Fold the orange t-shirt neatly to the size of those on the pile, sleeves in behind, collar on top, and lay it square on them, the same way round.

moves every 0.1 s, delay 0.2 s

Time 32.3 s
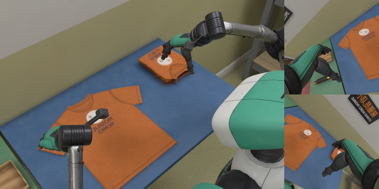C547 R529680457499600501426499568096t515488623i521606624m504606625r487607622l472604602e620668468 L442699380500600500574500433096t515512623i521394624m504394625r488393622l472396602e468698293

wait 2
R499500499498501501500
R496501497496501502500
R493502494493502504500
R490503492490503505500
R488504489487505506500
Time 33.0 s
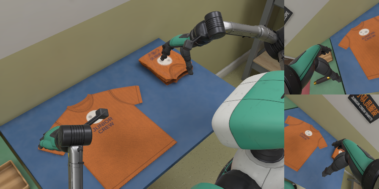C547 R528680456498600497427500569096t515488623i521606624m504606625r487607622l472604602e620668468 L442699380500600500574500433096t515512623i521394624m504394625r488393622l472396602e468698293

R486504487485506507500
R483504485481507508500
R481502483478509509500e499504501
R480501482474511510500
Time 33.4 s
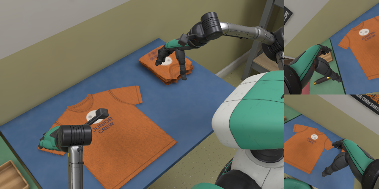C547 R522682451487597478432508573096t515488623i521606624m504606625r487607622l472604602e619670469 L442699380500600500574500433096t515512623i521394624m504394625r488393622l472396602e468698293

R479498481471512510500
R477497481467513509500
R475494482463515508500
R475491484459517507500e497510501
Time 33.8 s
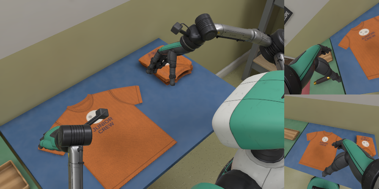C547 R512681442469579447441528576096t515488623i521606624m504606625r487607622l472604602e618673469 L442699380500600500574500433096t515512623i521394624m504394625r488393622l472396602e469698293

R475487487456519505500
R476485491453520503500
R476483497449521502500
R475483504446521500500
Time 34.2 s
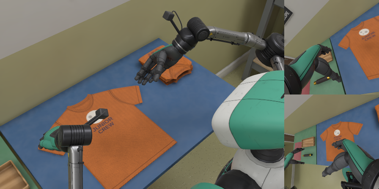C547 R501676435446534423455565561096t515488623i521606624m504606625r487607622l472604602e616677470 L442699380500600500574500433096t515512623i521394624m504394625r488393622l472396602e469698293

R476483511443521497500
R477485519440521495500
R478488527437521494500
R480493535434520493500
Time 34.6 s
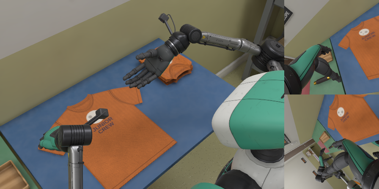C547 R489666438424477439467594507096t515488623i521606624m504606625r487607622l472604602e614684470 L442699380500600500574500433096t515512623i521394624m504394625r488393622l472396602e469698293

R483497542430518495500
R491492543438516503500e506517498
R506480534463517515500e514510498
R519471524489520520500e520504498
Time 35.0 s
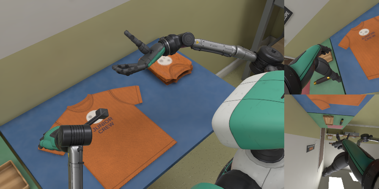C547 R482662453412452492466572440096t515488623i521606624m504606625r487607622l472604602e613691470 L442699380500600500574500433096t515512623i521394624m504394625r488393622l472396602e469698293

R526474519504523517500e522501498
R531481520507526511500e524498498
R536487523506530506500e527495497
R541490524501530502500e529492496
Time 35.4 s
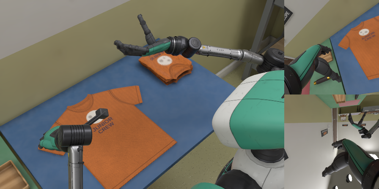C547 R488652467429436530435541435096t515488623i521606624m504606625r487607622l472604602e620693469 L442699380500600500574500433096t515512623i521394624m504394625r488393622l472396602e469698293

R534493525485524501500e518491497
R511503522461511502500e495496501
R486510515442499506500e475499505
R471516504434493508500e465500506
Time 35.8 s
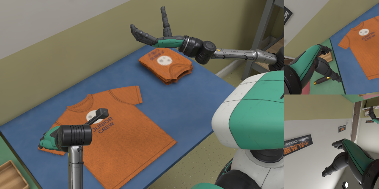C547 R505649479451439562413533464096t515488623i521606624m504606625r487607622l472604602e630690467 L442699380500600500574500433096t515512623i521394624m504394625r488393622l472396602e468698293

R467518492435491507500e463499505
R469516481437492505500e464497503 L500499500
R473516473440493503500e466496501
R479516472447495499500
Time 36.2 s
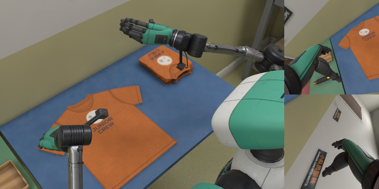C547 R493658481447505585416480449096t515488623i521606624m504606625r487607622l472604602e618690469 L442699380500600500574500433096t515512623i521394624m504394625r488393622l472396602e469698293

R487525485457499491500
R498536504469503482500e482505498
R509546516478502476500e488510498
R516549516483499474500e492511498
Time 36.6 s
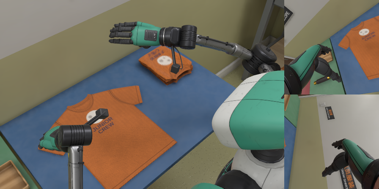C547 R486668472445556561417454468096t515488623i521606624m504606625r487607622l472604602e606689470 L442699380500600500574500433096t515512623i521394624m504394625r488393622l472396602e469698293

R520543510485495475500e492511497
R520537502486492477500e493510497
R520532498486491481500e493510497
R519526495487490484500e495508498
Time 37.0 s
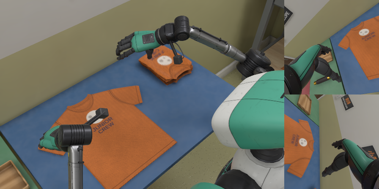C547 R493690477473588538405481476096t515488623i521606624m504606625r487607622l472604602e601693469 L442699380500600500574500433096t515512623i521394624m504394625r488393622l472396602e468698293

R517520495489490487500e496506498
R515516494490490489500e496505498
R513512494491491492500e496505498
R510508495493493494500e497504499
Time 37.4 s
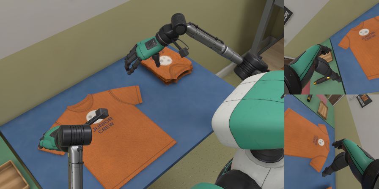C547 R501701474489598519407496465096t515488623i521606624m504606625r487607622l472604602e600697468 L442699380500600500574500433096t515512623i521394624m504394625r488393622l472396602e468698293

R508505496495495496500e498503499
R505503498497497497500
hold
hold
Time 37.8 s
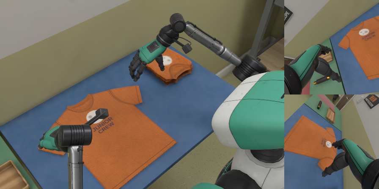C547 R506705471495600508410500456096t515488623i521606624m504606625r487607622l472604602e599699467 L442699380500600500574500433096t515512623i521394624m504394625r488393622l472396602e468698293

hold
B501500501
B505502505
B512504512
B519506519
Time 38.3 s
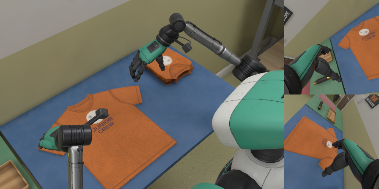C547 R505705471496600508411500455096t515488623i521606624m504606625r487607622l472604602e598699467 L442699380500600500574500433096t515512623i521394624m504394625r488393622l472396602e468698293

B526508526
B531510531
B534512534
B535512536
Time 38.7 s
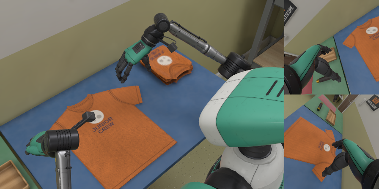C547 R490705470496600508414500450096t515488623i521606624m504606625r487607622l472604602e585699471 L432699375500600500578500438096t515512623i521394624m504394625r488393622l472396602e464698290

B535512536
B533511533
B529510529
B523508524
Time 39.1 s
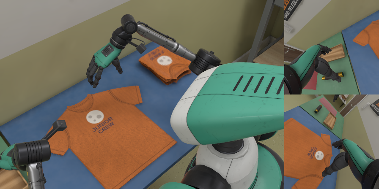C547 R466705466495600507418500442096t515488623i521606624m504606625r487607622l472604602e558699476 L417699366500600500583500445096t515512623i521394624m504394625r488393622l472396602e457698284

B517505517
R503498499 B509503509
hold
hold
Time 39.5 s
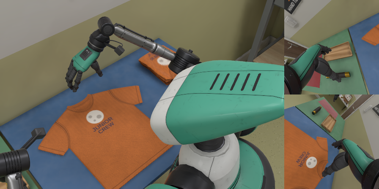C547 R448705461495600507423500437096t515488623i521606624m504606625r487607622l472604602e539699478 L406699359500600500587500451096t515512623i521394624m504394625r488393622l472396602e452698279

hold
hold
hold
hold
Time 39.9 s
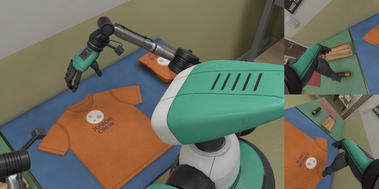C547 R447705461494600507423500436096t515488623i521606624m504606625r487607622l472604602e538698478 L406698358500600500587500451096t515512623i521394624m504394625r488393622l472396602e451698279

hold
Lm500501500r500501500
R499500500t500506501i500494501m500494500r500494500l500496502 L503500501500502500500t500494501i500506501m500506500r500506500l500504502
R498500500t500511501i500489501m500488500r500488500l500491504 L505500502500504500500t500489501i500511501m500512500r500512500l500509504
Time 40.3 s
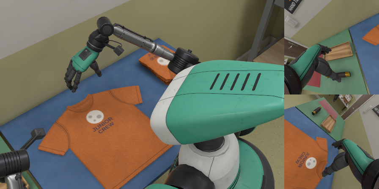C547 R447705461495600507423500436096t515488623i521606624m504606625r487607622l472604602e538699478 L406699358500600500587500451096t515512623i521394624m504394625r488393622l472396602e451698279

R497500500t500511501i500488501m500488500r500488500l500492504 L508500503500507500500t500489501i500512501m500512500r500512500l500508504
R496500500t500512500i500488500m500488500r500488500 L511500504500509500500t500488500i500512500m500512500r500512500
R494501499t500512500i500488500m500488500r500488500l501495503 L515501505500511500500t500488500i500511500m500512500r500512500l501505503
R493502499t500502500i500501500m500499500r500494500l501493503 L518502506500514500500t500498500i500499500m500501500r500506500l501507503
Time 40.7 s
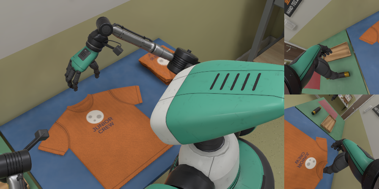C547 R446705461495600507423500436081t515499624i521594626m504595625r488595622l472596606e538698478 L408699359500600500583500445080t515501624i521406626m504406625r488405622l472404606e452698278

R492503500t500512500i500495500m500496500r500494500l500490502 L519503507500515500500t500488500i500505500m500504500r500506500l500510502
R492504500499499500500t500502500i500498500r500498500l500497501 L520505508500515500500t500498500i500502500r500502500l500503501
R492505500t500504500i500497500m500495500r500497500l500497500 L520506509500516500500t500496500i500503500m500505500r500503500l500503500
R493506500t500501500i500499500m500499500l500498500 L520506509500516500500t500499500i500501500m500501500l500502500
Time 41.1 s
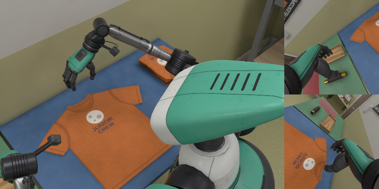C547 R443706461495600507423500436063t515509625i521587626m504588625r488585622l473587610e535698477 L416700361500600500571500430063t515491625i521413626m504412625r488415622l473413610e453698276

R493506500t501518498i500492499m500496499 L520507509500516499500t501482498i500508499m500504499
R492507500500500499500t500501500i500499500m500498500 L521508509500516499500t500499500i500501500m500502500
R492507500t500504500i500497500m500497500 L521509509501516500500t500496500i500503500m500503500
R492508500t499491500i500502500m500499500 L520510509501515500500t499509500i500498500m500500501
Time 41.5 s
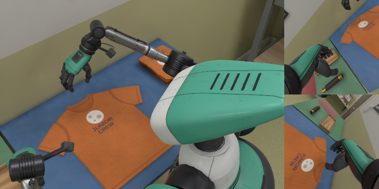C547 R440709461495600506424500435049t516519624i521581625m504584625r488583622l473585609e533699475 L424703365500600499553500415048t516481624i521419625m504417625r488417622l473415609e454700275

R493509500 L520510509500515500500
R493510500500499500500t500495500 L521511510500516499500t500505500
R492510500 L521512510500516499500
R492510500 L521512510500515500500
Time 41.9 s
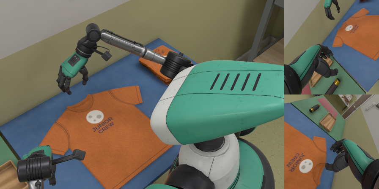C547 R437712461496600506424501435055t515512624i521582625m504582625r488583622l472585609e530699474 L433707369499600500533500405055t515488624i521418625m504418626r488417622l473415609e455702275

R492511500499500500500 L521512510500515500500
R493512500 L521513510500516500500
R492512500 L521515511500516500500
R492512500 L521514511501516500500
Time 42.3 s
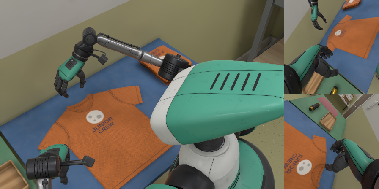C547 R433717461496600505424500435056t515511624i521582625m504582625r488583622l472585609e528700472 L442712373500600500511500401056t515489624i521418625m504417626r488417622l473415609e455706277

R492512500500499500500 L521514511501515499500
R493513500 L521515510500515499500
R492513500 L521516511500516500500
R492513500 L522516511500516500500
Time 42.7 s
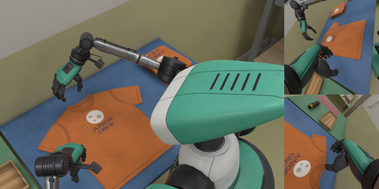C547 R430722461496600505425500434056t515511624i521582625m504582625r488583622l472585609e526702470 L449718377500600500490500400056t515489624i521418625m504417626r488417622l473415609e455710280

R493513500 L522516511500515500500
R493514500 L521516511500515500500
R492515500500500500500 L521517512500516500500
R492517500 L521519512500516500500
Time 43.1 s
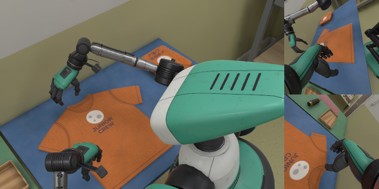C547 R427727461496600504425500434056t515511624i521582625m504582625r488583622l472585609e524703468 L459725381500600500468500405056t515489624i521418625m504417626r488417622l473415609e455715285

R492519500 L522522512500515500500
R493522500 L522524512500515499500
R493523500 L522526513501515499500
R493523500 L520526512501514500500
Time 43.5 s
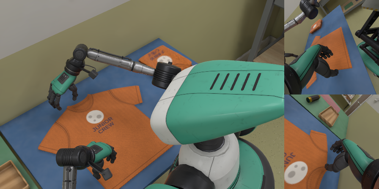C547 R423736461497600504425500434056t515511624i521582625m504582625r488583622l472585609e522704466 L469734387500600500445499416056t515489624i521418625m504417626r488417622l473415609e455720292

R494520501 L518524510500512500500
R495517500 L515520509500510500500
R496513500 L511515507500508500500
R497509500 L508510505501506500500
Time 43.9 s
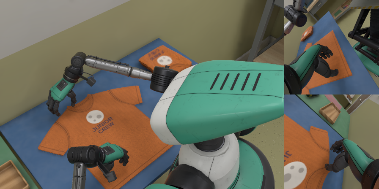C547 R421744461497600504425500434056t515511624i521582625m504582625r488583622l472585609e519707463 L476743391500600500431500427056t515489624i521418625m504417626r488417622l473415609e456725298

R499504500 L505505502
hold
L501499500500500500500
hold
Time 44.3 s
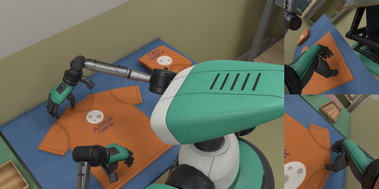C547 R420748461497600504425500434056t515511624i521582625m504582625r488583622l472585609e518708461 L480748393500600500425500434056t515489624i521418625m504417626r488417622l473415609e457728301

R500500500 L500500500
hold
R500502499 L500502500
R501505499499500500500 L501506500
R501509500 L502509499
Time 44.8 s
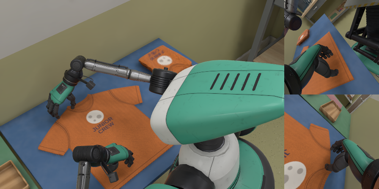C547 R420749462497600504425500434056t515511624i521582625m504582625r488583622l472585609e518708461 L480748393500600500425500434056t515489624i521418625m504417626r488417622l473415609e457728301

R501510501 L502510499
R501510500 L502510500
R502510500 L502510500
R501508500 L502508500
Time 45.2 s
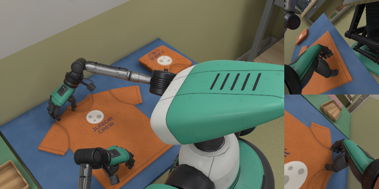C547 R420752461497600504425500434056t515511624i521582625m504582625r488583622l472585609e519709461 L480752393500600500425500434056t515489624i521418625m504417626r488417622l473415609e458729300

hold
hold
hold
hold
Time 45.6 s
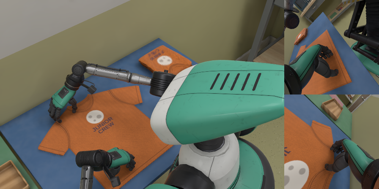C547 R420755462497600504425500434056t515511624i521582625m504582625r488583622l472585609e519710460 L481755393500600500425500434056t515489624i521418625m504417626r488417622l473415609e459729299

R501500500 L500500500
R501501500 L500501500
R500502501 L500502500
R500503501 L500503500
R500503500 L500503500
R500503499 L500503500
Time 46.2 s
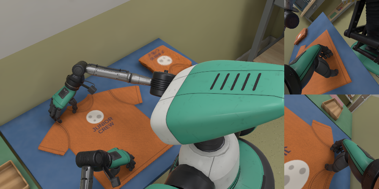C547 R420756462497600504425500434056t515511624i521582625m504582625r488583622l472585609e519710460 L481755393500600500425500434056t515489624i521418625m504417626r488417622l473415609e459730299

R500503500 L500503500
R500503500 L500503499
R500504500 L500503499
L500503500499500500500m500500499
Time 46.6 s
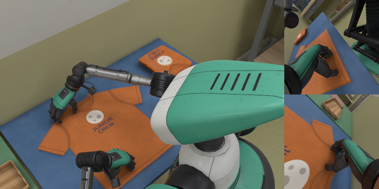C547 R420756462497600504425500434056t515511624i521582625m504582625r488583622l472585609e519711460 L481756393500600501425500434056t515489624i521418625m504418626r488417622l473415609e460730299

Rt500501500
hold
Lt500499500
hold
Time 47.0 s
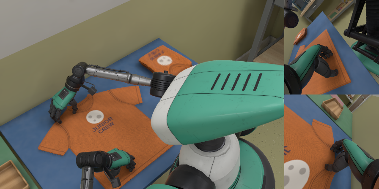C547 R420757462496600504425500434057t515511624i521582625m504582625r488583622l472585609e519711460 L481756393500600500425500434057t515489624i521418625m504418625r488417622l473415609e460730299

Lm500500501
L500502500
hold
Ri500501501 Li501500501
Rt500502501
Rt500504500i500498500m500498500r500497500l500498500 Lt500496500i500503500m500503500r500503500l500502500
Rt500505500i500495500m500496501r500495500l500496500 Lt500495500i500504500m500505500r500505500l500504500
Rr500495500l500496500 Lt500495500i500505499r500505500l500504500
Rt500505500i500495500m500495500r500495500l500496500 Lt500495500i500505500m500505500r500505500l500504500
Rt500505500i500495500m500494500r500495500l500496500 Li500505500m500505500r500505500l500504500
Ri500494500m500494500r500495500l500496500 L499503500t500496500i500505500m500505500r500505500l500504500
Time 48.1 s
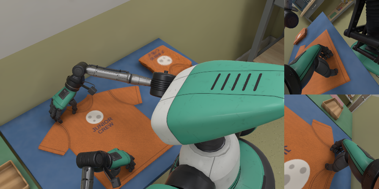C547 R420756462496600504425500434052t515513624i521580626m504579625r488580622l473582609e519711460 L481756393500600500425500434051t515486624i521420626m504420625r488420622l473418609e460730299

Rt500505500i500494500m500495500r500495500l500496500 Lt501496500i500505500m500505500r500505500l500504500
Ri500494500m500494500r500495500l500496500 Lt501496500i500505500m500504500r500505500l500504500
Rt500505500i500494500m500494500r500495500l500496500 Lt501496500i500505500m500504500r500505500l500504500
Rt500505500i500494500m500495500r500495500l500496500 Lt500496500i500505500m500504500r500505500l500504500
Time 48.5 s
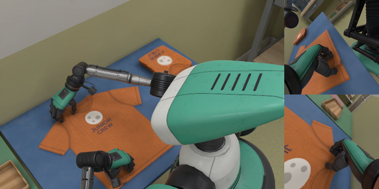C547 R420756462496600504425500434042t515516624i521574626m504572626r488573622l472576609e519711460 L481756393500600500425500434042t514483624i521426625m504426625r488427622l473424609e460730299

Rt500505500i500494500m500494500r500495500l500495500 L500502500t500495500i500505500m500504500r500505500l500505500
Rt501506500i500494500m500494500r500495500l500495500 Li500505500m500504500r500505500l500505500
Rt501506500i500493500m500494500r500495500l500495500 Lt501495500i500505500m500504500r500505500l500505500
Rt500506500i500493500m500494500r500495500l500494500 L499503500t501495500i500505500m500504500r500505500l500505500
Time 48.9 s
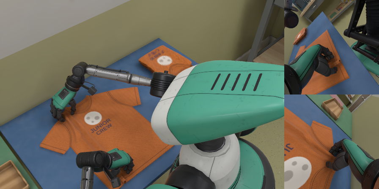C547 R420756461496600504425500434033t514520625i521568626m504566626r488568622l472572609e519711460 L481756393500600500425500434034t515480624i521431625m504430625r488432622l472428609e460730299

Rt500506500i500493500m500494500r500495500l500494500 Lt501495500i500505500m500504500r500505500l500505500
Rt500506500i500493500m500494500r500495500l500494500 Lt500495500i500505500m500504500r500505500l500506500
Rt500507500i500493500m500494500r500495500l500494500 Lt500495500i500505500m500504500r500505500l500506500
Rt500507499i500493499m500494499r500495500l500494500 Lt500494500i500505500m500504501r500505500l500506500
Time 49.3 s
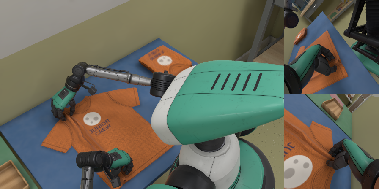C547 R420756461496600504425500434019t515526625i521560626m504558626r488561622l472564609e519711460 L481756393500600500425500434023t515475624i521437625m504436625r488439622l472435609e460730299

Rt500507500i500492499m500494500r500495500l500494500 L500502500t500494500i500505500m500504501r500505500l500506500
Rt500507500i500493499m500494500r500494500l501494500 Lt500494500i500506500m500505500r500505500l500506500
Rt500504500r500494500l501494500 Lt501494500i500506500m500505500r500506500l500506500
Rt502518494i499490496m500494497r500494500l500494500 L499503500t501494500i500506500m500505500r500506500l500506500
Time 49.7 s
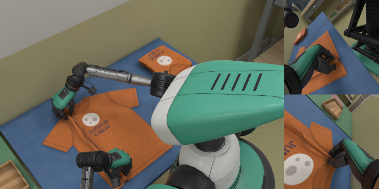C547 R420756461496600504425500434007t515531625i521553626m504552626r488556622l472558610e519711460 L481756393500600500425500434014t514470625i521442626m504440625r488445622l472442610e460730299

R500504501t504534486i498482492m501489494 Lt501493500i500507499m500505500
Rt506545477i497476488m501486492 Lt501492499i500507498m500506500
R500504501t506544477 Lt501496499m500506500
L499503500i500503499m500506499
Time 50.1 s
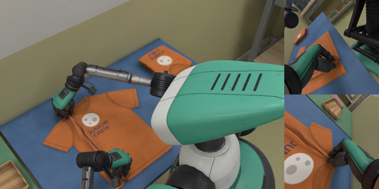C547 R420756461496600504425500434002t515532625i521549625m504549627r488548622l472550610e519711460 L481756393500600500425500434004t514466626i521448626m504446626r487452622l472450610e460730299

Rt506544477 Lt502478493i499510496m500504497
L499503499t504463485i498517493m501507495
L499502499t507453475i497522488m501510493
R500505500 Li497523488
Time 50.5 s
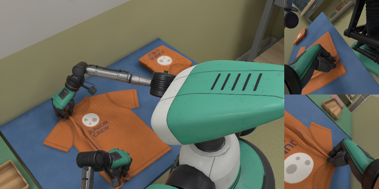C547 R420756462496600504425500434002t515533625i522549625m505550627r487548623l472549610e519711460 L481756393500600500425500434001t514466626i521451625m504450626r488452622l472451610e459730299

L500503500
hold
Li497526487m503510495
R501504501 Lt506457476
hold
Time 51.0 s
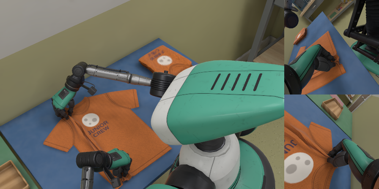C547 R420756462496600504425500434002t515533625i522549625m505550627r487548623l472549610e519711460 L481756393500600500425500434000t514462625i521448626m502450625r488453622l472451610e460730299

hold
R500504500
hold
hold
hold
hold
hold
L500503500
hold
hold
hold
R500505500
hold
hold
R500504501
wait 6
R500500500499500500500 L500498500
R500495500499500501500 L499493500
R500488500499500501500 L499487500m503511494
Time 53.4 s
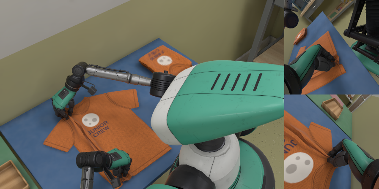C547 R420756462496600504425500434002t515534625i522550625m505550627r487548623l472549610e519711460 L481756393500600500425500434000t514462625i521448626m502450625r488453622l472451610e460730299

R500482500499500502500m500485491 L499481499
R500479499498500502500 L500479499
R500479499498500502500 L500479499
R499479499498500501500 L499479499
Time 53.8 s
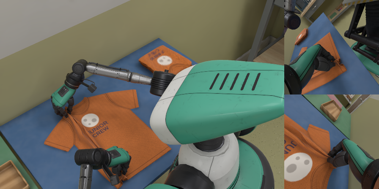C547 R420752462495600503425498434002t515534625i522550625m505550627r487549623l472549610e520710461 L480752393500600500425500434000t514461625i521448626m502450625r488453622l472451610e458729300

R499479499498500501500 L499479499
R499479499498500502500 L499479499
R500480500 L500480499
R500483500499500501500 L499484499
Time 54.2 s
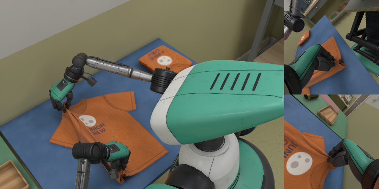C547 R420743461493600500425494434002t515534625i522550626m503550627r487548623l472549610e520708462 L480743393500600500425500434000t514461625i521448626m502450625r488453622l472451610e456726302

R500488500499500501500 L499488499
R500494500
R500498500 L500498500
L501500500
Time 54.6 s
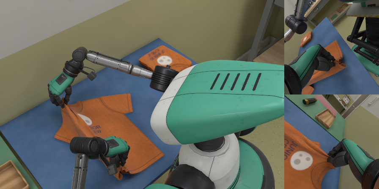C547 R419737461491600498425492434002t515534625i522550626m503550627r487548623l472549610e520706463 L480736392500600500425500434000t514461625i521448626m502450625r488453622l472451610e454724304

hold
hold
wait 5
R500494500499500501500 L500494499
R499487500498500502500 L499488499501500499500
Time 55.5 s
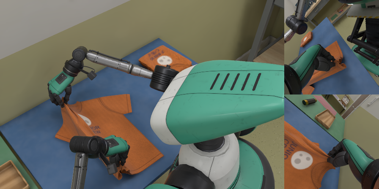C547 R419736461490600498425491434002t515534625i522550626m503550627r487548623l472549610e520706463 L480735392500600500425500434000t514461625i521448626m502450625r488453622l472451610e454724304

R499480499497500504500 L499480498
R498475498497500505500 L498475497501500499500
R498472498496500505500 L497471496502500498500
R497470498496500506500 L496471496502500498500
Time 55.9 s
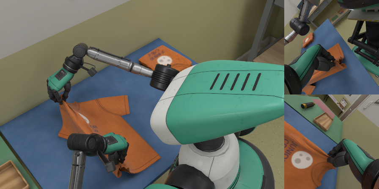C547 R419730460486599495426486435002t515534625i522550626m503550627r487548623l472549610e520705464 L479730392501600501425501434000t514461625i521448626m502450625r488453622l472451610e453723305

R496470497496500506500 L496471495501500498500
R496470497495500506500i496475487 L496471495501500498500
R496471496495500506500e498491502 L496471494502500498500
R495472496496500506500e498491502 L495471494502500498500
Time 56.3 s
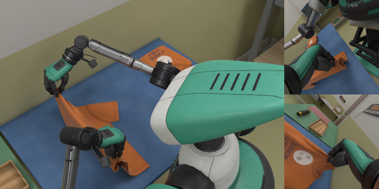C547 R417718459478597489427477436002t515534625i522550626m503550627r487548623l472549610e520703465 L478718390504600503425505434000t514461625i521448626m502450625r488453622l472451610e450719306

R495471495496500505500 L495472493501500498500
R495473495495500505500 L494472493501500498500
R494472495496500505500 L494472493
R493473495496500505500 L493473492501500499500
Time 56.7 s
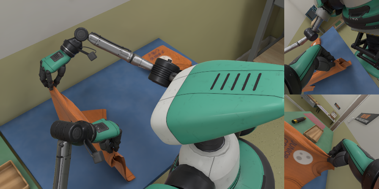C547 R415706457471594483429467438001t515534625i522551626m503550627r487548623l472549610e519700465 L476706388507600506425509434000t514461625i521448626m502450625r488453622l472451610e447715308

R493473494496500505500 L493473492501500499500
R492473492496500505500 L492473491501500498500
R491473492497501505500 L491473491501500498500e494485499
R490473491497501505500 L490474490501500499500e494479491
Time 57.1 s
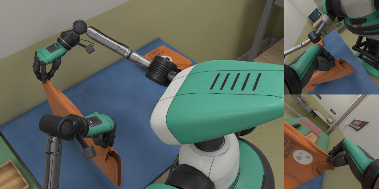C547 R412696455465591478432459439001t515535625i522551626m503551627r487549623l472549610e516696464 L473696385508599507426510434000t514461625i521448626m502450625r488453622l472451610e445709309

R490474490496500505500 L489474489501500499500e494479491
R490474490496500505500 L489473488502500499500e496483495
R489476490496500504500 L488474488501500498500e496484496
R488474490496501505500 L488474489501500499500e497479491
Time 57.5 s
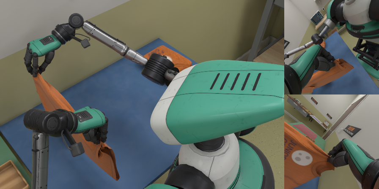C547 R407683450458587473435451442001t515535625i522551626m503551627r487549623l472549610e513692461 L468684381510599509426514434000t514461625i521448626m502450625r488453622l472451610e442702307

R488476489497501505500 L488476488501500499500e498480491
R489477489497500504500 L488477488501500499500e498485495
R491482491498500503500 L490482490501500499500
R493488493498500503500 L493487493
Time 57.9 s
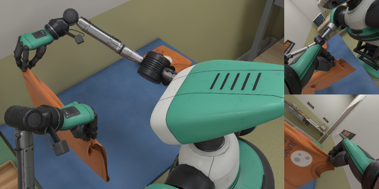C547 R402673446453583469438444445001t515535625i522551626m503551627r487549623l472549610e509686458 L463673376512599511426516435000t514461625i521448626m502450625r488453622l472451610e441694305

R496493497 L496493497
R499497499
hold
hold
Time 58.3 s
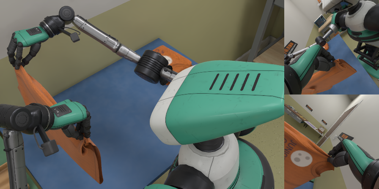C547 R399669443450581467440441446001t515535625i522551626m503551627r487549623l472549610e507683455 L460669374513599511426517435000t514461625i521448626m502450625r488453622l472451610e441691304

hold
hold
hold
L501499499
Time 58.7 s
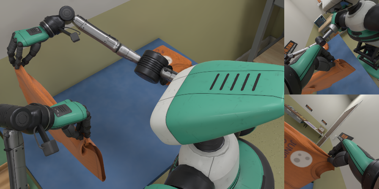C547 R399669443450580467440441446001t515535625i522551626m503551627r487549623l472549610e507683455 L460669374513599511426517435000t514461625i521448626m502450625r488453622l472451610e441691305

hold
hold
R501501501 L501501501
R503503503 L503504502
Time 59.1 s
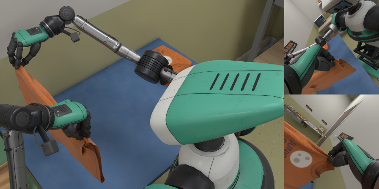C547 R399669443450580467440441446001t515535625i522551626m503551627r487549623l472549610e507683455 L460669374513599511426517435000t514461625i521448626m502450625r488453622l472451610e441691304

R505507505 L505507504
R506509506 L507509506499500501500
R508512507500501499500 L509512508
R510514508 L510514509499500501500
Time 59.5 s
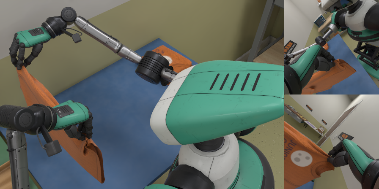C547 R400671444450580468440441446001t515535625i522551626m503551627r487549623l472549610e508685456 L461671375513599511426517435000t514461625i521448626m502450625r488453622l472451610e441692304

R511518510501500499500 L511516509498500501500
R512518511 L512517511498500502500
R512518512 L513518511
R513518512501500499500 L514518512499500501500
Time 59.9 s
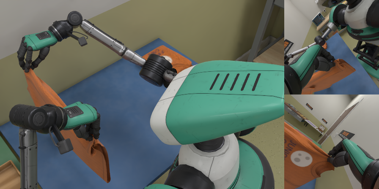C547 R404677448451581469439442446001t515535625i522551626m503551627r487549623l472549610e511691459 L465677378511599509426514434000t514461625i521448626m502450625r488453622l472451610e441695305

R513518512 L514517512499500501500
R513518512 L514517512499500502500
R513518512500499499500 L513517511499500502500
R513518512501499498500e513508509 L514517512498500501500
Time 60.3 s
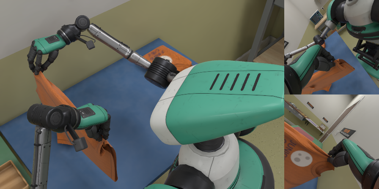C547 R409684452451582470438443446001t515535625i522551626m503551627r487549623l472549610e516698463 L470684383509599507425511434000t514461625i521448626m502450625r488453622l472451610e441698307

R513517512 L514517512498500501500
R513517513 L514517512499500502500
R513517512500500499500 L514517512
R513517512 L514516512499500501500
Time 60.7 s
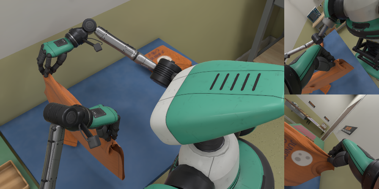C547 R414691457453583470437445445001t515535625i522551626m503551627r487549623l472549610e521702466 L475691388507600505425508434000t514461625i521448626m502450625r488453622l472451610e442700310

R514517512501499498500 L514516512499500501500
R514517513 L514516513499500502500
R514517513 L514517513499500502500
R514517513500500499500 L515516512498500501500
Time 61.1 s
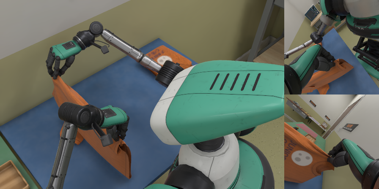C547 R420698462454584470437446445001t515535625i522551626m503551627r487549623l472549610e526707468 L481698393505600503425506434000t514461625i521448626m502450625r488453622l472451610e442703314

R514516512 L515516512498500501500
R514516512501500499500 L515516513
R514516513501500499500 L515516513499500502500
R514516513501500498500 L514516513
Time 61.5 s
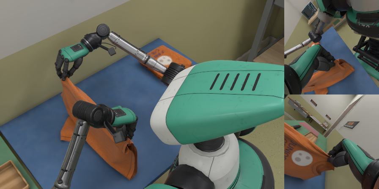C547 R426706468456585470436447444001t515535625i522551626m503551627r487549623l472549610e532711470 L488706398502600501425502434000t514461625i521448626m502450625r488453622l472451610e443705318

R514516513 L514516513499499502500
R514516513501499499500 L515516513
R514516513 L515515513499500502500
R514515513 L515515514
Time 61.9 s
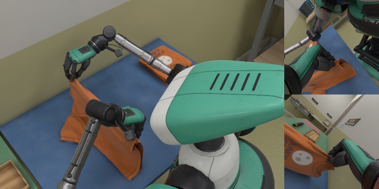C547 R432713474457586471435449444001t515535625i522551626m503551627r487549623l472549610e537713471 L494713404500600499425499434000t514461625i521448626m502450625r488453622l472451610e444707324

R515515513500500499500 L515515514499500501500
R515515513500500498500 L516515513499500501500
R515515513501500498500 L516515513499500502500
R515515513 L516515514499500502500e504499515
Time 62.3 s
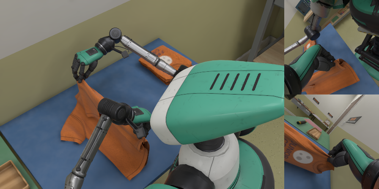C547 R439720479458586472435450443001t515535625i522551626m503551627r487549623l472549610e541716472 L500719409498600497425497434000t514461625i521448626m502450625r488453622l472451610e445709330

R514514513 L515514514499499502500
R514512513501500499500 L514513513499499501500
R512511511 L513512511499500501500
R510510509 L511510510499500501500
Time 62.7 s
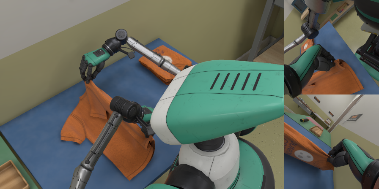C547 R445726484460587472434451443001t515535625i522551626m503551627r487549623l472549610e546717473 L506726415495600496425493434000t514461625i521448626m502450625r488453622l472451610e447709336

R508508507500499499500 L509507507
R506504505 L506505505
R503502503 L504503503
hold
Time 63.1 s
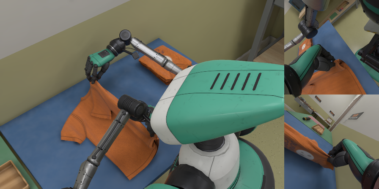C547 R449730488461588473434453442001t515535625i522551626m503551627r487549623l472549610e549718474 L510729418494600494425492434000t514461625i521448626m502450625r488453622l472451610e450710341

hold
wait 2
R502501501 L502501502499500501500
R505504504 L505504504498500502500
R508508507 L508508507497500503500
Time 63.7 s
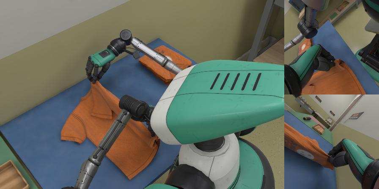C547 R449730488461588473434453442001t515535625i522551626m503551627r487549623l472549610e549718474 L511730419494600495425492434000t514461625i521448626m502450625r488453622l472451610e450710342

R510510509 L510511509497500504500
R510511509499500501500 L511511510497500504500
R510511509 L510512509497500504500
R510512509 L510512509497500504500
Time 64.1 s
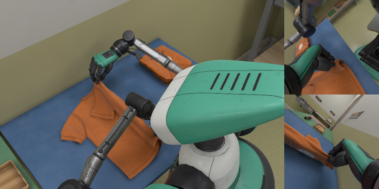C547 R453734491461588472434453442001t515535625i522551626m503551627r487549623l472549610e551719474 L514734422489599490426486435000t514461625i521448626m502450625r488453622l472451610e452709347

R510512509500500501500 L510512509497500504500
R510512509e507500502 L511512509497500504500
R510512508 L511512509497500503500e507492515
R510512508499501500500 L510512509497500503500e504484515
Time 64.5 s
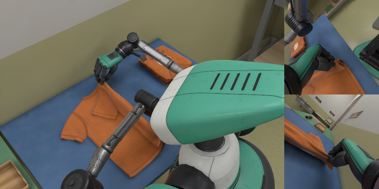C547 R457739495460587472435451442001t515535625i522551626m503551627r487549623l472549610e553720474 L518739426484598486427478436000t514461625i521448626m502450625r488453622l472451610e456709354

R509512508499501501500 L509512509497500504500e504480516
R509513508 L510513508497500504500e506482517
R509512508 L510513508497500504500e510489516
R510512508499500501500 L510513508496499504500e513496516
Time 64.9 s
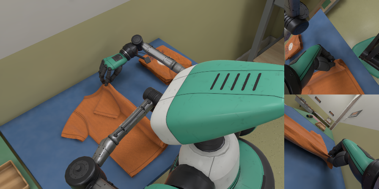C547 R461744498459586471435450443001t515535625i522551626m503551627r487549623l472549610e556720474 L522744429478596481428471437000t514461625i521448626m502450625r488453622l472451610e458703361

R509512507 L510513508496499504500
R509514507499500501500 L509514508496500504500e517506514
R508513507499500501500 L509514507497500504500e517507513
R507511506499500501500 L508512506497500504500
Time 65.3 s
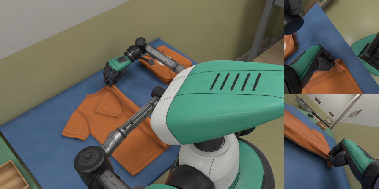C547 R465750501458586470435449444001t515535625i522551626m503551627r487549623l472549610e557721474 L525750432473593475430463438000t514461625i521448626m502450625r488453622l472451610e463700367

R505508504 L506508504498500503500
R502503502
L501501500
hold
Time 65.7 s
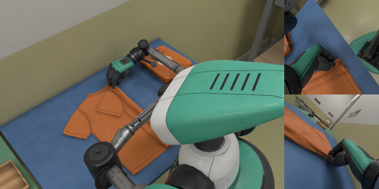C547 R467754504457585469436447444001t515535625i522551626m503551627r487549623l472549610e556722473 L528754435468590472432457440000t514461625i521448626m502450625r488453622l472451610e469702372

hold
R500500500500499500500t505541478i496475487m502485491 Lt507459477
Rt503529487i498487494m501494495r499506500l499506501 Lt505472487i498515494m502503497r499493501l499494501
Rt501503498i499507500m500515501r499516500l498518501 L500499500t502499497i500494499m502487500r499485501l498484501
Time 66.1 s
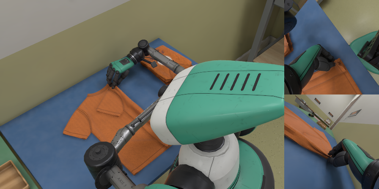C547 R467754504457585469436447444001t515535625i522551626m503551627r487549623l472549610e556722473 L528754435468591472432458440000t514461625i521448626m502450625r488453622l472451610e470702372

R500499500t500483500i499521500m500522498r499524500l500525500 Lt501519500i500478499m501477501r499475500l499476500
R500498500t500478501i499524499r500519500 L500498500t502525500i501478499m501477500l501478499
R501497500t500478500i499521498m501514497r502509499l501511499 L500497500t501525501i500479499m502483500r501490499
R501497500t500492500i500509499m500507499r501506499l501507499 L500497500t500510500i500492500m501493500r501493499l502493499
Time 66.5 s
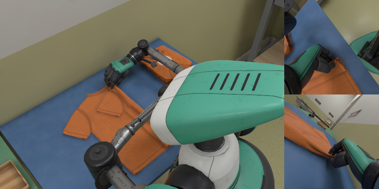C547 R467754504457585469436447444021t515530624i521564626m504567627r486567623l471569611e556721473 L528754435468591472432458440018t515468624i521436626m503434625r486434623l470432610e470702372

R501498500t500495500i500501500m500503500 L501497500t500502500
R501497501 L501497501t500498500i500501500
R502496502t500498500 L502496501i500501500m500501500r500498500
R502495502 L502495502
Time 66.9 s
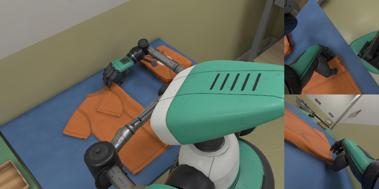C547 R468753504457585469436447444046t515517624i521577625m504577625r487576622l472578609e556721473 L528753435468591472432458440046t515484624i521423626m504423625r487424622l473422609e470702372

R502493501t500501500 L503494502
R503491501t500502500 L502492502501501499500
R504489501501500499500 L502489502
R503487500502500498500 L502486501502500498500
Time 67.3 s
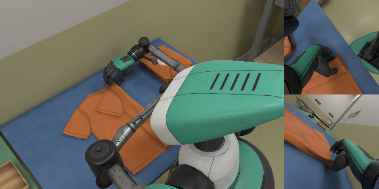C547 R468751504457585469436447444046t515516624i521576625m504576625r487576622l472579609e557721474 L529751436468591472432458440044t515483624i521423625m504424625r487423622l473421609e471701373

R502484499503500497500 L501484500502500498500
R501481497503500496500 L499481499503500497500e491489496
R500479494504500495500 L497478498504500496500e487482494
R499478492505500494500 L495477496505500495500e483480490
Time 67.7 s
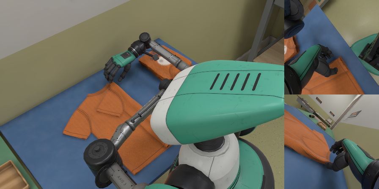C547 R470745505460587472435451442045t515517624i521576625m504576625r487576622l472579609e559719475 L530745436471592475430461439044t515483624i521423625m504424625r487423622l473421609e470700373

R497477489506499494500 L493477494505500494500e480481486
R494478487506499494500 L491479491505499493500e478482483
R492480485506500493500 L489480490506499493500e478483480
R491482485506500493500 L488482489506500493500e478484477
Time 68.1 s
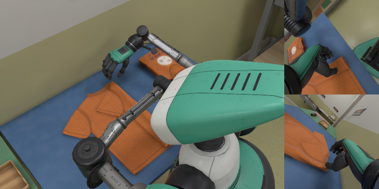C547 R469736501468592479431461438045t515517624i521576625m504576625r487576622l472579609e561716477 L528736435478596482428471437044t515483624i521423625m504424625r487423622l473421609e463692369

R491483484506500493500 L487484488505500494500e480485476
R492487484506500494500 L487488488505500494500e483493477
R492490486505500495500 L488490490504500495500
R493493489504500496500 L490494491503500496500
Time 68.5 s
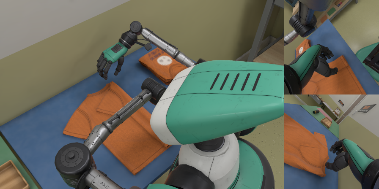C547 R466729495478597487428474436045t515517624i521576625m504576625r487576622l472579609e560713478 L523729430487599489426483435044t515483624i521424625m504424625r487423622l473421609e454685360

R494495491503500497500 L493495493503500497500
R497497495502500498500 L496497496
L499499499
hold
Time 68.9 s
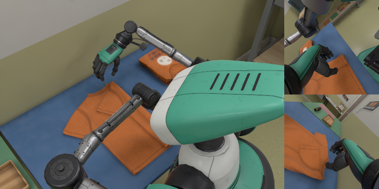C547 R463727491483598492426482435045t515517624i521576625m504576625r487576622l472579609e557711479 L519727427493600495425491434044t515483624i521424625m504424625r487423622l473421609e449686352

hold
R495500494t500503500i500497500m500497500r500497500l500497500 L496500496t500497500i500503500m500503500r500503500l500503500
R489500486500500499500t500505500i500498500m500499500r500496500l500496500 L491500492500500499500t500495500i500505500m500505500r500505500l500505500
R483501478501500498500t501517497i500491499m500496499 L486501487i500505500m500505500r500505500
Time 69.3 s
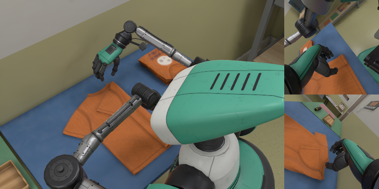C547 R463726491483598493426483435044t515517624i521576625m504576625r487576622l472579609e557711479 L519727427493600494425491434044t515483624i521424625m504424625r487423622l473421609e449686352

R479502473502500497500t500501500i500499500m500499500 L483503484501500499500i500502500m500501500
R477503471502500497500t501513497i500492498m500495499 L481504483501500499500t501485497i500508499m500504499
R477503471502500498500t499494501i500502500m500499500 L482504484t500499500i500502500m500501500
R478504472502500498500 L483506484500500499500t500490498i500506499m500504499
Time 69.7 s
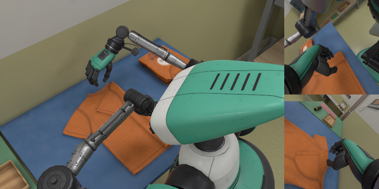C547 R455727482487599494426486434031t516526623i521571625m504573625r487573622l472575609e552712478 L513728422494600496425493434035t515478624i521428625m504428625r487428622l473426609e445688345

R479505473502500498500i500504501m500501501 L483507485501500499500t499506501i500497500m500499500
R479507474501500497500 L484508486501500499500
R479507475501500497500 L485508486500500499500e496504478
R480508475502500498500 L485509487500500499500t500503501e497503478
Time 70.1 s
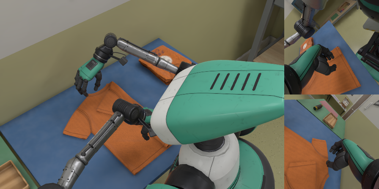C547 R446729471490599497425491434035t515523624i521572625m504572625r487573622l472575609e544713475 L506730415496600497425495434026t515472623i521432625m504431625r487429622l473426609e442691334

R481508476502500499500 L486510488501500499500e498505478
R482511477501500499500 L488512488e498506479
R482515478501500498500 L488515488500500499500
R482519478 L488518489500500499500
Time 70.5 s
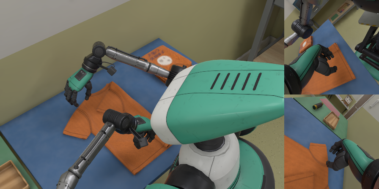C547 R438733461494600499425495434035t515522624i521572625m504572625r487572622l472575609e536713471 L500734410498600498425497434032t515477624i521430625m504429625r487429622l473426609e441693325

R482521479502500499500 L488521490501500499500
R484525480 L489523490
R484525481502500499500 L490524490501500499500
R488522485 L493521493
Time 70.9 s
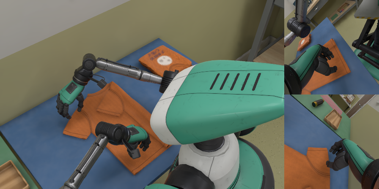C547 R430741452497600501425498434035t515522624i521572625m504572625r487572622l472575609e529715466 L495742406499600499425499434032t515477625i521430625m504429625r487429622l473426609e441697317

R491516489 L495515495
R496509495 L497508498
R499503498
L501500500
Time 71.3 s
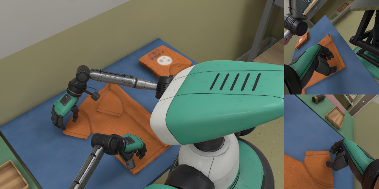C547 R425750446498600502425500434035t515522624i521572625m504572625r487572622l472575609e525717461 L492750403500600499425500434032t515477625i521430625m504429625r487429622l473426609e442701311

hold
hold
hold
R501503501e501498503 L500503500
R502506501 L501506500
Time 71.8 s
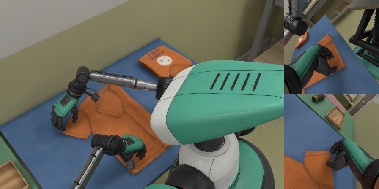C547 R425750446497600502425499434035t515522624i521572625m504572625r487572622l472575609e525717461 L492750403500600499425500434032t515477625i521430625m504429625r487429622l473426609e442702311

R502508501 L501508501
R502508500 L502508501501499500500
R502508501 L501508501
R502507501501501499500 L501507500
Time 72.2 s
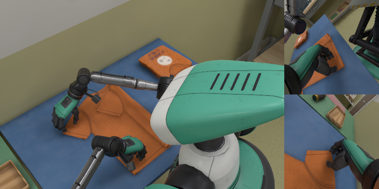C547 R426753447497600502425499434035t515522624i521572625m504572625r487572622l472575609e525718461 L492753403500600499425500434032t515477625i521430625m504429625r487429622l473426609e442703311

R502505500 L501504500
R501501500500500500500
L500500500
hold
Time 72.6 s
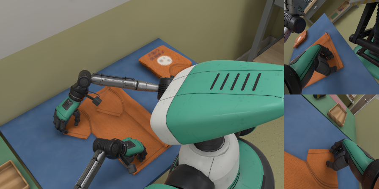C547 R427756447498600503425501434035t515522624i521572625m504572625r487572622l472575609e526719461 L493755404500600500425500433032t515477625i521430625m504429625r487429622l473426609e443704311

R500500500
hold
L500500500
R500501500 L500502500
R500503500 L500503500
R500504500 L500503500
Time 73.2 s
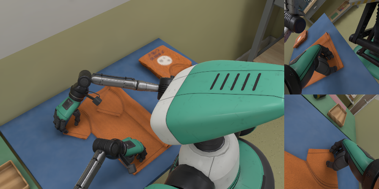C547 R427756447498600503425500434035t515522624i521572625m504572625r487572622l472575609e526719461 L493756404500600500425500433032t515477625i521430625m504429625r487429622l473426609e443704311

R500503499 L500502500
R500503500 L500503500
R500504500 L500503500
L500503500
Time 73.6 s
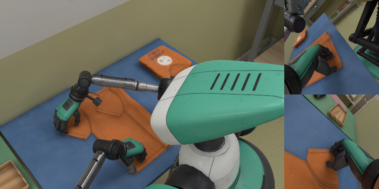C547 R426756447498600503425500434035t515522624i521572625m504572625r487572622l472575609e526719461 L493757404500600500425500433032t515477625i521430625m504429625r487429622l473426609e443705311

hold
Rt501500501 Li500499501
hold
Ri501500501 Lm500499501
hold
Rt501500500
Ri500501500 Li500498500
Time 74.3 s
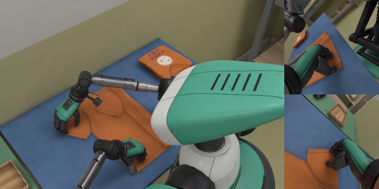C547 R426756447498600503425500434035t515522625i521572625m504572625r487572622l472575609e526719461 L493757404500600500425500433033t515477625i521430626m504430625r487429622l473426609e443705311

Rt500507500i500494500m500495500r500494500l500495500 Lt500494500i500506500m500505500r500505500l500505500
R501504500t500506500
Rt500507500m500495500r500494500l501495500 Lm500505500r500505500l500505500
Rt500507500i500493500m500495500r500494500l501495500 Lt500495500i500507500m500505500r500505500l500505500
Ri500494500m500495500r500494500l500495500 Lt500495500i500506500m500505500r500505500l500505500
Rt500506500i500493500m500495500r500494500l500495500 Lt500495500i500507500m500505500r500505500l500505500
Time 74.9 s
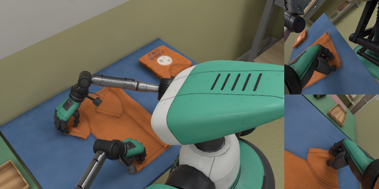C547 R426756447497600503425500434026t515526625i521566626m504567625r487567622l472570609e526719461 L493757404500600500425500433023t515473625i521435626m504434625r487433622l473431609e443705311

Rt501507500i500493500m500495500r500494500l500495500 L499502499t500494500i500507500m500505500r500505500l500505500
Rt501507499i500493500m500495500r500494500l500495500 L499503499t501494500i500507500m500505500r500505500l500505500
Rt501508499i500493499m500495500r500494500l500495500 Lt501494500i500508499m500505500r500505500l500505500
R500503501t500507499i500493499m500495500r500494500l500495500 Lt500494500i500508499m500505500r500505500l500505500
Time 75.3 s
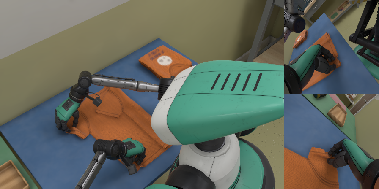C547 R426756447497600503425500434013t514532625i521558626m504561625r487560622l472564609e526719461 L493757404500600501425501433012t514468625i521442626m504440625r487439622l472437609e443705311

Ri500494499m500495500r500494500l500495500 Lt500493500i500507499m500505500r500505500l500505500
R500504500t500506500i500494499m500495500r500494499l500495500 Lt500492499i500506498m500505499r500505500l500505500
Rt500506500m500494500r500495499l500494500 L500502500t500496499m500506500r500505500l500505500
Rt500503499i499498499m500494499l500494500 Lm500505500r500505500l500506500
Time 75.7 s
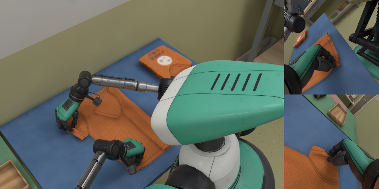C547 R426756447498600503425500434002t515537625i522552626m504555626r487552622l472558609e526719461 L493757404500600500425501433001t515464626i521449626m504446626r487445622l472443609e443705311

Rm500494499l500495500 L499503500m500505500r500505500
Rt502520493i498489496m500495497 L499503500t502487496i500502499m500502498
Rt504536484i498482492m501493495 Lt504471489i499509496m501505497
Rt506546475i497476488m501490493 Lt506458478i498516491m501508494
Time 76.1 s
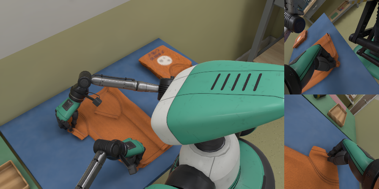C547 R426756447498600503425500434000t514536626i521551626m504550626r487547621l472551610e526719461 L493757404500600501425501434000t514464626i521456623m504451626r487451622l472450609e443705311

Lt507456476i498518490m501511494
hold
hold
Rt506544475
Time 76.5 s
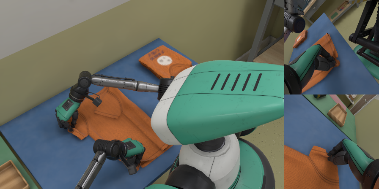C547 R426756447498600503425500434000t514539625i522551626m502548624r487547621l472549609e526719461 L493757404500600501425500434000t513460625i520455624m504449625r487453622l472451609e443705311

L499503500
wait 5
R501501501 L500501500499500501500
R501497501499500501500 L500498500
R502491502m503492496 L501494500498500501500
R503486503498500502500 L501490500498500502500
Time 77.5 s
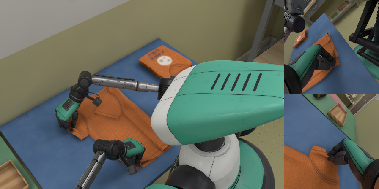C547 R427756447498600503425500434000t515540625i522552626m502548624r487547621l472549609e526719461 L493757404500600500425500433000t513459625i521455624m504448626r487453622l472451609e443705311

R504483504498500502500 L502489500498501502500m501514492
R505484503498500502500m500490495 L502490500497501502500t509468480
R505485504497500502500 L502491501496500503500
R506486505497500503500 L502492502496500504500
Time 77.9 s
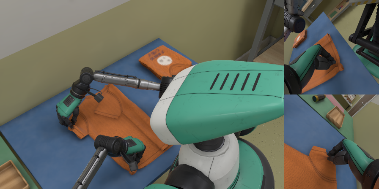C547 R428751448495600500425497434000t516540625i522552626m506549625r487547621l472549609e528719463 L493753404497600498425496434000t511451622i521456623m504447627r487453622l472451609e442703313

R507485506497500504500 L502492502496500505500t504507503i500493502m502502499r500496500l500496500
R508485507497500504500 L503493502496500505500
R509486508496500503500 L504493502495500505500t505495499i500500499m502505498
R509487508496500503500 L504494502495500505500t506485494i499506497m502508496
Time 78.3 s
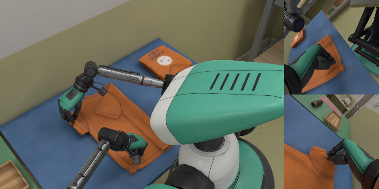C547 R429746449491600497425492434000t517540625i523552626m508549625r487547621l472549609e531719465 L493750404493599493425490434000t511450622i521456623m502448626r487453622l472451609e441700318

R509488508496500504500 L503495502496500505500t505487494i500505498m501508496
R510490509497500504500 L503496502496500505500t504494497i501502500m501506497
R510492509497500504500 L503496502495500505500t503501500i501498501m500504498
R511493509496500504500 L504496503494500506500t502504501i501497502m500503499
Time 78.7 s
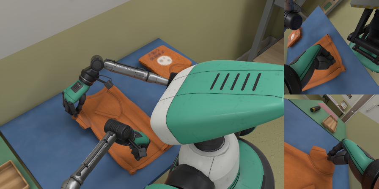C547 R433740452486599492426484435000t517540625i523552626m508549625r487547621l472549609e536719468 L494748404485598487427480435000t511451622i521453624m504446627r487449622l472447609e441697324

R511495510496499504500 L504497503494500506500
R512495511496499504500 L505498504494501506500
R512496511496500504500 L505499504494501506500t502504501i501496501m500502499
R513496511496500504500 L505498504494500507500
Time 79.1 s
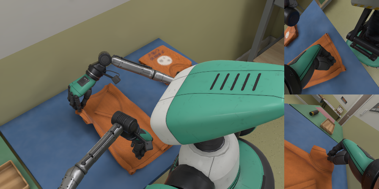C547 R437737457479597487427476436000t517540625i523552626m508549625r487547621l472549609e542721470 L495746405476595479429468437000t511453622i522453625m503447627r487449622l472447609e442693332

R513497512496500504500 L505498503494500507500
R513498511496500504500 L505499503495500506500t502502500i502495502
R511499509496500503500 L504500503496500505500
R508499507497500502500 L503500503497500504500t501501500m501502499
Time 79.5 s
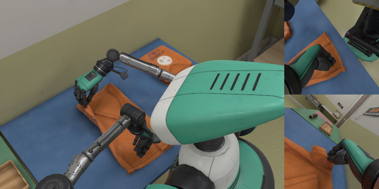C547 R442735460474595482429469437000t517540625i523552626m508549625r487547621l472549609e548722471 L497745406468591472432458440000t511455622i522454624m503447627r487449622l472447609e444690341

R504500504499500501500 Lt501500500i501498501
hold
Lm500502499
hold
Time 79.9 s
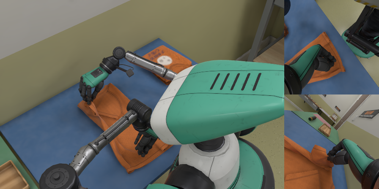C547 R446735464470593478430463439000t517540625i523552626m508549625r487547621l472549609e552723471 L498745408462586467435450443000t512455622i524450626m503448627r487449622l472447609e446689346

Li499501500
hold
Lt500499500i500501500
R502500502 L499499499500500499500t500504501i500496501m500497499r500495501l499496501
R505500504499500501500 L498497498502500498500t500518503i502483503m500485501r500488501l498484502
R508502507498500502500 L496496498504500496500t500531502i500471502m500473501r499470501l499474501
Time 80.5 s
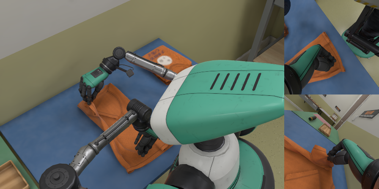C547 R446735464470593478430463439000t517540625i523552626m508549625r487547621l472549609e552723471 L498745408462587467435450443000t512455622i523450625m503448627r487449622l472447609e446689346

R510503509497500503500 L493495497505500495500t500530501i501473500m501473500r500476499l500477500
R511504510497500504500 L492494496505500494500t501519499i499483499m501483498
R512505511497500504500 L493494496506500494500i498492498r501492498l502492498e493500478
R512506510497500503500 L493496497506500494500e494502479
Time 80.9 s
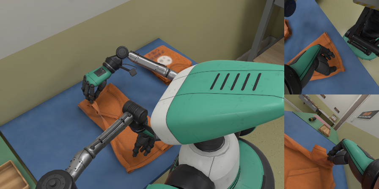C547 R448735466468592476431460439000t517540625i523552626m508549625r487547621l472549609e555724471 L497744407466589470433455441032t512476625i524430628m503429627r487430624l470427611e444690341

R511506510497500503500e511501501 L492497497505500494500t501501500i498498499r500497500
R510507509498500503500 L492497497505500493500
R510507509498500503500m497490494 L492497497506500493500l500499500
R509507508497500503500 L493499496506500494500t501500500
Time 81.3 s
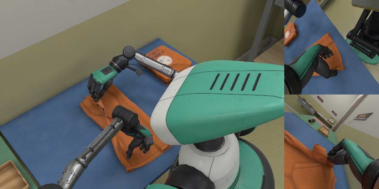C547 R453738471463588472433453442000t517540625i523552626m508549625r487547621l472549609e560726471 L494742406475594478429467438057t513489624i522418626m504417625r488417621l472416609e441691332

R509507508 L492500497505499495500t501499501i499501500
R508510508498499502500 L492500497505500495500
R508510508498499502500 L492500497505500494500
R508511507498500502500 L493500497505500494500
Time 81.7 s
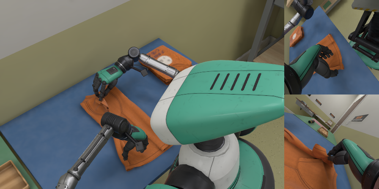C547 R457740474459586469435449443000t515541625i522552626m502547624r487547621l472549609e564727470 L491742405483597485427478436057t514489624i522417626m504417625r487417622l472415609e440694323

R508512507 L492500498505500495500
R507513506498500502500t506543476 L492501498505500495500
R507513506498500502500 L492502498505499494500
R505511506 L493502498504499495500
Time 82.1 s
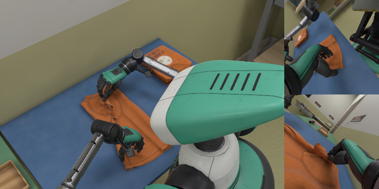C547 R460745477457584467437446444000t515541625i522552626m502547624r487547621l472549609e566729469 L488742404492599493425490435056t514488625i521418626m504417625r487417622l472415609e441697316

R504509504499500501500 L495501498503500496500
R502506502 L497501499
hold
hold
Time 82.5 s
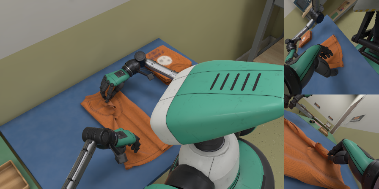C547 R463750479455582465438443446000t515541625i522553626m502548624r487547621l472549609e566730467 L485743404499600499425499434056t514488625i521418626m504417625r487417622l472415609e442700310

hold
hold
hold
R500499500
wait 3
L501501502500501500500m500501500r500501500l500501500
L502503504501503500500t501496500i500504500m500505500r500505500l500505500
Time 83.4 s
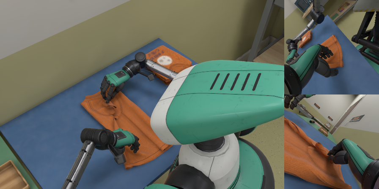C547 R463751479455582465438443446000t515541625i522553627m502548624r487547621l472549609e566731467 L485743404500600499425500434056t514488625i521418626m504417625r487417622l472415609e442700310

L503506506501505500500
L503507508500506500500i500505500m500505500r500505500l500505500
L503508508500507500500t500496500i500505500m500504500r500504500l500504500
L503509508500507500500t500496499i500504499m500501500
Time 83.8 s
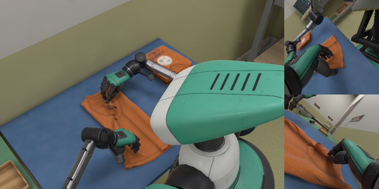C547 R463751479455582465438443446000t515541625i522553627m502548624r487547621l472549609e566731467 L486744406500600500422500438049t515485625i521421626m504422625r487421622l472420609e442701312

L503509507500507500500t501483497i500510498m500504499
L503509506501507500500t500498500i500501500m500501500
L501509505501506500500i500498500
L501510504500505500500t499507501
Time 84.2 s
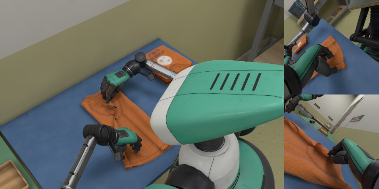C547 R463751479455582465438443446000t515541625i522553627m502548624r487547621l472549609e566731467 L487748409500600500416500446033t516475623i521429625m504425625r487425622l472423609e442703317

L501511503500504500500
L502511503500503500500e501501505
L501509502500502500500
L500506501500502500500
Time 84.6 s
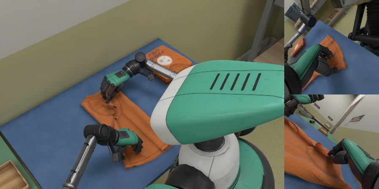C547 R463751479455582465438443446000t515541625i522553627m502548624r487547621l472549609e566731467 L488753411500600500412500452040t515481624i521425625m504425625r487425622l472423609e443705320

hold
hold
hold
hold
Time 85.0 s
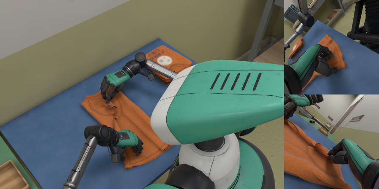C547 R463751479455582465438443446000t515541625i522553627m502548624r487547621l472549609e566730467 L488755411500600500411500454041t515481624i521425625m504425625r487425622l472423609e443706322

L500500500
L500501500
L500502500
L501503500
L501503500
L500503500
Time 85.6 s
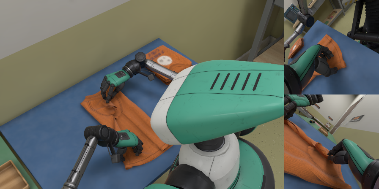C547 R463751479455582465438443446000t515541625i522553627m502548624r487547621l472549609e566730467 L488755411500600500411500454041t515481624i521425625m504425625r487425622l472423609e443706322

L500503500
L500503500
L500503500
L500504500
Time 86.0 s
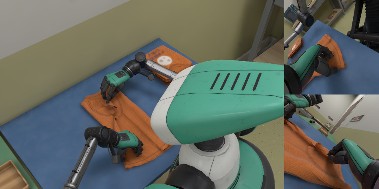C547 R463751479455582465438443446000t515541625i522553627m502548624r487547621l472549609e566730467 L488757411500600500411500454041t515481624i521425625m504425625r487425622l472423609e444706322

hold
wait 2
Lt500495500i500504500m500504500r500505500l500505500
L501503500
L502503501t500495500m500504500r500505500l500505500
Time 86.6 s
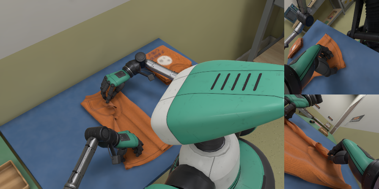C547 R463751479455582465438443446000t515541625i522553627m502548624r487547621l472549609e566730467 L488757411500600500411500454041t515481624i521425625m504426625r487425622l472423609e444707322

L502503501t500495500i500504500m500504500r500505500l500505500
L502503501i500504500m500504500r500505500l500505500
L503503501t501496500m500504500r500505500l500505500
L503503501t501496500i500504500m500504500r500505500l500505500
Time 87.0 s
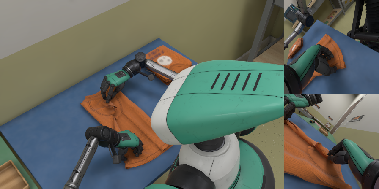C547 R463751479455582465438443446000t515541625i522553627m502548624r487547621l472549609e566730467 L488757412500600500411500454032t514477624i521430625m504431625r487431622l472429609e444707322

L502503501t501496500m500504500r500505500l500505500
L502504501t501496500i500503501m500504501r500505500l500505500
L503503501t500495500i500503501m500504501r500505500l500505500
L503503500t500495500i500503500m500504500r500505500l500506500
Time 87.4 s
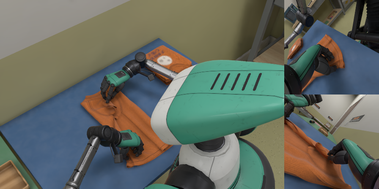C547 R463751479455582465439443446000t515541625i522553627m502548624r487547621l472549609e566730467 L490757412500600500411500454023t515473624i521435625m504436625r487437622l472435609e444707323

L503504501t500495500i500505500m500505500r500505500l501506500
Lt500495500i500504500m500505500r500506500l501506500
L503503500t500495500r500506500l500506500
L502503500t501495500i500504500m500504500r500506500l500505500
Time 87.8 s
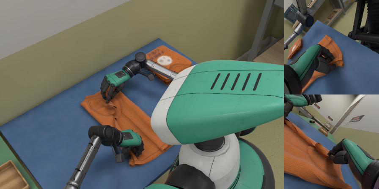C547 R463751479455582465438443446000t515541625i522553627m502548624r487547621l472549609e566730467 L491757413500600501411501454013t515468624i521440625m504441625r487443622l472442609e444707324

L502503500t501494500i500504500m500504500r500506500l500505500
L501504500t501494499i500504500m500504500
Lt501493499i500505500m500505500
L500503499t501497499i500505500m500505500
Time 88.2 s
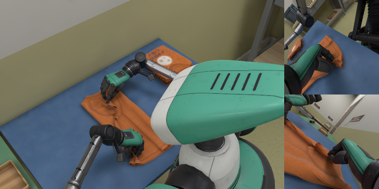C547 R463751479455582465438443446000t515541625i522553627m502548624r487547621l472549609e566730467 L492757413500600501411501454005t514465625i521444625m504446625r487449622l472448609e444707324

Li500506499m500505500
L499504499i500507498m500500499
Lt502479493i500509496m501504497
Lt504465485i499516492m501508495
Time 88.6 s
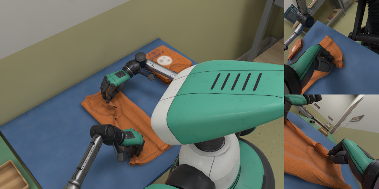C547 R463751479455582465438443446000t515541625i522553627m502548624r487547621l472549609e566730467 L492757413500600501411501454003t514467625i521448626m504450626r487452622l472451609e444707325

Lt506455476i498521489m501512494
hold
hold
hold
L500501499499499501500
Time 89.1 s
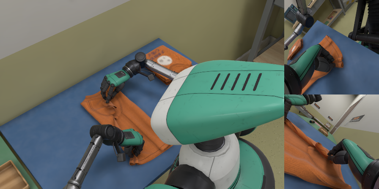C547 R463751479455582465439443446000t515542625i522553627m502548624r487547621l472549609e566730467 L492757413500600501411501454000t514464625i519448626m503450625r487452622l472451609e444707325

L500498498
L501494498498499502500
L501490498497498502500
L502488499497498503500
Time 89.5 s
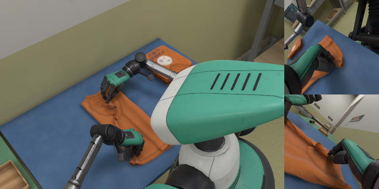C547 R463751479455582465438443446000t515542625i522553627m502548624r487547621l472549609e566731467 L492757413500600500411500454000t514463625i520447626m502449625r487452622l472451609e444707325

L502489499497497503500
L503489499497497504500
L504490499496496505500
L505490499495496506500
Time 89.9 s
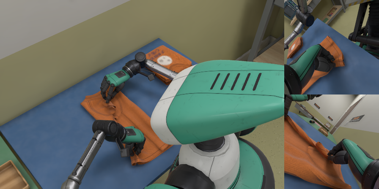C547 R463751479455582465439443446000t515542625i522553627m502548624r487547621l472549609e566730467 L492753413496600497413495451000t514463625i520447626m502449625r487452622l472451609e443704326

L505490498495495507500
L505490498495495507500
L505492498495496506500
L504494499496497505500
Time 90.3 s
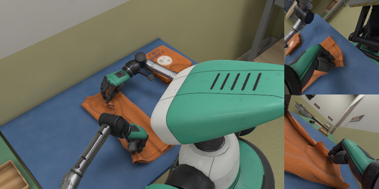C547 R463751479455582465438443446000t515542625i522553627m502548624r487547621l472549609e566730467 L493748412488599490417484446000t514463625i520447626m502449625r487452622l472451609e443699330

L504495499497497504500
hold
L501499499
hold
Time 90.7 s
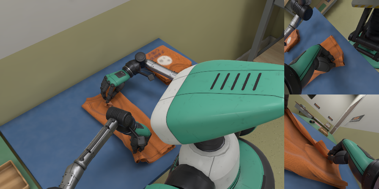C547 R463751479455582465438443446000t515542625i522553627m502548624r487547621l472549609e566730467 L495745411481597483422475443000t514463625i520447626m502449625r487452622l472451609e443695334

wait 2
L501500500498500502500
L501500500497500504500
L502500501495499506500
R501499499 L502500501494498508500
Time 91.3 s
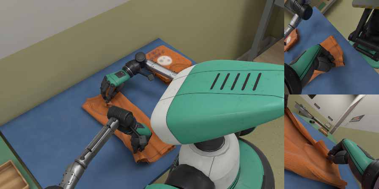C547 R463751479455582465438443446000t515542625i522553627m502548624r487547621l472549609e566730467 L495745411480597483422474443000t514463625i520447626m502449625r487451623l472451609e443695335

L502500501493499509500
R501500499 L502500500493499509500
R501500499 L503500501493499508500
L503501501494499508500
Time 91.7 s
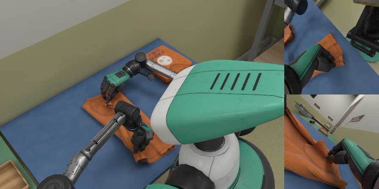C547 R463751479455582465438443446000t515542625i522553627m502548624r487547621l472549609e567731467 L495745411470592474427460444000t514463625i520447626m502450625r487451623l472451609e444692342

R501499499 L503501501494499508500
L502501501493499509500e509489520
R501500499 L502501501493499509500
R502500499 L502501501493499509500
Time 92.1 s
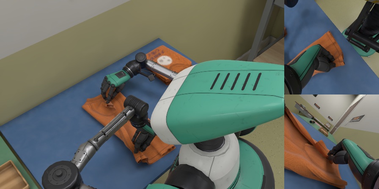C547 R463751479455582465438443446000t515542625i522553627m502548624r487547621l472549609e567731467 L496746411461586466432449447000t514463625i520447626m502450625r487451623l472451609e447689349

R502500498 L503501501493499508500
R501500498500500501500 L503502500493499508500
R501500498 L502503501494499509500e512502516
R501500499499500501500 L502504501494499509500e512510515
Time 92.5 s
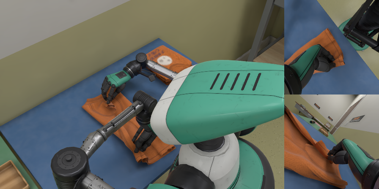C547 R464751478455582465438443446000t515542625i522553627m502548624r487547621l472549609e568731467 L496746411450575456442434453000t514463625i520447626m502450625r487451623l472451609e452685357

R502500499 L503505501494499509500e513515515
R502501498499500501500 L503507501494499509500e514516514
R502501498 L502508501494499510500e515511514
R502501498499500501500 L502509501494499509500e515511513
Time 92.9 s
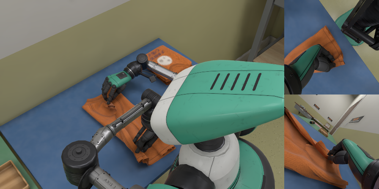C547 R464751478454581464439441446000t515542625i522553627m502548624r487547621l472549609e569732466 L496747411442564449452423458000t514463625i520447626m502450625r487452622l472451609e457688364

L502508500495499507500e512512510
R501500499499500501500 L502505500497499506500e509510507
R500500499 L501503500
hold
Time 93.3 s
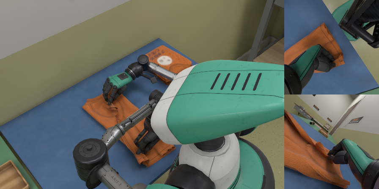C547 R465751477453580463440440447000t515542625i522553627m502548624r487547621l472549609e569732466 L497750412436552443462415464000t514463625i520447626m502450625r487452622l472451609e463693369

hold
hold
hold
hold
L500500501500500499500
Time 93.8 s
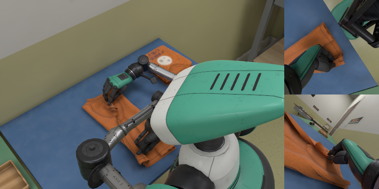C547 R465751477452580463440439447000t515542625i522553627m502548624r487547621l472549609e570733465 L497751412435550443465413464000t514463625i520447626m502450625r487452622l472451609e464695370

L501500501501500498500
L503501502502500498500
L504501503503500497500
L504502504503500496500
L504502503503500496500
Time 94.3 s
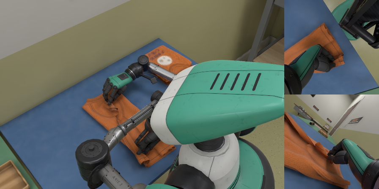C547 R465752477452580463440439447000t515542625i522553627m502548624r487547621l472549609e570733465 L498751412436552443463414464000t514463625i520447626m502450625r487452622l472451609e464695369

L504502503503500497500
L503501503504500497500
L503501502503500497500
L502501501502500497500
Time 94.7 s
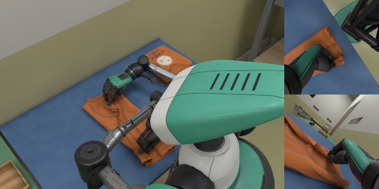C547 R465752477452580463440439447000t515542625i522553627m502548624r487547621l472549609e570733465 L500752414439558446459418460000t514463625i520447626m502450625r487452622l472451609e463696369

hold
hold
hold
Rt504537480i496477489m502495497r500502501l500502500 Lt506463481i499519491m502508495r500498500l499498500
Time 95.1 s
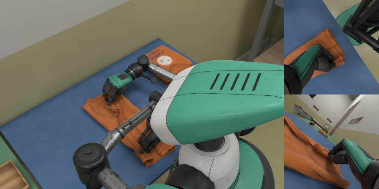C547 R465751477452580463440439447000t515542625i522553627m502548624r487547621l472549609e570733465 L500753415441562448456421457000t514463625i520447626m502450625r487452622l472451609e462697368

R500500500501500499500t502514493i498496498m501507500r499513502l498510501 L501499501500499501500t503484493i500502498m501495499r500492500l497489501
R501499500t500486499i499515499m500522502r499523501l499522501 Lt501509499i501484500m501479501r499476500l499475501
R501498501500500500500t499475500i499521499m501526502r500523500l501525500 L501498501t501520500i500481500m501480500r499475500l501474500
R502498501t500470500i499522498m502522500r501514499 L501498501t500526501i500480499m502484499r501481500
R502497502t500482500i499513499m501511499r501510499l502510499 L502497501t500516500i500487499m501486499r501491499
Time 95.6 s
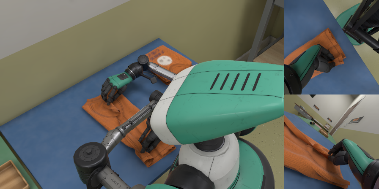C547 R465751477453580463440440447006t515539623i521560626m503561625r486563623l470564611e570732466 L501753415441561447457421457010t515463623i521439626m503437626r486437623l470434611e463697368

R503497503t500495500i499504500 L503498502t500505500i500494499m501487500l501497499
R504497504 L504498503i500499500m501487501
R505498504 L504498504
R506497505t500501500m500499501 L505498505t500499500m500490501
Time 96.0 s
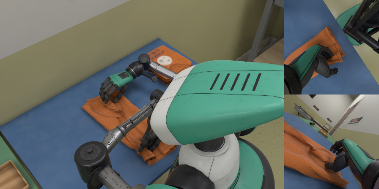C547 R466750478453580463440440447046t515516624i521577625m504577625r487577622l473578610e570732466 L502751416441561448457421457044t515484624i521423625m504427624r487424622l473422609e463696369

R507497506 L507498506500500499500m500491502
R508496507501500499500 L508497506501500499500
R509495508502500498500 L508496506502500498500m499495501
R509493509502500498500 L508494507503500497500m499498501
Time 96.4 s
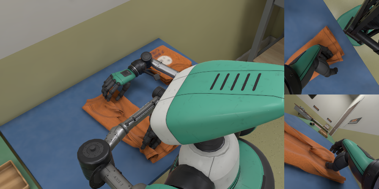C547 R469749480453580463440440447045t515517625i521577626m504576626r487577622l473579610e572731467 L504750418442562448456422456046t515483624i521424625m505420625r487423622l473421609e465696370

R509492509502500497500 L508491508504500496500m499501500
R509490509503500496500 L508489508505500495500m500506500
R508488509505500495500 L507487506507500492500m500506499
R506485507506500494500 L506485505509500490500e488493491
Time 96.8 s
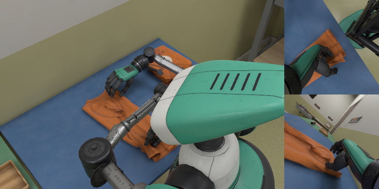C547 R473747484456583466438444446044t515517625i521577626m504576626r487577622l473579610e574729468 L507747421444567451453426453047t515483624i521424625m504417626r487423622l473421609e466696371

R504483505506500493500 L504482503510500489500e484486488
R502481504507500493500 L502479502511500489500m500501500e481484484
R500480502507500492500 L500478500511500488500e480484481
R499480501507500492500 L498479499511500488500e479485478
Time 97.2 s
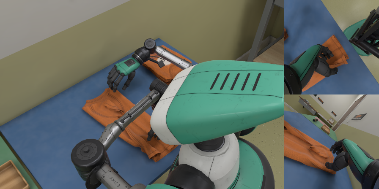C547 R475741487463589473433455441044t515517625i521577626m504576626r487577622l473579610e575724472 L510742423455580460443440444044t515483624i521424625m504423625r487423622l473421609e462693368

R497481499507500492500 L497480498511500488500e480488476
R495482498507500493500 L496482496511500488500e481497474
R494484496506499493500 L495484495510499489500
R493487496506500493500 L494487494509499489500
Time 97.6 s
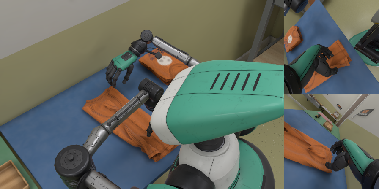C547 R475734488473594481429467438044t515517625i521577626m504576626r487577622l473579610e573717476 L510735423468591472435458437044t515483624i521424625m504423625r487423622l473421609e454687360

R494490496506500494500 L494490495508500490500
R495493497505500496500 L495494496507500492500
R498496498502500497500 L498497498
R499498500
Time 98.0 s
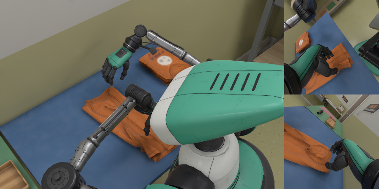C547 R473728487483598490426481435044t515517625i521577626m504576626r487577622l473579610e568713479 L508729422484598486429479433044t515483624i521424625m504423625r487423622l473421609e447690349

R500500501500500500500
hold
B499500499
R500499499 B493498491
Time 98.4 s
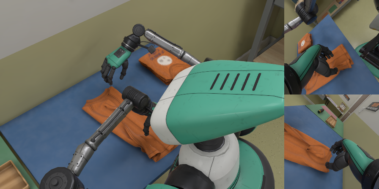C547 R472728487485599491426483435044t515517625i521577626m504576626r487577622l473579610e567713479 L508728422486598488429482432044t515483624i521424625m504423625r487423622l473421609e446692346

B482496475
B470493458
B459492444
B453490436
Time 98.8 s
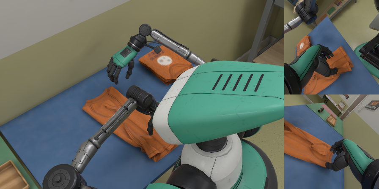C547 R482728489485599492423484439044t515517625i521577626m504576626r487577622l473579610e574713478 L515729422487598489426482436044t515483624i521424625m504423625r487423622l473421609e449692349

B451491433
B454491436
B460492445
B470493459
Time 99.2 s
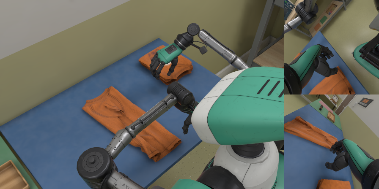C547 R527727493483598495413483454044t515517625i521577626m504576626r487577622l473579610e612713466 L548728421484598492415482450044t515483624i521424625m504423625r487423622l473421609e467692361

B482496476
L496501501500500499500
hold
hold
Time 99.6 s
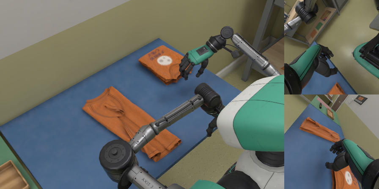C547 R552727491482598497409482463044t515517625i521577626m504576626r487577622l473579610e638713453 L565728417483598494411481459044t515483624i521424625m504423625r487423622l473421609e481692367

hold
hold
hold
hold
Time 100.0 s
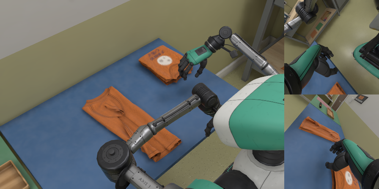C547 R551727491483598497409483463044t515517625i521577626m504576626r487577622l473579610e638713453 L564729418484598493411482459044t515483624i521424625m504423625r487423622l473421609e481692367

hold
R498500497t500506500i500493500m500493500r500494500l500497500 L490500497501499499500t500495500i500504500m500505500r500505500l500505500
R496499494500499500500t500511500i500488500m500488500r500489500l500491500 L480499494502499498500
R492499490500498499500t500506499i500496499m500498499r500493500l500493500 L467500490503498496500i500504500m500505500r500505500l500505500
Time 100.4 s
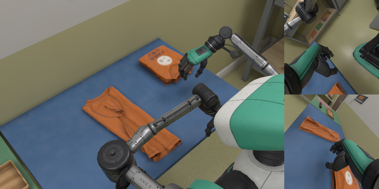C547 R551727491483598497409483463044t515517625i521577626m504576626r487577622l473579610e638713453 L564729418484598493411482459044t515483624i521424625m504423625r487423622l473421609e481692367

R490500487500498499500t501519496i500490498m500495498r500493500l500492499 L458500488503497494500t500501500i500499500m501500500r500503500l500503500
R488501484499498499500t500502500i500496500m500497500r500497500l500499499 L452502487504496493500t500491498i500505499m500502499
R488502483499498499500t500501501r500497500l500497500 L451502487505496493500t500499500i500501500m500502500
R488501483499497499500t500499501i500499500m501500500l500498500 L452502487504496494500t500493499i500503500e482506445
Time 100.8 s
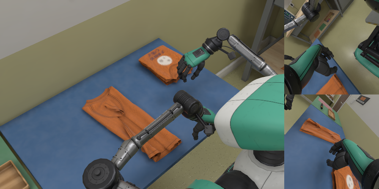C547 R548728487484599496410484461020t516532623i521566625m504568625r487567622l473569609e637713453 L549729414491600497411491455036t515479624i521427625m504428625r487429622l473427609e472695354

R488502482t501518495i500491497m500495498 L454502488504496494500t502482495i500509498m500506499e487503448
R488503481500497500500t500499500i501500500m500499500 L457503490504496494500t500499500i500501500m500501500e492503452
R488504481499497499500t499495501 L459504490504497493500t499506502i500498501m500499501e495504454
R488503481499497499500 L462504492505497493500t499512503m500497501
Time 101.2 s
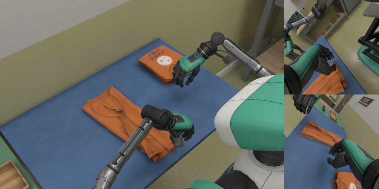C547 R542728480485599495411484458008t516539622i521559624m504563624r487565622l473567609e634715453 L530729410501600504414503450017t516465622i521435624m504433624r487430622l473428609e464698331

R488504480499498499500m500501500 L465505493504496493500
R488504480500498499500 L468505494504496494500
R488504480500497499500 L471505494504496494500
R488505479499497500500 L474505496505496493500
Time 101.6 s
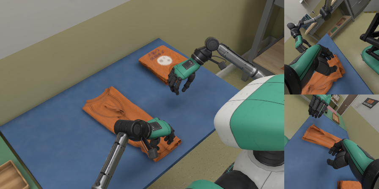C547 R538730473487599493412485455019t515530624i521564625m504564625r487565622l473567609e632717453 L517731407510599510416514447030t515475624i521430626m504430625r487430622l473428609e463700314

R488505478499498500500 L477506497505496493500
R487506478499498499500 L480506498504496493500
R487506478499497499500 L484507499504496493500
R488506479 L487507501505496493500
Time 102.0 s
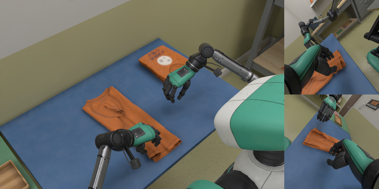C547 R532732463488599492414486451020t515529624i521564625m504564625r487565622l473567609e629719452 L505734405520596518422527443031t515476624i521430626m504430625r487430622l473428609e464701304

R488506478500498500500 L491508502505497493500
R488508477500498500500 L492509503506498492500
R487511476500498500500 L494512503507498491500
R488515476500499500500 L495515504508498490500
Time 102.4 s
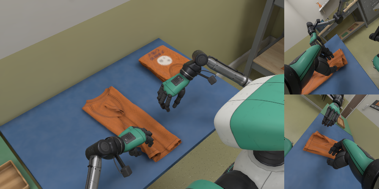C547 R526735454490599491415486449020t515529624i521564625m504564625r487565622l473567609e625721451 L501736406529592526429539442031t515476624i521430626m504430625r487430622l473428609e466703299

R488518475500499500500 L496516504508499490500
R489518475500498500500 L499517505508499491500
R490517477 L501517505507499492500e505513501
R492514482500499501500 L502514504505499494500
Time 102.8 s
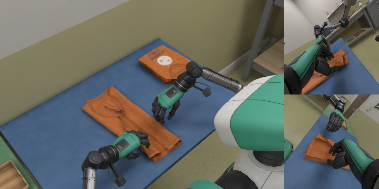C547 R521742444490599491416487447020t515529624i521564625m504564625r487565622l473567609e622725449 L499742408542583536437555446031t515476624i521430626m504430625r487430622l473428609e468708297

R494510487 L502510503504499496500
R497505493 L501505502
L501501501501500499500
hold
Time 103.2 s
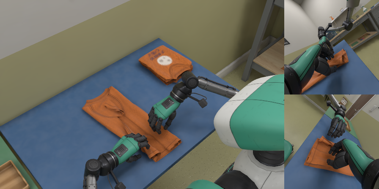C547 R518747437490599491417486446020t515529624i521564625m504564625r487565622l473567609e620729447 L500747410548577543442564449031t515476624i521430626m504430625r487430622l473428609e470713298

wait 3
R501500500
L501500499
hold
R501499500
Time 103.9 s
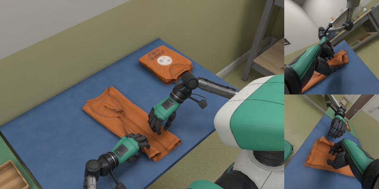C547 R518748437490599491417486446020t515529624i521564625m504564625r487565622l473567609e620729447 L500747411548577543443564450031t515476624i521430626m504430625r487430622l473428609e470714298

L500499500
hold
R500501499 L501500501
R500502498501499499500 L502502501
R499504497502499498500 L504504502
R499506497503499497500 L505505503
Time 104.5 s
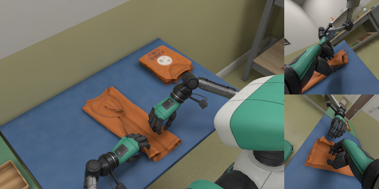C547 R518748437490599491417486446020t515529624i521564625m504564625r487565622l473567609e620729447 L500747411548577543442564449031t515476624i521430626m504430625r487430622l473428609e470714298

R499508496503498496500 L505506503
R499508496503498496500 L505506503
R499507495503498497500 L506507503
R499508495504498497500 L506506504499500500500
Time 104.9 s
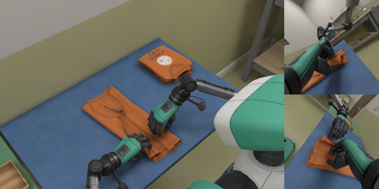C547 R518750435494600494418492444020t515529624i521564625m504564625r487565622l473567609e618729447 L502749412548577543442564450031t515476624i521430626m504430625r487430622l473428609e471715299

R499507496503498497500 L505505503
R499505497502499498500 L504504503
R499503498502499499500 L503503501
hold
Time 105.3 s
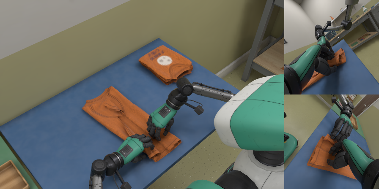C547 R518754434499600499419498441020t515529624i521564625m504564625r487565622l473567609e616729447 L504752413548577542442564449031t515476624i521430626m504430625r487430622l473428609e471717301

hold
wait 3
R501501500
hold
R500502500
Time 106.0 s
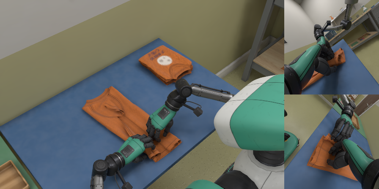C547 R517754433500600500420500440020t515529624i521564625m504564625r487565622l473567609e615729447 L505753413548577542442564449031t515476624i521430626m504430625r487430622l473428609e471717301

hold
R500502499
hold
R500502500
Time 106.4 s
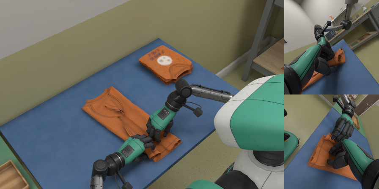C547 R517755433500600500420500440020t515529624i521564625m504564625r487565622l473567609e615729447 L505753413548577542442564449031t515476624i521430626m504430625r487430622l473428609e471717301

hold
hold
hold
R500501500t501500500
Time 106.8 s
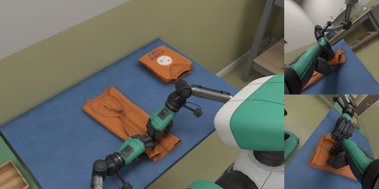C547 R517756433500600500420500440020t515529624i521564625m504564625r487565622l473567609e616729447 L505753413548577542442564449031t515476624i521430626m504430625r487430622l473428609e471717301

Lt500495500i500506500m500505500r500505500l500505500
hold
Li500506500m500505500r500505500l500505500
Ri499501500 Lt500496500i500506500m500505500r500505500l500505500
Li500506500m500505500r500505500l500505500
R500501500 Lt500497500i500506500m500505500r500505500l500505500
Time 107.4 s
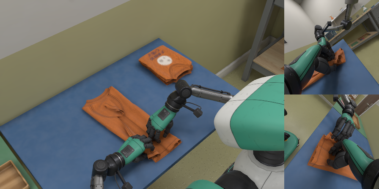C547 R517756433500600500420500440020t515529624i521564625m504564625r487565622l473567609e616729447 L505753413548577542442564449020t515471624i521436626m504435625r487435622l473433609e471717301

Lt500496500i500506500m500505500r500505500l500505500
Li500506500m500505500r500505500l500505500
Lt500496500i500507500m500505500r500505500l500505500
Lt500496500i500507499m500506500r500505500l500505500
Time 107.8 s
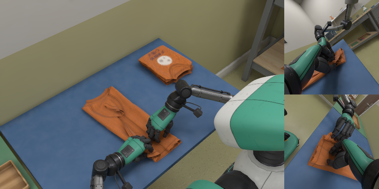C547 R517756433500600500420500440020t515529624i521564625m504564625r487565622l473567609e616729446 L505753413548577542442564449010t515467624i521443626m504441626r487441622l472439609e471717301

Lt500496500i500507498m500506500r500505500l500505500
Rt500500501i501501500 Lt500495500m500506499r500505500l500505500
Lt500494500m500506500r500506500l500505500
Lt500493500l500505500
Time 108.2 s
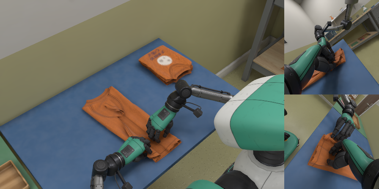C547 R517756433500600500420500440020t515529624i521564625m504564625r487565622l473567609e616729447 L505753413548577542442564449001t515465625i521450626m504448626r487447622l472445609e471717301

Lt500493498m500502499
Ri500499500 Lt501485495i499509497m500504498
Lt502478491i498513495m501506497
Rt501500499 Lt502476490i498514494m501506497
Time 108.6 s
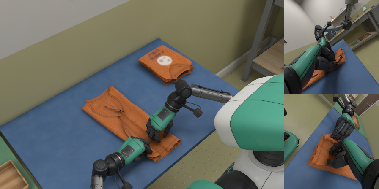C547 R517756433500600500420500440020t515529625i521565625m504564625r487565622l473567609e615729447 L505753413548577542442564449000t515463626i522449626m504452626r487453622l472451609e471717301

hold
hold
Lt503477491
hold
hold
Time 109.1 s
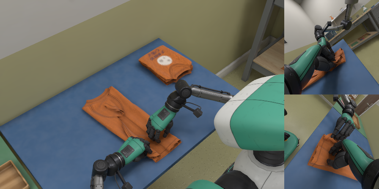C547 R517756433500600500420500440020t515529624i521564625m504564625r487565622l473567609e615729447 L505753413548577542442564449000t515461625i521448626m505453625r487453622l472451609e471717301

Ri499500500
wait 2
Rt500500501i500501500 L499499499
L498498498501500499500
L496497496
R501502500 L494497495
L493496494501500500500
R500501500 L494497493501500499500
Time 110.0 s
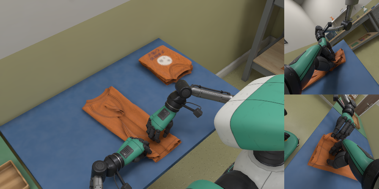C547 R517756433500600500420500440020t515529625i521565625m504564625r487565622l473567609e615729447 L504752413549576543443565449000t515461625i521448626m505453625r487453622l472451609e471717300

L494497493501500499500
Rt500499499i500499500 L494497494501500499500
L494498494
L494499494501500499500
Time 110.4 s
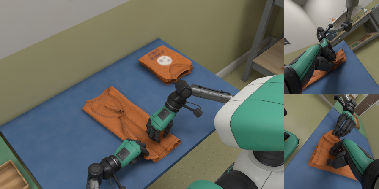C547 R517756433500600500420500440020t515530625i521565625m504564625r487565622l473567609e615729447 L502751410549575544444566450000t514460625i521448626m505456624r487453622l472451609e472716298

L493499494
L494499494
Rt500503500i500498500m500499500r500495500l500496500 L494499494
R501501500t501508498i500496499m500498499r500494500l500494500 L494499494
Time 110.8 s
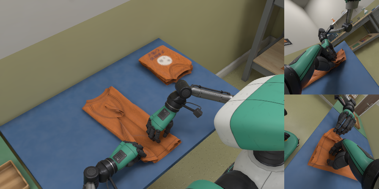C547 R517756433500600500420500440020t515529624i521564625m504564625r487565622l473567609e616729446 L499750407550574545445567451000t514460625i521448626m505456624r487453622l472451609e472715296

Rt501513497i500493498m500497499 L493499494
Rt501510497m500497499r500497500l500497500 L493499494e498494497
Rt500503499i500498499m500499500 L494500494
R500501500t500497501i500501500r500498500l500499500 L494500494
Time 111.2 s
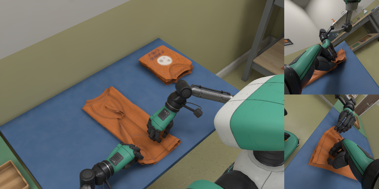C547 R518756433500600500420500440012t515535623i521560624m504563624r487560622l472562609e616729446 L496750405550574545445567451000t514460625i521448626m505456624r487453622l472451609e472714294

Rt500495502i500502501l500499500 L494500493
Rt500495502i500502501m500501501 L493499494
Rt500495502i500502501 L494499495
R500501500m500500501r500499500l500499500 L496500496
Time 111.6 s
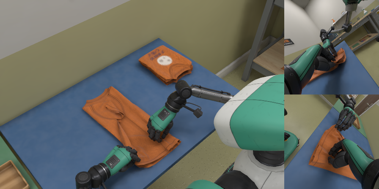C547 R518756433500600500420500440007t516538622i521558624m504561624r487558622l472560609e616729446 L494750403550574545445567451000t514460625i521448626m505456624r487453622l472451609e471712292

hold
R500502500l500499500
Rr500499500l500499500
R500501500
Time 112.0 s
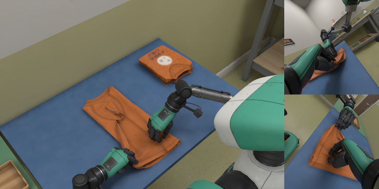C547 R517756433500600500420500440011t516535623i521560624m504561625r487557622l472559609e616729446 L492750401550574545445567451000t514460625i521448626m505456624r487453622l472451609e472712291

Rt499497501
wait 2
L501498501499500501500
Rt500495501i500503501m500503501r500503500l500503501 L502497501497500503500
Rt500490501i500509501m500508501r500510500l499510501 L503496501496501505500
Rt500485501i500513501m500512500r501512500l498515500 L504496502495501506500
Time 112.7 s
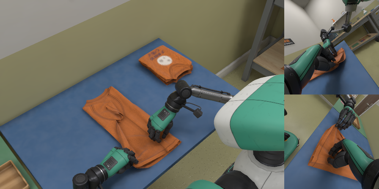C547 R517756433500600500420500440011t515535623i521560625m504561625r487556622l472558609e616729446 L492749401549575544444566450000t514460625i521448626m505456624r487453622l472451609e471712291

Rt500486501i500512500m500512500r500515500l500514500 L505494503493500507500
Rt500487501i500508500m500510500l501510499 L506494504492499508500
Rt500489500i500503500 L506494504491500509500
Rt500490500m500501500 L507495504491500509500
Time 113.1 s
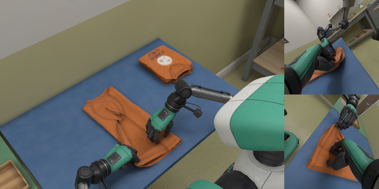C547 R517756433500600500420500440031t515526624i521572626m504571625r488568622l471572610e616729446 L493748401544581538439558446000t514460625i521448626m505456624r487453622l472451609e470709292

R501501501m500499500r500501500 L507495504491500510500
R501500501499501500500 L507496504491500510500
R501498501499501501500t500499500i500499500r500499500l500498500 L507497504492500509500
R501497501498500502500t500509500i500496500m500499500r500495500l500495500 L508498505492500509500
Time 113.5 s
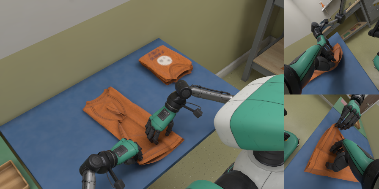C547 R517756433500600500420500440043t515517624i521575625m504575625r487574622l472577609e616729446 L495747403532591528432542440000t514460625i521448626m505456624r487453622l472451609e468706294

R502494501498500502500t501517498i500492499m500497500 L508498505491501509500e494494515
R502491502498501502500t502523496i500489498m500495499 L508498505491501510500
R502489502498501502500t500496501i500503500m500501500r500504500l501504500 L508498505491500510500
R503488502498501502500m500502500 L509499504492500510500
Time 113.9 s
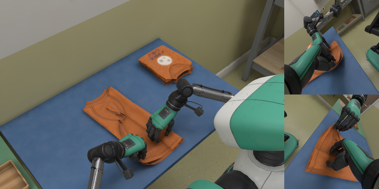C547 R518754434498600498419497441030t515527623i521569625m504573625r487570622l472572609e617729446 L498746404517598514427522436000t514460625i521448626m505456624r487453622l472451609e466704300

R503488502498500502500l500504500 L508499505492500509500
R503488503498501501500 L508499505491500509500
R503490503498501501500 L507499505491500509500
R504490504498502501500 L507500505492500509500
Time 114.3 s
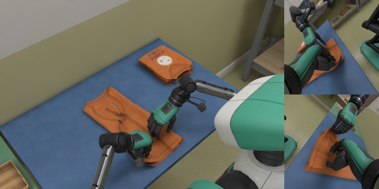C547 R519750434495600495419493442039t515520625i521573625m504574625r487575622l473577609e618728447 L501746406503600502425504434000t514460625i521448626m505456624r487453622l472451609e464703307

R506491505499503501500 L507501505493500509500
R508491506499504501500 L507502505493500508500
R509491507498504501500 L507503505493500508500
R510491509498504501500 L507504504492500508500
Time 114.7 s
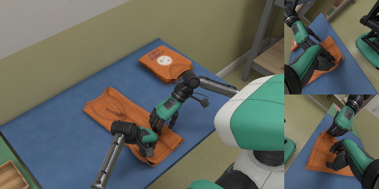C547 R521746436493600493417491445040t515519625i521574625m504574625r487575622l472577609e620727448 L503746407490599491426486435000t514460625i521448626m505456624r487453622l472451609e463702317

R512492509499504501500 L507504504492500508500
R513492510499504501500 L507504504493500508500
R512493509499504500500 L507505505493501508500i498516494
R512494509498504500500 L506505504493501508500
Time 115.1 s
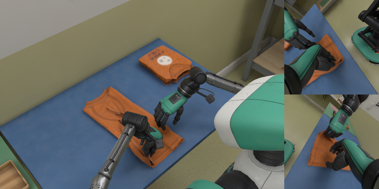C547 R525742440491599492414488450040t515519625i521574625m504574625r487575622l472577609e626726448 L505748409479596480428471437000t514460625i521448626m505456624r487453622l472451609e464702327

R512495509498505500500 L505505504493500508500
R512496508498506501500 L505505504494500507500
R512497508498506501500 L505506503495500506500
R512498508499506500500 L505506502495500506500
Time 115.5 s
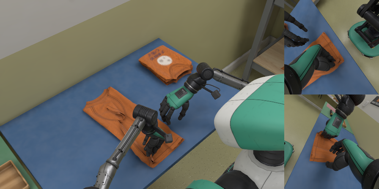C547 R530740443490599490411487456040t515519625i521574625m504574625r487575622l472577609e632724448 L507749410469591472432458440000t513460625i519448626m505456624r487453622l472451609e466701336

R510498507499506500500 L504506502495500506500
R509499506499505500500 L503505503496500505500
R507499504499503500500 L502504502497500503500e503496510
R505500503499502500500 L502503501498500502500
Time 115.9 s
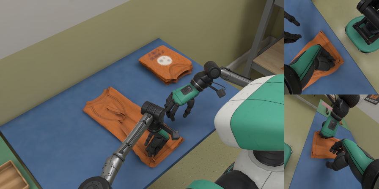C547 R534739446488599489408485464040t515519625i521574625m504574625r487575622l472577609e639723447 L508752411461585466436448444000t513460625i519448626m505456624r487453622l472451609e468701343

hold
R501500500
hold
hold
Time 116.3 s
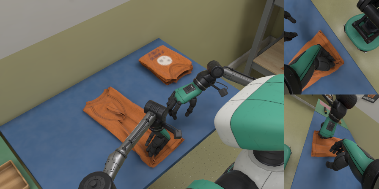C547 R537739448487599488407484468040t515519625i521574625m504574625r487575622l472577609e642722446 L509753412458583463438444445000t513460625i519448626m505456624r487453622l472451609e469700346

L500497499501500499500
L500494499502500498500
L500492499503499497500
L500491500504499497500
L501491500504499496500
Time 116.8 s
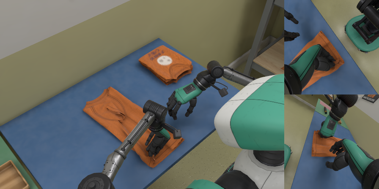C547 R537739448488599488407484468040t515519625i521574625m504574625r487575622l472577609e642722446 L509752411459584465437446444000t513460625i519448626m505456624r487453622l472451609e468700345

L502491500504499496500
L501494500505499496500
L501496500505499496500
L503499500502498499500
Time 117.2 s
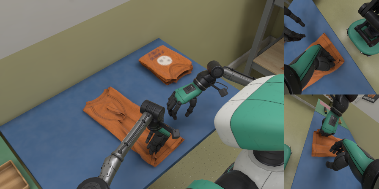C547 R537739448488599488407484468040t515519625i521574625m504574625r487575622l472577609e642722446 L510748412465588469435453440000t513460625i519448626m505456624r487453622l472451609e467699342

L505500502499498501500
L507501504498499503500
L507502505498499504500
L507503504498499504500
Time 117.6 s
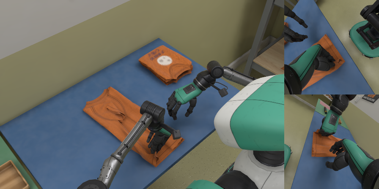C547 R537739448488599488407484468040t515519625i521574625m504574625r487575622l472577609e642722446 L511748412467590471435456438000t513460625i519448626m505456624r487453622l472451609e467700341

L506503504498498503500
L505504503498499503500
L504505503498500503500
L504506503498500502500
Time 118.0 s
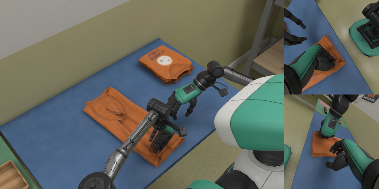C547 R537739448488599488407484468040t515519625i521574625m504574625r487575622l472577609e642722446 L514749414463587467440450438000t513460625i519448626m505456624r487453622l472451609e469700346

L503506502498500502500
L502505501
L501504501499500501500
hold
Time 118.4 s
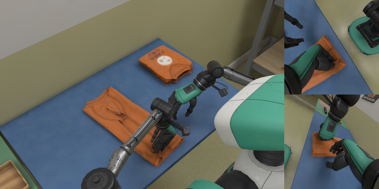C547 R537739448488599488407484468040t515519625i521574625m504574625r487575622l472577609e642722446 L515751415460585465441447439000t513460625i519448626m505456624r487453622l472451609e471700350

hold
L500500499
hold
hold
Lt503487495i502508497m499496501r500495501l499495501
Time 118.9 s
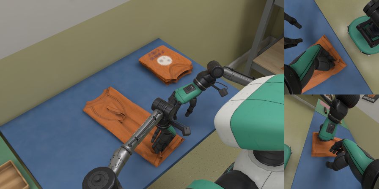C547 R537739448488599488407484468040t515519625i521574625m504574625r487575622l472577609e642722446 L515752415459584464442446440000t513460625i519448626m505456624r487453622l472451609e471701350

Lt502503499i502494500m499482504r500489500l498486501
L501499500t501515500i502486500m499480502r500480500l500480500
L501498501501500500500t501517500i500483499m500483500r500485500
L501497501501500499500t500515501i500486499m500486499r501491499
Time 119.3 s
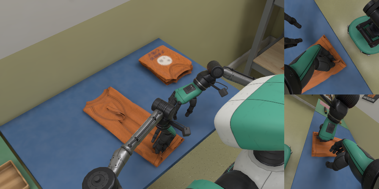C547 R537739448488599488407484468040t515519625i521574625m504574625r487575622l472577609e642722446 L515753415459584464442446440000t514460624i521445626m504446626r487446622l471443610e471701350

L501497501501500498500t500506500i500494499m500493499r500495500l501495499
L502496501502500498500t500501500i500499500
L502495502502500498500i500501500r500497500
L502493502503500498500l500499500
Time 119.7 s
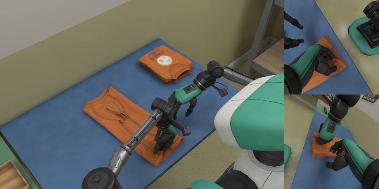C547 R537739448488599488407484468040t515519625i521574625m504574625r487575622l472577609e642722446 L515752415461585465441447439032t515476625i521430625m504430625r488432622l472429609e471701350

L502492502503500497500m500500501
L502491502503500496500
L502491501503500496500
L502489501504500496500
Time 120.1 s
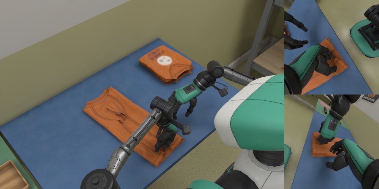C547 R537739448488599488407484468040t515519625i521574625m504574625r487575622l472577609e642722446 L517749417464588469439452437031t515476624i521430625m504430625r488430621l472428609e470700349

L502489501505500495500
L501489501504499495500
L500489500504499496500
L500493500503500497500
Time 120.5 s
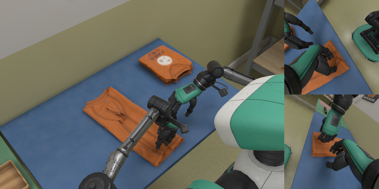C547 R537739448488599488407484468040t515519625i521574625m504574625r487575622l472577609e642722446 L518745417470592474436460434031t515476624i521430625m504430626r488430621l472428609e469700346

hold
hold
hold
B495500500
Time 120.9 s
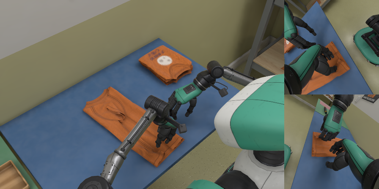C547 R537739448488599488407484468040t515519625i521574625m504574625r487575622l472577609e642722446 L518743417473594477435465433031t515476624i521430625m504430626r488430621l472428609e468700344

B483501500
B468503500
B455504499
B449504499
B452504500
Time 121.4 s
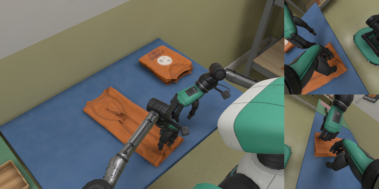C547 R540740443488598488407485468040t515519625i521574625m504574625r487575622l472577609e646722441 L521743413474593476435464433031t515476624i521430625m504430626r488430621l472428609e472700339

B462503500
B477502500
hold
hold
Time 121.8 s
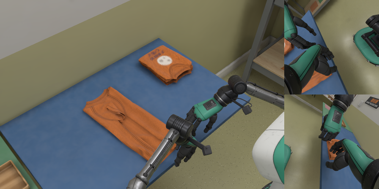C547 R552738427487599489407484468040t515519625i521574625m504574625r487575622l472577609e657722426 L533742397473593477435465433031t515476624i521430625m504430626r488430621l472428609e484700324

hold
hold
hold
hold
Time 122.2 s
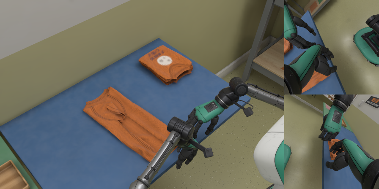C547 R553739426488599488407484468040t515519625i521574625m504574625r487575622l472577609e659722424 L534743396473593477435465433031t515476624i521430625m504430626r488430621l472428609e485700322

hold
hold
R499500501501501500500t500496499i500505500m500504500r500504500l500504500 L498499500502499500500t500506500i500495500m500495500r500494500l500495500
R498499501502502501500 L495497500504497500500t500509500i500491500m500491500r500491500l500492500
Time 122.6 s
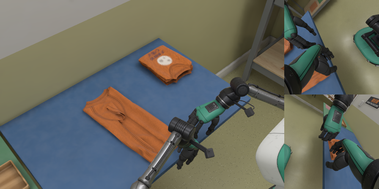C547 R554739425488599488407484468040t515519625i521574625m504574625r487575622l472577609e659722424 L535743395473593477435465433031t515476624i521430625m504430626r488430621l472428609e485700322

R497499501503502501500t500497500 L492497501505495500500i500492500
R495499502504503502500i500501500 L490497501507494500500l500495500
R493500503504504502500 L488496502509494499500l500498500
R493500503505504502500 L487496503510493499500
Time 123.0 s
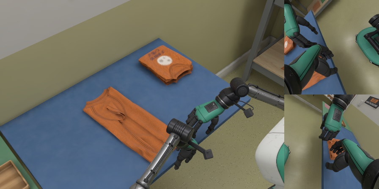C547 R553739426487599490406484469047t515516624i521578625m504577625r487578622l472580609e659722424 L533742395474594479436467430043t515482624i521424625m504424626r488424621l472422609e484700319

R492500502505504502500 L487497503510492500500
R492500502505505502500 L488498503510492500500
R492501503505505502500 L488498504510492499500
R491500503506504502500 L488498504510492499500
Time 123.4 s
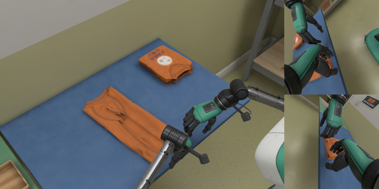C547 R550739427484599497405484473048t515516625i521578625m504578625r487579622l472581609e658722424 L529741397477597489443477421048t515485624i521422625m504421626r488421621l472419609e482701312

R491500502506504502500 L488499504510492500500
R491501502505505503500 L489499505510492500500
R491501503505505503500 L490499506510492500500
R490500503505504502500 L490499506510492500500
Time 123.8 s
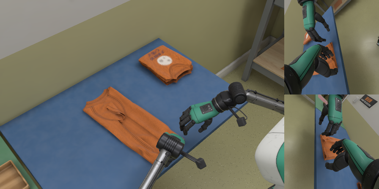C547 R546739429481598507404483478048t515516625i521578625m504578625r487579622l472581609e656723424 L523740400478598502454492411048t515485624i521422625m504421626r488421621l472419609e481702304

R490500502505504502500 L490500506510492499500
R490501502506504502500 L489501506510492499500
R490502502505505503500 L490501506510492500500
R490501503505505504500 L491501506509492501500
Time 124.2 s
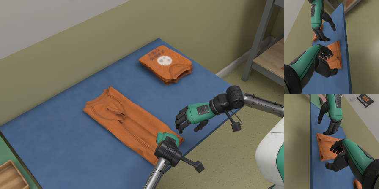C547 R542740431479597515403481484048t515516625i521578625m504578625r487579622l472581609e654725423 L519740403478597514465505407048t515485624i521422625m504421626r488421621l472419609e481704299

R490502503504505506500 L492501508509492502500
R489503502504504507500 L492503508509491503500
R489505502504504508500 L493504509509491503500
R489505502504505508500 L493505509509491503500
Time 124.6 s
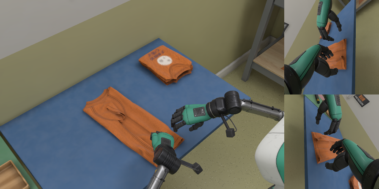C547 R538740432476594523403478488048t515516625i521578625m504578625r487579622l472581609e652728422 L515740405477595523474517405048t515485624i521422625m504421626r488421621l472419609e482707296

R488505502503505507500 L493506510508491503500
R488506502503505507500 L493507510508490503500
R487507501504504507500 L494508511509490502500
R487508501504504507500 L495509511509491502500
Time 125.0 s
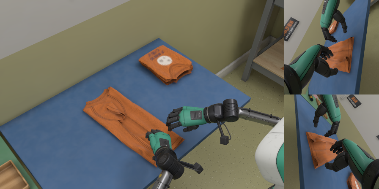C547 R533742433468590530405468493048t515516625i521578625m504578625r487579622l472581609e651732418 L512742410470590531486528405048t515485624i521422625m504421626r488421621l472419609e484713296

R488507501504505507500 L496509510508492503500
R490507501503504507500 L496508509507493503500e507512507
R492505501502503505500 L497506508505494502500e506508507
R494503501502502503500 L498504506504496501500
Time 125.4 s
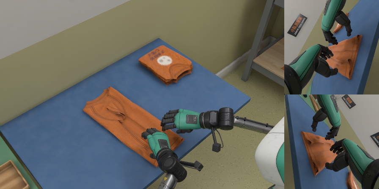C547 R527745434461584537409459498048t515516625i521578625m504578625r487579622l472581609e649738413 L509745415462584538499541409048t515485624i521422625m504421626r488421621l472419609e488720298

R496501500501501502500 L500501503502498501500
L500501500
hold
hold
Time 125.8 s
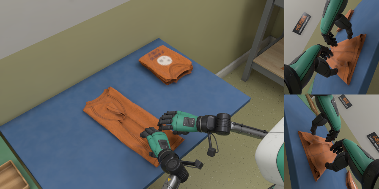C547 R524747435457581540411454499048t515516625i521578625m504578625r487579622l472581609e647741409 L508747418458581541504546411048t515485624i521422625m504421626r488421621l472419609e490723300

R501501500 L500501500
R500503500 L500503500
R500505500 L500506500
R500507499 L501507500
R500508499 L501508500
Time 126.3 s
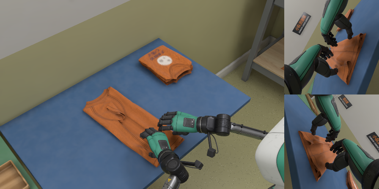C547 R524748435457581540411454499048t515516625i521578625m504578625r487579622l472581609e647741409 L508748418458581540503546411048t515485624i521422625m504421626r488421621l472419609e490723300

R500507499 L501508500
R500506499 L501507500
R500505499 L501504500
L501502500
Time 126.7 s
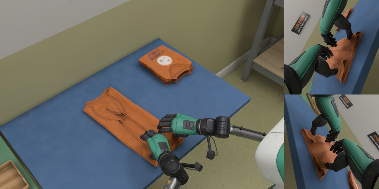C547 R524750435457581540411454499048t515516625i521578625m504578625r487579622l472581609e648741408 L508751418458581540503546411048t515485624i521422625m504421626r488421621l472419609e491724300

hold
hold
Rt500499500
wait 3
R500500500 L499500500
R500501500
hold
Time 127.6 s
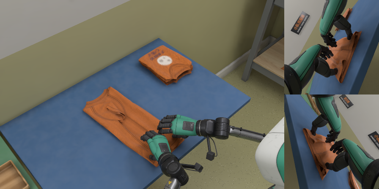C547 R524752434457581540411454499048t515515625i521578625m504578625r487579622l472581609e648742407 L509752418458581540503546411048t515485624i521422625m504421626r488421621l472419609e491725299

R499501500 L500501500
R499501501 Lt501500500
hold
hold
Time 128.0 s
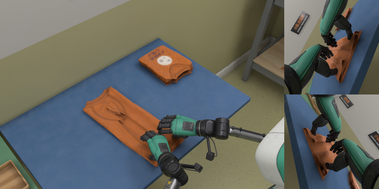C547 R524752434457581540411454499048t515515625i521578625m504578625r487579622l472581609e648742407 L508752418458581540503546411048t515485624i521422625m504421626r488421621l472419609e491725299

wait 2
R500501499500501500500 Lt501501500
R501501498 L500500498
R501501496 L501501496
R502501494501501500500 L502501495
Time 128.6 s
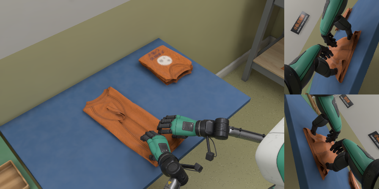C547 R524752434458581541411454500048t514516624i521578625m504578625r487579622l472581609e648742407 L508752418458581540503546411048t515484624i521422625m504421626r488421621l472419609e491725299

R502502492t502499499 L502502494500501500500
R502503493500501500500 L501502493
R502503493499501500500t503498500 L501503493500501500500t501503501
R502503493499502500500 L501503493500501500500
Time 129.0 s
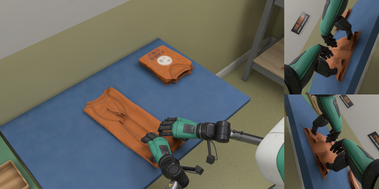C547 R524753432458581542411454500047t514517624i521578625m504578625r487579622l472581609e648743405 L509752416458581541503546411047t515483624i521422625m504421626r488421621l472419609e491725298

R502503492t503496501 L501503493500502500500t501505501
R501504492500501500500 L501504493t502506501
R501504493500501500500t504494501 L501504493t502508500
R502505493500502500500t504493501 L502504493500501499500
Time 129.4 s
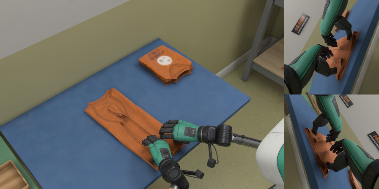C547 R525753429459581542411454502045t514519624i521578625m504578625r487579622l472581609e649745402 L510753413458581542501546411044t514481624i521422625m504421626r488421621l472419609e491724295

R502505492t505492501 L501504493t503510500
R502505492 L501505493500501500500t503511501
R502506492499501500500t506490501 L501505493500501500500t503512501
R502506492499502500500t507489502 L501505493500501500500t504512501
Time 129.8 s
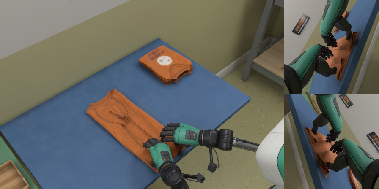C547 R526754426459580544412453503044t513519623i521578625m504578625r487579622l472581609e649746399 L510753410459581543500547412044t514480624i521422625m504421626r488421621l472419609e490724292

R503506492 L501506493500501500500t504513501
R503507492499502499500t509488502 L502506493500501499500t505514501
R502507492t510487501 L502506493499501499500t505515501
R502507492t511485501 L501506492499501499500t506516501
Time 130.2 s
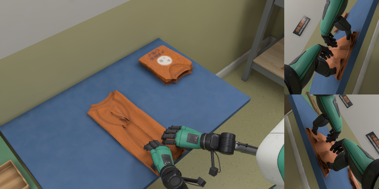C547 R527754423460580545412453505044t512520624i521578625m504578625r487579622l472581609e649748396 L511753408459580544498547412044t513481624i521422625m504421626r488421621l472419609e490723289

R502508493499501500500 L501507493t507516501
R502508495t512484500 L500507495500501499500t507517501
R501508496t513483500 L500507496t508517501
R500508498498501500500t513482500
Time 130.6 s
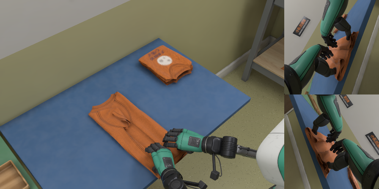C547 R528754420461580545412453506044t512520624i521578625m504578625r487579622l472581609e650749393 L512753405460580544497547412045t513482624i521422625m504421626r488421621l472419609e490722286

Rt514482500 Lt509518500
Rt514482500
Rt515482500 Lt510518500
Rt515481500 Lt510518500
R500508500 Lt510519500
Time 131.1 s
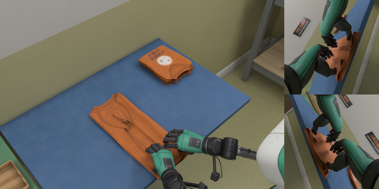C547 R528753419461580545412453507046t513518624i521578625m504578625r487579622l472581609e650749391 L512753404461580545496547412046t513483624i521422625m504421626r488421621l472419609e490722285

R500507500t515481500 L499507499t511519500
R501507499 L500506498
R502507498t514481499 L501506498t511519499
R502507498 L502507497
R503507498 L503507496
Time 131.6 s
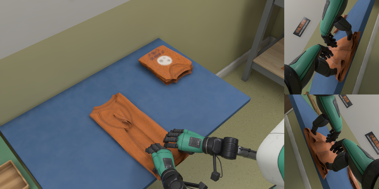C547 R529753419461580545412453507047t516516624i521578625m504578625r487579622l472581609e650749392 L512752404461580544496547412048t515484625i521422625m504421626r488421621l472419609e489722285

R503508497t510483499 L503507496
R503508496t508483500 L503507496
R502508497t507483500 L502508497t508515500
Rt507484500 Lt508514500
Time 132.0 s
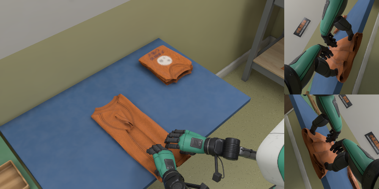C547 R530752418461580545412453507049t519514624i521578625m504578625r487579622l472581609e651749391 L513752403461580544496547412051t516487624i521422625m504421626r488421621l472419609e490722284

Rt506485499 Lt508513500
Rt506486499 Lt508513499
Lt508512499
Rt505486500 Lt508512500
Rt505487500 Lt507511500
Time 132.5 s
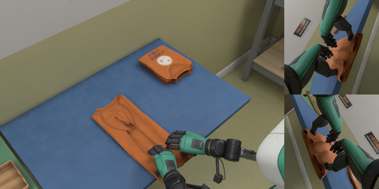C547 R530752417461580545412453507049t518514624i521578625m504578625r487579622l472581609e651749390 L514752402461581544496547412050t516486624i521422625m504421626r488421621l472419609e490722284

Rt504488500 L500507500
Rt504484500i500504500m500504500r500504500l500504500 Lt507514500i500496500m500497500r500496500l500496500
R500505501t504481499i500506500m500506500r500506500l500506500 L500504500t508517499i500494500m500494499r500494500l501496500
R500502501t504480499 L500501500t508518499
R500498502t504481499 L499498500t507517499m500497500l500498500
R501494502 L499495500500500500500l500498500
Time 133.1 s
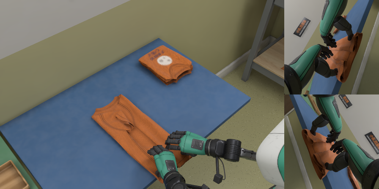C547 R530752416461581545412453507053t517513624i521581625m504581625r487582622l472584609e651749390 L514752402461581544496547412054t516487624i521418625m504419626r488418621l472416609e490722284

R501492501500500500500t503490499 L499493500t504509499
R500489501t499501500 L499490501t500501500
R500491500t496511501 L500492500t495492501
R500495500501500501500t495512501 L501495499501500501500t493489501
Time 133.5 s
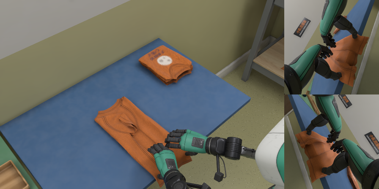C547 R531750417462581544412454508074t520495623i521584625m504584625r487584622l472587609e651749391 L514750402461581544496546411072t522503623i521416625m504415625r488415621l473413609e489721284

R503499498t496510501 L502498497502500501500t494490501
R506500495501500502500 L504500494502500501500
R509501493502500502500 L506502491502500502500
R511502491502500502500t500501500 L508503489
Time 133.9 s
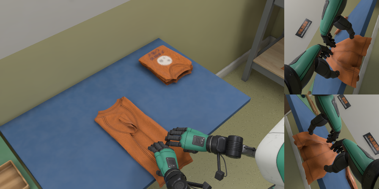C547 R531748417461580545412453507063t516507624i521584625m504584625r487584622l472587609e651749391 L514747401460580545496547412063t516493624i521416625m504415626r488415621l473413609e489720283

R512502490502500502500 L508503488501500502500
R512502491502500501500 L509503488502500502500
R511502491502500501500 L508503488502500502500
R510502492502500502500 L508504490502500502500e501499493
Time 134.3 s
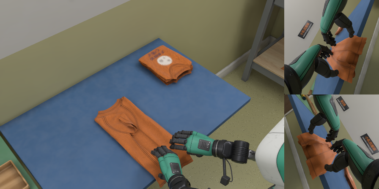C547 R535748413459578547413450506060t515509625i521584625m504584625r487584622l472587609e657748387 L517748397459578547495549413060t515491624i521416625m504416626r488415621l473413609e490721280

R509504493 L507505491502500502500e501500494
R508507494502500502500 L506506493502500502500
R506509495502500502500 L505509493502500502500
R506511495502500502500 L505510494502500502500
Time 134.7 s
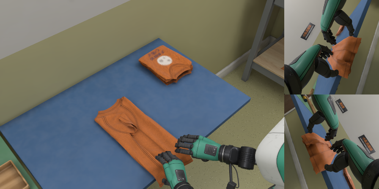C547 R539749410457576549414448504060t515509625i521584625m504584625r487584622l472587609e663747383 L520749393457575549493552415060t515491624i521416625m504416626r488415621l473413609e491721277

R505512496502500502500 L504511495502500502500
R504512497503500502500 L503511497502500502500
R502511499 L501512498
R500512500 L501512499
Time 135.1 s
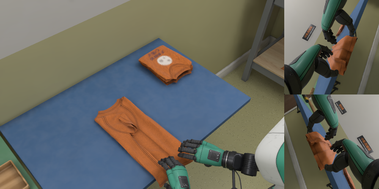C547 R542753408454573551416446502060t515509625i521584625m504584625r487584622l472587609e667746377 L522753390454572552492555417060t515491624i521416625m504416626r488415621l473413609e493723274

R499512501 L500511501
R499510501 L499510501
R499508501 L498509501
R499506501 L498507501
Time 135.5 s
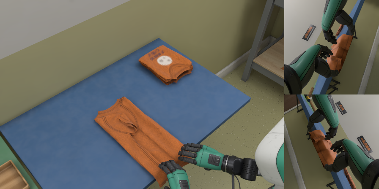C547 R542758408454571553417445501060t515509625i521584625m504584625r487584622l472587609e669746374 L522758390453571553491556417060t515491624i521416625m504416626r488415621l473413609e495725273

R499504501
L500501501
hold
hold
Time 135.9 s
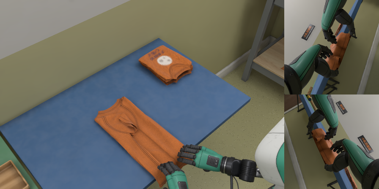C547 R542761408454571553417445501060t515509625i521584625m504584625r487584622l472587609e668746373 L522761391453571553491555417060t515491624i521416625m504416626r488415621l473413609e495726273

hold
hold
hold
R499500500
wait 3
R500500499501500501500t500495500i500505500m500505500r500505500l501504500 L500500500501500502500t500505500i500495500m500495500r500495500l500498500
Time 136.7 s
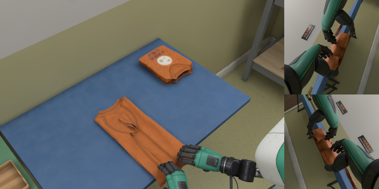C547 R541761408454571553417445501060t515509625i521584625m504584625r487584622l472587609e668746373 L522761391454571553491555417060t515491624i521416625m504416626r488415621l473413609e495726274

R500500499503500503500t500490500i500510500m500511500r500511500l500508498 L500501500503500503500t500510500i500490500m500490500r500489500l500493499
R500501500504500504500t500487500i500513500m500514500r500513500l500510497 L501502500505500504500t500513500i500487500m500487500r500487500l500491497
R501502500505500505500r500510500l500507497 L501503499505500505500t500510500l500493497
R501503501506501506500 L500503500506500506500l500494498
R500503500507500506500 L500503500506500506500
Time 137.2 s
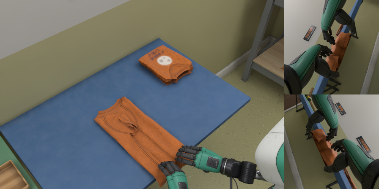C547 R541761408451568555419442499078t515500625i521594626m504594625r487594622l473593608e668746370 L522761391451567555489558420078t515499625i521406625m504407626r488406622l473407608e496727273

R500502500507500506500l500502499 L500503500506500506500r500499500
R500502500507500506500 L500503500506500506500
R500503500506501506500 L500503500506501505500
R500503500506501505500 L501503500506501505500
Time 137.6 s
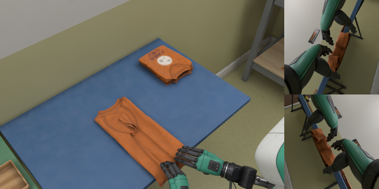C547 R541762408447560560423437494088t515495625i521598625m504598625r487599622l472598606e667746357 L522762391446559560485563424088t515505625i521402625m504402626r488402621l472401605e498729272

R501503500505500504500 L501502500505500505500
R501502501504500503500 L501502500504500504500
L500501500
R500500500
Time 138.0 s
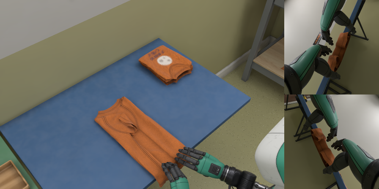C547 R541763408442549565428431488088t515495625i521598625m504599625r487599622l473598606e661745342 L522763391442549566479569431088t515505625i521402625m504402626r488401622l473401605e500731273

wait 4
L499500500
hold
hold
hold
R502500500499499502500t500505500i500495500m500494500r500495500l500495502e497498494 L499500498502500499500t500495500i500506500m500505500r500506500l500502501
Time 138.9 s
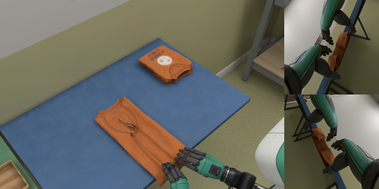C547 R541763408442547566429430487088t515495625i521598625m504599625r487599622l473598606e659745340 L522763391442546567478570432088t515505625i521402625m504402626r488401622l473401605e500731273

R503501501499499504500t500511500i500489500m500489500r500490500e495497491 L499500496504501498500t500489500i500511500m500511500r500511500l500506503
R505502501498498506500t500503500i500499500m500499500r500494500 L498500495506502497500t500497501i500502501m501500500r500506500l500505502
R506501501497497509500t500509500i500496500m500498500r500494500l499498501 L497501494508503496500t500490501i500504501m500502500r500505500l500506503
R506502502496497510500t500501500i500497500m500496500r500498500l499499500 L497501493510503495500t500499500i500503500m500503500l500501500
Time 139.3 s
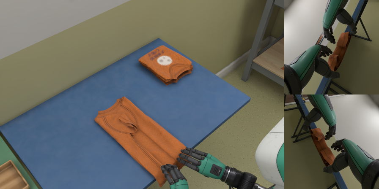C547 R542763408439546565432428487074t515503625i521590625m504591625r487592622l473591608e659744338 L521763390443545569478573435073t515498625i521410625m504409626r488409622l472405607e500730272

R506502502496496511500t500503500i500496500m500495500r500497500e498502500 L498501493511504495500t500499499i500501499m500504500r500503500l500503501
R506502502496496512500i501500500m500499500e502503506 L497501494511504495500i500500499m500504500
R506502503496496512500t500509500i500496500m500499500e503504510 L497501495511503495500t500500499i500501499
R505501503496497512500t500500499i500499500e503504512 L497500496511503495500t500501500i500501500m500501500
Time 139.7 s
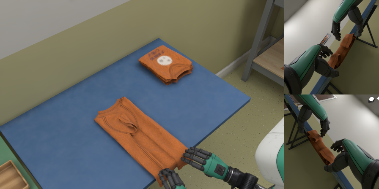C547 R544764408429539559444418488068t515506625i521588626m504589625r487589622l472589609e657744336 L521763388450538578481583447070t515496625i521411626m504411626r488412622l473411609e500729270

R505502502496497512500t500503500i500498500m500497500e503505513 L498501496511504494500t500492500i500505500m500503499
R504502502496496512500t500496500i500501500m500499500e502505514 L498501496511504494500t500498500i500501500m500501500
R503502502496496511500t500498500e501505516 L498501497511503495500t500495500i500503500m500501500
R503502502496496511500e501505517 L498501498511503495500t500502500i500498500m500499500
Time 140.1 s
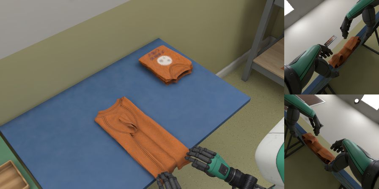C547 R546764409422530554458410490064t515508624i521587626m504588625r487588622l472590609e659745341 L520763387456531585485590460068t515495625i521412625m504412625r488412622l473413610e500729270

R503502501496496512500e501506518 L499501498511504495500i500499500
R502502501496496512500e500506518 L499501498512504495500
R501502502496496511500e498505519 L498501499512503494500
R501502501496496511500e497505519 L498501500511503494500
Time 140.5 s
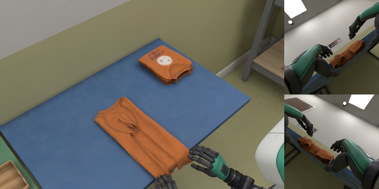C547 R547764410413517547477403494066t515507624i521587626m504587625r487588622l472590609e659748348 L519763385464518592491597477065t515493625i521413625m504413625r488412622l473412610e500731273

R501502501496497511500e496505519 L499501500511503495500
R500502501497497511500 L499502500510503497500
R498501502499497509500e492505515 L498501502509502498500
R494501504501498507500 L496501506507501501500
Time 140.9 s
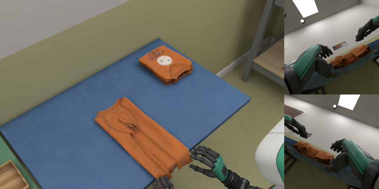C547 R547764410409505542494400499066t515506624i521587626m504587625r487588622l472590609e658750356 L519763385470505595499600494066t515494625i521413625m504412625r488412622l473412610e502734277

R491501507504500505500e486506518 L494500510506500503500
R489500509504500504500e485505519 L493500512505500504500
R488500510504500503500e486504518 L492500512503500503500
R489499509502500502500e489504515 L492500512501500502500
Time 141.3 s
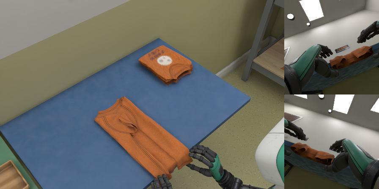C547 R545765411408496540503400497066t515506624i521587626m504587625r487588622l472590609e654752362 L518763388471496596497600503066t515494625i521413625m504412625r488412622l473412610e504737282

R490499508e492503512 L492499511
R491499507e494501509 L493499510
R492499506 L494499508
R494499505 L496499506
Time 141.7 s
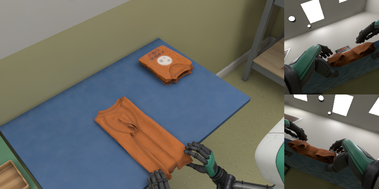C547 R540764416409492540506400494066t515506624i521587626m504587625r487588622l472590609e649754369 L514763393472492596494600506066t515494625i521413625m504412625r488412622l473412610e504739287

R495499503 L497499504
hold
L499499501
hold
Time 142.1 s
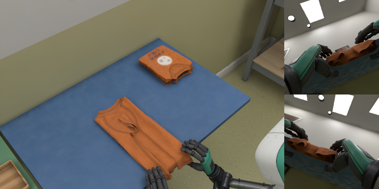C547 R537764418409492540506400494066t515506624i521587626m504587625r487588622l472590609e647754371 L513763396472492596494600506066t515494625i521413625m504412625r488412622l473412610e504739289

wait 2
R500498501 L501498500
R501496501 L501496500
R501495500 L500495500
R501495500 L500495500
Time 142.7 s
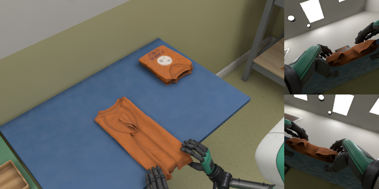C547 R537764418409492540506400494066t515506624i521587626m504587625r487588622l472590609e647754371 L513762396472492596494600506066t515494625i521413625m504412625r488412622l473412610e504739289

R500495500 L501494500
R500494500 L501493500501500500500
R501494499 L501494499
R503495497 L502495497
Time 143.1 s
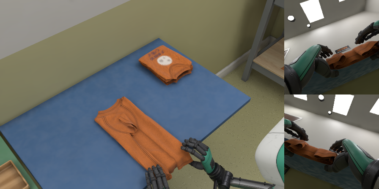C547 R538762418409492540506400494066t515506624i521587626m504587625r487588622l472590609e648754371 L513760396472493596494600506066t515494625i521413625m504412625r488412622l473412610e504738288

R504496496 L503496496
R504497496 L504497496
R503498496 L504497496
R503498496 L504498496
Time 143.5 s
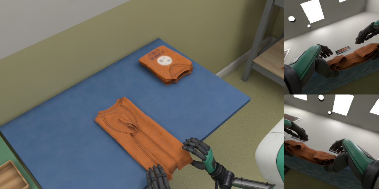C547 R539760417409492540506400494066t515506624i521587626m504587625r487588622l472590609e649753370 L514758395472492596494600507066t515494625i521413625m504412625r488412622l473412610e503737286

R504498496 L504498496
R504498496 L504498496
R504497496 L504497496
R504496496 L504497496t500498499
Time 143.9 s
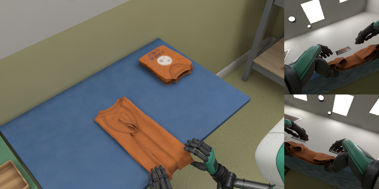C547 R540759415409492540506400494066t515506624i521587626m504587625r487588622l472590609e651753368 L515757393472492596494600507067t515495625i521413625m504412625r488412622l473412610e503737285

R504496496 L504496496
R503495496 L504495496t501496500
R503495497 L503495496t501494500
R503495497t500503500 L503494497t501493500
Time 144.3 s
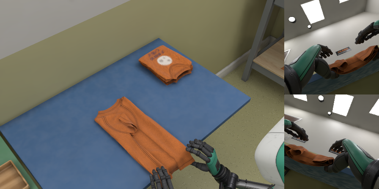C547 R541758414409492540506400494068t515505624i521587626m504587625r487588622l472590609e653752367 L516756392472492596494600507070t514498624i521413625m504412625r488412622l473412610e503736284

R503495497 L503493497t501491500
R502495498t500501500 L502494498
R501494498 L501494499500501500500t500492501
R501493498t500499500 L502492498
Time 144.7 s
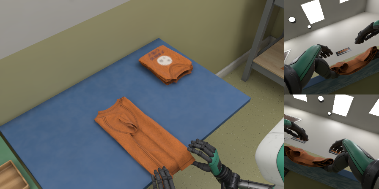C547 R543756412409492540506400494066t515507624i521587626m504587625r487588622l472590609e655752366 L518754390471492596494600507069t516497624i521413625m504412625r488412622l473412610e502736282

R502494498 L502492498t500489501
R501499499 L501499499500500500500t500485500
Lt499499500
L499504501500500500500t499504500
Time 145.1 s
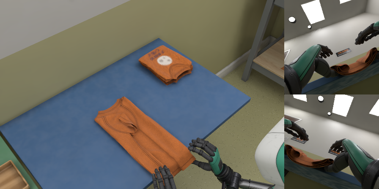C547 R543753412409492540506400494066t515506624i521587626m504587625r487588622l472590609e656751365 L518752390472492596495600507062t516490625i521413625m504412625r488412622l473412610e501734281

R500500500 Lt499506500
Lt500504500
L500499500t500504500
hold
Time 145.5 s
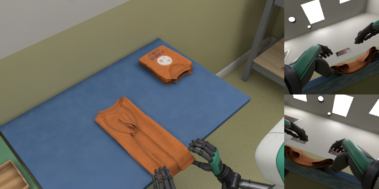C547 R543754412409492540506400493066t515506624i521587626m504587625r487588622l472590609e656752366 L518753390472492596495600507064t515491625i521413625m504412625r488412622l473412609e502735281

Rt500501500m500499500l500498501 L500500500i500501500
Rt500505500i500496500m500495500r500495500l500493501 Lt500496500i500505500m500505500r500505500l500502500
R500500500500500499500 L501501499
R500501500t500505500i500496500m500495500 Li500505500m500505500r500505500
Rt500505500i500496500m500495500r500495500l500497499 L502500499t500496500i500505500m500505500r500505500l499499499
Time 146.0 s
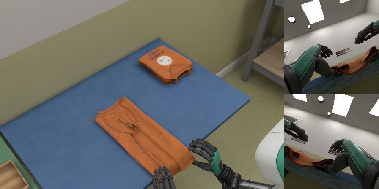C547 R543754412409492540506400494064t515507624i521587626m504586625r487587622l472587609e656751366 L518753390472492596495600507065t515494625i521414625m504413625r488413622l473412610e501735281

Ri500495500m500495500r500495500l500497499 L501500499t500496500i500505500m500505500r500505500l499497498
R500500500t500504500i500495500m500495500r500495500l500496500 L501500499i500505500m500505500r500505500l499495498
Rt500504500i500495500m500495500r500495500l500494500 L501501499t500496500i500505500m500505500r500505500l499492498
R500501500t500504500i500495500m500495500r500494500l500494500 Lt500496500i500505500m500505500r500505500
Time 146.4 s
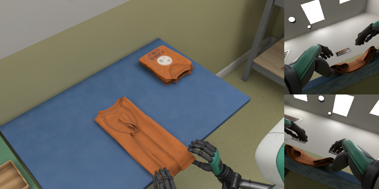C547 R543755412409493540505400494052t515513624i521581626m504579625r487581622l472580609e656751366 L518753389472492596495600507053t515488625i521421625m504420625r488420622l474418611e502735281

Rt500504500i500495500m500495500r500494500l500495500 Lt500496500i500505500m500505500r500505500
Rt500504500i500494500m500495500r500494500l500495500 L500500500t500495500i500505500m500505500r500505500
R500501500t500504500i500494500m500495500r500494500l500495500 Lt500495500i500505500m500505500r500505500
Rt500504500i500494500m500495500r500494500l500495500 L500500500t500495500i500505500m500505500r500505500
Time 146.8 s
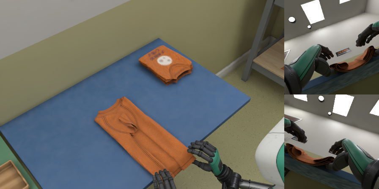C547 R543755412409493540505400494043t515517624i521575626m504574625r487575622l472574609e656751366 L519754389472492596495600507043t515484625i521426625m504426625r488425622l473411609e502735281

Rt500504500i500494500m500495500r500494500l500495500 L500501500t500495500i500505500m500505500r500505500
R500500500t500504500i500494500m500495500r500494500l500495500 Lt500495500i500505500m500505500r500505500
R500501500t500505500i500494500m500495500r500494500l500495500 Lt499495500i500505500m500505500r500505500
Rt500505500i500494500m500495500r500494500l500495500 Lt499495500i500505500m500505500r500505500
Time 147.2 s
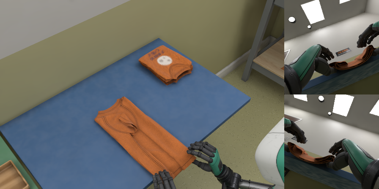C547 R543755412409493540505400493032t515522624i521568626m504568625r487567622l472569609e656752366 L519754389472492596495600507032t516479625i521433625m504432625r488432622l473410609e502735281

Rt500505500i500494500m500495500r500494500l501495500 L500500500t500495500i500505500m500505500r500505500
R500500500t499505500i500494500m500495500r500494500l501495500 L500501500t500495500i500505500m500505500r500505500
R500501500t499505500i500494500m500495500r500494500l500495500 Lt500495500i500505500m500505500r500505500
Rt500505500i500493500m500495500r500494499l500495500 Lt500495500i500505500m500505500r500505500
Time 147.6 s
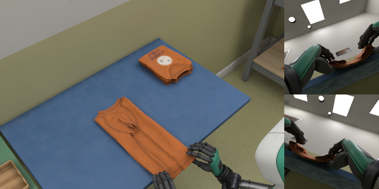C547 R543756412409493540505400494018t516527625i521560626m504561625r487559622l472562609e656752366 L519754389472492596495600507019t515473625i521439625m504439625r488438622l473410609e502735281

Rt500506500i500493499m500495500r500494499l500495500 Lt500495500i500505500m500505500r500505500
R499500501t500506500i500493499m500495500r500494500l500495500 L501500500t500495500i500506500m500505500r500505500
Rt500506500i500494499m500495500r500495500l500495500 L501501500t500494500i500506500m500505500r500505500
R500501500t500507500m500495500l500495500 L500501500t500494500i500506499m500505500r500505500
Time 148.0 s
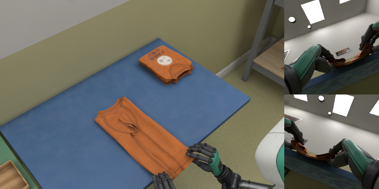C547 R543756412409493540505400494006t515533625i521553626m504555625r487552621l472555609e656752366 L519755389472492596495600507007t515467625i521445626m504445625r488444622l472410609e502735281

Rt500509499m500494499 Lt500493499i500506498m500506499r500505500
Rt501511497i499495498m500497498 Lt500495498i500504498m500502499r500504500
Rt501520493i499490496m501495497 Lt501486496i499509497m500504498
Rt502527490i498486494m501493496 Lt502479493i498512495m501506497
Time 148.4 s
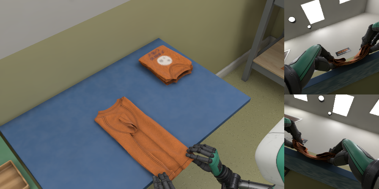C547 R543756412409493540505400494002t515534626i521550626m504551626r487547621l472550609e656752366 L519755389472492596495600507001t515465626i521449626m504449626r488450622l472410609e502736281

Rt502527490 Lt502475490i498515494m501507496l500501500
hold
hold
Lt502477491l500501500
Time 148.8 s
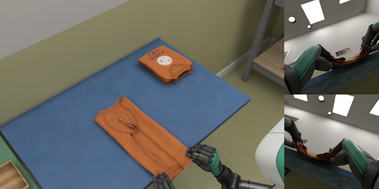C547 R543756412409493540505400494000t514535626i520549625m504550626r487547621l472549609e656752366 L519755389472492596495600507000t515463625i521449626m504450626r488453622l472410609e502736281

Ll500502501
hold
hold
R500498500 L500499500499499500500l500499500
R499497501498500498500 L499497501498499499500l500498499
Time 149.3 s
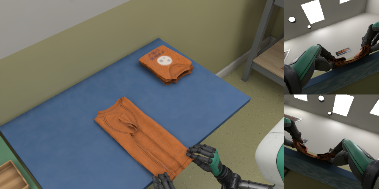C547 R543756412409493540505400494000t513535626i517549625m504550626r487547621l472549609e656752366 L519755389472492596495600507000t515461625i525450626m504450625r488453622l472412610e502736281

R498495502496500496500 L498495502496500497500
R498493503494500495500 L497494503495500495500
R497491504493500494500 L496492503493500493500
R496490504492500493500 L496490504492500492500
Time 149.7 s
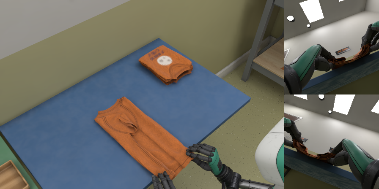C547 R542755413408496540502400496000t513535626i517549625m504550626r487547621l472549609e657751365 L518754390472496596496600504000t515461625i525450626m504450625r488453622l472413610e502735280

R496489504491500492500 L495489505491500492500
R496488505490500492500 L495489505490500491500
R495488506490500492500 L495489505490500491500
R495488506491500491500 L495489505491500492500
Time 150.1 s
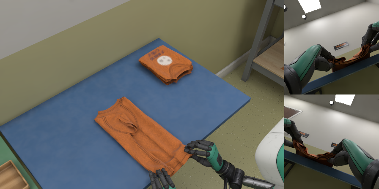C547 R541752414409510540493401508000t513534626i517549625m504550626r487547621l472549609e660750363 L516751392472510595507599492000t515461625i525450626m504450625r488453622l472414610e499731276

R495488506491500491500 L495489505491500492500
R495488506490500492500 L494488505491500491500
R495488506490500492500 L494488505490500491500
R495488505491500491500 L495487506491500491500
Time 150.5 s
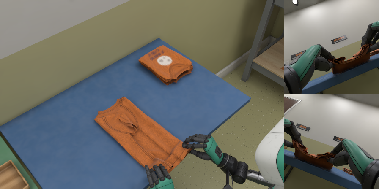C547 R539748417411527537480404522000t513534626i517549625m504550625r487547621l472549609e662749361 L514747394474526593519596478000t515461625i525450626m504450625r488453622l472414610e497727273

R495488506491500491500 L495488506491500491500
R494488506490500492500 L495488506490500492500
R494488506490500492500 L494488506490500492500
R494488506491500491500 L494487507491500491500
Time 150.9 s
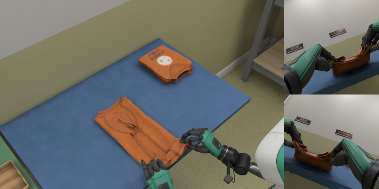C547 R537744419415540533470410533000t513534626i518549625m504550625r487547621l472549609e660750359 L512743396478540589530590467000t514461625i525450626m504450625r488453622l472414610e494723271

R494488507491500491500 L494488507491500491500
R494488507491500491500 L495487507491500491500
R494488507491500491500e480506510 L494488507490500491500
R494488507491500491500e482506520 L493488507490499491500
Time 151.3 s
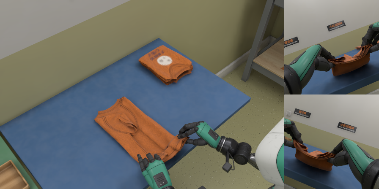C547 R534740422421556525459422547000t513534626i518549625m504550625r487547621l472549609e653752358 L510739399484556581541578454000t514461625i525450626m504450625r488453622l472414610e491719271

R494488507490500491500e482505527 L494488507490499491500
R493489507490500491500e482504531 L494488507491500491500
R493488507491500491500e482502536 L493487507491500491500
R493489508491500491500e482499539 L492488507490500491500
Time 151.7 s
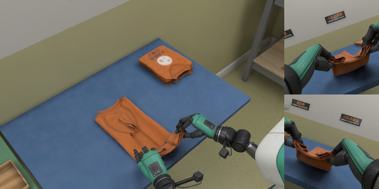C547 R532735424429569516450435557000t513534626i518549625m504550625r487547621l472549609e645754365 L507734402492569572551565444000t514461625i525451626m504450625r488453622l472413610e488714275

R493489508490499491500e481496541 L493488508490500491500
R492489508490499491500e481493542 L493488509491500491500
R492489508491500491500e481490543 L493488509491500491500
R493488509491500491500e478488538 L492488508490500491500
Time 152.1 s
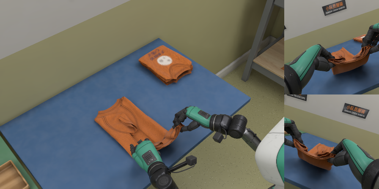C547 R529732427437577508444448564000t513534626i518549625m504550625r487547621l472549609e637754380 L505731404500577563557552436000t514461625i525451625m504450625r488453622l472413610e484709279

R493489509491500492500e476489528 L493489507491500492500
R494490507492500493500 L494490507493500493500
R495492505494500495500 L495492505494500494500
R496494504496500496500 L497494504495500496500
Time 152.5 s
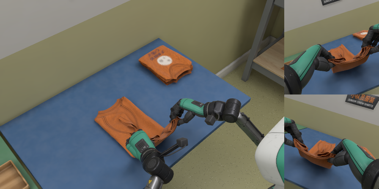C547 R526727431448585495438466571000t513534626i518549625m504549625r487547621l472549609e628750396 L502726408511585551563534430000t514461625i525451625m504450625r488453622l472413610e481705286

R498496502498500497500 L498496502497500498500
L499498501
hold
hold
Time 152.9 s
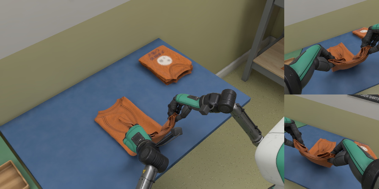C547 R525725432454588489436475573000t513534626i518549625m504549625r487547621l472549609e622747400 L501724409516588545565525428000t514461625i525451625m504450625r488453622l472413610e480703289

hold
hold
B503500500
B508500500
B514500500
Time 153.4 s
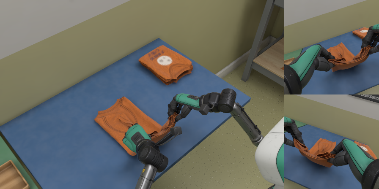C547 R525724432454588489436475573000t513534626i518549625m504549625r487547621l472549609e622747400 L500723409516588545565525428000t514461625i525451625m504450625r488453622l472413610e480703289

B521500500
B527500499
B532500499
B535500500
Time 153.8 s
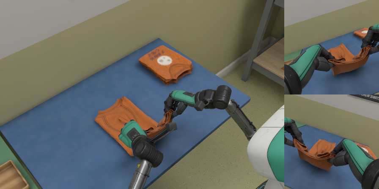C547 R521724437454588489436475573000t513534626i518549625m504549625r487547621l472549609e618747404 L496723414516588545565525428000t514461625i525451625m504450625r488453622l472413610e477703293

B538500500
B540500499
B541500499
B539500500
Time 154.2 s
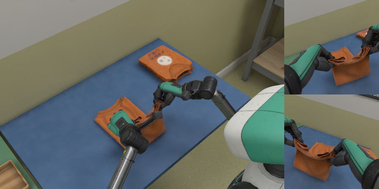C547 R511724449454588489436475573000t513534626i518549625m504549625r487547621l472549609e609747415 L486723426516588545564525428000t514461625i525451625m504450625r488453622l472412610e467703304

B537501500
B534501499
B529500499
B524500500
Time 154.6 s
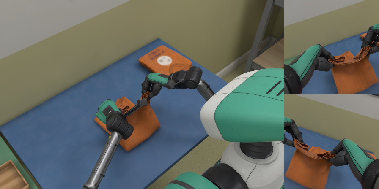C547 R500724461454588489436476573000t513534626i518549625m504549625r487547621l472549609e598747427 L475724438516588544564525428000t514461625i525451625m504450625r488453622l472412610e456703317

B518500500
B511500500
hold
hold
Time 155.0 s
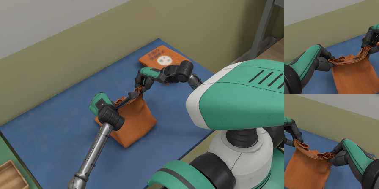C547 R494725468454588489436476573000t513534626i518549625m504549625r487547621l472549609e591747435 L470724445517588544564524427000t514461625i525451625m504450625r488453622l472412610e449703325

hold
hold
hold
hold
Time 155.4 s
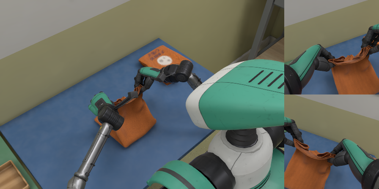C547 R494724468454588489436475573000t513534626i518549625m504549625r487547621l472549609e591747435 L469723445516588545564525427000t514461625i525451625m504450625r488453622l472412610e449703325

hold
hold
R499500501498500498500e499497505 L499500501498500498500
R498502502496500496500e498493512 L498502502496500496500
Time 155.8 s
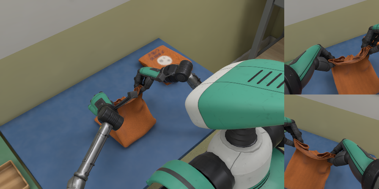C547 R494724468454588489436475573000t513534626i518549625m504549625r487547621l472549609e591747435 L469723445517588545564525427000t514461625i525451625m504450625r488453622l472412610e449703325

R496503504494500494500e496490517 L496503504494500494500
R495505505492500493500e491490516 L495505505492500493500
R495505506491500492500 L495505505491500492500
R495506506490500492500 L495507505491500492500
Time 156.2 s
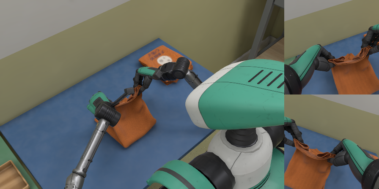C547 R493725468458589485435482574000t513534626i518549625m504549625r487547621l472549609e590744439 L468725446521589540565518426000t514461625i525451625m504450625r488453622l472412610e448702327

R495506506491500492500 L494507506491500491500
R494507506491500492500e490487513 L494507506491500491500
R494508506491499492500e493485517 L494507506491500492500
R495508507491500492500e492486514 L494508506491501492500
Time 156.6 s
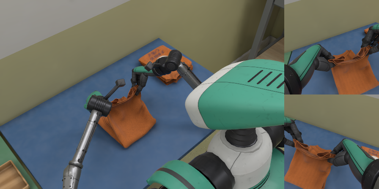C547 R491728471469591471434502575000t513534626i518549625m504549625r487547621l472549609e584740444 L466728448533591526566497425000t514461625i525451625m504450625r488453622l472412610e448702333

R495509507491500492500 L494509506491501492500
R494509506491500492500 L494509505491500492500
R494510506491500491500e489486509 L494510505491500492500
R493510507491500491500e492483513 L494511507491500491500
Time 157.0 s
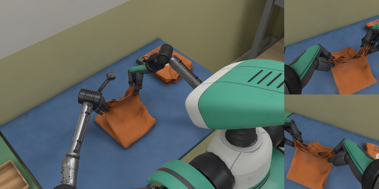C547 R489732473479589460435518574000t513534626i518549625m504549625r487547621l472549609e580735449 L464731450542589515565482426000t514461624i525451625m504450625r488453622l472412610e449702340

R494511508491500492500e491484511 L493512508491500492500
R494513507491500492500e491485509 L493513507491500492500
R494513507491500492500e491483510 L493513506491500492500i495512495
R494513508491500492500e489482508 L493513506491499492500
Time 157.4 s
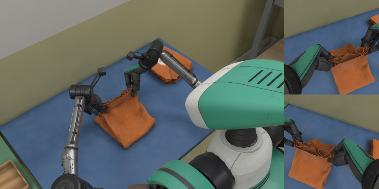C547 R487737475491584446438538569000t513534626i518549625m504549625r487547621l472549609e576728453 L462736452554584502561462430000t513461624i525451625m504450625r488453622l472412610e451702348

R494514507491500492500e487482507 L494514507491499492500
R493514506491500492500e487480507 L494514507491500492500
R494514506492501492500e487479506 L494515506491500492500
R495514507492501493500e485478504 L494514506492500493500
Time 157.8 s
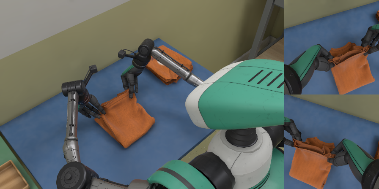C547 R485742478501576435444554563000t513534626i518548625m504549625r487547621l472549609e571721457 L460742455564576492556446437000t513461624i524451625m504450625r488453622l472412610e454702357

R496512506494500494500e486482501 L496512504494500494500
R497509504495500496500 L498510503495500496500
R498504501
R499500500500500499500
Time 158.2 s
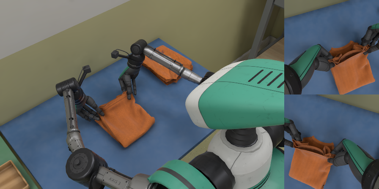C547 R483748480508568427450566556000t512534626i518548625m504549625r487547621l472549609e565712458 L458747457571568483550434443000t513461624i524451625m504450625r488453622l472412610e459701367

L500499499500500500500
hold
R501500500 L500500500
hold
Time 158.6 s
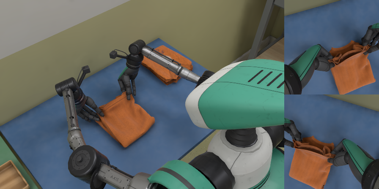C547 R483748480509567427451567556000t512534626i518548625m504549625r487547621l472549609e563711458 L457748457572567482549433444000t513461624i524451625m504450625r488453622l472412610e460701369

hold
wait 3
R499499500t504524491i502489496m500496498r500502500l500502500 L500499500t504482493i496510496m500504498r499498500l501500500
R499499501500501500500t503511496i503501500m500506500r500509501l499507501 L499498501t503495497i497500499m500495499r499493501l499503501
R499498501t503496498i503516501m500516500r500520502l499518501 Lt502510500i498487501m500488500r499485501l502514500
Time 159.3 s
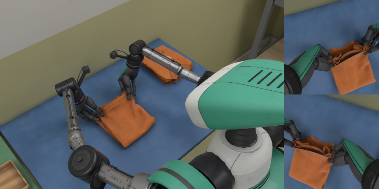C547 R483748480509567427451567556000t512534626i518548625m504549625r487547621l472549609e563711458 L457748457572567482549433444000t513461624i524451625m504450625r488453622l472412610e460701369

R498498501t502489499i501519500m500520501r499519500l500520500 L499498500501500500500t503515500i499485500m500484500r500480500l502516500
Rt501486499i501519499m500516500r501513500l501513500 L499498499t503516501i499480499m500485501r500487500l501512499
R498498501t500491500i500510499m500507500r501506499l501507499 L498498499t501509500i499487499m500491500r500494499l500503499
R498497501501500501500t500497500i500503500l501503499 L498497500500500501500t500503500i500494500r500496499l499501499
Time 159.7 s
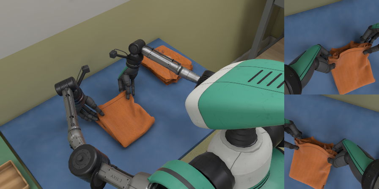C547 R482748481508567427451567556015t515532624i521560626m504563625r487563623l471564610e562710458 L457747457572567482549433444012t514468624i521442626m504439625r487440622l473424610e460701370

R498496502501500502500 L498496501501500502500t500499500
R500497503502500502500 L497497501503500502500t500499500
R501496505503500503500t500501500i500499500 L494497500503500503500
R501496508504500503500 L492496500503500503500
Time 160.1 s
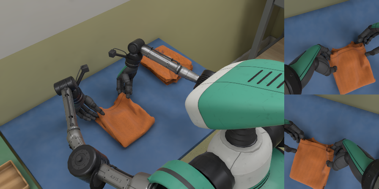C547 R481747481507568427450566557032t515523624i521570625m504570625r488569622l473571609e562709458 L456746457571568483550434444031t515476624i521430626m504430625r487432621l473429609e460700369

R501495510504500504500 L490495500504500503500
R501495511504500504500 L489495500505500504500
R502495512505500504500 L488495499505500505500
R502493512506500505500 L488493499505499505500
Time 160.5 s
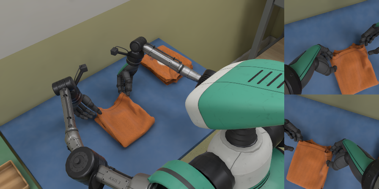C547 R481746484504572431447561560031t515524624i521569625m504570625r488569622l473572609e564710459 L453745458568572487552439440030t515476624i521430626m504430625r487431621l472429609e458700367

R503492511506500505500 L488491498505499505500
R504490510505500505500 L489489497505500505500
R504488509505500505500 L491487497506500505500
R504486507505500505500 L493487497506500505500
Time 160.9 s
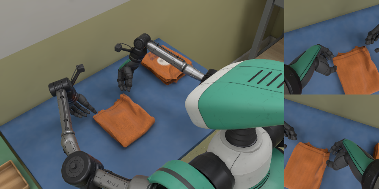C547 R482743490500577437444552564030t515524624i521569625m504570625r488569622l473572609e567711461 L448743458563577492557448436030t515476624i521430626m504430625r487431621l472429609e456700363

R504487503505500504500 L496487497505500504500
R502492501503500503500 L498491497503500502500
R501497500 L500496499501500501500
R500499500 L500500500
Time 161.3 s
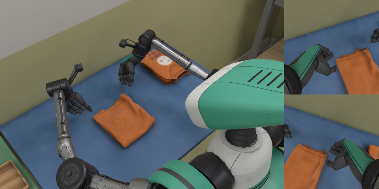C547 R483738493494582443441543568030t515524624i521569625m504570625r488569622l473572609e571712462 L444738457558582499560457432030t515476624i521430626m504430625r487431621l472429609e453699358

hold
B499500500
B492500500
B480500500
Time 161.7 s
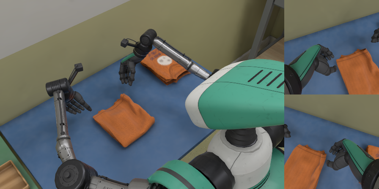C547 R484738493493582443440542568030t515524624i521569625m504570625r488569622l473572609e572713462 L444737457557582499560458432030t515476624i521430626m504430625r487431621l472429609e453699357

B465501500
B452501500
B443501500
B439501500
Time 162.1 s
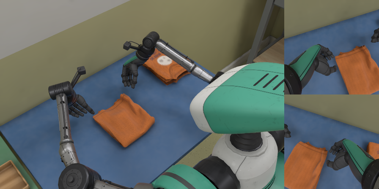C547 R488738488494582443440543568030t515524624i521569625m504570625r488569622l473572609e577713457 L448738452557582499560457432030t515476624i521430626m504430625r487431621l472429609e458699352

B439502499
B443502499
B451501500
B462500500
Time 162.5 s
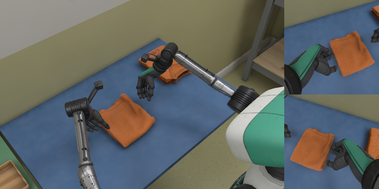C547 R505737468493582443440542568030t515524624i521569625m504570625r488569622l473572609e593713438 L465737432557582499560458432030t515476624i521430626m504430625r487431621l472429609e474699333

B476500500
hold
hold
hold
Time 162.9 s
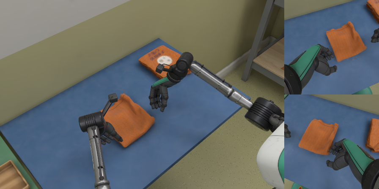C547 R515737456493582444440542568030t515524624i521569625m504570625r488569622l473572609e604713425 L476736420557582500560458432030t515476624i521430626m504430625r487431621l472429609e484699321

hold
hold
hold
hold
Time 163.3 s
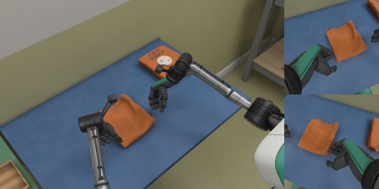C547 R515738456493582443440542568030t515524624i521569625m504570625r488569622l473572609e604713425 L475738420557582499560458432030t515476624i521430626m504430625r487431621l472429609e484699320

hold
hold
hold
R498499497502500502500t500498500i500502500m500502500r500502500l500502500 L503499502502500502500t500501500i500499500m500499500r500498500l500498500
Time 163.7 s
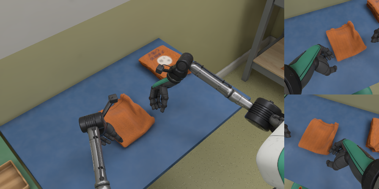C547 R515738456493582443440542568030t515524624i521569625m504570625r488569622l473572609e604713425 L476737419557582499560458432030t515476624i521430626m504430625r487431621l472429609e485699320

R495499495503500503500t500492500i500507500m500507500r500508500l500508500 L505500506504500503500t500507500i500494500m500494500r500493500l500493500
R492501493505500505500t500487500i500513500m500512500r500512500l500510500 L508501509505500505500t500512500i500488500m500488500r500488500l500487500
R489502492507500506500t500484500i500516500m500515500r500516500l500513500 L510502512507500506500t500517500i500484500m500484500r500485501l500484500
R489503491508500507500 L511503512508500507500r500488500
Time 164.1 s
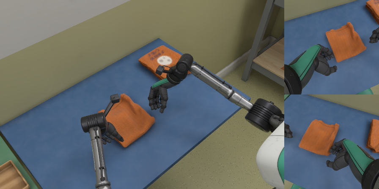C547 R514737455492583445439540569032t515524624i521570625m504571625r488570622l473573609e604714425 L476737420556583501561460431031t515476624i521430626m504430625r487430621l472428609e484700320

R490503491508500507500 L510504511508499507500
R490504492508500507500 L509505510508499507500
R491505493508500507500m500501500 L508506509508500507500
R492506493508500508500 L508506508508500508500
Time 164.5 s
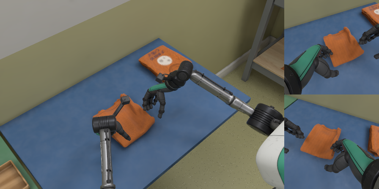C547 R510739452485587453436528572064t515508624i521587625m504586625r488587622l473587609e607719423 L480738425548587509563473428064t515492624i521414626m504414625r487414622l472410609e484702318

R492507493508500508500 L508508508507500507500
R492509493506500506500 L508509507506500506500
R493511493505500504500 L507511507505500505500
R494512494504500504500 L506513505505500504500
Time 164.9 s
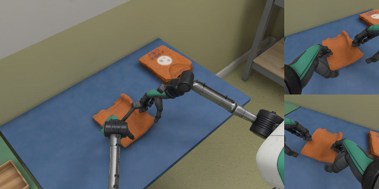C547 R505741450474590465434510575066t515506624i521587625m504587625r488588622l473587609e610724421 L484741430538590521566490425066t515494624i521413626m504413625r487412621l472410609e485705316

R495514495504500504500 L504514504505500503500
R497515497 L503514502
R499514499 L501513501501499501500
R500512500 L501511500
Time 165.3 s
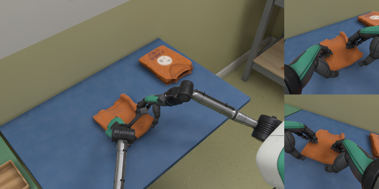C547 R502747448469591471434501575066t515506624i521587625m504587625r488588622l473587609e612728418 L486747433533591527566499425066t515494624i521413626m504413625r487412621l472410609e486709315

R500509500 L501508500
hold
L500501500
R500500500
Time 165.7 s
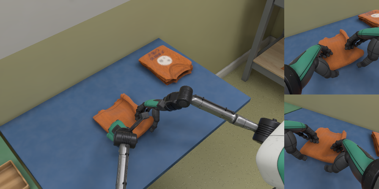C547 R502752447469591472434500575066t515506624i521587625m504587625r488588622l473587609e612730417 L486751433532591528566500425066t515494624i521413626m504413625r487412621l472410609e487711314

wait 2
Rr499500499
R500500499 L500500500
hold
R500501499 L501501500
L501501500
R500501500r500500501 L501502500
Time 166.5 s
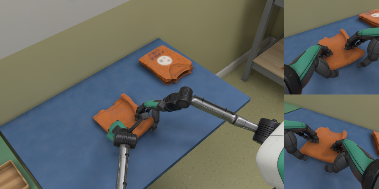C547 R502752447469591472434500575066t515506624i521587625m504587625r487588621l473587609e612730417 L486752433532591528566500425066t515494624i521413626m504413625r487412621l472410609e487711314

hold
Lr501500501
R500501500
hold
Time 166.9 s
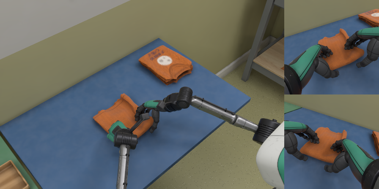C547 R502752447469591472434500575066t515506624i521587625m504587625r487588622l473587609e612730417 L486752433531591528566500425066t515494624i521413626m504413625r487412621l472410609e487712314

L500501501
R500501499 L501501500
R501501498 L502501499
R503501496 L503501497r499500499
R505501495 L505500495
R506501493r500499500 L507500493
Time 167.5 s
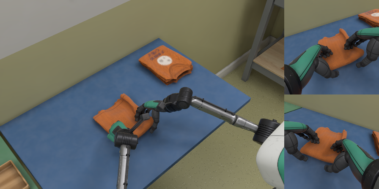C547 R502753447469591472434500575066t515506624i521587625m504587625r487588622l473587609e612730417 L487752433531591528566500425066t515494624i521413626m504413625r488412622l472410609e487712314

R508500490 L508500491
R510500488 L510501489
R512501486 L512501488
R513501485r500498500 L513501486
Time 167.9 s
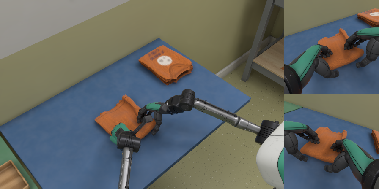C547 R504753444468591472434500575066t515506624i521587625m504587625r488589622l473587609e615732416 L489753430531591529567501425066t515494624i521413626m504413625r487412621l472410609e486713312

R514501484 L514500485
R515501484 L515501484r500501501
R514501484 L515501484499501500500
R514501484 L514501484r500502501
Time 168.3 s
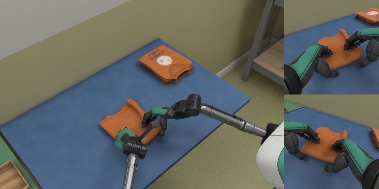C547 R509753438468591473434499575066t515506624i521587625m504587625r488589621l473587609e621735415 L494753424531591529567501425066t515494624i521413626m504413625r487411621l472410609e486714306

R514501483r500498500 L515501484
R514501483 L515501485
R514501484 L514502485
R513501486r499498500 L512502486
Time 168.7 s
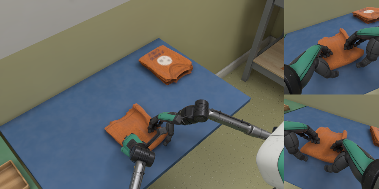C547 R514753432468591473434499575066t515506624i521587625m504587625r488589621l473587609e627738413 L500753419531591528566501425066t515494624i521413626m504413625r488412622l472410609e485715301

R512501487 L512501488
R510501489 L511501489r499502500
R508501490 L509501491
R506501492r499498501 L506502493r499502499
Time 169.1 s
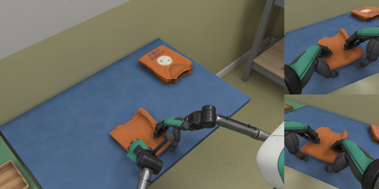C547 R520753425468591473434499575066t515506624i521587625m504587625r488588621l473587609e632739411 L506753412531591528566501425066t515494624i521413626m504413625r488412622l472410609e485715296

R505501494 L505502495
L503501497
Lr500501500
hold
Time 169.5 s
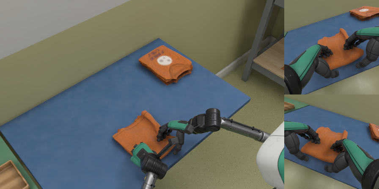C547 R523753422468591473434499575066t515506624i521587625m504587625r487588622l473587609e635740410 L508753409531591528566501425066t515494624i521413626m504413625r487412621l472410609e485715293

hold
R501501499 L501501500r500501501
R502501498 L502501499
R503501496 L503501497
R505501495r500497500 L504501495
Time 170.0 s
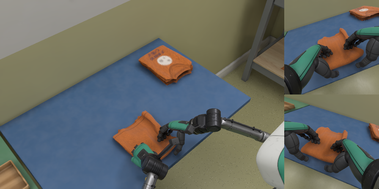C547 R523753422468591473434499575066t515506624i521587625m504587625r487588622l473587609e635740410 L509753408531591528566501425066t515494624i521413626m504413625r488412621l472410609e485715293

R507501492 L506501493
R509501489 L509501491
R511501487 L511501488r499502500
R513501485 L513501486
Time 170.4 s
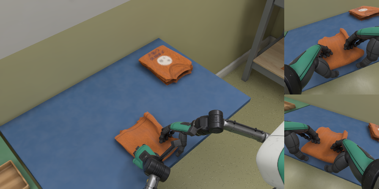C547 R525753420468591473434499575066t515506624i521587625m504587625r487588622l473587609e637741409 L510753407531591528566501425066t515494624i521413626m504413625r488412622l472410609e485716292

R514501484r499499500 L513501486
R514501484 L513501486
R513501486 L512501488
R511501488 L510501489
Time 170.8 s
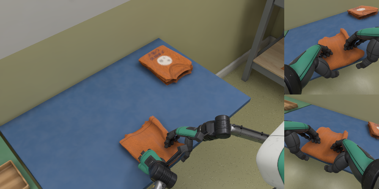C547 R530753414468591473434499575066t515506624i521587625m504587625r488587622l473587609e642742407 L515753401531591529566501425066t515494624i521413626m504413625r487412622l472410609e485716288

R508501490 L508501491
R506501492r500499500 L506501494
R504501495 L504502496
R502501497 L503501497
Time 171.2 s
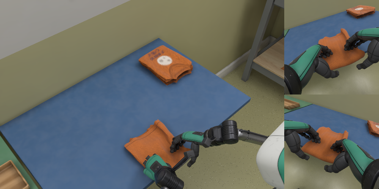C547 R535753409468591473434499575066t515506624i521587625m504587625r487588622l473587609e646742405 L519753396531591529566501425066t515494624i521413626m504413625r487412622l472410609e486716285

R501501499
Lm500499500
hold
hold
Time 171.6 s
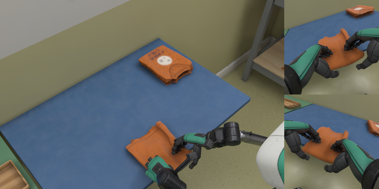C547 R536753407468591473434500575066t515506624i521587625m504587625r488588621l473587609e648742405 L521753395531591529566501425066t515494624i521413626m504413625r487412622l472410609e486716284

Re499505492
Re495514479
Re490519469
Re488520464 Lm500500501
R500500500500500500500e486518462
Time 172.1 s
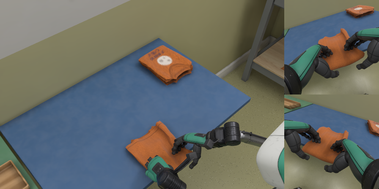C547 R536753407468591472434500575066t515506624i521587625m504587625r488588621l473587609e647744401 L521753395531591528566501425066t515494624i521413626m504412625r487412622l472410609e486716284

Re484516461
Re482513460
R499500501e483509465 Lm500500499
R500499501e490504483 L500499500r500501501
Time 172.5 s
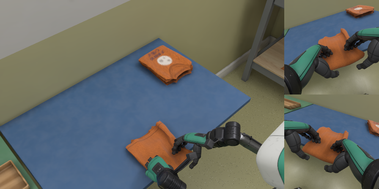C547 R536753407468591472433500575066t515506624i521587625m504587625r488588621l473587609e641752386 L521753395531591528566501425066t515494624i521413626m504413626r487412621l472410609e486716284

R500497500e498500501 L500497500
R500494501e501498510 L500495501
R500492500e501498511 L500492501r500501500
R501490499501500502500e502499507 L500490500501500501500
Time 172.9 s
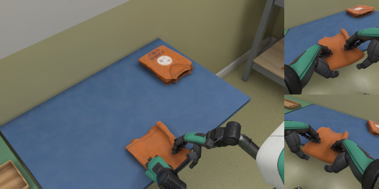C547 R536753407469591472433500575066t515506624i521587625m504587625r487587622l473587609e637754378 L521753395532591528566500425066t515494624i521413626m504413625r487412622l472410609e486716284

R501487499503500504500r500501500 L500488498504500504500r500500499
R503488499506500506500 L501490497506500506500r500499499
R504491498508500507500 L501494496508500507500
R505497499510501509500 L501498495510500509500
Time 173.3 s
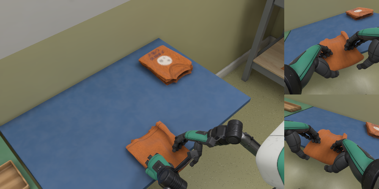C547 R536749407467590473434498575066t515506624i521587625m504587625r487587622l473587609e638754381 L521749395531591529566502425066t515494624i521413626m504413625r487413622l472410609e485715284

R505500499511501510500 L501501495511500510500
R505502499511500511500e529498478 L501503495511500510500
R505503499511500511500e528496476 L501504494511500510500
R506504500511500510500 L501505494511500511500
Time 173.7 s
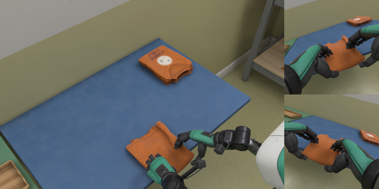C547 R538747407455589487436479574067t515506624i521587625m504587625r487588622l473587609e646753377 L520747393519589543565522427066t515494624i521413626m504413625r487412621l472410609e487716278

R506505500511500510500 L501505494511500511500
R506505500511501510500 L500505494511500510500
R506506499511501511500 L501506494511500510500
R506506499511500511500 L501507494511500510500
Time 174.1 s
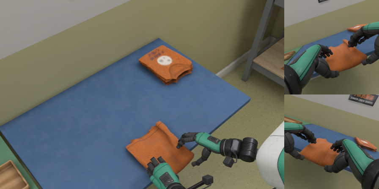C547 R540748408443582500440458568067t515506624i521587625m504587625r487588622l473587609e658751369 L520748391506582556560542432066t515494624i521413626m504413625r487412621l472410609e490718272

R506507499511500510500 L501507493511500510500e508505490
R507508500511501510500 L501508493512500511500e507504491
R507510499512501511500 L501509493512500511500e508506492
R506510498512500511500 L501510493511500510500
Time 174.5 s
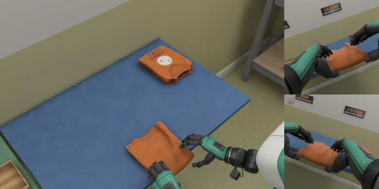C547 R542750408432572513447439560067t515506624i521587625m504587625r487588622l473587609e666747360 L520751389495572569553560440066t515494624i521413626m504413625r487412621l472410609e494720267

R506510499511500510500 L501509493511500510500
R505509500511500510500 L501508495511500510500
R505509500511501510500 L501508496511500510500
R503507500511501510500 L500507497512500511500
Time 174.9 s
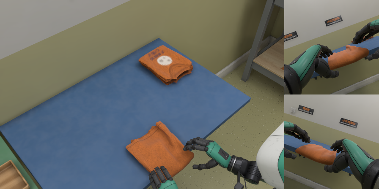C547 R544753407422558524458423548067t515506624i521587625m504587625r487588622l473587609e668744348 L520754386485558580543577452066t515494624i521413626m504413625r487412621l472410609e497723264

R502506500511500511500 L500506498512500511500
R501505500511500511500 L500505499511500510500
R501505500511500510500 L499504500511500510500
R500504501511500510500e490507506 L499504500511500510500
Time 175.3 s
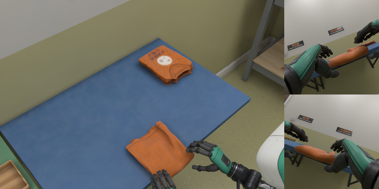C547 R545756408415541533470411534067t515506624i521587625m504587625r487588622l473587609e663744341 L520756385478541588530589466066t515494624i521413626m504413625r487412621l472410609e500727265

R500504502511500510500e493509514 L499503500511500510500
R500504502511500510500e493509518 L499503501511500510500
R499503501511500510500e492509519 L498503501511500510500
R497503502511500510500e490509522 L498502502511501510500
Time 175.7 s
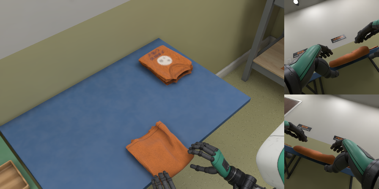C547 R545757408411525537482404521067t515506624i521587625m504587625r487588622l473587609e659747342 L520757385474525593519596479066t515494624i521413626m504413625r487412621l472410609e502732269

R495503503510500509500e489509523 L498502504510500510500
R494502504509500508500e489508521 L497501505508500508500
R495502504507500506500e490507518 L498502505507500506500
R496501503506500505500e492505515 L498500504505500505500
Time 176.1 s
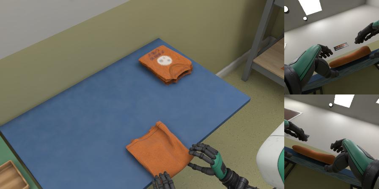C547 R545758409408505540496400505067t515506624i521587625m504587625r487588622l473587609e655750351 L519757386472505596504600496066t515494624i521413626m504413625r487412621l472410609e504735274

R497500502504500503500e495503511 L499500503504500504500
hold
hold
R500500500500500500500
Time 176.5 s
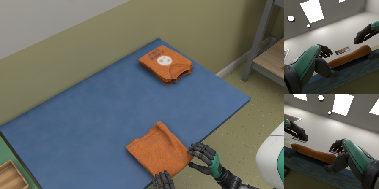C547 R543758410409493540505400494067t515506624i521587625m504587625r487588622l473587609e651753357 L519757388472493596495600506066t515494624i521413626m504413625r487412621l472410609e505738278

hold
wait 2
Rt500502500i500499500m500499500r500499500l500502500 Lt500499500r500501500
R500499500t500506500i500495500m500495500r500495500l500494500 L499499500t500495500i500504500m500505500r500505500l500505500
R499498500l500494500e502500507 L499498501
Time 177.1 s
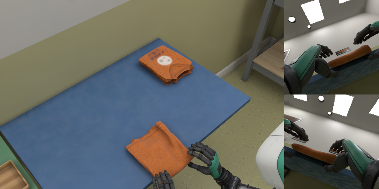C547 R542758410409493540506400494067t515506624i521587625m504587625r487588622l473587609e651753357 L519757388472493596494600506066t515494624i521413626m504413625r487412621l472410609e505738279

R499498501501500500500t500506500i500495500m500495500r500495500l500495500e503499510 Lt500495500i500504500m500505500r500505500l500505500
R499498501t500505500i500495500m500495500r500495500l500496500e503500509 L500498501t500495500i500504500m500505500r500505500l500505500
Rt500504500i500495500m500495500r500495500l500495500e503500506 L500498500i500505500m500505500r500505500l500505500
R499498500t500504500i500495500m500495500r500495500 L499498500t500496500i500505500m500505500r500505500l500505500
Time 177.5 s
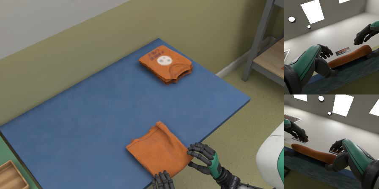C547 R542757410409492540506400494056t515512624i521583625m504582625r487583622l473582609e652753359 L518757388472493596494600506058t515490624i521417626m504417625r487417621l472416609e505738279

Rt500504500i500495500m500495500r500495500l500495500e503499507 L499498501t500496500i500505500m500505500r500505500l500505500
R499498500t500504500i500495500m500495500r500495500l500495500 L500498501t500496500i500505500m500505500r500505500l500505500
R500498501t500504500i500495500m500495500r500495500l500495500 L500498501t500496500i500506500m500505500r500505500l500505500
R499498501t500504500i500495500m500495500r500495500l500495500 L499498501t500496500i500506500m500504500r500505500l500505500
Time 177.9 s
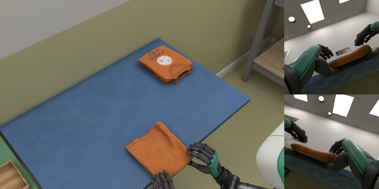C547 R542757411409492540506400493047t515516624i521577625m504577625r487578622l473577609e653752362 L518756388472493596495600506048t515485624i521422626m504423625r487422621l472421609e504737279

Rt500504500i500495500m500495500r500495500l500495500 Lt500496500i500506500m500504500r500505500l500505500
Rt500504500i500495500m500495500r500495500l500495500 L500499500t500496500i500506500m500504500r500505500l500505500
Rt500504500i500495500m500495500r500495500l500495500 Lt500496500i500506500m500504500r500505500l500505500
Rt500504500i500495500m500495500r500495500l500495500 Lt500496500i500506500m500504500r500505500l500505500
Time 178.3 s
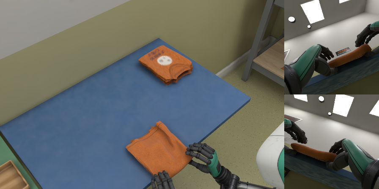C547 R541756411409492540506400493034t515521624i521570625m504570625r487571622l472570609e653752363 L518756389472493596495600506036t515480624i521429626m504429625r487429621l472428609e504737279

Rt500504500i500495500m500495500r500495500l500495500 Lt500495500i500506500m500504500r500504500l501505500
Rt500504500i500495500m500495500r500495500l500495500 Lt500495500i500506500m500504500r500505500l501506500
Rt499504500i500495500m500495500r500495500l500495500 Lt500495500i500506500m500504500r500505500l500505500
Rt499505500i500495500m500495500r500495500l500495500 Lt500495500i500507500m500504500r500505500l500505500
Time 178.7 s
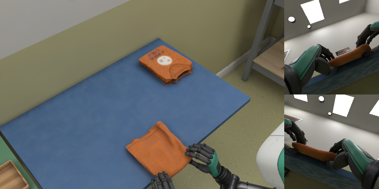C547 R541756411409492540506400493024t516525624i521564625m504564625r487564622l472564609e653752363 L518756389472493596494600506025t515476624i521437626m504434625r487435621l472434609e504737279

Rt500505500i500495500m500495500r500495500l500495500 Lt499495500i500507499m500504500r500505500l500505500
Rt500505500i500495500m500495500r500495500l500495500 Lt499495500i500507499m500505500r500505500l500505500
Rt500505500i500494500m500495500r500495500l500495500 Lt500495500i500506499m500505500r500505500l500505500
Rt500506500i500494500m500494500r500494500l500495500 Lt500494500i500505500m500505500r500505500l500505500
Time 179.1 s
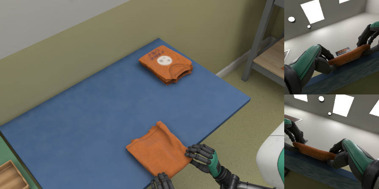C547 R541756411409492540506400493013t515530624i521558626m504558625r487558622l472558609e653752363 L518756389472493596494600506013t515470625i521445626m504439625r487441621l472441609e504737279

Rt500506499i500493499m500494499r500494500l500495500 Lt500493499i500506499m500505500r500505500l500506500
Rt500508499i500492498m500493499r500494500l501496500 Lt500492499m500505500r500505500l500506500
Rt500504499m500493499r500495500 Lt500496499m500506500r500505500
Rt501513497m500496498 Li499503499m500506499r500504500
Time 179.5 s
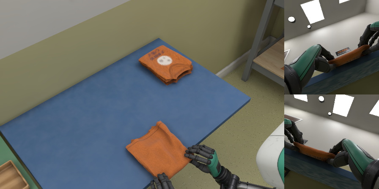C547 R541756411409492540506400493007t515532625i521554626m504554626r487552622l472552609e653752363 L518756389472493596494600506007t515468625i522448626m504444626r487447622l472447609e504737279

Rt501522493i499489496m501494496 Lm500507499
Rt502528490i498487494m501493495 Lt500489497i499505498m500503498
Rm501493496 Lt501481495i499509497m501503498
Lt502474491i498512495m501505496
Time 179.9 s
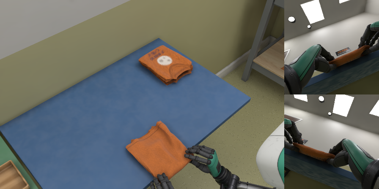C547 R541756411409492540506400493005t515532626i522552626m504552626r487547622l473549609e653752363 L518756389472493596494600506006t515469626i521449626m504448626r487452622l472452609e504737279

Ri499486495 Lt502472491i498513495
hold
Lm500507497
Lt502475491
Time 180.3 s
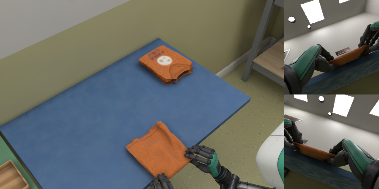C547 R541756411409492540506400493004t515533625i520552626m504552626r487547622l473549609e653752363 L518756389472493596495600506004t515467625i520449626m504448626r487453622l472452609e504737279

R500499500
R500498500499500499500 L500498500
R500496500497500498500 L500496500498500498500
R500494501496500497500 L499494501496499496500
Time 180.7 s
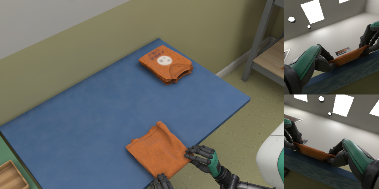C547 R541756411409492540506400493004t515533625i521551626m504552626r487547622l473549609e653752363 L518756389472493596494600506004t515466625i519448626m504447626r487453622l472452609e504737279

R499491501495500496500 L499492501495499495500
R499489501494500494500 L499490502494500495500
R499487502492500493500 L498488502493500494500
R499486502491500493500 L498486502492500492500
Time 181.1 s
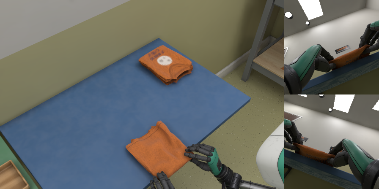C547 R541754411408498540502400498004t515533625i522551626m504552626r487547622l473549609e656752361 L518754389471498596499600501004t515466625i519448626m504447626r487453622l472452609e503736277

R498485503491500492500 L498485503491500491500
R497484503490500491500 L497484503491500491500
R497484503490500491500 L496484504491500491500
R496484504490500492500 L497484504491500491500
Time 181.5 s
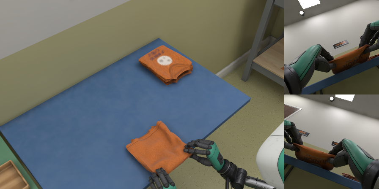C547 R540749412409513539491401511004t515533625i521551626m504552626r487547622l473549609e660750358 L517749390472513595509599490004t515466625i519448626m504447626r487453622l472452609e501732272

R496484505490500492500 L496484504490500492500
R496484505490500491500 L496485505490500492500
R496485505491500491500 L495485506491500491500
R495485506491500491500 L495485506491500491500
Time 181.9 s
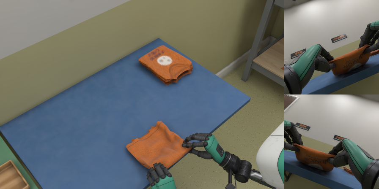C547 R538743414412531536477406527004t515532625i521551626m504552626r487547622l473549609e662749356 L515742392475531592523594474004t515466626i519448626m504447626r487453622l472452609e498727268

R494485506490500491500 L495485506490500491500e490487500
R494485506490500491500 L495485506490500491500
R495486506490500491500 L495484506490500491500t503474490
R495485506491499491500 L494485505490500491500
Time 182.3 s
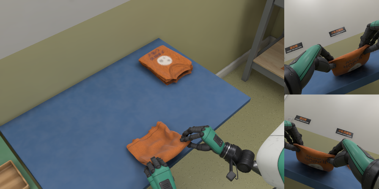C547 R536737417417547530466415540004t514532625i521551626m504552626r487547622l473549609e659750354 L513737395480547586534586461004t514466626i519448626m504447626r487453622l472452609e495723267

R495485506491499491500 L495485505491500491500
R495485506490500491500e477508515 L495485506491500491500
R495486505490500491500e478507523 L495485506490500491500
R495486505490500491500e480506531 L495485505490500491500
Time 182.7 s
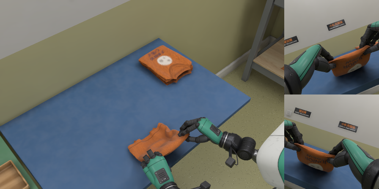C547 R535732419423559523456424549004t514532625i521550626m504552626r487547622l473549609e651752356 L511732397486559580543576452003t514466625i519448626m504447626r487453622l472452609e491718269

R495486506490500491500e479503536 L495485505490500490500
R495486506490500491500e478500540 L495485506490500490500
R495486505490499490500e478497543 L495485506490500491500
R495487505490499490500e478493545 L495486505490500491500
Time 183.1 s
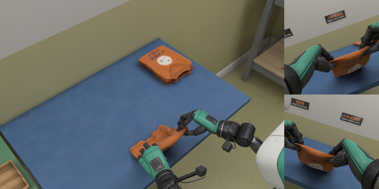C547 R533726421432572512447440561004t514532625i521550626m504552626r487547622l473549609e642755368 L509726399496572569553560441003t514466625i519448626m504447626r487453622l472452609e487713273

R495486506491500491500e478490545 L495485505490500491500
R495486506491500491500e477487542 L496485505490500490500
R496486505490500490500e473486535 L496485505490500490500
R497485504490500491500e470485527 L497484504490500491500
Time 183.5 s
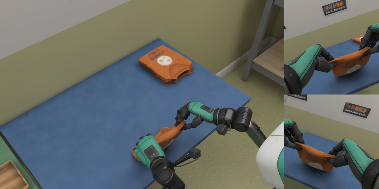C547 R531721423442581501441457568004t514532625i521550626m504552626r487547622l473549609e633752386 L507721401505581558560544433004t514466625i519448626m504447626r487453622l472452609e483708279

R497484503490500491500e473483528 L497484503490500491500
R498484502490499491500e477479531 L498484502490500491500
R499483502490499490500e477478528 L499483501490500491500
R499483502490500491500e478476526 L500482501490500491500
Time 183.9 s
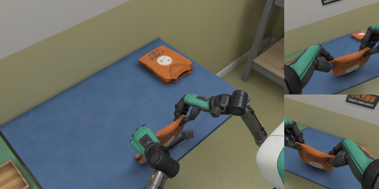C547 R530715424453587489436475573004t514532625i521550626m504552626r487547622l473549609e623746399 L506715402516588545565525428004t514466625i519448626m504447626r487453622l472452609e481704286

R499481501491500491500e481474527 L500480501491501491500
R500481500491500491500e484472527 L500481500491501491500
R501480500490500491500e486471525 L500480499490500491500
R501481500491499492500e489471522 L501481499491500491500
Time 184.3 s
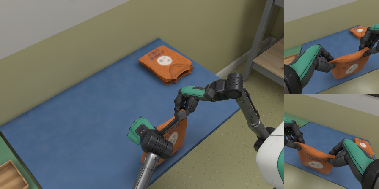C547 R530709424463590477434492575004t514532625i521550626m504552626r487547622l473549609e614737410 L506709402526590534566509426004t514466625i519448626m504447626r487453622l472452609e479700293

R501483500492499492500e491473519 L502482499492500492500
R501486499493500493500e493478515 L501485499493500494500
R501487499494500495500e494482511 L501487499494500495500
R501490499496500496500e496486508 L501491499496500496500
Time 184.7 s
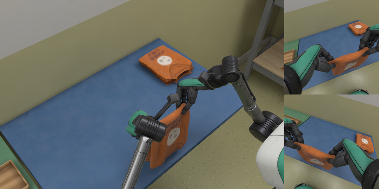C547 R531701424475590464434511574004t514532625i521550626m504552626r487547622l473549609e609725420 L507700401538590521566489426004t514466625i519448626m504447626r487453622l472452609e479696300

R501493499497500497500e499489506 L501493499497500497500
R501496499 L500496499
hold
hold
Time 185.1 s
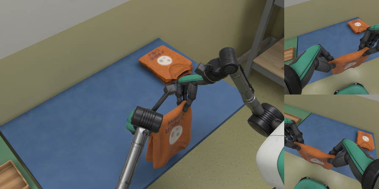C547 R531697423480589459435519574004t514532625i521550626m504552626r487547622l473549609e608719424 L507697401543589516566482427004t514466625i519448626m504447626r487453622l472452609e479693304

hold
hold
hold
hold
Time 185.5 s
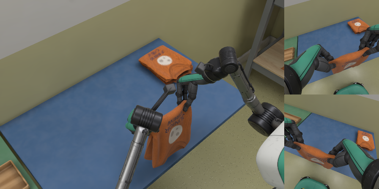C547 R531697423480589459435519574004t514532625i521550626m504552626r487547622l473549609e608718424 L507697401543589516565481427004t514466625i519448626m504447626r487453622l472452609e479693304

B502497500
B506493500
B510487500
B515481500
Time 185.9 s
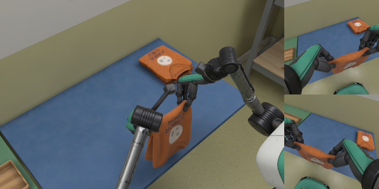C547 R531697423480589459435519574004t514532625i521550626m504552626r487547622l473549609e608718424 L507696401543589516565482427004t514466625i519448626m504447626r487453622l472452609e479693305

B519475500
B524470499
B527465499
B531460499
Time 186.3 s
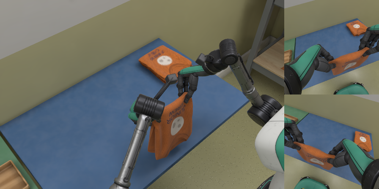C547 R533697434480589459435519574004t514532625i521550626m504552626r487547622l473549609e610718433 L509697412543589516565482427004t514466625i519448626m504447626r487453622l472452609e481693314

B533457500
B536454500
R500500501 B538451499
B540448499
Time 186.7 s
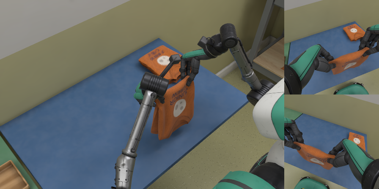C547 R538697456479589459435519574004t514532625i521550626m504552626r487547622l473549609e614718453 L514697433543589516565482427004t514466625i519448626m504447626r487453622l472452609e484693334

B541448499
B541447499
B540447499
B540448500
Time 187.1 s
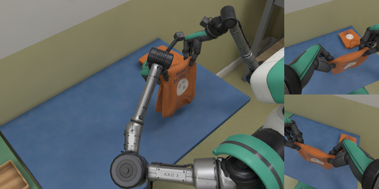C547 R543697483479589459435519574004t514532625i521550626m504552626r487547622l473549609e619718480 L519697460543589516565482426004t514466625i519448626m504447626r487453622l472452609e490693360

B539451499
B537453499
B535455499
B532458500
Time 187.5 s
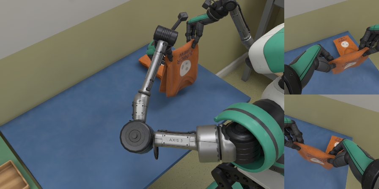C547 R549697509479589459436519574004t514532625i521550626m504552626r487547622l473549609e625718506 L525697487543589515565481426004t514466625i519448626m504447626r487453622l472452609e495693387

L501499499 B529463500
B525468499
B521473499
B517478500
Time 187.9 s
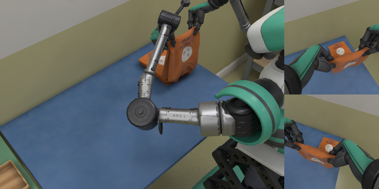C547 R553697530479589459436519574004t514532625i521550626m504552626r487547622l473549609e629718528 L529697508543589515565481426004t514466625i519448626m504447626r487453622l472452609e499693409

B513484500
B508490500
B503495500
hold
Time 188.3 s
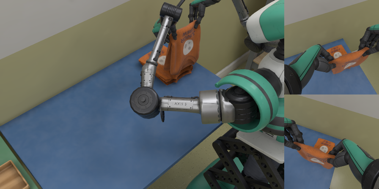C547 R555697541479589459436519574004t514532625i521550626m504552626r487547622l473549609e632718540 L531697519543589515565481426004t514466625i519448626m504447626r487453622l472452609e502693421

hold
hold
hold
hold
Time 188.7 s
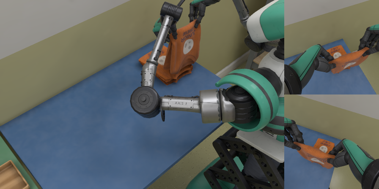C547 R555697541479589459436519574004t514532625i521550626m504552626r487547622l473549609e632718541 L531696519543589515565482426004t514466625i519448626m504447626r487453622l472452609e502693423

hold
hold
hold
hold
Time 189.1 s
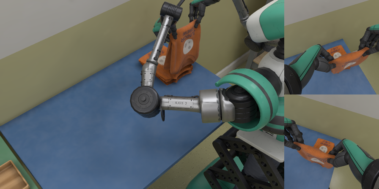C547 R555697541479589459436519574004t514532625i521550626m504552626r487547622l473549609e632718541 L531697519543589515565481426004t514466625i519448626m504447626r487453622l472452609e502693423

hold
hold
hold
hold
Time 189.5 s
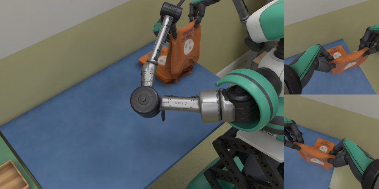C547 R555697541479589459436519574004t514532625i521550626m504552626r487547622l473549609e632718541 L531697519543589515565482426004t514466625i519448626m504447626r487453622l472452609e502693423

hold
hold
hold
hold
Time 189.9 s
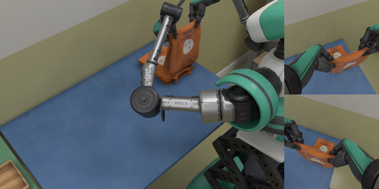C547 R555697541479589459436519574004t514532625i521550626m504552626r487547622l473549609e632718541 L531697519543589515565482426004t514466625i519448626m504447626r487453622l472452609e502693423

hold
hold
hold
hold
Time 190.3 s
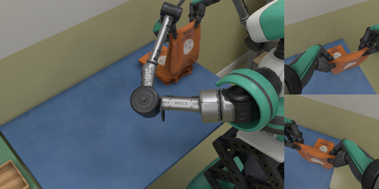C547 R555697541479589459436519574004t514532625i521550626m504552626r487547622l473549609e632718541 L531697519543589515565482426004t514466625i519448626m504447626r487453622l472452609e502693423

hold
hold
hold
hold
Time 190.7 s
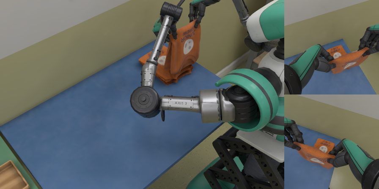C547 R555697541479589459436519574004t514532625i521550626m504552626r487547622l473549609e632718541 L531697519543589515565482426004t514466625i519448626m504447626r487453622l472452609e502693423

hold
hold
hold
R501501498499500499500 L501501498499500499500
R502502496498500498500e504498503 L502502497498500498500
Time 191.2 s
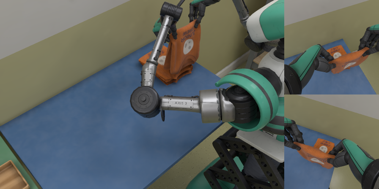C547 R555697541479589459436519574004t514532625i521550626m504552626r487547622l473549609e632718541 L531697519543589515565482426004t514466625i519448626m504447626r487453622l472452609e502693423

R503505495497500497500e505497504 L503504495496500497500
R503506495496500496500e504498503 L503506494495500496500
R503507494495499495500e503498502 L504507494495500495500
R503507494495499495500e504497503 L503507495495500495500
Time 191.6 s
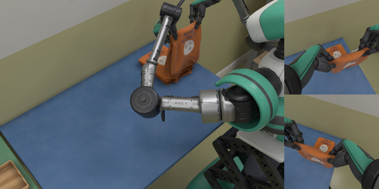C547 R556698540481588457436522574004t514532625i521550626m504552626r487547622l473549609e633718542 L532697518545588513564478427004t514466625i519448626m504447626r487453622l472452609e502693423

R503508495495499496500e505498503 L503508495495500496500
R503508495495500496500e505499503 L503509495495500496500
R502508496495500495500e504498503 L502508496495500495500
R502509496495500495500e504498502 L502509496495500495500
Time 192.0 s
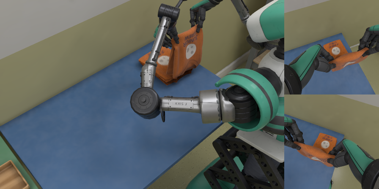C547 R557701537487586451437531571004t514532625i521550626m504552626r487547622l473549609e635717543 L534701515551586507563468429004t514466625i519448626m504447626r487453622l472452609e502694423

R502510497495500495500e504499502 L501510497495500495500
R501510497495500496500e504499502 L501510497495501496500
R500510498495500496500e504499503 L501510498495501496500
R500509499496500497500e505498503 L501509499496500497500
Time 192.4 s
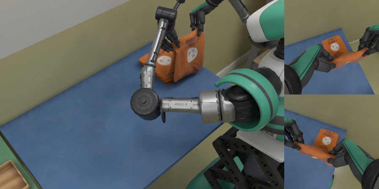C547 R558705535493583445440541569004t514532625i521550626m504552626r487547622l473549609e637716544 L535705513556583501560459432004t514466625i519448626m504447626r487453622l472452609e502696422

R501508500497500497500e506498503 L500508500497500498500
R500506500498500498500e505497503 L500505500498500498500
R500503500 L500503500
hold
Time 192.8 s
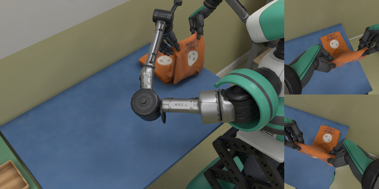C547 R558709535496580440442547566004t514532625i521550626m504552626r487547622l473549609e639716545 L535708513560580496558453434004t514466625i519448626m504447626r487453622l472452609e503697423

hold
hold
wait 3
R501498499e502497502 L501498498
R503496497e504494504 L502497497
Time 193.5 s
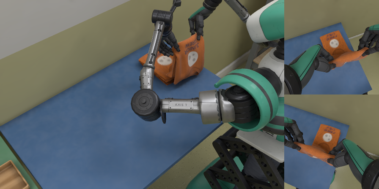C547 R559710535497579439442548566004t514532625i521550626m504552626r487547622l473549609e639715546 L535709513561579495558451434004t514466625i519448626m504447626r487453622l472452609e503698423

R504495496e506493505 L503495495
R505494495e506494505 L505494494
R506495494e506494504 L506495493
R506497493e507495504 L506497493500500501500
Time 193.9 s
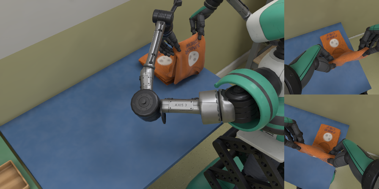C547 R560709533497580439442548566004t514532625i521550626m504552626r487547622l473549609e641713547 L536708511561579495558451434004t514466625i519448626m504447626r487453622l472452609e503697423

R506498493e509495504 L506497493501500501500
R507498493500499501500e509496504 L506498493
R507498493e510496504 L507499493
R507499492e509496503 L507500493500500500500
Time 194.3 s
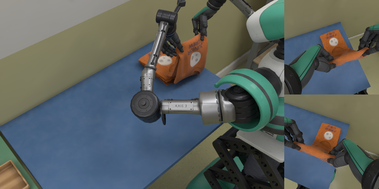C547 R562708531497580439442548566004t514532625i521550626m504552626r487547622l473549609e644711548 L538707509560580495558452434004t514466625i519448626m504447626r487453622l472452609e502697421

R506501493501500500500e510496503 L507501493501500501500
R506503493501500501500e511496503 L506502493
R505504495e511497503 L504504495501500501500
R503503497e509497502 L503503497
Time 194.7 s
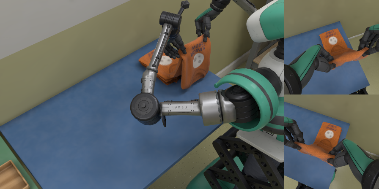C547 R564708528496580441441546566004t514532625i521550626m504552626r487547622l473549609e648709550 L541707506559580497559454434004t514466625i519448626m504447626r487453622l472452609e502697419

R501502499500500500500e505497501
Re502499501
hold
hold
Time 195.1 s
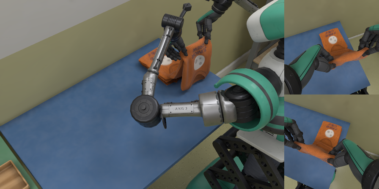C547 R565709527496580441441546566004t514532625i521550626m504552626r487547622l473549609e652708551 L542708505559581497559455433004t514466625i519448626m504447626r487453622l472452609e502697417

hold
hold
hold
hold
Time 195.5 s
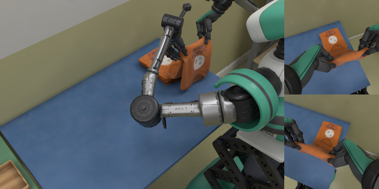C547 R565709527496580441441546566004t514532625i521550626m504552626r487547622l473549609e652708551 L542708505559581497559455433004t514466625i519448626m504447626r487453622l472452609e502698417

hold
R501498499 L500498499
R501495499e503493503 L501496499
R502492499501500500500e503488504 L501492499
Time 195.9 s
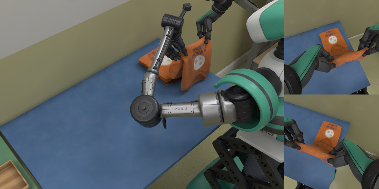C547 R565709527496580441441546566004t514532625i521550626m504552626r487547622l473549609e652708551 L542708505559581497559455433004t514466625i519448626m504447626r487453622l472452609e502698417

R502491499e503488504 L502490499
R502490498e502489504 L502489498
R501490498e502489504 L502490498
R501490498500500501500e502489504 L501490498501500501500
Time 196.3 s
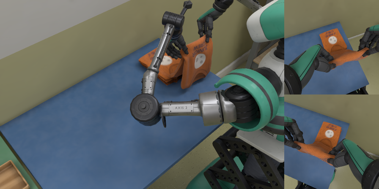C547 R566706526496581442441545567004t514532625i521550626m504552626r487547622l473549609e652704552 L542706504559581497559455433004t514466625i519448626m504447626r487453622l472452609e502696417

R501490498501500501500e503489503 L501490499
R502492499e503490503 L501491499
R502493499e503490502 L501493499
R501497500 L501497499500500500500
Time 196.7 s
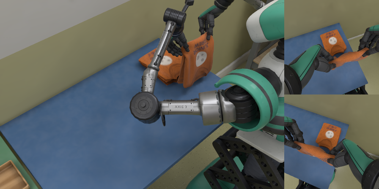C547 R566702525495581442440544567004t514532625i521550626m504552626r487547622l473549609e653700554 L543701504558581498560456433004t514466625i519448626m504447626r487453622l472452609e502695418

hold
hold
hold
hold
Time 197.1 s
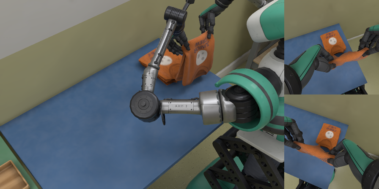C547 R567701525495582442441544567004t514532625i521550626m504552626r487547622l473549609e654697554 L543700503558582498560456433004t514466625i519448626m504447626r487453622l472452609e502694419

hold
hold
hold
R501500499 L501501499
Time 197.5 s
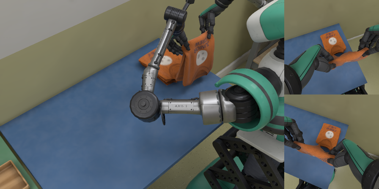C547 R567701525495582442441544567004t514532625i521550626m504552626r487547622l473549609e654697554 L543700503558582498560456433004t514466625i519448626m504447626r487453622l472452609e502694419

R501502498 L501502498
R502503497 L502503497
R503504496 L503504496499500499500
R504506496499500499500 L504506496
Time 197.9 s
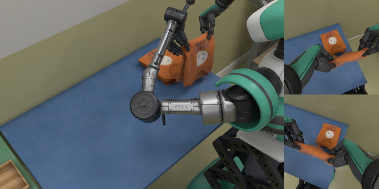C547 R567701525495581442440544567004t514532625i521550626m504552626r487547622l473549609e654697554 L543701503558581498560456433004t514466625i519448626m504447626r487453622l472452609e502694418

R503508496 L503508496499501499500
R503510497499500499500 L503510497499501499500
R502511498499500499500 L502511498499500499500
R501511499498500499500 L501511499499500499500
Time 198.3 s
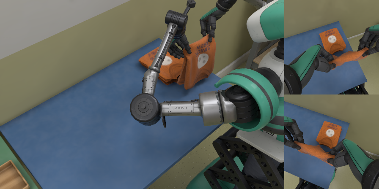C547 R568704523495581442441545567004t514532625i521550626m504552626r487547622l473549609e656699554 L545704501559581497559455433004t514466625i519448626m504447626r487453622l472452609e502696417

R499510500 L499511500499500499500
R497509504499500499500 L496510504499500499500
R494507507499500499500 L494507507499500499500
R492504509499501499500 L493504509499500499500
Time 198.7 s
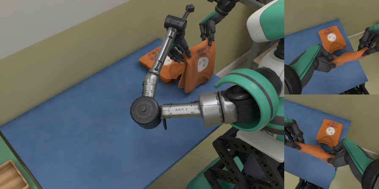C547 R569708523496580440441547566004t514532625i521550626m504552626r487547622l473549609e657701553 L545708501560580496558453433004t514466625i519448626m504447626r487453622l472452609e502698415

R492502509499501499500 L492502509499500499500
R492501509 L492500509
R492500509 L492500509
R492500509499500499500 L492500509499500499500
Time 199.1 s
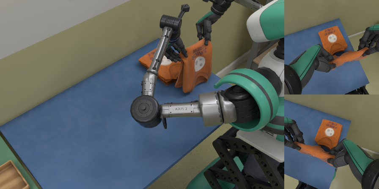C547 R566710526497579439443549566004t514532625i521550626m504552626r487547622l473549609e656702553 L542710504561579495557451434004t514466625i519448626m504447626r487453622l472452609e502699417

R492500509 L491501509
R491501509499500499500 L491501509499500499500
R491501509 L492501509499499499500
R492501509499500499500 L492501508
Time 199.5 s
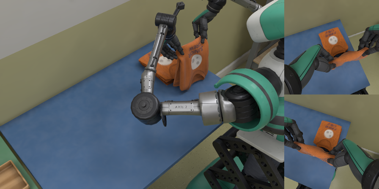C547 R562711530498578438443550565004t514532625i521550626m504552626r487547622l473549609e653701553 L539710508562578493557450435004t514466625i519448626m504447626r487453622l472452609e503698420

R492500509 L492501508499500499500
R492501509499500499500 L492501509499500499500
R492502509498500499500 L492501509499500499500
R492502509 L492501509499500499500
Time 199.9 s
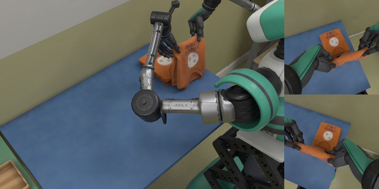C547 R558711534499578437444552564004t514532625i521550626m504552626r487547622l473549609e649701553 L535711512563577492556447436004t514466625i519448626m504447626r487453622l472452609e503698423

R492502508499500499500 L492502509499500499500
R492502509499500499500 L492503509499500499500
R492502509499501499500 L492503509499500499500
R492502509499501499500 L492503508499500499500
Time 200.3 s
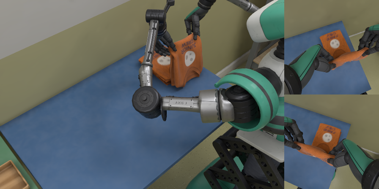C547 R555712538501576435444554563004t514532625i521550626m504552626r487547622l473549609e646700553 L532712516564576491555446437004t514466625i519448626m504447626r487453622l472452609e504698427

R492503508 L492503508
R492504508499500500500 L492503508499499499500
R492505507 L492504508
R492505508499500499500 L493505508
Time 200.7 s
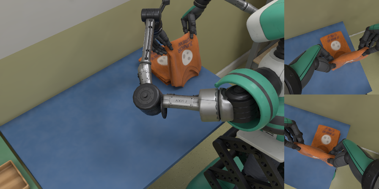C547 R552713542501575434446556563004t514532625i521550626m504552626r487547622l473549609e643700552 L528713519565575490554444437004t514466625i519448626m504447626r487453622l472452609e505698430

R492505508 L493505508
R493505508 L492505508500500500500
R493505507 L492506507
R493505507 L494506507
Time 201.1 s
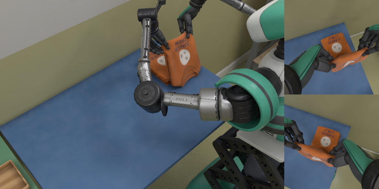C547 R549715545502574433446557562004t514532625i521550626m504552626r487547622l473549609e639700551 L525715523566575490555443438004t514466625i519448626m504447626r487453622l472452609e506698433

R494505506 L494505506
R495504505 L495504505500500500500
R496503504 L496503504
R497503503 L497503503
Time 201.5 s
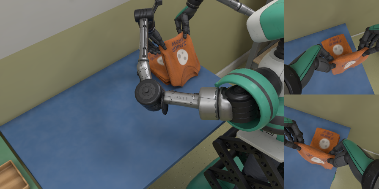C547 R546718548502574433446557562004t514532625i521550626m504552626r487547622l473549609e637700551 L522718526566574489554443438004t514466625i519448626m504447626r487453622l472452609e506698435

R498502502 L498502502
R499501501
hold
hold
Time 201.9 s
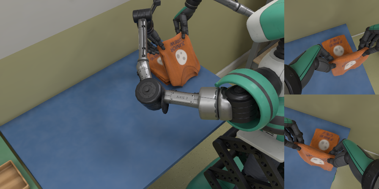C547 R545719549502574433446557562004t514532625i521550626m504552626r487547622l473549609e636700550 L521719527566574489554443438004t514466625i519448626m504447626r487453622l472452609e507698436

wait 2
R499501501 L499501501
R497502502 L497502503
R496504504 L496504505
R495506506 L494505506
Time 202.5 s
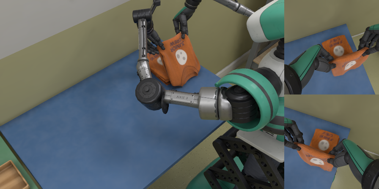C547 R544719550502574433446557562004t514532625i521550626m504552626r487547622l473549609e635700550 L521719528566575489554443438004t514466625i519448626m504447626r487453622l472452609e507698436

R494507507 L494507506
R493508507 L494508507
R493508506 L493508507
R494508506 L493508507
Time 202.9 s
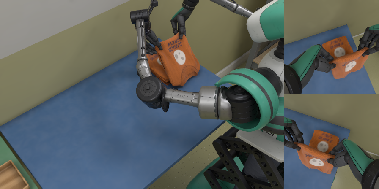C547 R542722552502574433446557562004t514532625i521550626m504552626r487547622l473549609e633700550 L518722530566574489554443438004t514466625i519448626m504447626r487453622l472452609e508698438

R494508507500500500500 L494508506
R493509507 L494509506500500499500
R493509506 L494509506
R494509506 L494509506
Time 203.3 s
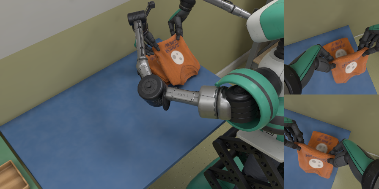C547 R540726555503574433446557561004t514532625i521550626m504552626r487547622l473549609e631700549 L516725533566574489554443438004t514466625i519448626m504447626r487453622l472452609e509699441

R495509506 L495509506
R495509506500500499500 L494510506499500500500
R494510506 L494510506
R494510505 L495510506
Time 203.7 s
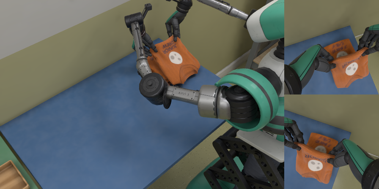C547 R537730558503574433446558561004t514532625i521550626m504552626r487547622l473549609e628700547 L513729536567574489553442438004t514466625i519448626m504447626r487453622l472452609e510699444

R495510506499500500500 L495510505500499500500
R495509505 L495510505
R494509505 L495510505
R494510505 L495510505499500500500
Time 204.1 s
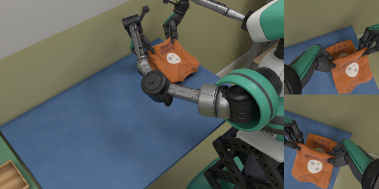C547 R534734560504573432446559560004t514532625i521550626m504552626r487547622l473549609e624699546 L511734538567573488553441439004t514466625i519448626m504447626r487453622l472452609e512699447

R495511505500500499500 L495511505499500499500
R495511505499500499500 L495510505
R495510505 L495510505
R495510505 L495510505500500500500
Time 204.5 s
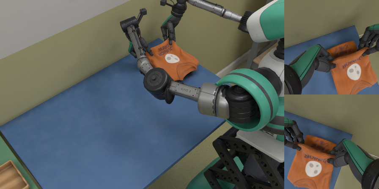C547 R532738562504573432447559560004t514532625i521550626m504552626r487547622l473549609e620699543 L509738540567573487553440440004t514466625i519448626m504447626r487453622l472452609e514699450

R495509505 L495510505
R495508504 L496509505
R497507504 L497507504
R498505503 L498505502
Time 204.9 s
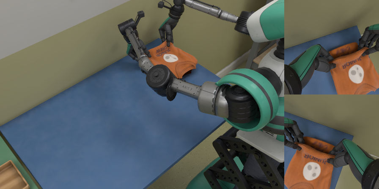C547 R530743565505572431447560559004t514532625i521550626m504552626r487547622l473549609e615697541 L506743543568572487552440440004t514466625i519448626m504447626r487453622l472452609e517699454

L499502501
hold
R500501500t503524492i498489496 Lt502480493i501512495m501506497
Lt502485496i501509497m501505498
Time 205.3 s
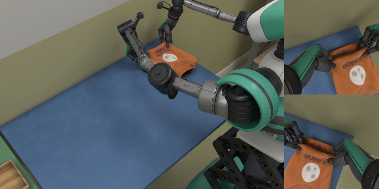C547 R529745565505572431447560560004t514532625i521550626m504552626r487547622l473549609e612696539 L506744544568572487553440440004t514466625i519448626m504447626r487453622l472452609e518698456

Rt503521494i499491497m500494498
Rt503523492i500490496m500494497
Rt503522493 Lt501484495
Rt503523493i499489496m501493497 Lt501483495i499509497
R500500500t503525492i498488495 L500499500i499510497
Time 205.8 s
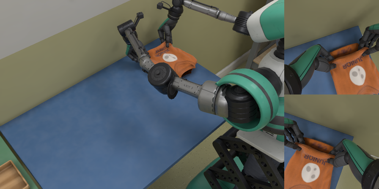C547 R529745565505573431447560560004t514532626i521551626m504552626r487547622l473549609e612696539 L506744544568572487553440440005t515467626i521449626m504447626r487453622l472452609e518698456

R499498501501501500500t504527491i498486495m501492497 L500498501
R498496501501501501500 L499496502501500501500t501482494
R498495502502501502500t503521493i500489496m501493497 L498495502502500502500m500506497
R498496502502500502500 L497496502502500502500t502481494i499510496
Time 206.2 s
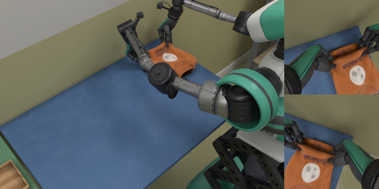C547 R529744566504573432447560561004t513533626i520551626m504552626r487547622l473549609e612696539 L506744544568572487553440440004t515467626i521449626m504447626r487453622l472452609e518698456

R498498503502500502500t503522493 L497498503502500502500
R497499503502500502500t503523493i500489496 L497498504503500503500t502480494
R497499504503500503500 L497499504503500503500
R497499503503500503500t503524492 L496499503502500502500t502479493
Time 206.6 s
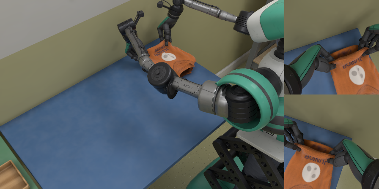C547 R528743567502575434446556562004t514532626i521550626m505552627r487547622l473549609e614696540 L504743545565575489554444438004t515468626i521450625m504447626r487453622l472452609e518698456

R497499504503500502500m500492496 L496499504502499502500t502478493i499510496
R496499503502500502500t503525492i497489495 L497499504503500502500
R497499503502500502500 L497500503502500502500m500506497
R498500502t503525491i498488495 Lt502477493
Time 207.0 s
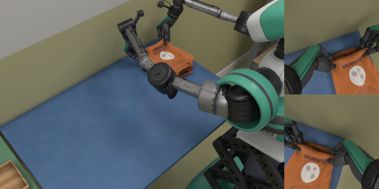C547 R527743568500577437444552564004t514532626i523550626m505552627r487547622l473549609e614697540 L503743547563577492556447436004t514468626i520450625m504447626r487453622l472452609e518698456

Rt503525491i499486495 L500499501501500501500i500511496
Rm500491496 Lt503476492
Rt503525491 Lm501507497
Rt503527491
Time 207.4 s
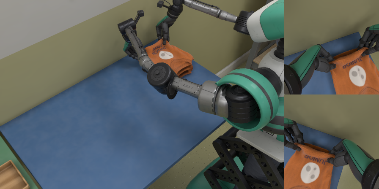C547 R526743569498578438443550565004t514533626i521551626m504552627r487547622l473549609e614697540 L502743548562579494557450435004t514468626i521450625m503447626r487453622l472452609e518698455

Ri499487495 Lt502476492i499512495
Rt504524492i500489496m502494497r500502500l499502500 Lt502479493i499509496m501505497r500498500l500498500
R501499500t503511495i501501499m501504498r500511501l498508501 L500499500t501491496i499496500m500496498r500492500l498490501
R500498500500500501500t502496498i501514501m501510498r500519500l498521501 L500498500t500505498i499486500m500486499r499482501l499478501
R500498500t501491499i500519500m500515499r500520499l500522500 L499497501t500511499i499483500m500485499r500480500l501478500
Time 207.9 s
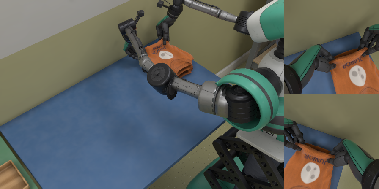C547 R526743569498578438443550565004t513532626i520551626m503552627r487547622l473549609e614697540 L502743548562579494557450435004t515467626i523449626m504447627r487452622l472451609e518698455

R500498500t501489500i499519498m500516500r501513499l501515499 Lt500514500i500483499m501485500
R500498501i500512498m500510500r500507499l502506499 L500498500t500508500i500491499m500493500r501492499
R501498501t500497500i500504500r500503500 L499498499i500498499m500498500
R501497501501500501500i500499500 L498498498501500501500r500498500
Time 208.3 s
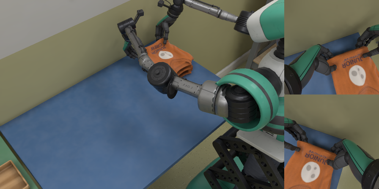C547 R526743570498578438443550565027t515526624i521567626m504567625r487568622l472571610e614697540 L502742548562579494557450435028t515475624i521432626m504431625r487433622l472429610e518698456

R502498502502500501500t500501500 L497498498502500501500t500499500e494499493
R503499504502500502500 L495499497502500501500
R505499506502500502500e509501507 L493499496502500502500
R506499508503500503500e511501509 L492498496503500503500
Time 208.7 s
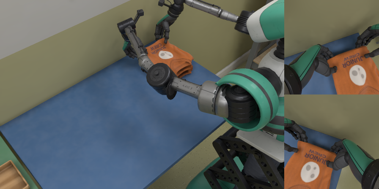C547 R526742570497579439442549566034t515522624i521571625m504571625r487571622l473573609e616697541 L501741548561579494558451434033t515478624i521429625m504429625r488429621l473427610e517698454

R507498510504500503500 L490498494503500503500
R508498510503500503500 L490497493504500503500
R509496510503500503500 L489496492504499503500
R509495509503500503500 L489495492503499503500
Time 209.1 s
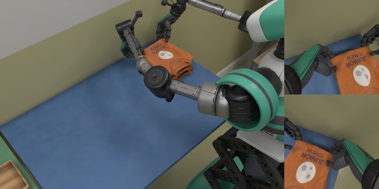C547 R528742573495581442441544567033t515523625i521570625m504571625r487571622l473573609e620698544 L498741546558581497559455433032t515477624i521429625m504429625r487429621l473427610e514698451

R509493509504500503500 L490494492503500503500
R509491508504500504500 L491491492504500504500
R509488507504500504500 L492488491504500504500
R509485504504500504500 L494484491505500504500
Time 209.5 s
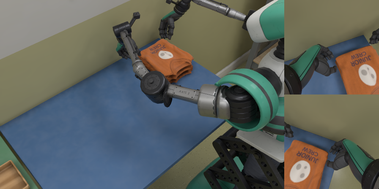C547 R532740578491584447439537570033t515523625i521570625m504571625r487571622l473573609e626700547 L493739543555584502561462431032t515476624i521429625m504429625r487429621l473427610e511699445

R509483501505500504500 L497483492505500504500
R509482499505500505500 L500482492505500505500
R506485498504499504500 L502485494504500504500
L501492496
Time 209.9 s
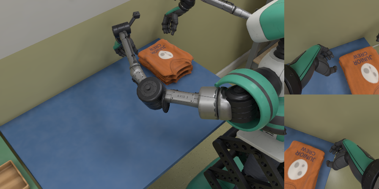C547 R535735580486586452437530572033t515523625i521570625m504571625r487571622l473573609e634701549 L490735540550586507563470429032t515476624i521430625m504429625r487429621l473427610e508700438

hold
R500500500
hold
R503498499t500494500i500506500m500505500r500506500l500506500 L501498498t500507500i500493500m500494500r500493500l500493500
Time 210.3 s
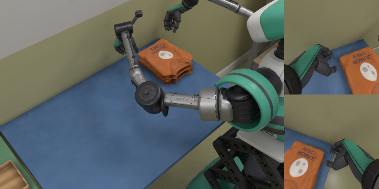C547 R537731580483588456436524573033t515523625i521570625m504571625r487571622l473573609e638701551 L490730538546588511564476428032t515476624i521430625m504429625r487429621l473427610e506700434

R506495498501500501500t500488500i500511500m500511500r500512500l500512500 L502495495501500501500t500513500i500488500m500488500r500488500l500488500
R510492496t500484500i500516500m500516500r500514500l500516499 L503492491502500502500t500517500i500483500m500483500r500483500l500484499
R513489494502500502500t500482500i500517500m500518500r500516500l500513499 L505489487502500502500t500518500i500483500m500482500r500483500l500484497
R516488493502500502500t500482500i500518500m500518500r500518500l500512497 L505488484502500502500t500518500i500483500m500482500r500484500l500485495
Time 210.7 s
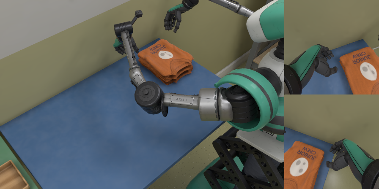C547 R537730580482588456435523573042t515519625i521575625m504576625r487576622l473578610e639701551 L490729538546588512564476427043t515482624i521424625m504424625r487423622l472421610e506700433

R517487493502500502500t500482499i500518500m500518500r500519500l500512495 L506487484502501502500t500517500i500483500m500482500r500486500l500488495
R517488492502500502500t500486498i500514499m500514500r501512500l500512494 L507488483503501502500t500514499i500488499m500487500r500486500l500490495
R518490492502500502500r500508500l500508496e524498503 L507490483503500502500i500493499
R518491491502500502500l499506497 L507491483502500502500
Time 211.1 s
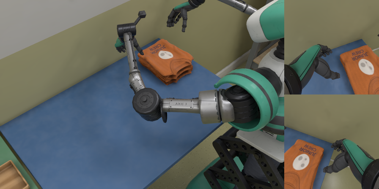C547 R543726578480589459435520574082t515499625i521595625m504595625r487595622l472594608e647702552 L492726533543589514565480427083t515502624i521404625m504404626r487405622l472403606e504700425

R518491491502500503500 L508492483502500502500
R517493490502500503500 L508493482503501502500
R518494491502500502500 L508494482503501502500e498496476
R518494490503500502500 L508494482502500502500
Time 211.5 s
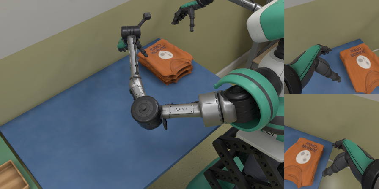C547 R550721574476590462435514574096t515488623i521604625m504606625r487606622l472604603e657701553 L495721525540590518566486426096t515512623i521394624m504394626r487393622l472396602e503700416

R518495490503500502500 L509494482502500502500
R518495489503499503500 L509494482503500503500
R518495489502499502500 L510495482503500503500
R518496489502500502500 L510496481503500502500
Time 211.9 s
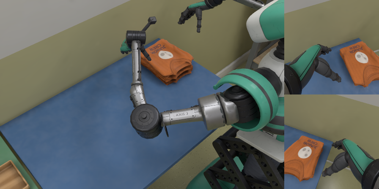C547 R557719570473590466435509575096t515488623i521604625m504606625r487606622l472604602e667702553 L498719518537590521566490425096t515512623i521394624m504394626r487393622l472395602e502699406

R518496489502500502500 L510496481502501502500
R519497488503500502500 L510497481502501502500
R519497488503500503500 L511496481503500502500
R519497488502500503500 L511497480503500502500
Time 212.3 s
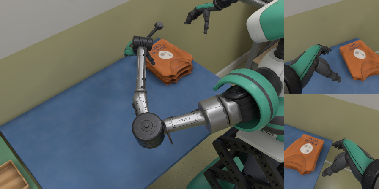C547 R565717565470591470434503575096t515488623i521604625m504606625r487606622l472604602e677701551 L502717510534591526566497425096t515512623i521394624m504394626r487393622l472395602e503697396

R519498487502499502500 L512498480502500503500
R517499488502499502500 L510498483502500502500
R513499491 L508499487502500502500
R508499495501500501500 L505500491
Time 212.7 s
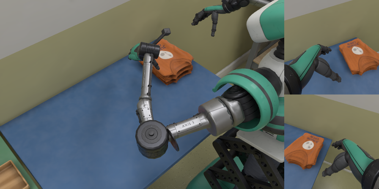C547 R572716561467590473434498575096t515488623i521604625m504606625r487606622l472604602e688697548 L506716503531590529566502425096t515512623i521394624m504394626r487393622l472395602e506693385

hold
hold
R500500500
hold
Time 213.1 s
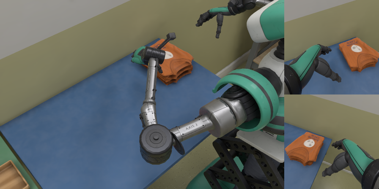C547 R577716558465590476434495575096t515488623i521604625m504606625r487606622l472604602e693695545 L508716498528591532566505425096t515512623i521394624m504394626r487393622l472395602e508690379

hold
hold
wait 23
R500500500501498500500 L500500500500503501500
R500501500502495500500 L500501500500505502500
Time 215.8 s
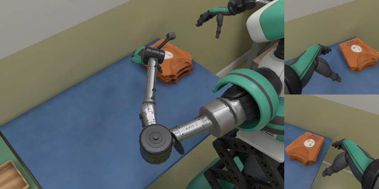C547 R577716558465590475434495575096t515488623i521604625m504606625r487606622l472604602e693695545 L508716498529591531566505425096t515512623i521394624m504394626r487393622l472395602e507690380

R500502501503492500500 L499502500500508503500
R500502501504490500500 L499502500500510504500
R500503501505487500500 L499503501501513505500
R500504501506485499500 L500504501501515506500
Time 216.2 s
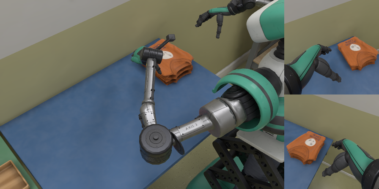C547 R577717558467591476428492569096t515488623i521604625m504606625r487606622l472604602e693695545 L508717498528591529559507420096t515512623i521394624m504394626r487393622l472395602e508690379

R499505501506483499500 L500506501500517507500
R499506501506483500500e498500501 L500506501500517507500
R500507501506484500500 L499506501500516506500
R500506501507484500500 L499506500500516506500
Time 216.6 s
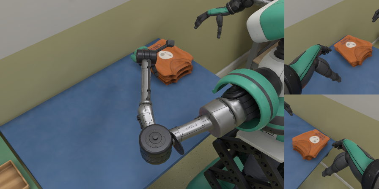C547 R577719558474594477414489550096t515488623i521604625m504606625r487606622l472604602e693696545 L508719498526594523539512409096t515512623i521394624m504394626r487393622l472395602e507691380

R500507500507483500500 L500507500500516506500
R500507501507483500500 L500507501500516507500
R500507501506484499500 L500507501500517507500
R500507500506484499500 L500507501501517506500
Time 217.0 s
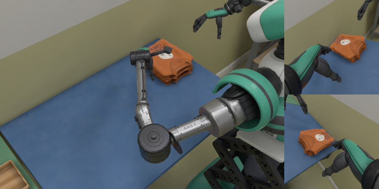C547 R577722559479596480405485527096t515488623i521604625m504606625r487606622l472604602e691696546 L508722498522596517515514402096t515512623i521394624m504394626r487393622l472395602e507693382

R500508501507484500500 L500508501501516506500
R500508500507483500500 L500509501500516507500e497504509
R500509500506483499500 L500509500499517507500
R499509501505483499500 L500508501499517506500
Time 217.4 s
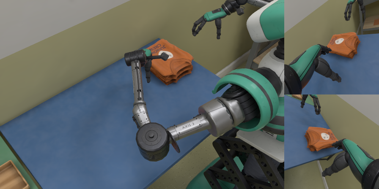C547 R577725559484598486401485503096t515488623i521604625m504606625r487606622l472604602e688699547 L508725499517598514490516402096t515512623i521394624m504394626r487393622l472395602e506696385

R499509501505483498500 L500509501499517505500
R500509501505483498500 L501509501499517504500
R500509500504483498500 L501510501498517504500
R500510500504484498500 L501511501498516505500
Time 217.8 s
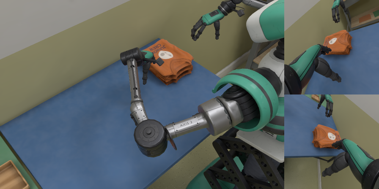C547 R577729560490599490403488477096t515488623i521604625m504606625r487606622l472604602e683702548 L507729499511599509465512407096t515512623i521394624m504394626r487393622l472395602e505698391

R500511500504483497500e485502504 L500512501498516505500
R500512501505483497500 L500512501498517505500
R499513501505483498500 L501513502498517504500
R500514500504484498500 L501514501498516504500
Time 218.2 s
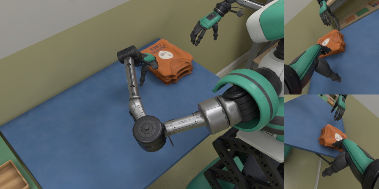C547 R577734560496600494412493453096t515488623i521604625m504606625r487606622l472604602e677704550 L507734499506600504443507418096t515512623i521394624m504394626r487393622l472395602e504702397

R500515500503487498500 L501515501498513504500
R500516499503491498500 L501516501499509503500
R500518499 L502518500499505501500
R500520499 L501520500
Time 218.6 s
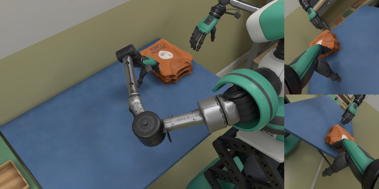C547 R577739560499600498422498437096t515488623i521604625m504606625r487606622l472604602e671706551 L507739499501600501428502431096t515512623i521394624m504394626r487393622l472395602e504704404

R500519500500500500500 L501519500
R500517500 L501516500
R501514500 L501513500e501500498
R501510500 L500509501
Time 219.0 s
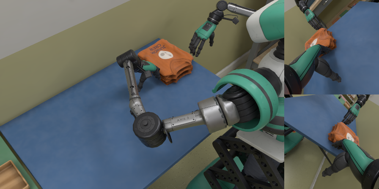C547 R577748560500600500425500434096t515488623i521604625m504606625r487606622l472604602e670709550 L508748499501600500425500434096t515512623i521394624m504394626r487393622l472395602e505707405

L500504500
hold
hold
hold
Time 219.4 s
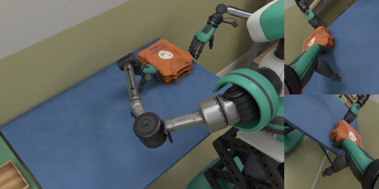C547 R577752560500600500425500434096t515488623i521604625m504606625r487606622l472604602e670710549 L508751500501600500425500434096t515512623i521394624m504394626r487393622l472395602e505707405

hold
hold
R500500500 L500500500
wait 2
R499500499
R498499497 L502499501
R496499496 L503499502
R496499496 L503500503
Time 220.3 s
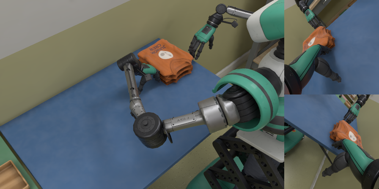C547 R577752560500600500425500434096t515488623i521604625m504606625r487606622l472604602e670710549 L508751500501600500425500434096t515512623i521394624m504394626r487393622l472395602e505707405

R496500496 L503500503
R496500496 L503500502
R496500496 L503499502
R496500496 L502499502
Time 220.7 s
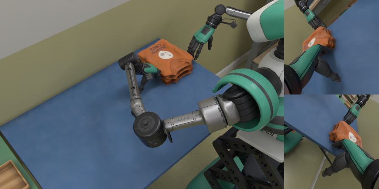C547 R575752558500600500425500434096t515488623i521604625m504606625r487606622l472604602e669710549 L509751501501600500425500434096t515512623i521394624m504394626r487393622l472395602e505708406

R496500496 L502499502
R497499497 L502500502
R497499497 L503500502
R497500497 L503500502
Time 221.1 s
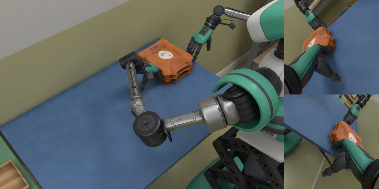C547 R573752557500600500425500434096t515488623i521604625m504606625r487606622l472604602e668711549 L510751502501600500425500434096t515512623i521394624m504394626r487393622l472395602e505708406

R497500497
R498500497 L502500501
R498499498 L502500501
R498500498 L502500502m500498499
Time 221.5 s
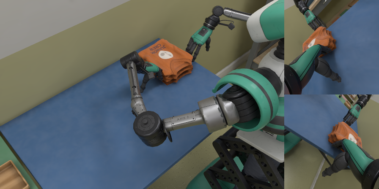C547 R572752556500600500425500434096t515488623i521604625m504606625r487606622l472604602e667711549 L511751502501600500425500434096t515512623i521394624m504395626r487393622l472395602e505708407

R501500500 L500500500
hold
Lm500496499
Rm501502499
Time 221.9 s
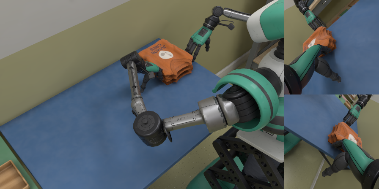C547 R572752556500600500425500434096t515488623i521604625m504605626r487606622l472604602e667711549 L511751502501600500425501434096t515512623i521394624m504395625r487393622l472395602e505708407

hold
Lm500497500
Lm500496500
Rm500502500
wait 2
R502499503 L498500498
R505499505 L496500495500500501500
R508499508 L493499493
R510499509500499500500m500499500 L492498492m500502500
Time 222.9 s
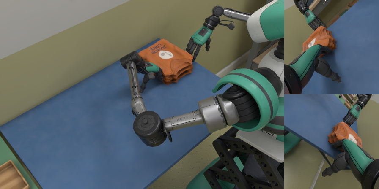C547 R572752556500600500425500434096t515488623i521604625m504607625r487606622l472604602e667711549 L511751502501600500425501434096t515513623i521394624m504393625r487393622l472395602e505708407

R510498509 L491498492500499500500
R509497508500500500500 L493497493
R507492506500501500500 L494493494500499500500m500501500
R505487505500502500500 L495488495500498500500
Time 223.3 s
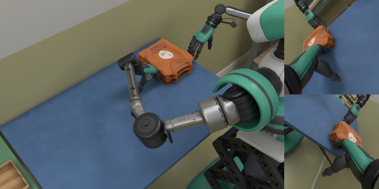C547 R576751559500600500425500433096t515488623i521604625m504607625r487606622l472604602e669710549 L508751499500600500425500434096t515513623i521394624m504392625r487393622l472395602e505707404

R504483504500502500500 L496484496
R504482503500502500500 L497482496500498500500
R503482502499503500500 L497482497500497500500
R502483501499505500500 L497483498500495499500
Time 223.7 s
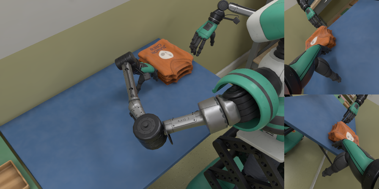C547 R578747562500600500424500435096t515488623i521604625m504607625r487606622l472604602e671708549 L505747497500600500426500432096t515513623i521394624m504393625r487393622l472395602e505706402

R502484501498507501500 L499484498501493498500
R502484501498509502500 L499484497501491498500
R503485500498510502500 L499484497501490498500
R503485500498510501500 L499484497501490497500
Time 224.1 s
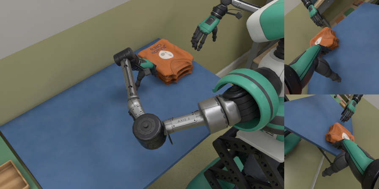C547 R579740562499600498420498441096t515488623i521604625m504607625r487606622l472604602e673706550 L504740496501600501431501427096t515513623i521394624m504393625r487393622l472395602e504703400

R502484500497509501500 L499485497502490497500
R502484500497509501500 L500485497502491497500
R502484500498510502500 L500484497501491497500
R502484500498510502500 L500483498501490498500
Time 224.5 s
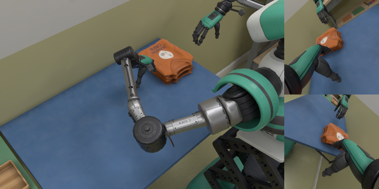C547 R580733562496600495412495453096t515488623i521604625m504607625r487606622l472604602e677704549 L504733495504600503443505418096t515513623i521394624m504393625r487393622l472395602e504701395

R503484499497510501500 L500483498501490498500
R503484499497510501500 L501484497501491497500
R502485499498509502500 L501484497502491497500
R502486498498508502500e510491499 L502486497502491498500
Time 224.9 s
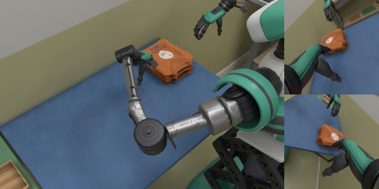C547 R581727562493600493407491464096t515488623i521604625m504607625r487606622l472604602e681702549 L504728494507600505453508412096t515513623i521394624m504393625r487393622l472395602e505698391

R502489499498507501500 L502488498501493499500e501491492
R502491500499505501500 L501491499500495499500
R501495500499503500500
hold
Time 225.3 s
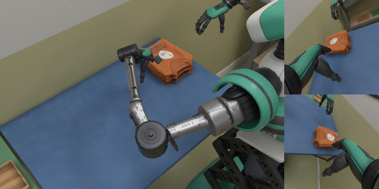C547 R582721562490599491403488477096t515488623i521604625m504607625r487606622l472604602e685699548 L505722493509599509466511407096t515513623i521394624m504393625r487393622l472395602e505695387

hold
hold
hold
hold
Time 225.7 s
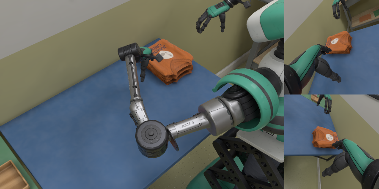C547 R582720562490599490403488481096t515488623i521604625m504607625r487606622l472604602e686698548 L505720493510599509469512406096t515513623i521394624m504393625r487393622l472395602e505694387

hold
hold
hold
hold
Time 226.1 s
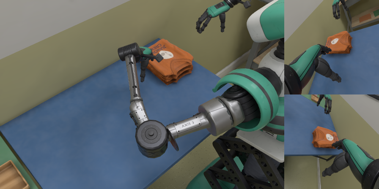C547 R582720562490599490403488481096t515488623i521604625m504607625r487606622l472604602e686698548 L505720493510599509469512406096t515513623i521394624m504393625r487393622l472395602e505694387

hold
hold
hold
hold
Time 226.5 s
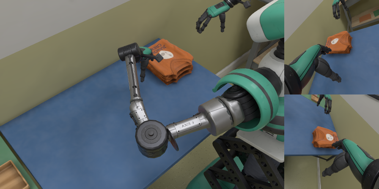C547 R582720562490599490403488481096t515488623i521604625m504607625r487606622l472604602e686698548 L505720493510599509469512406096t515513623i521394624m504393625r487393622l472395602e505694387

done
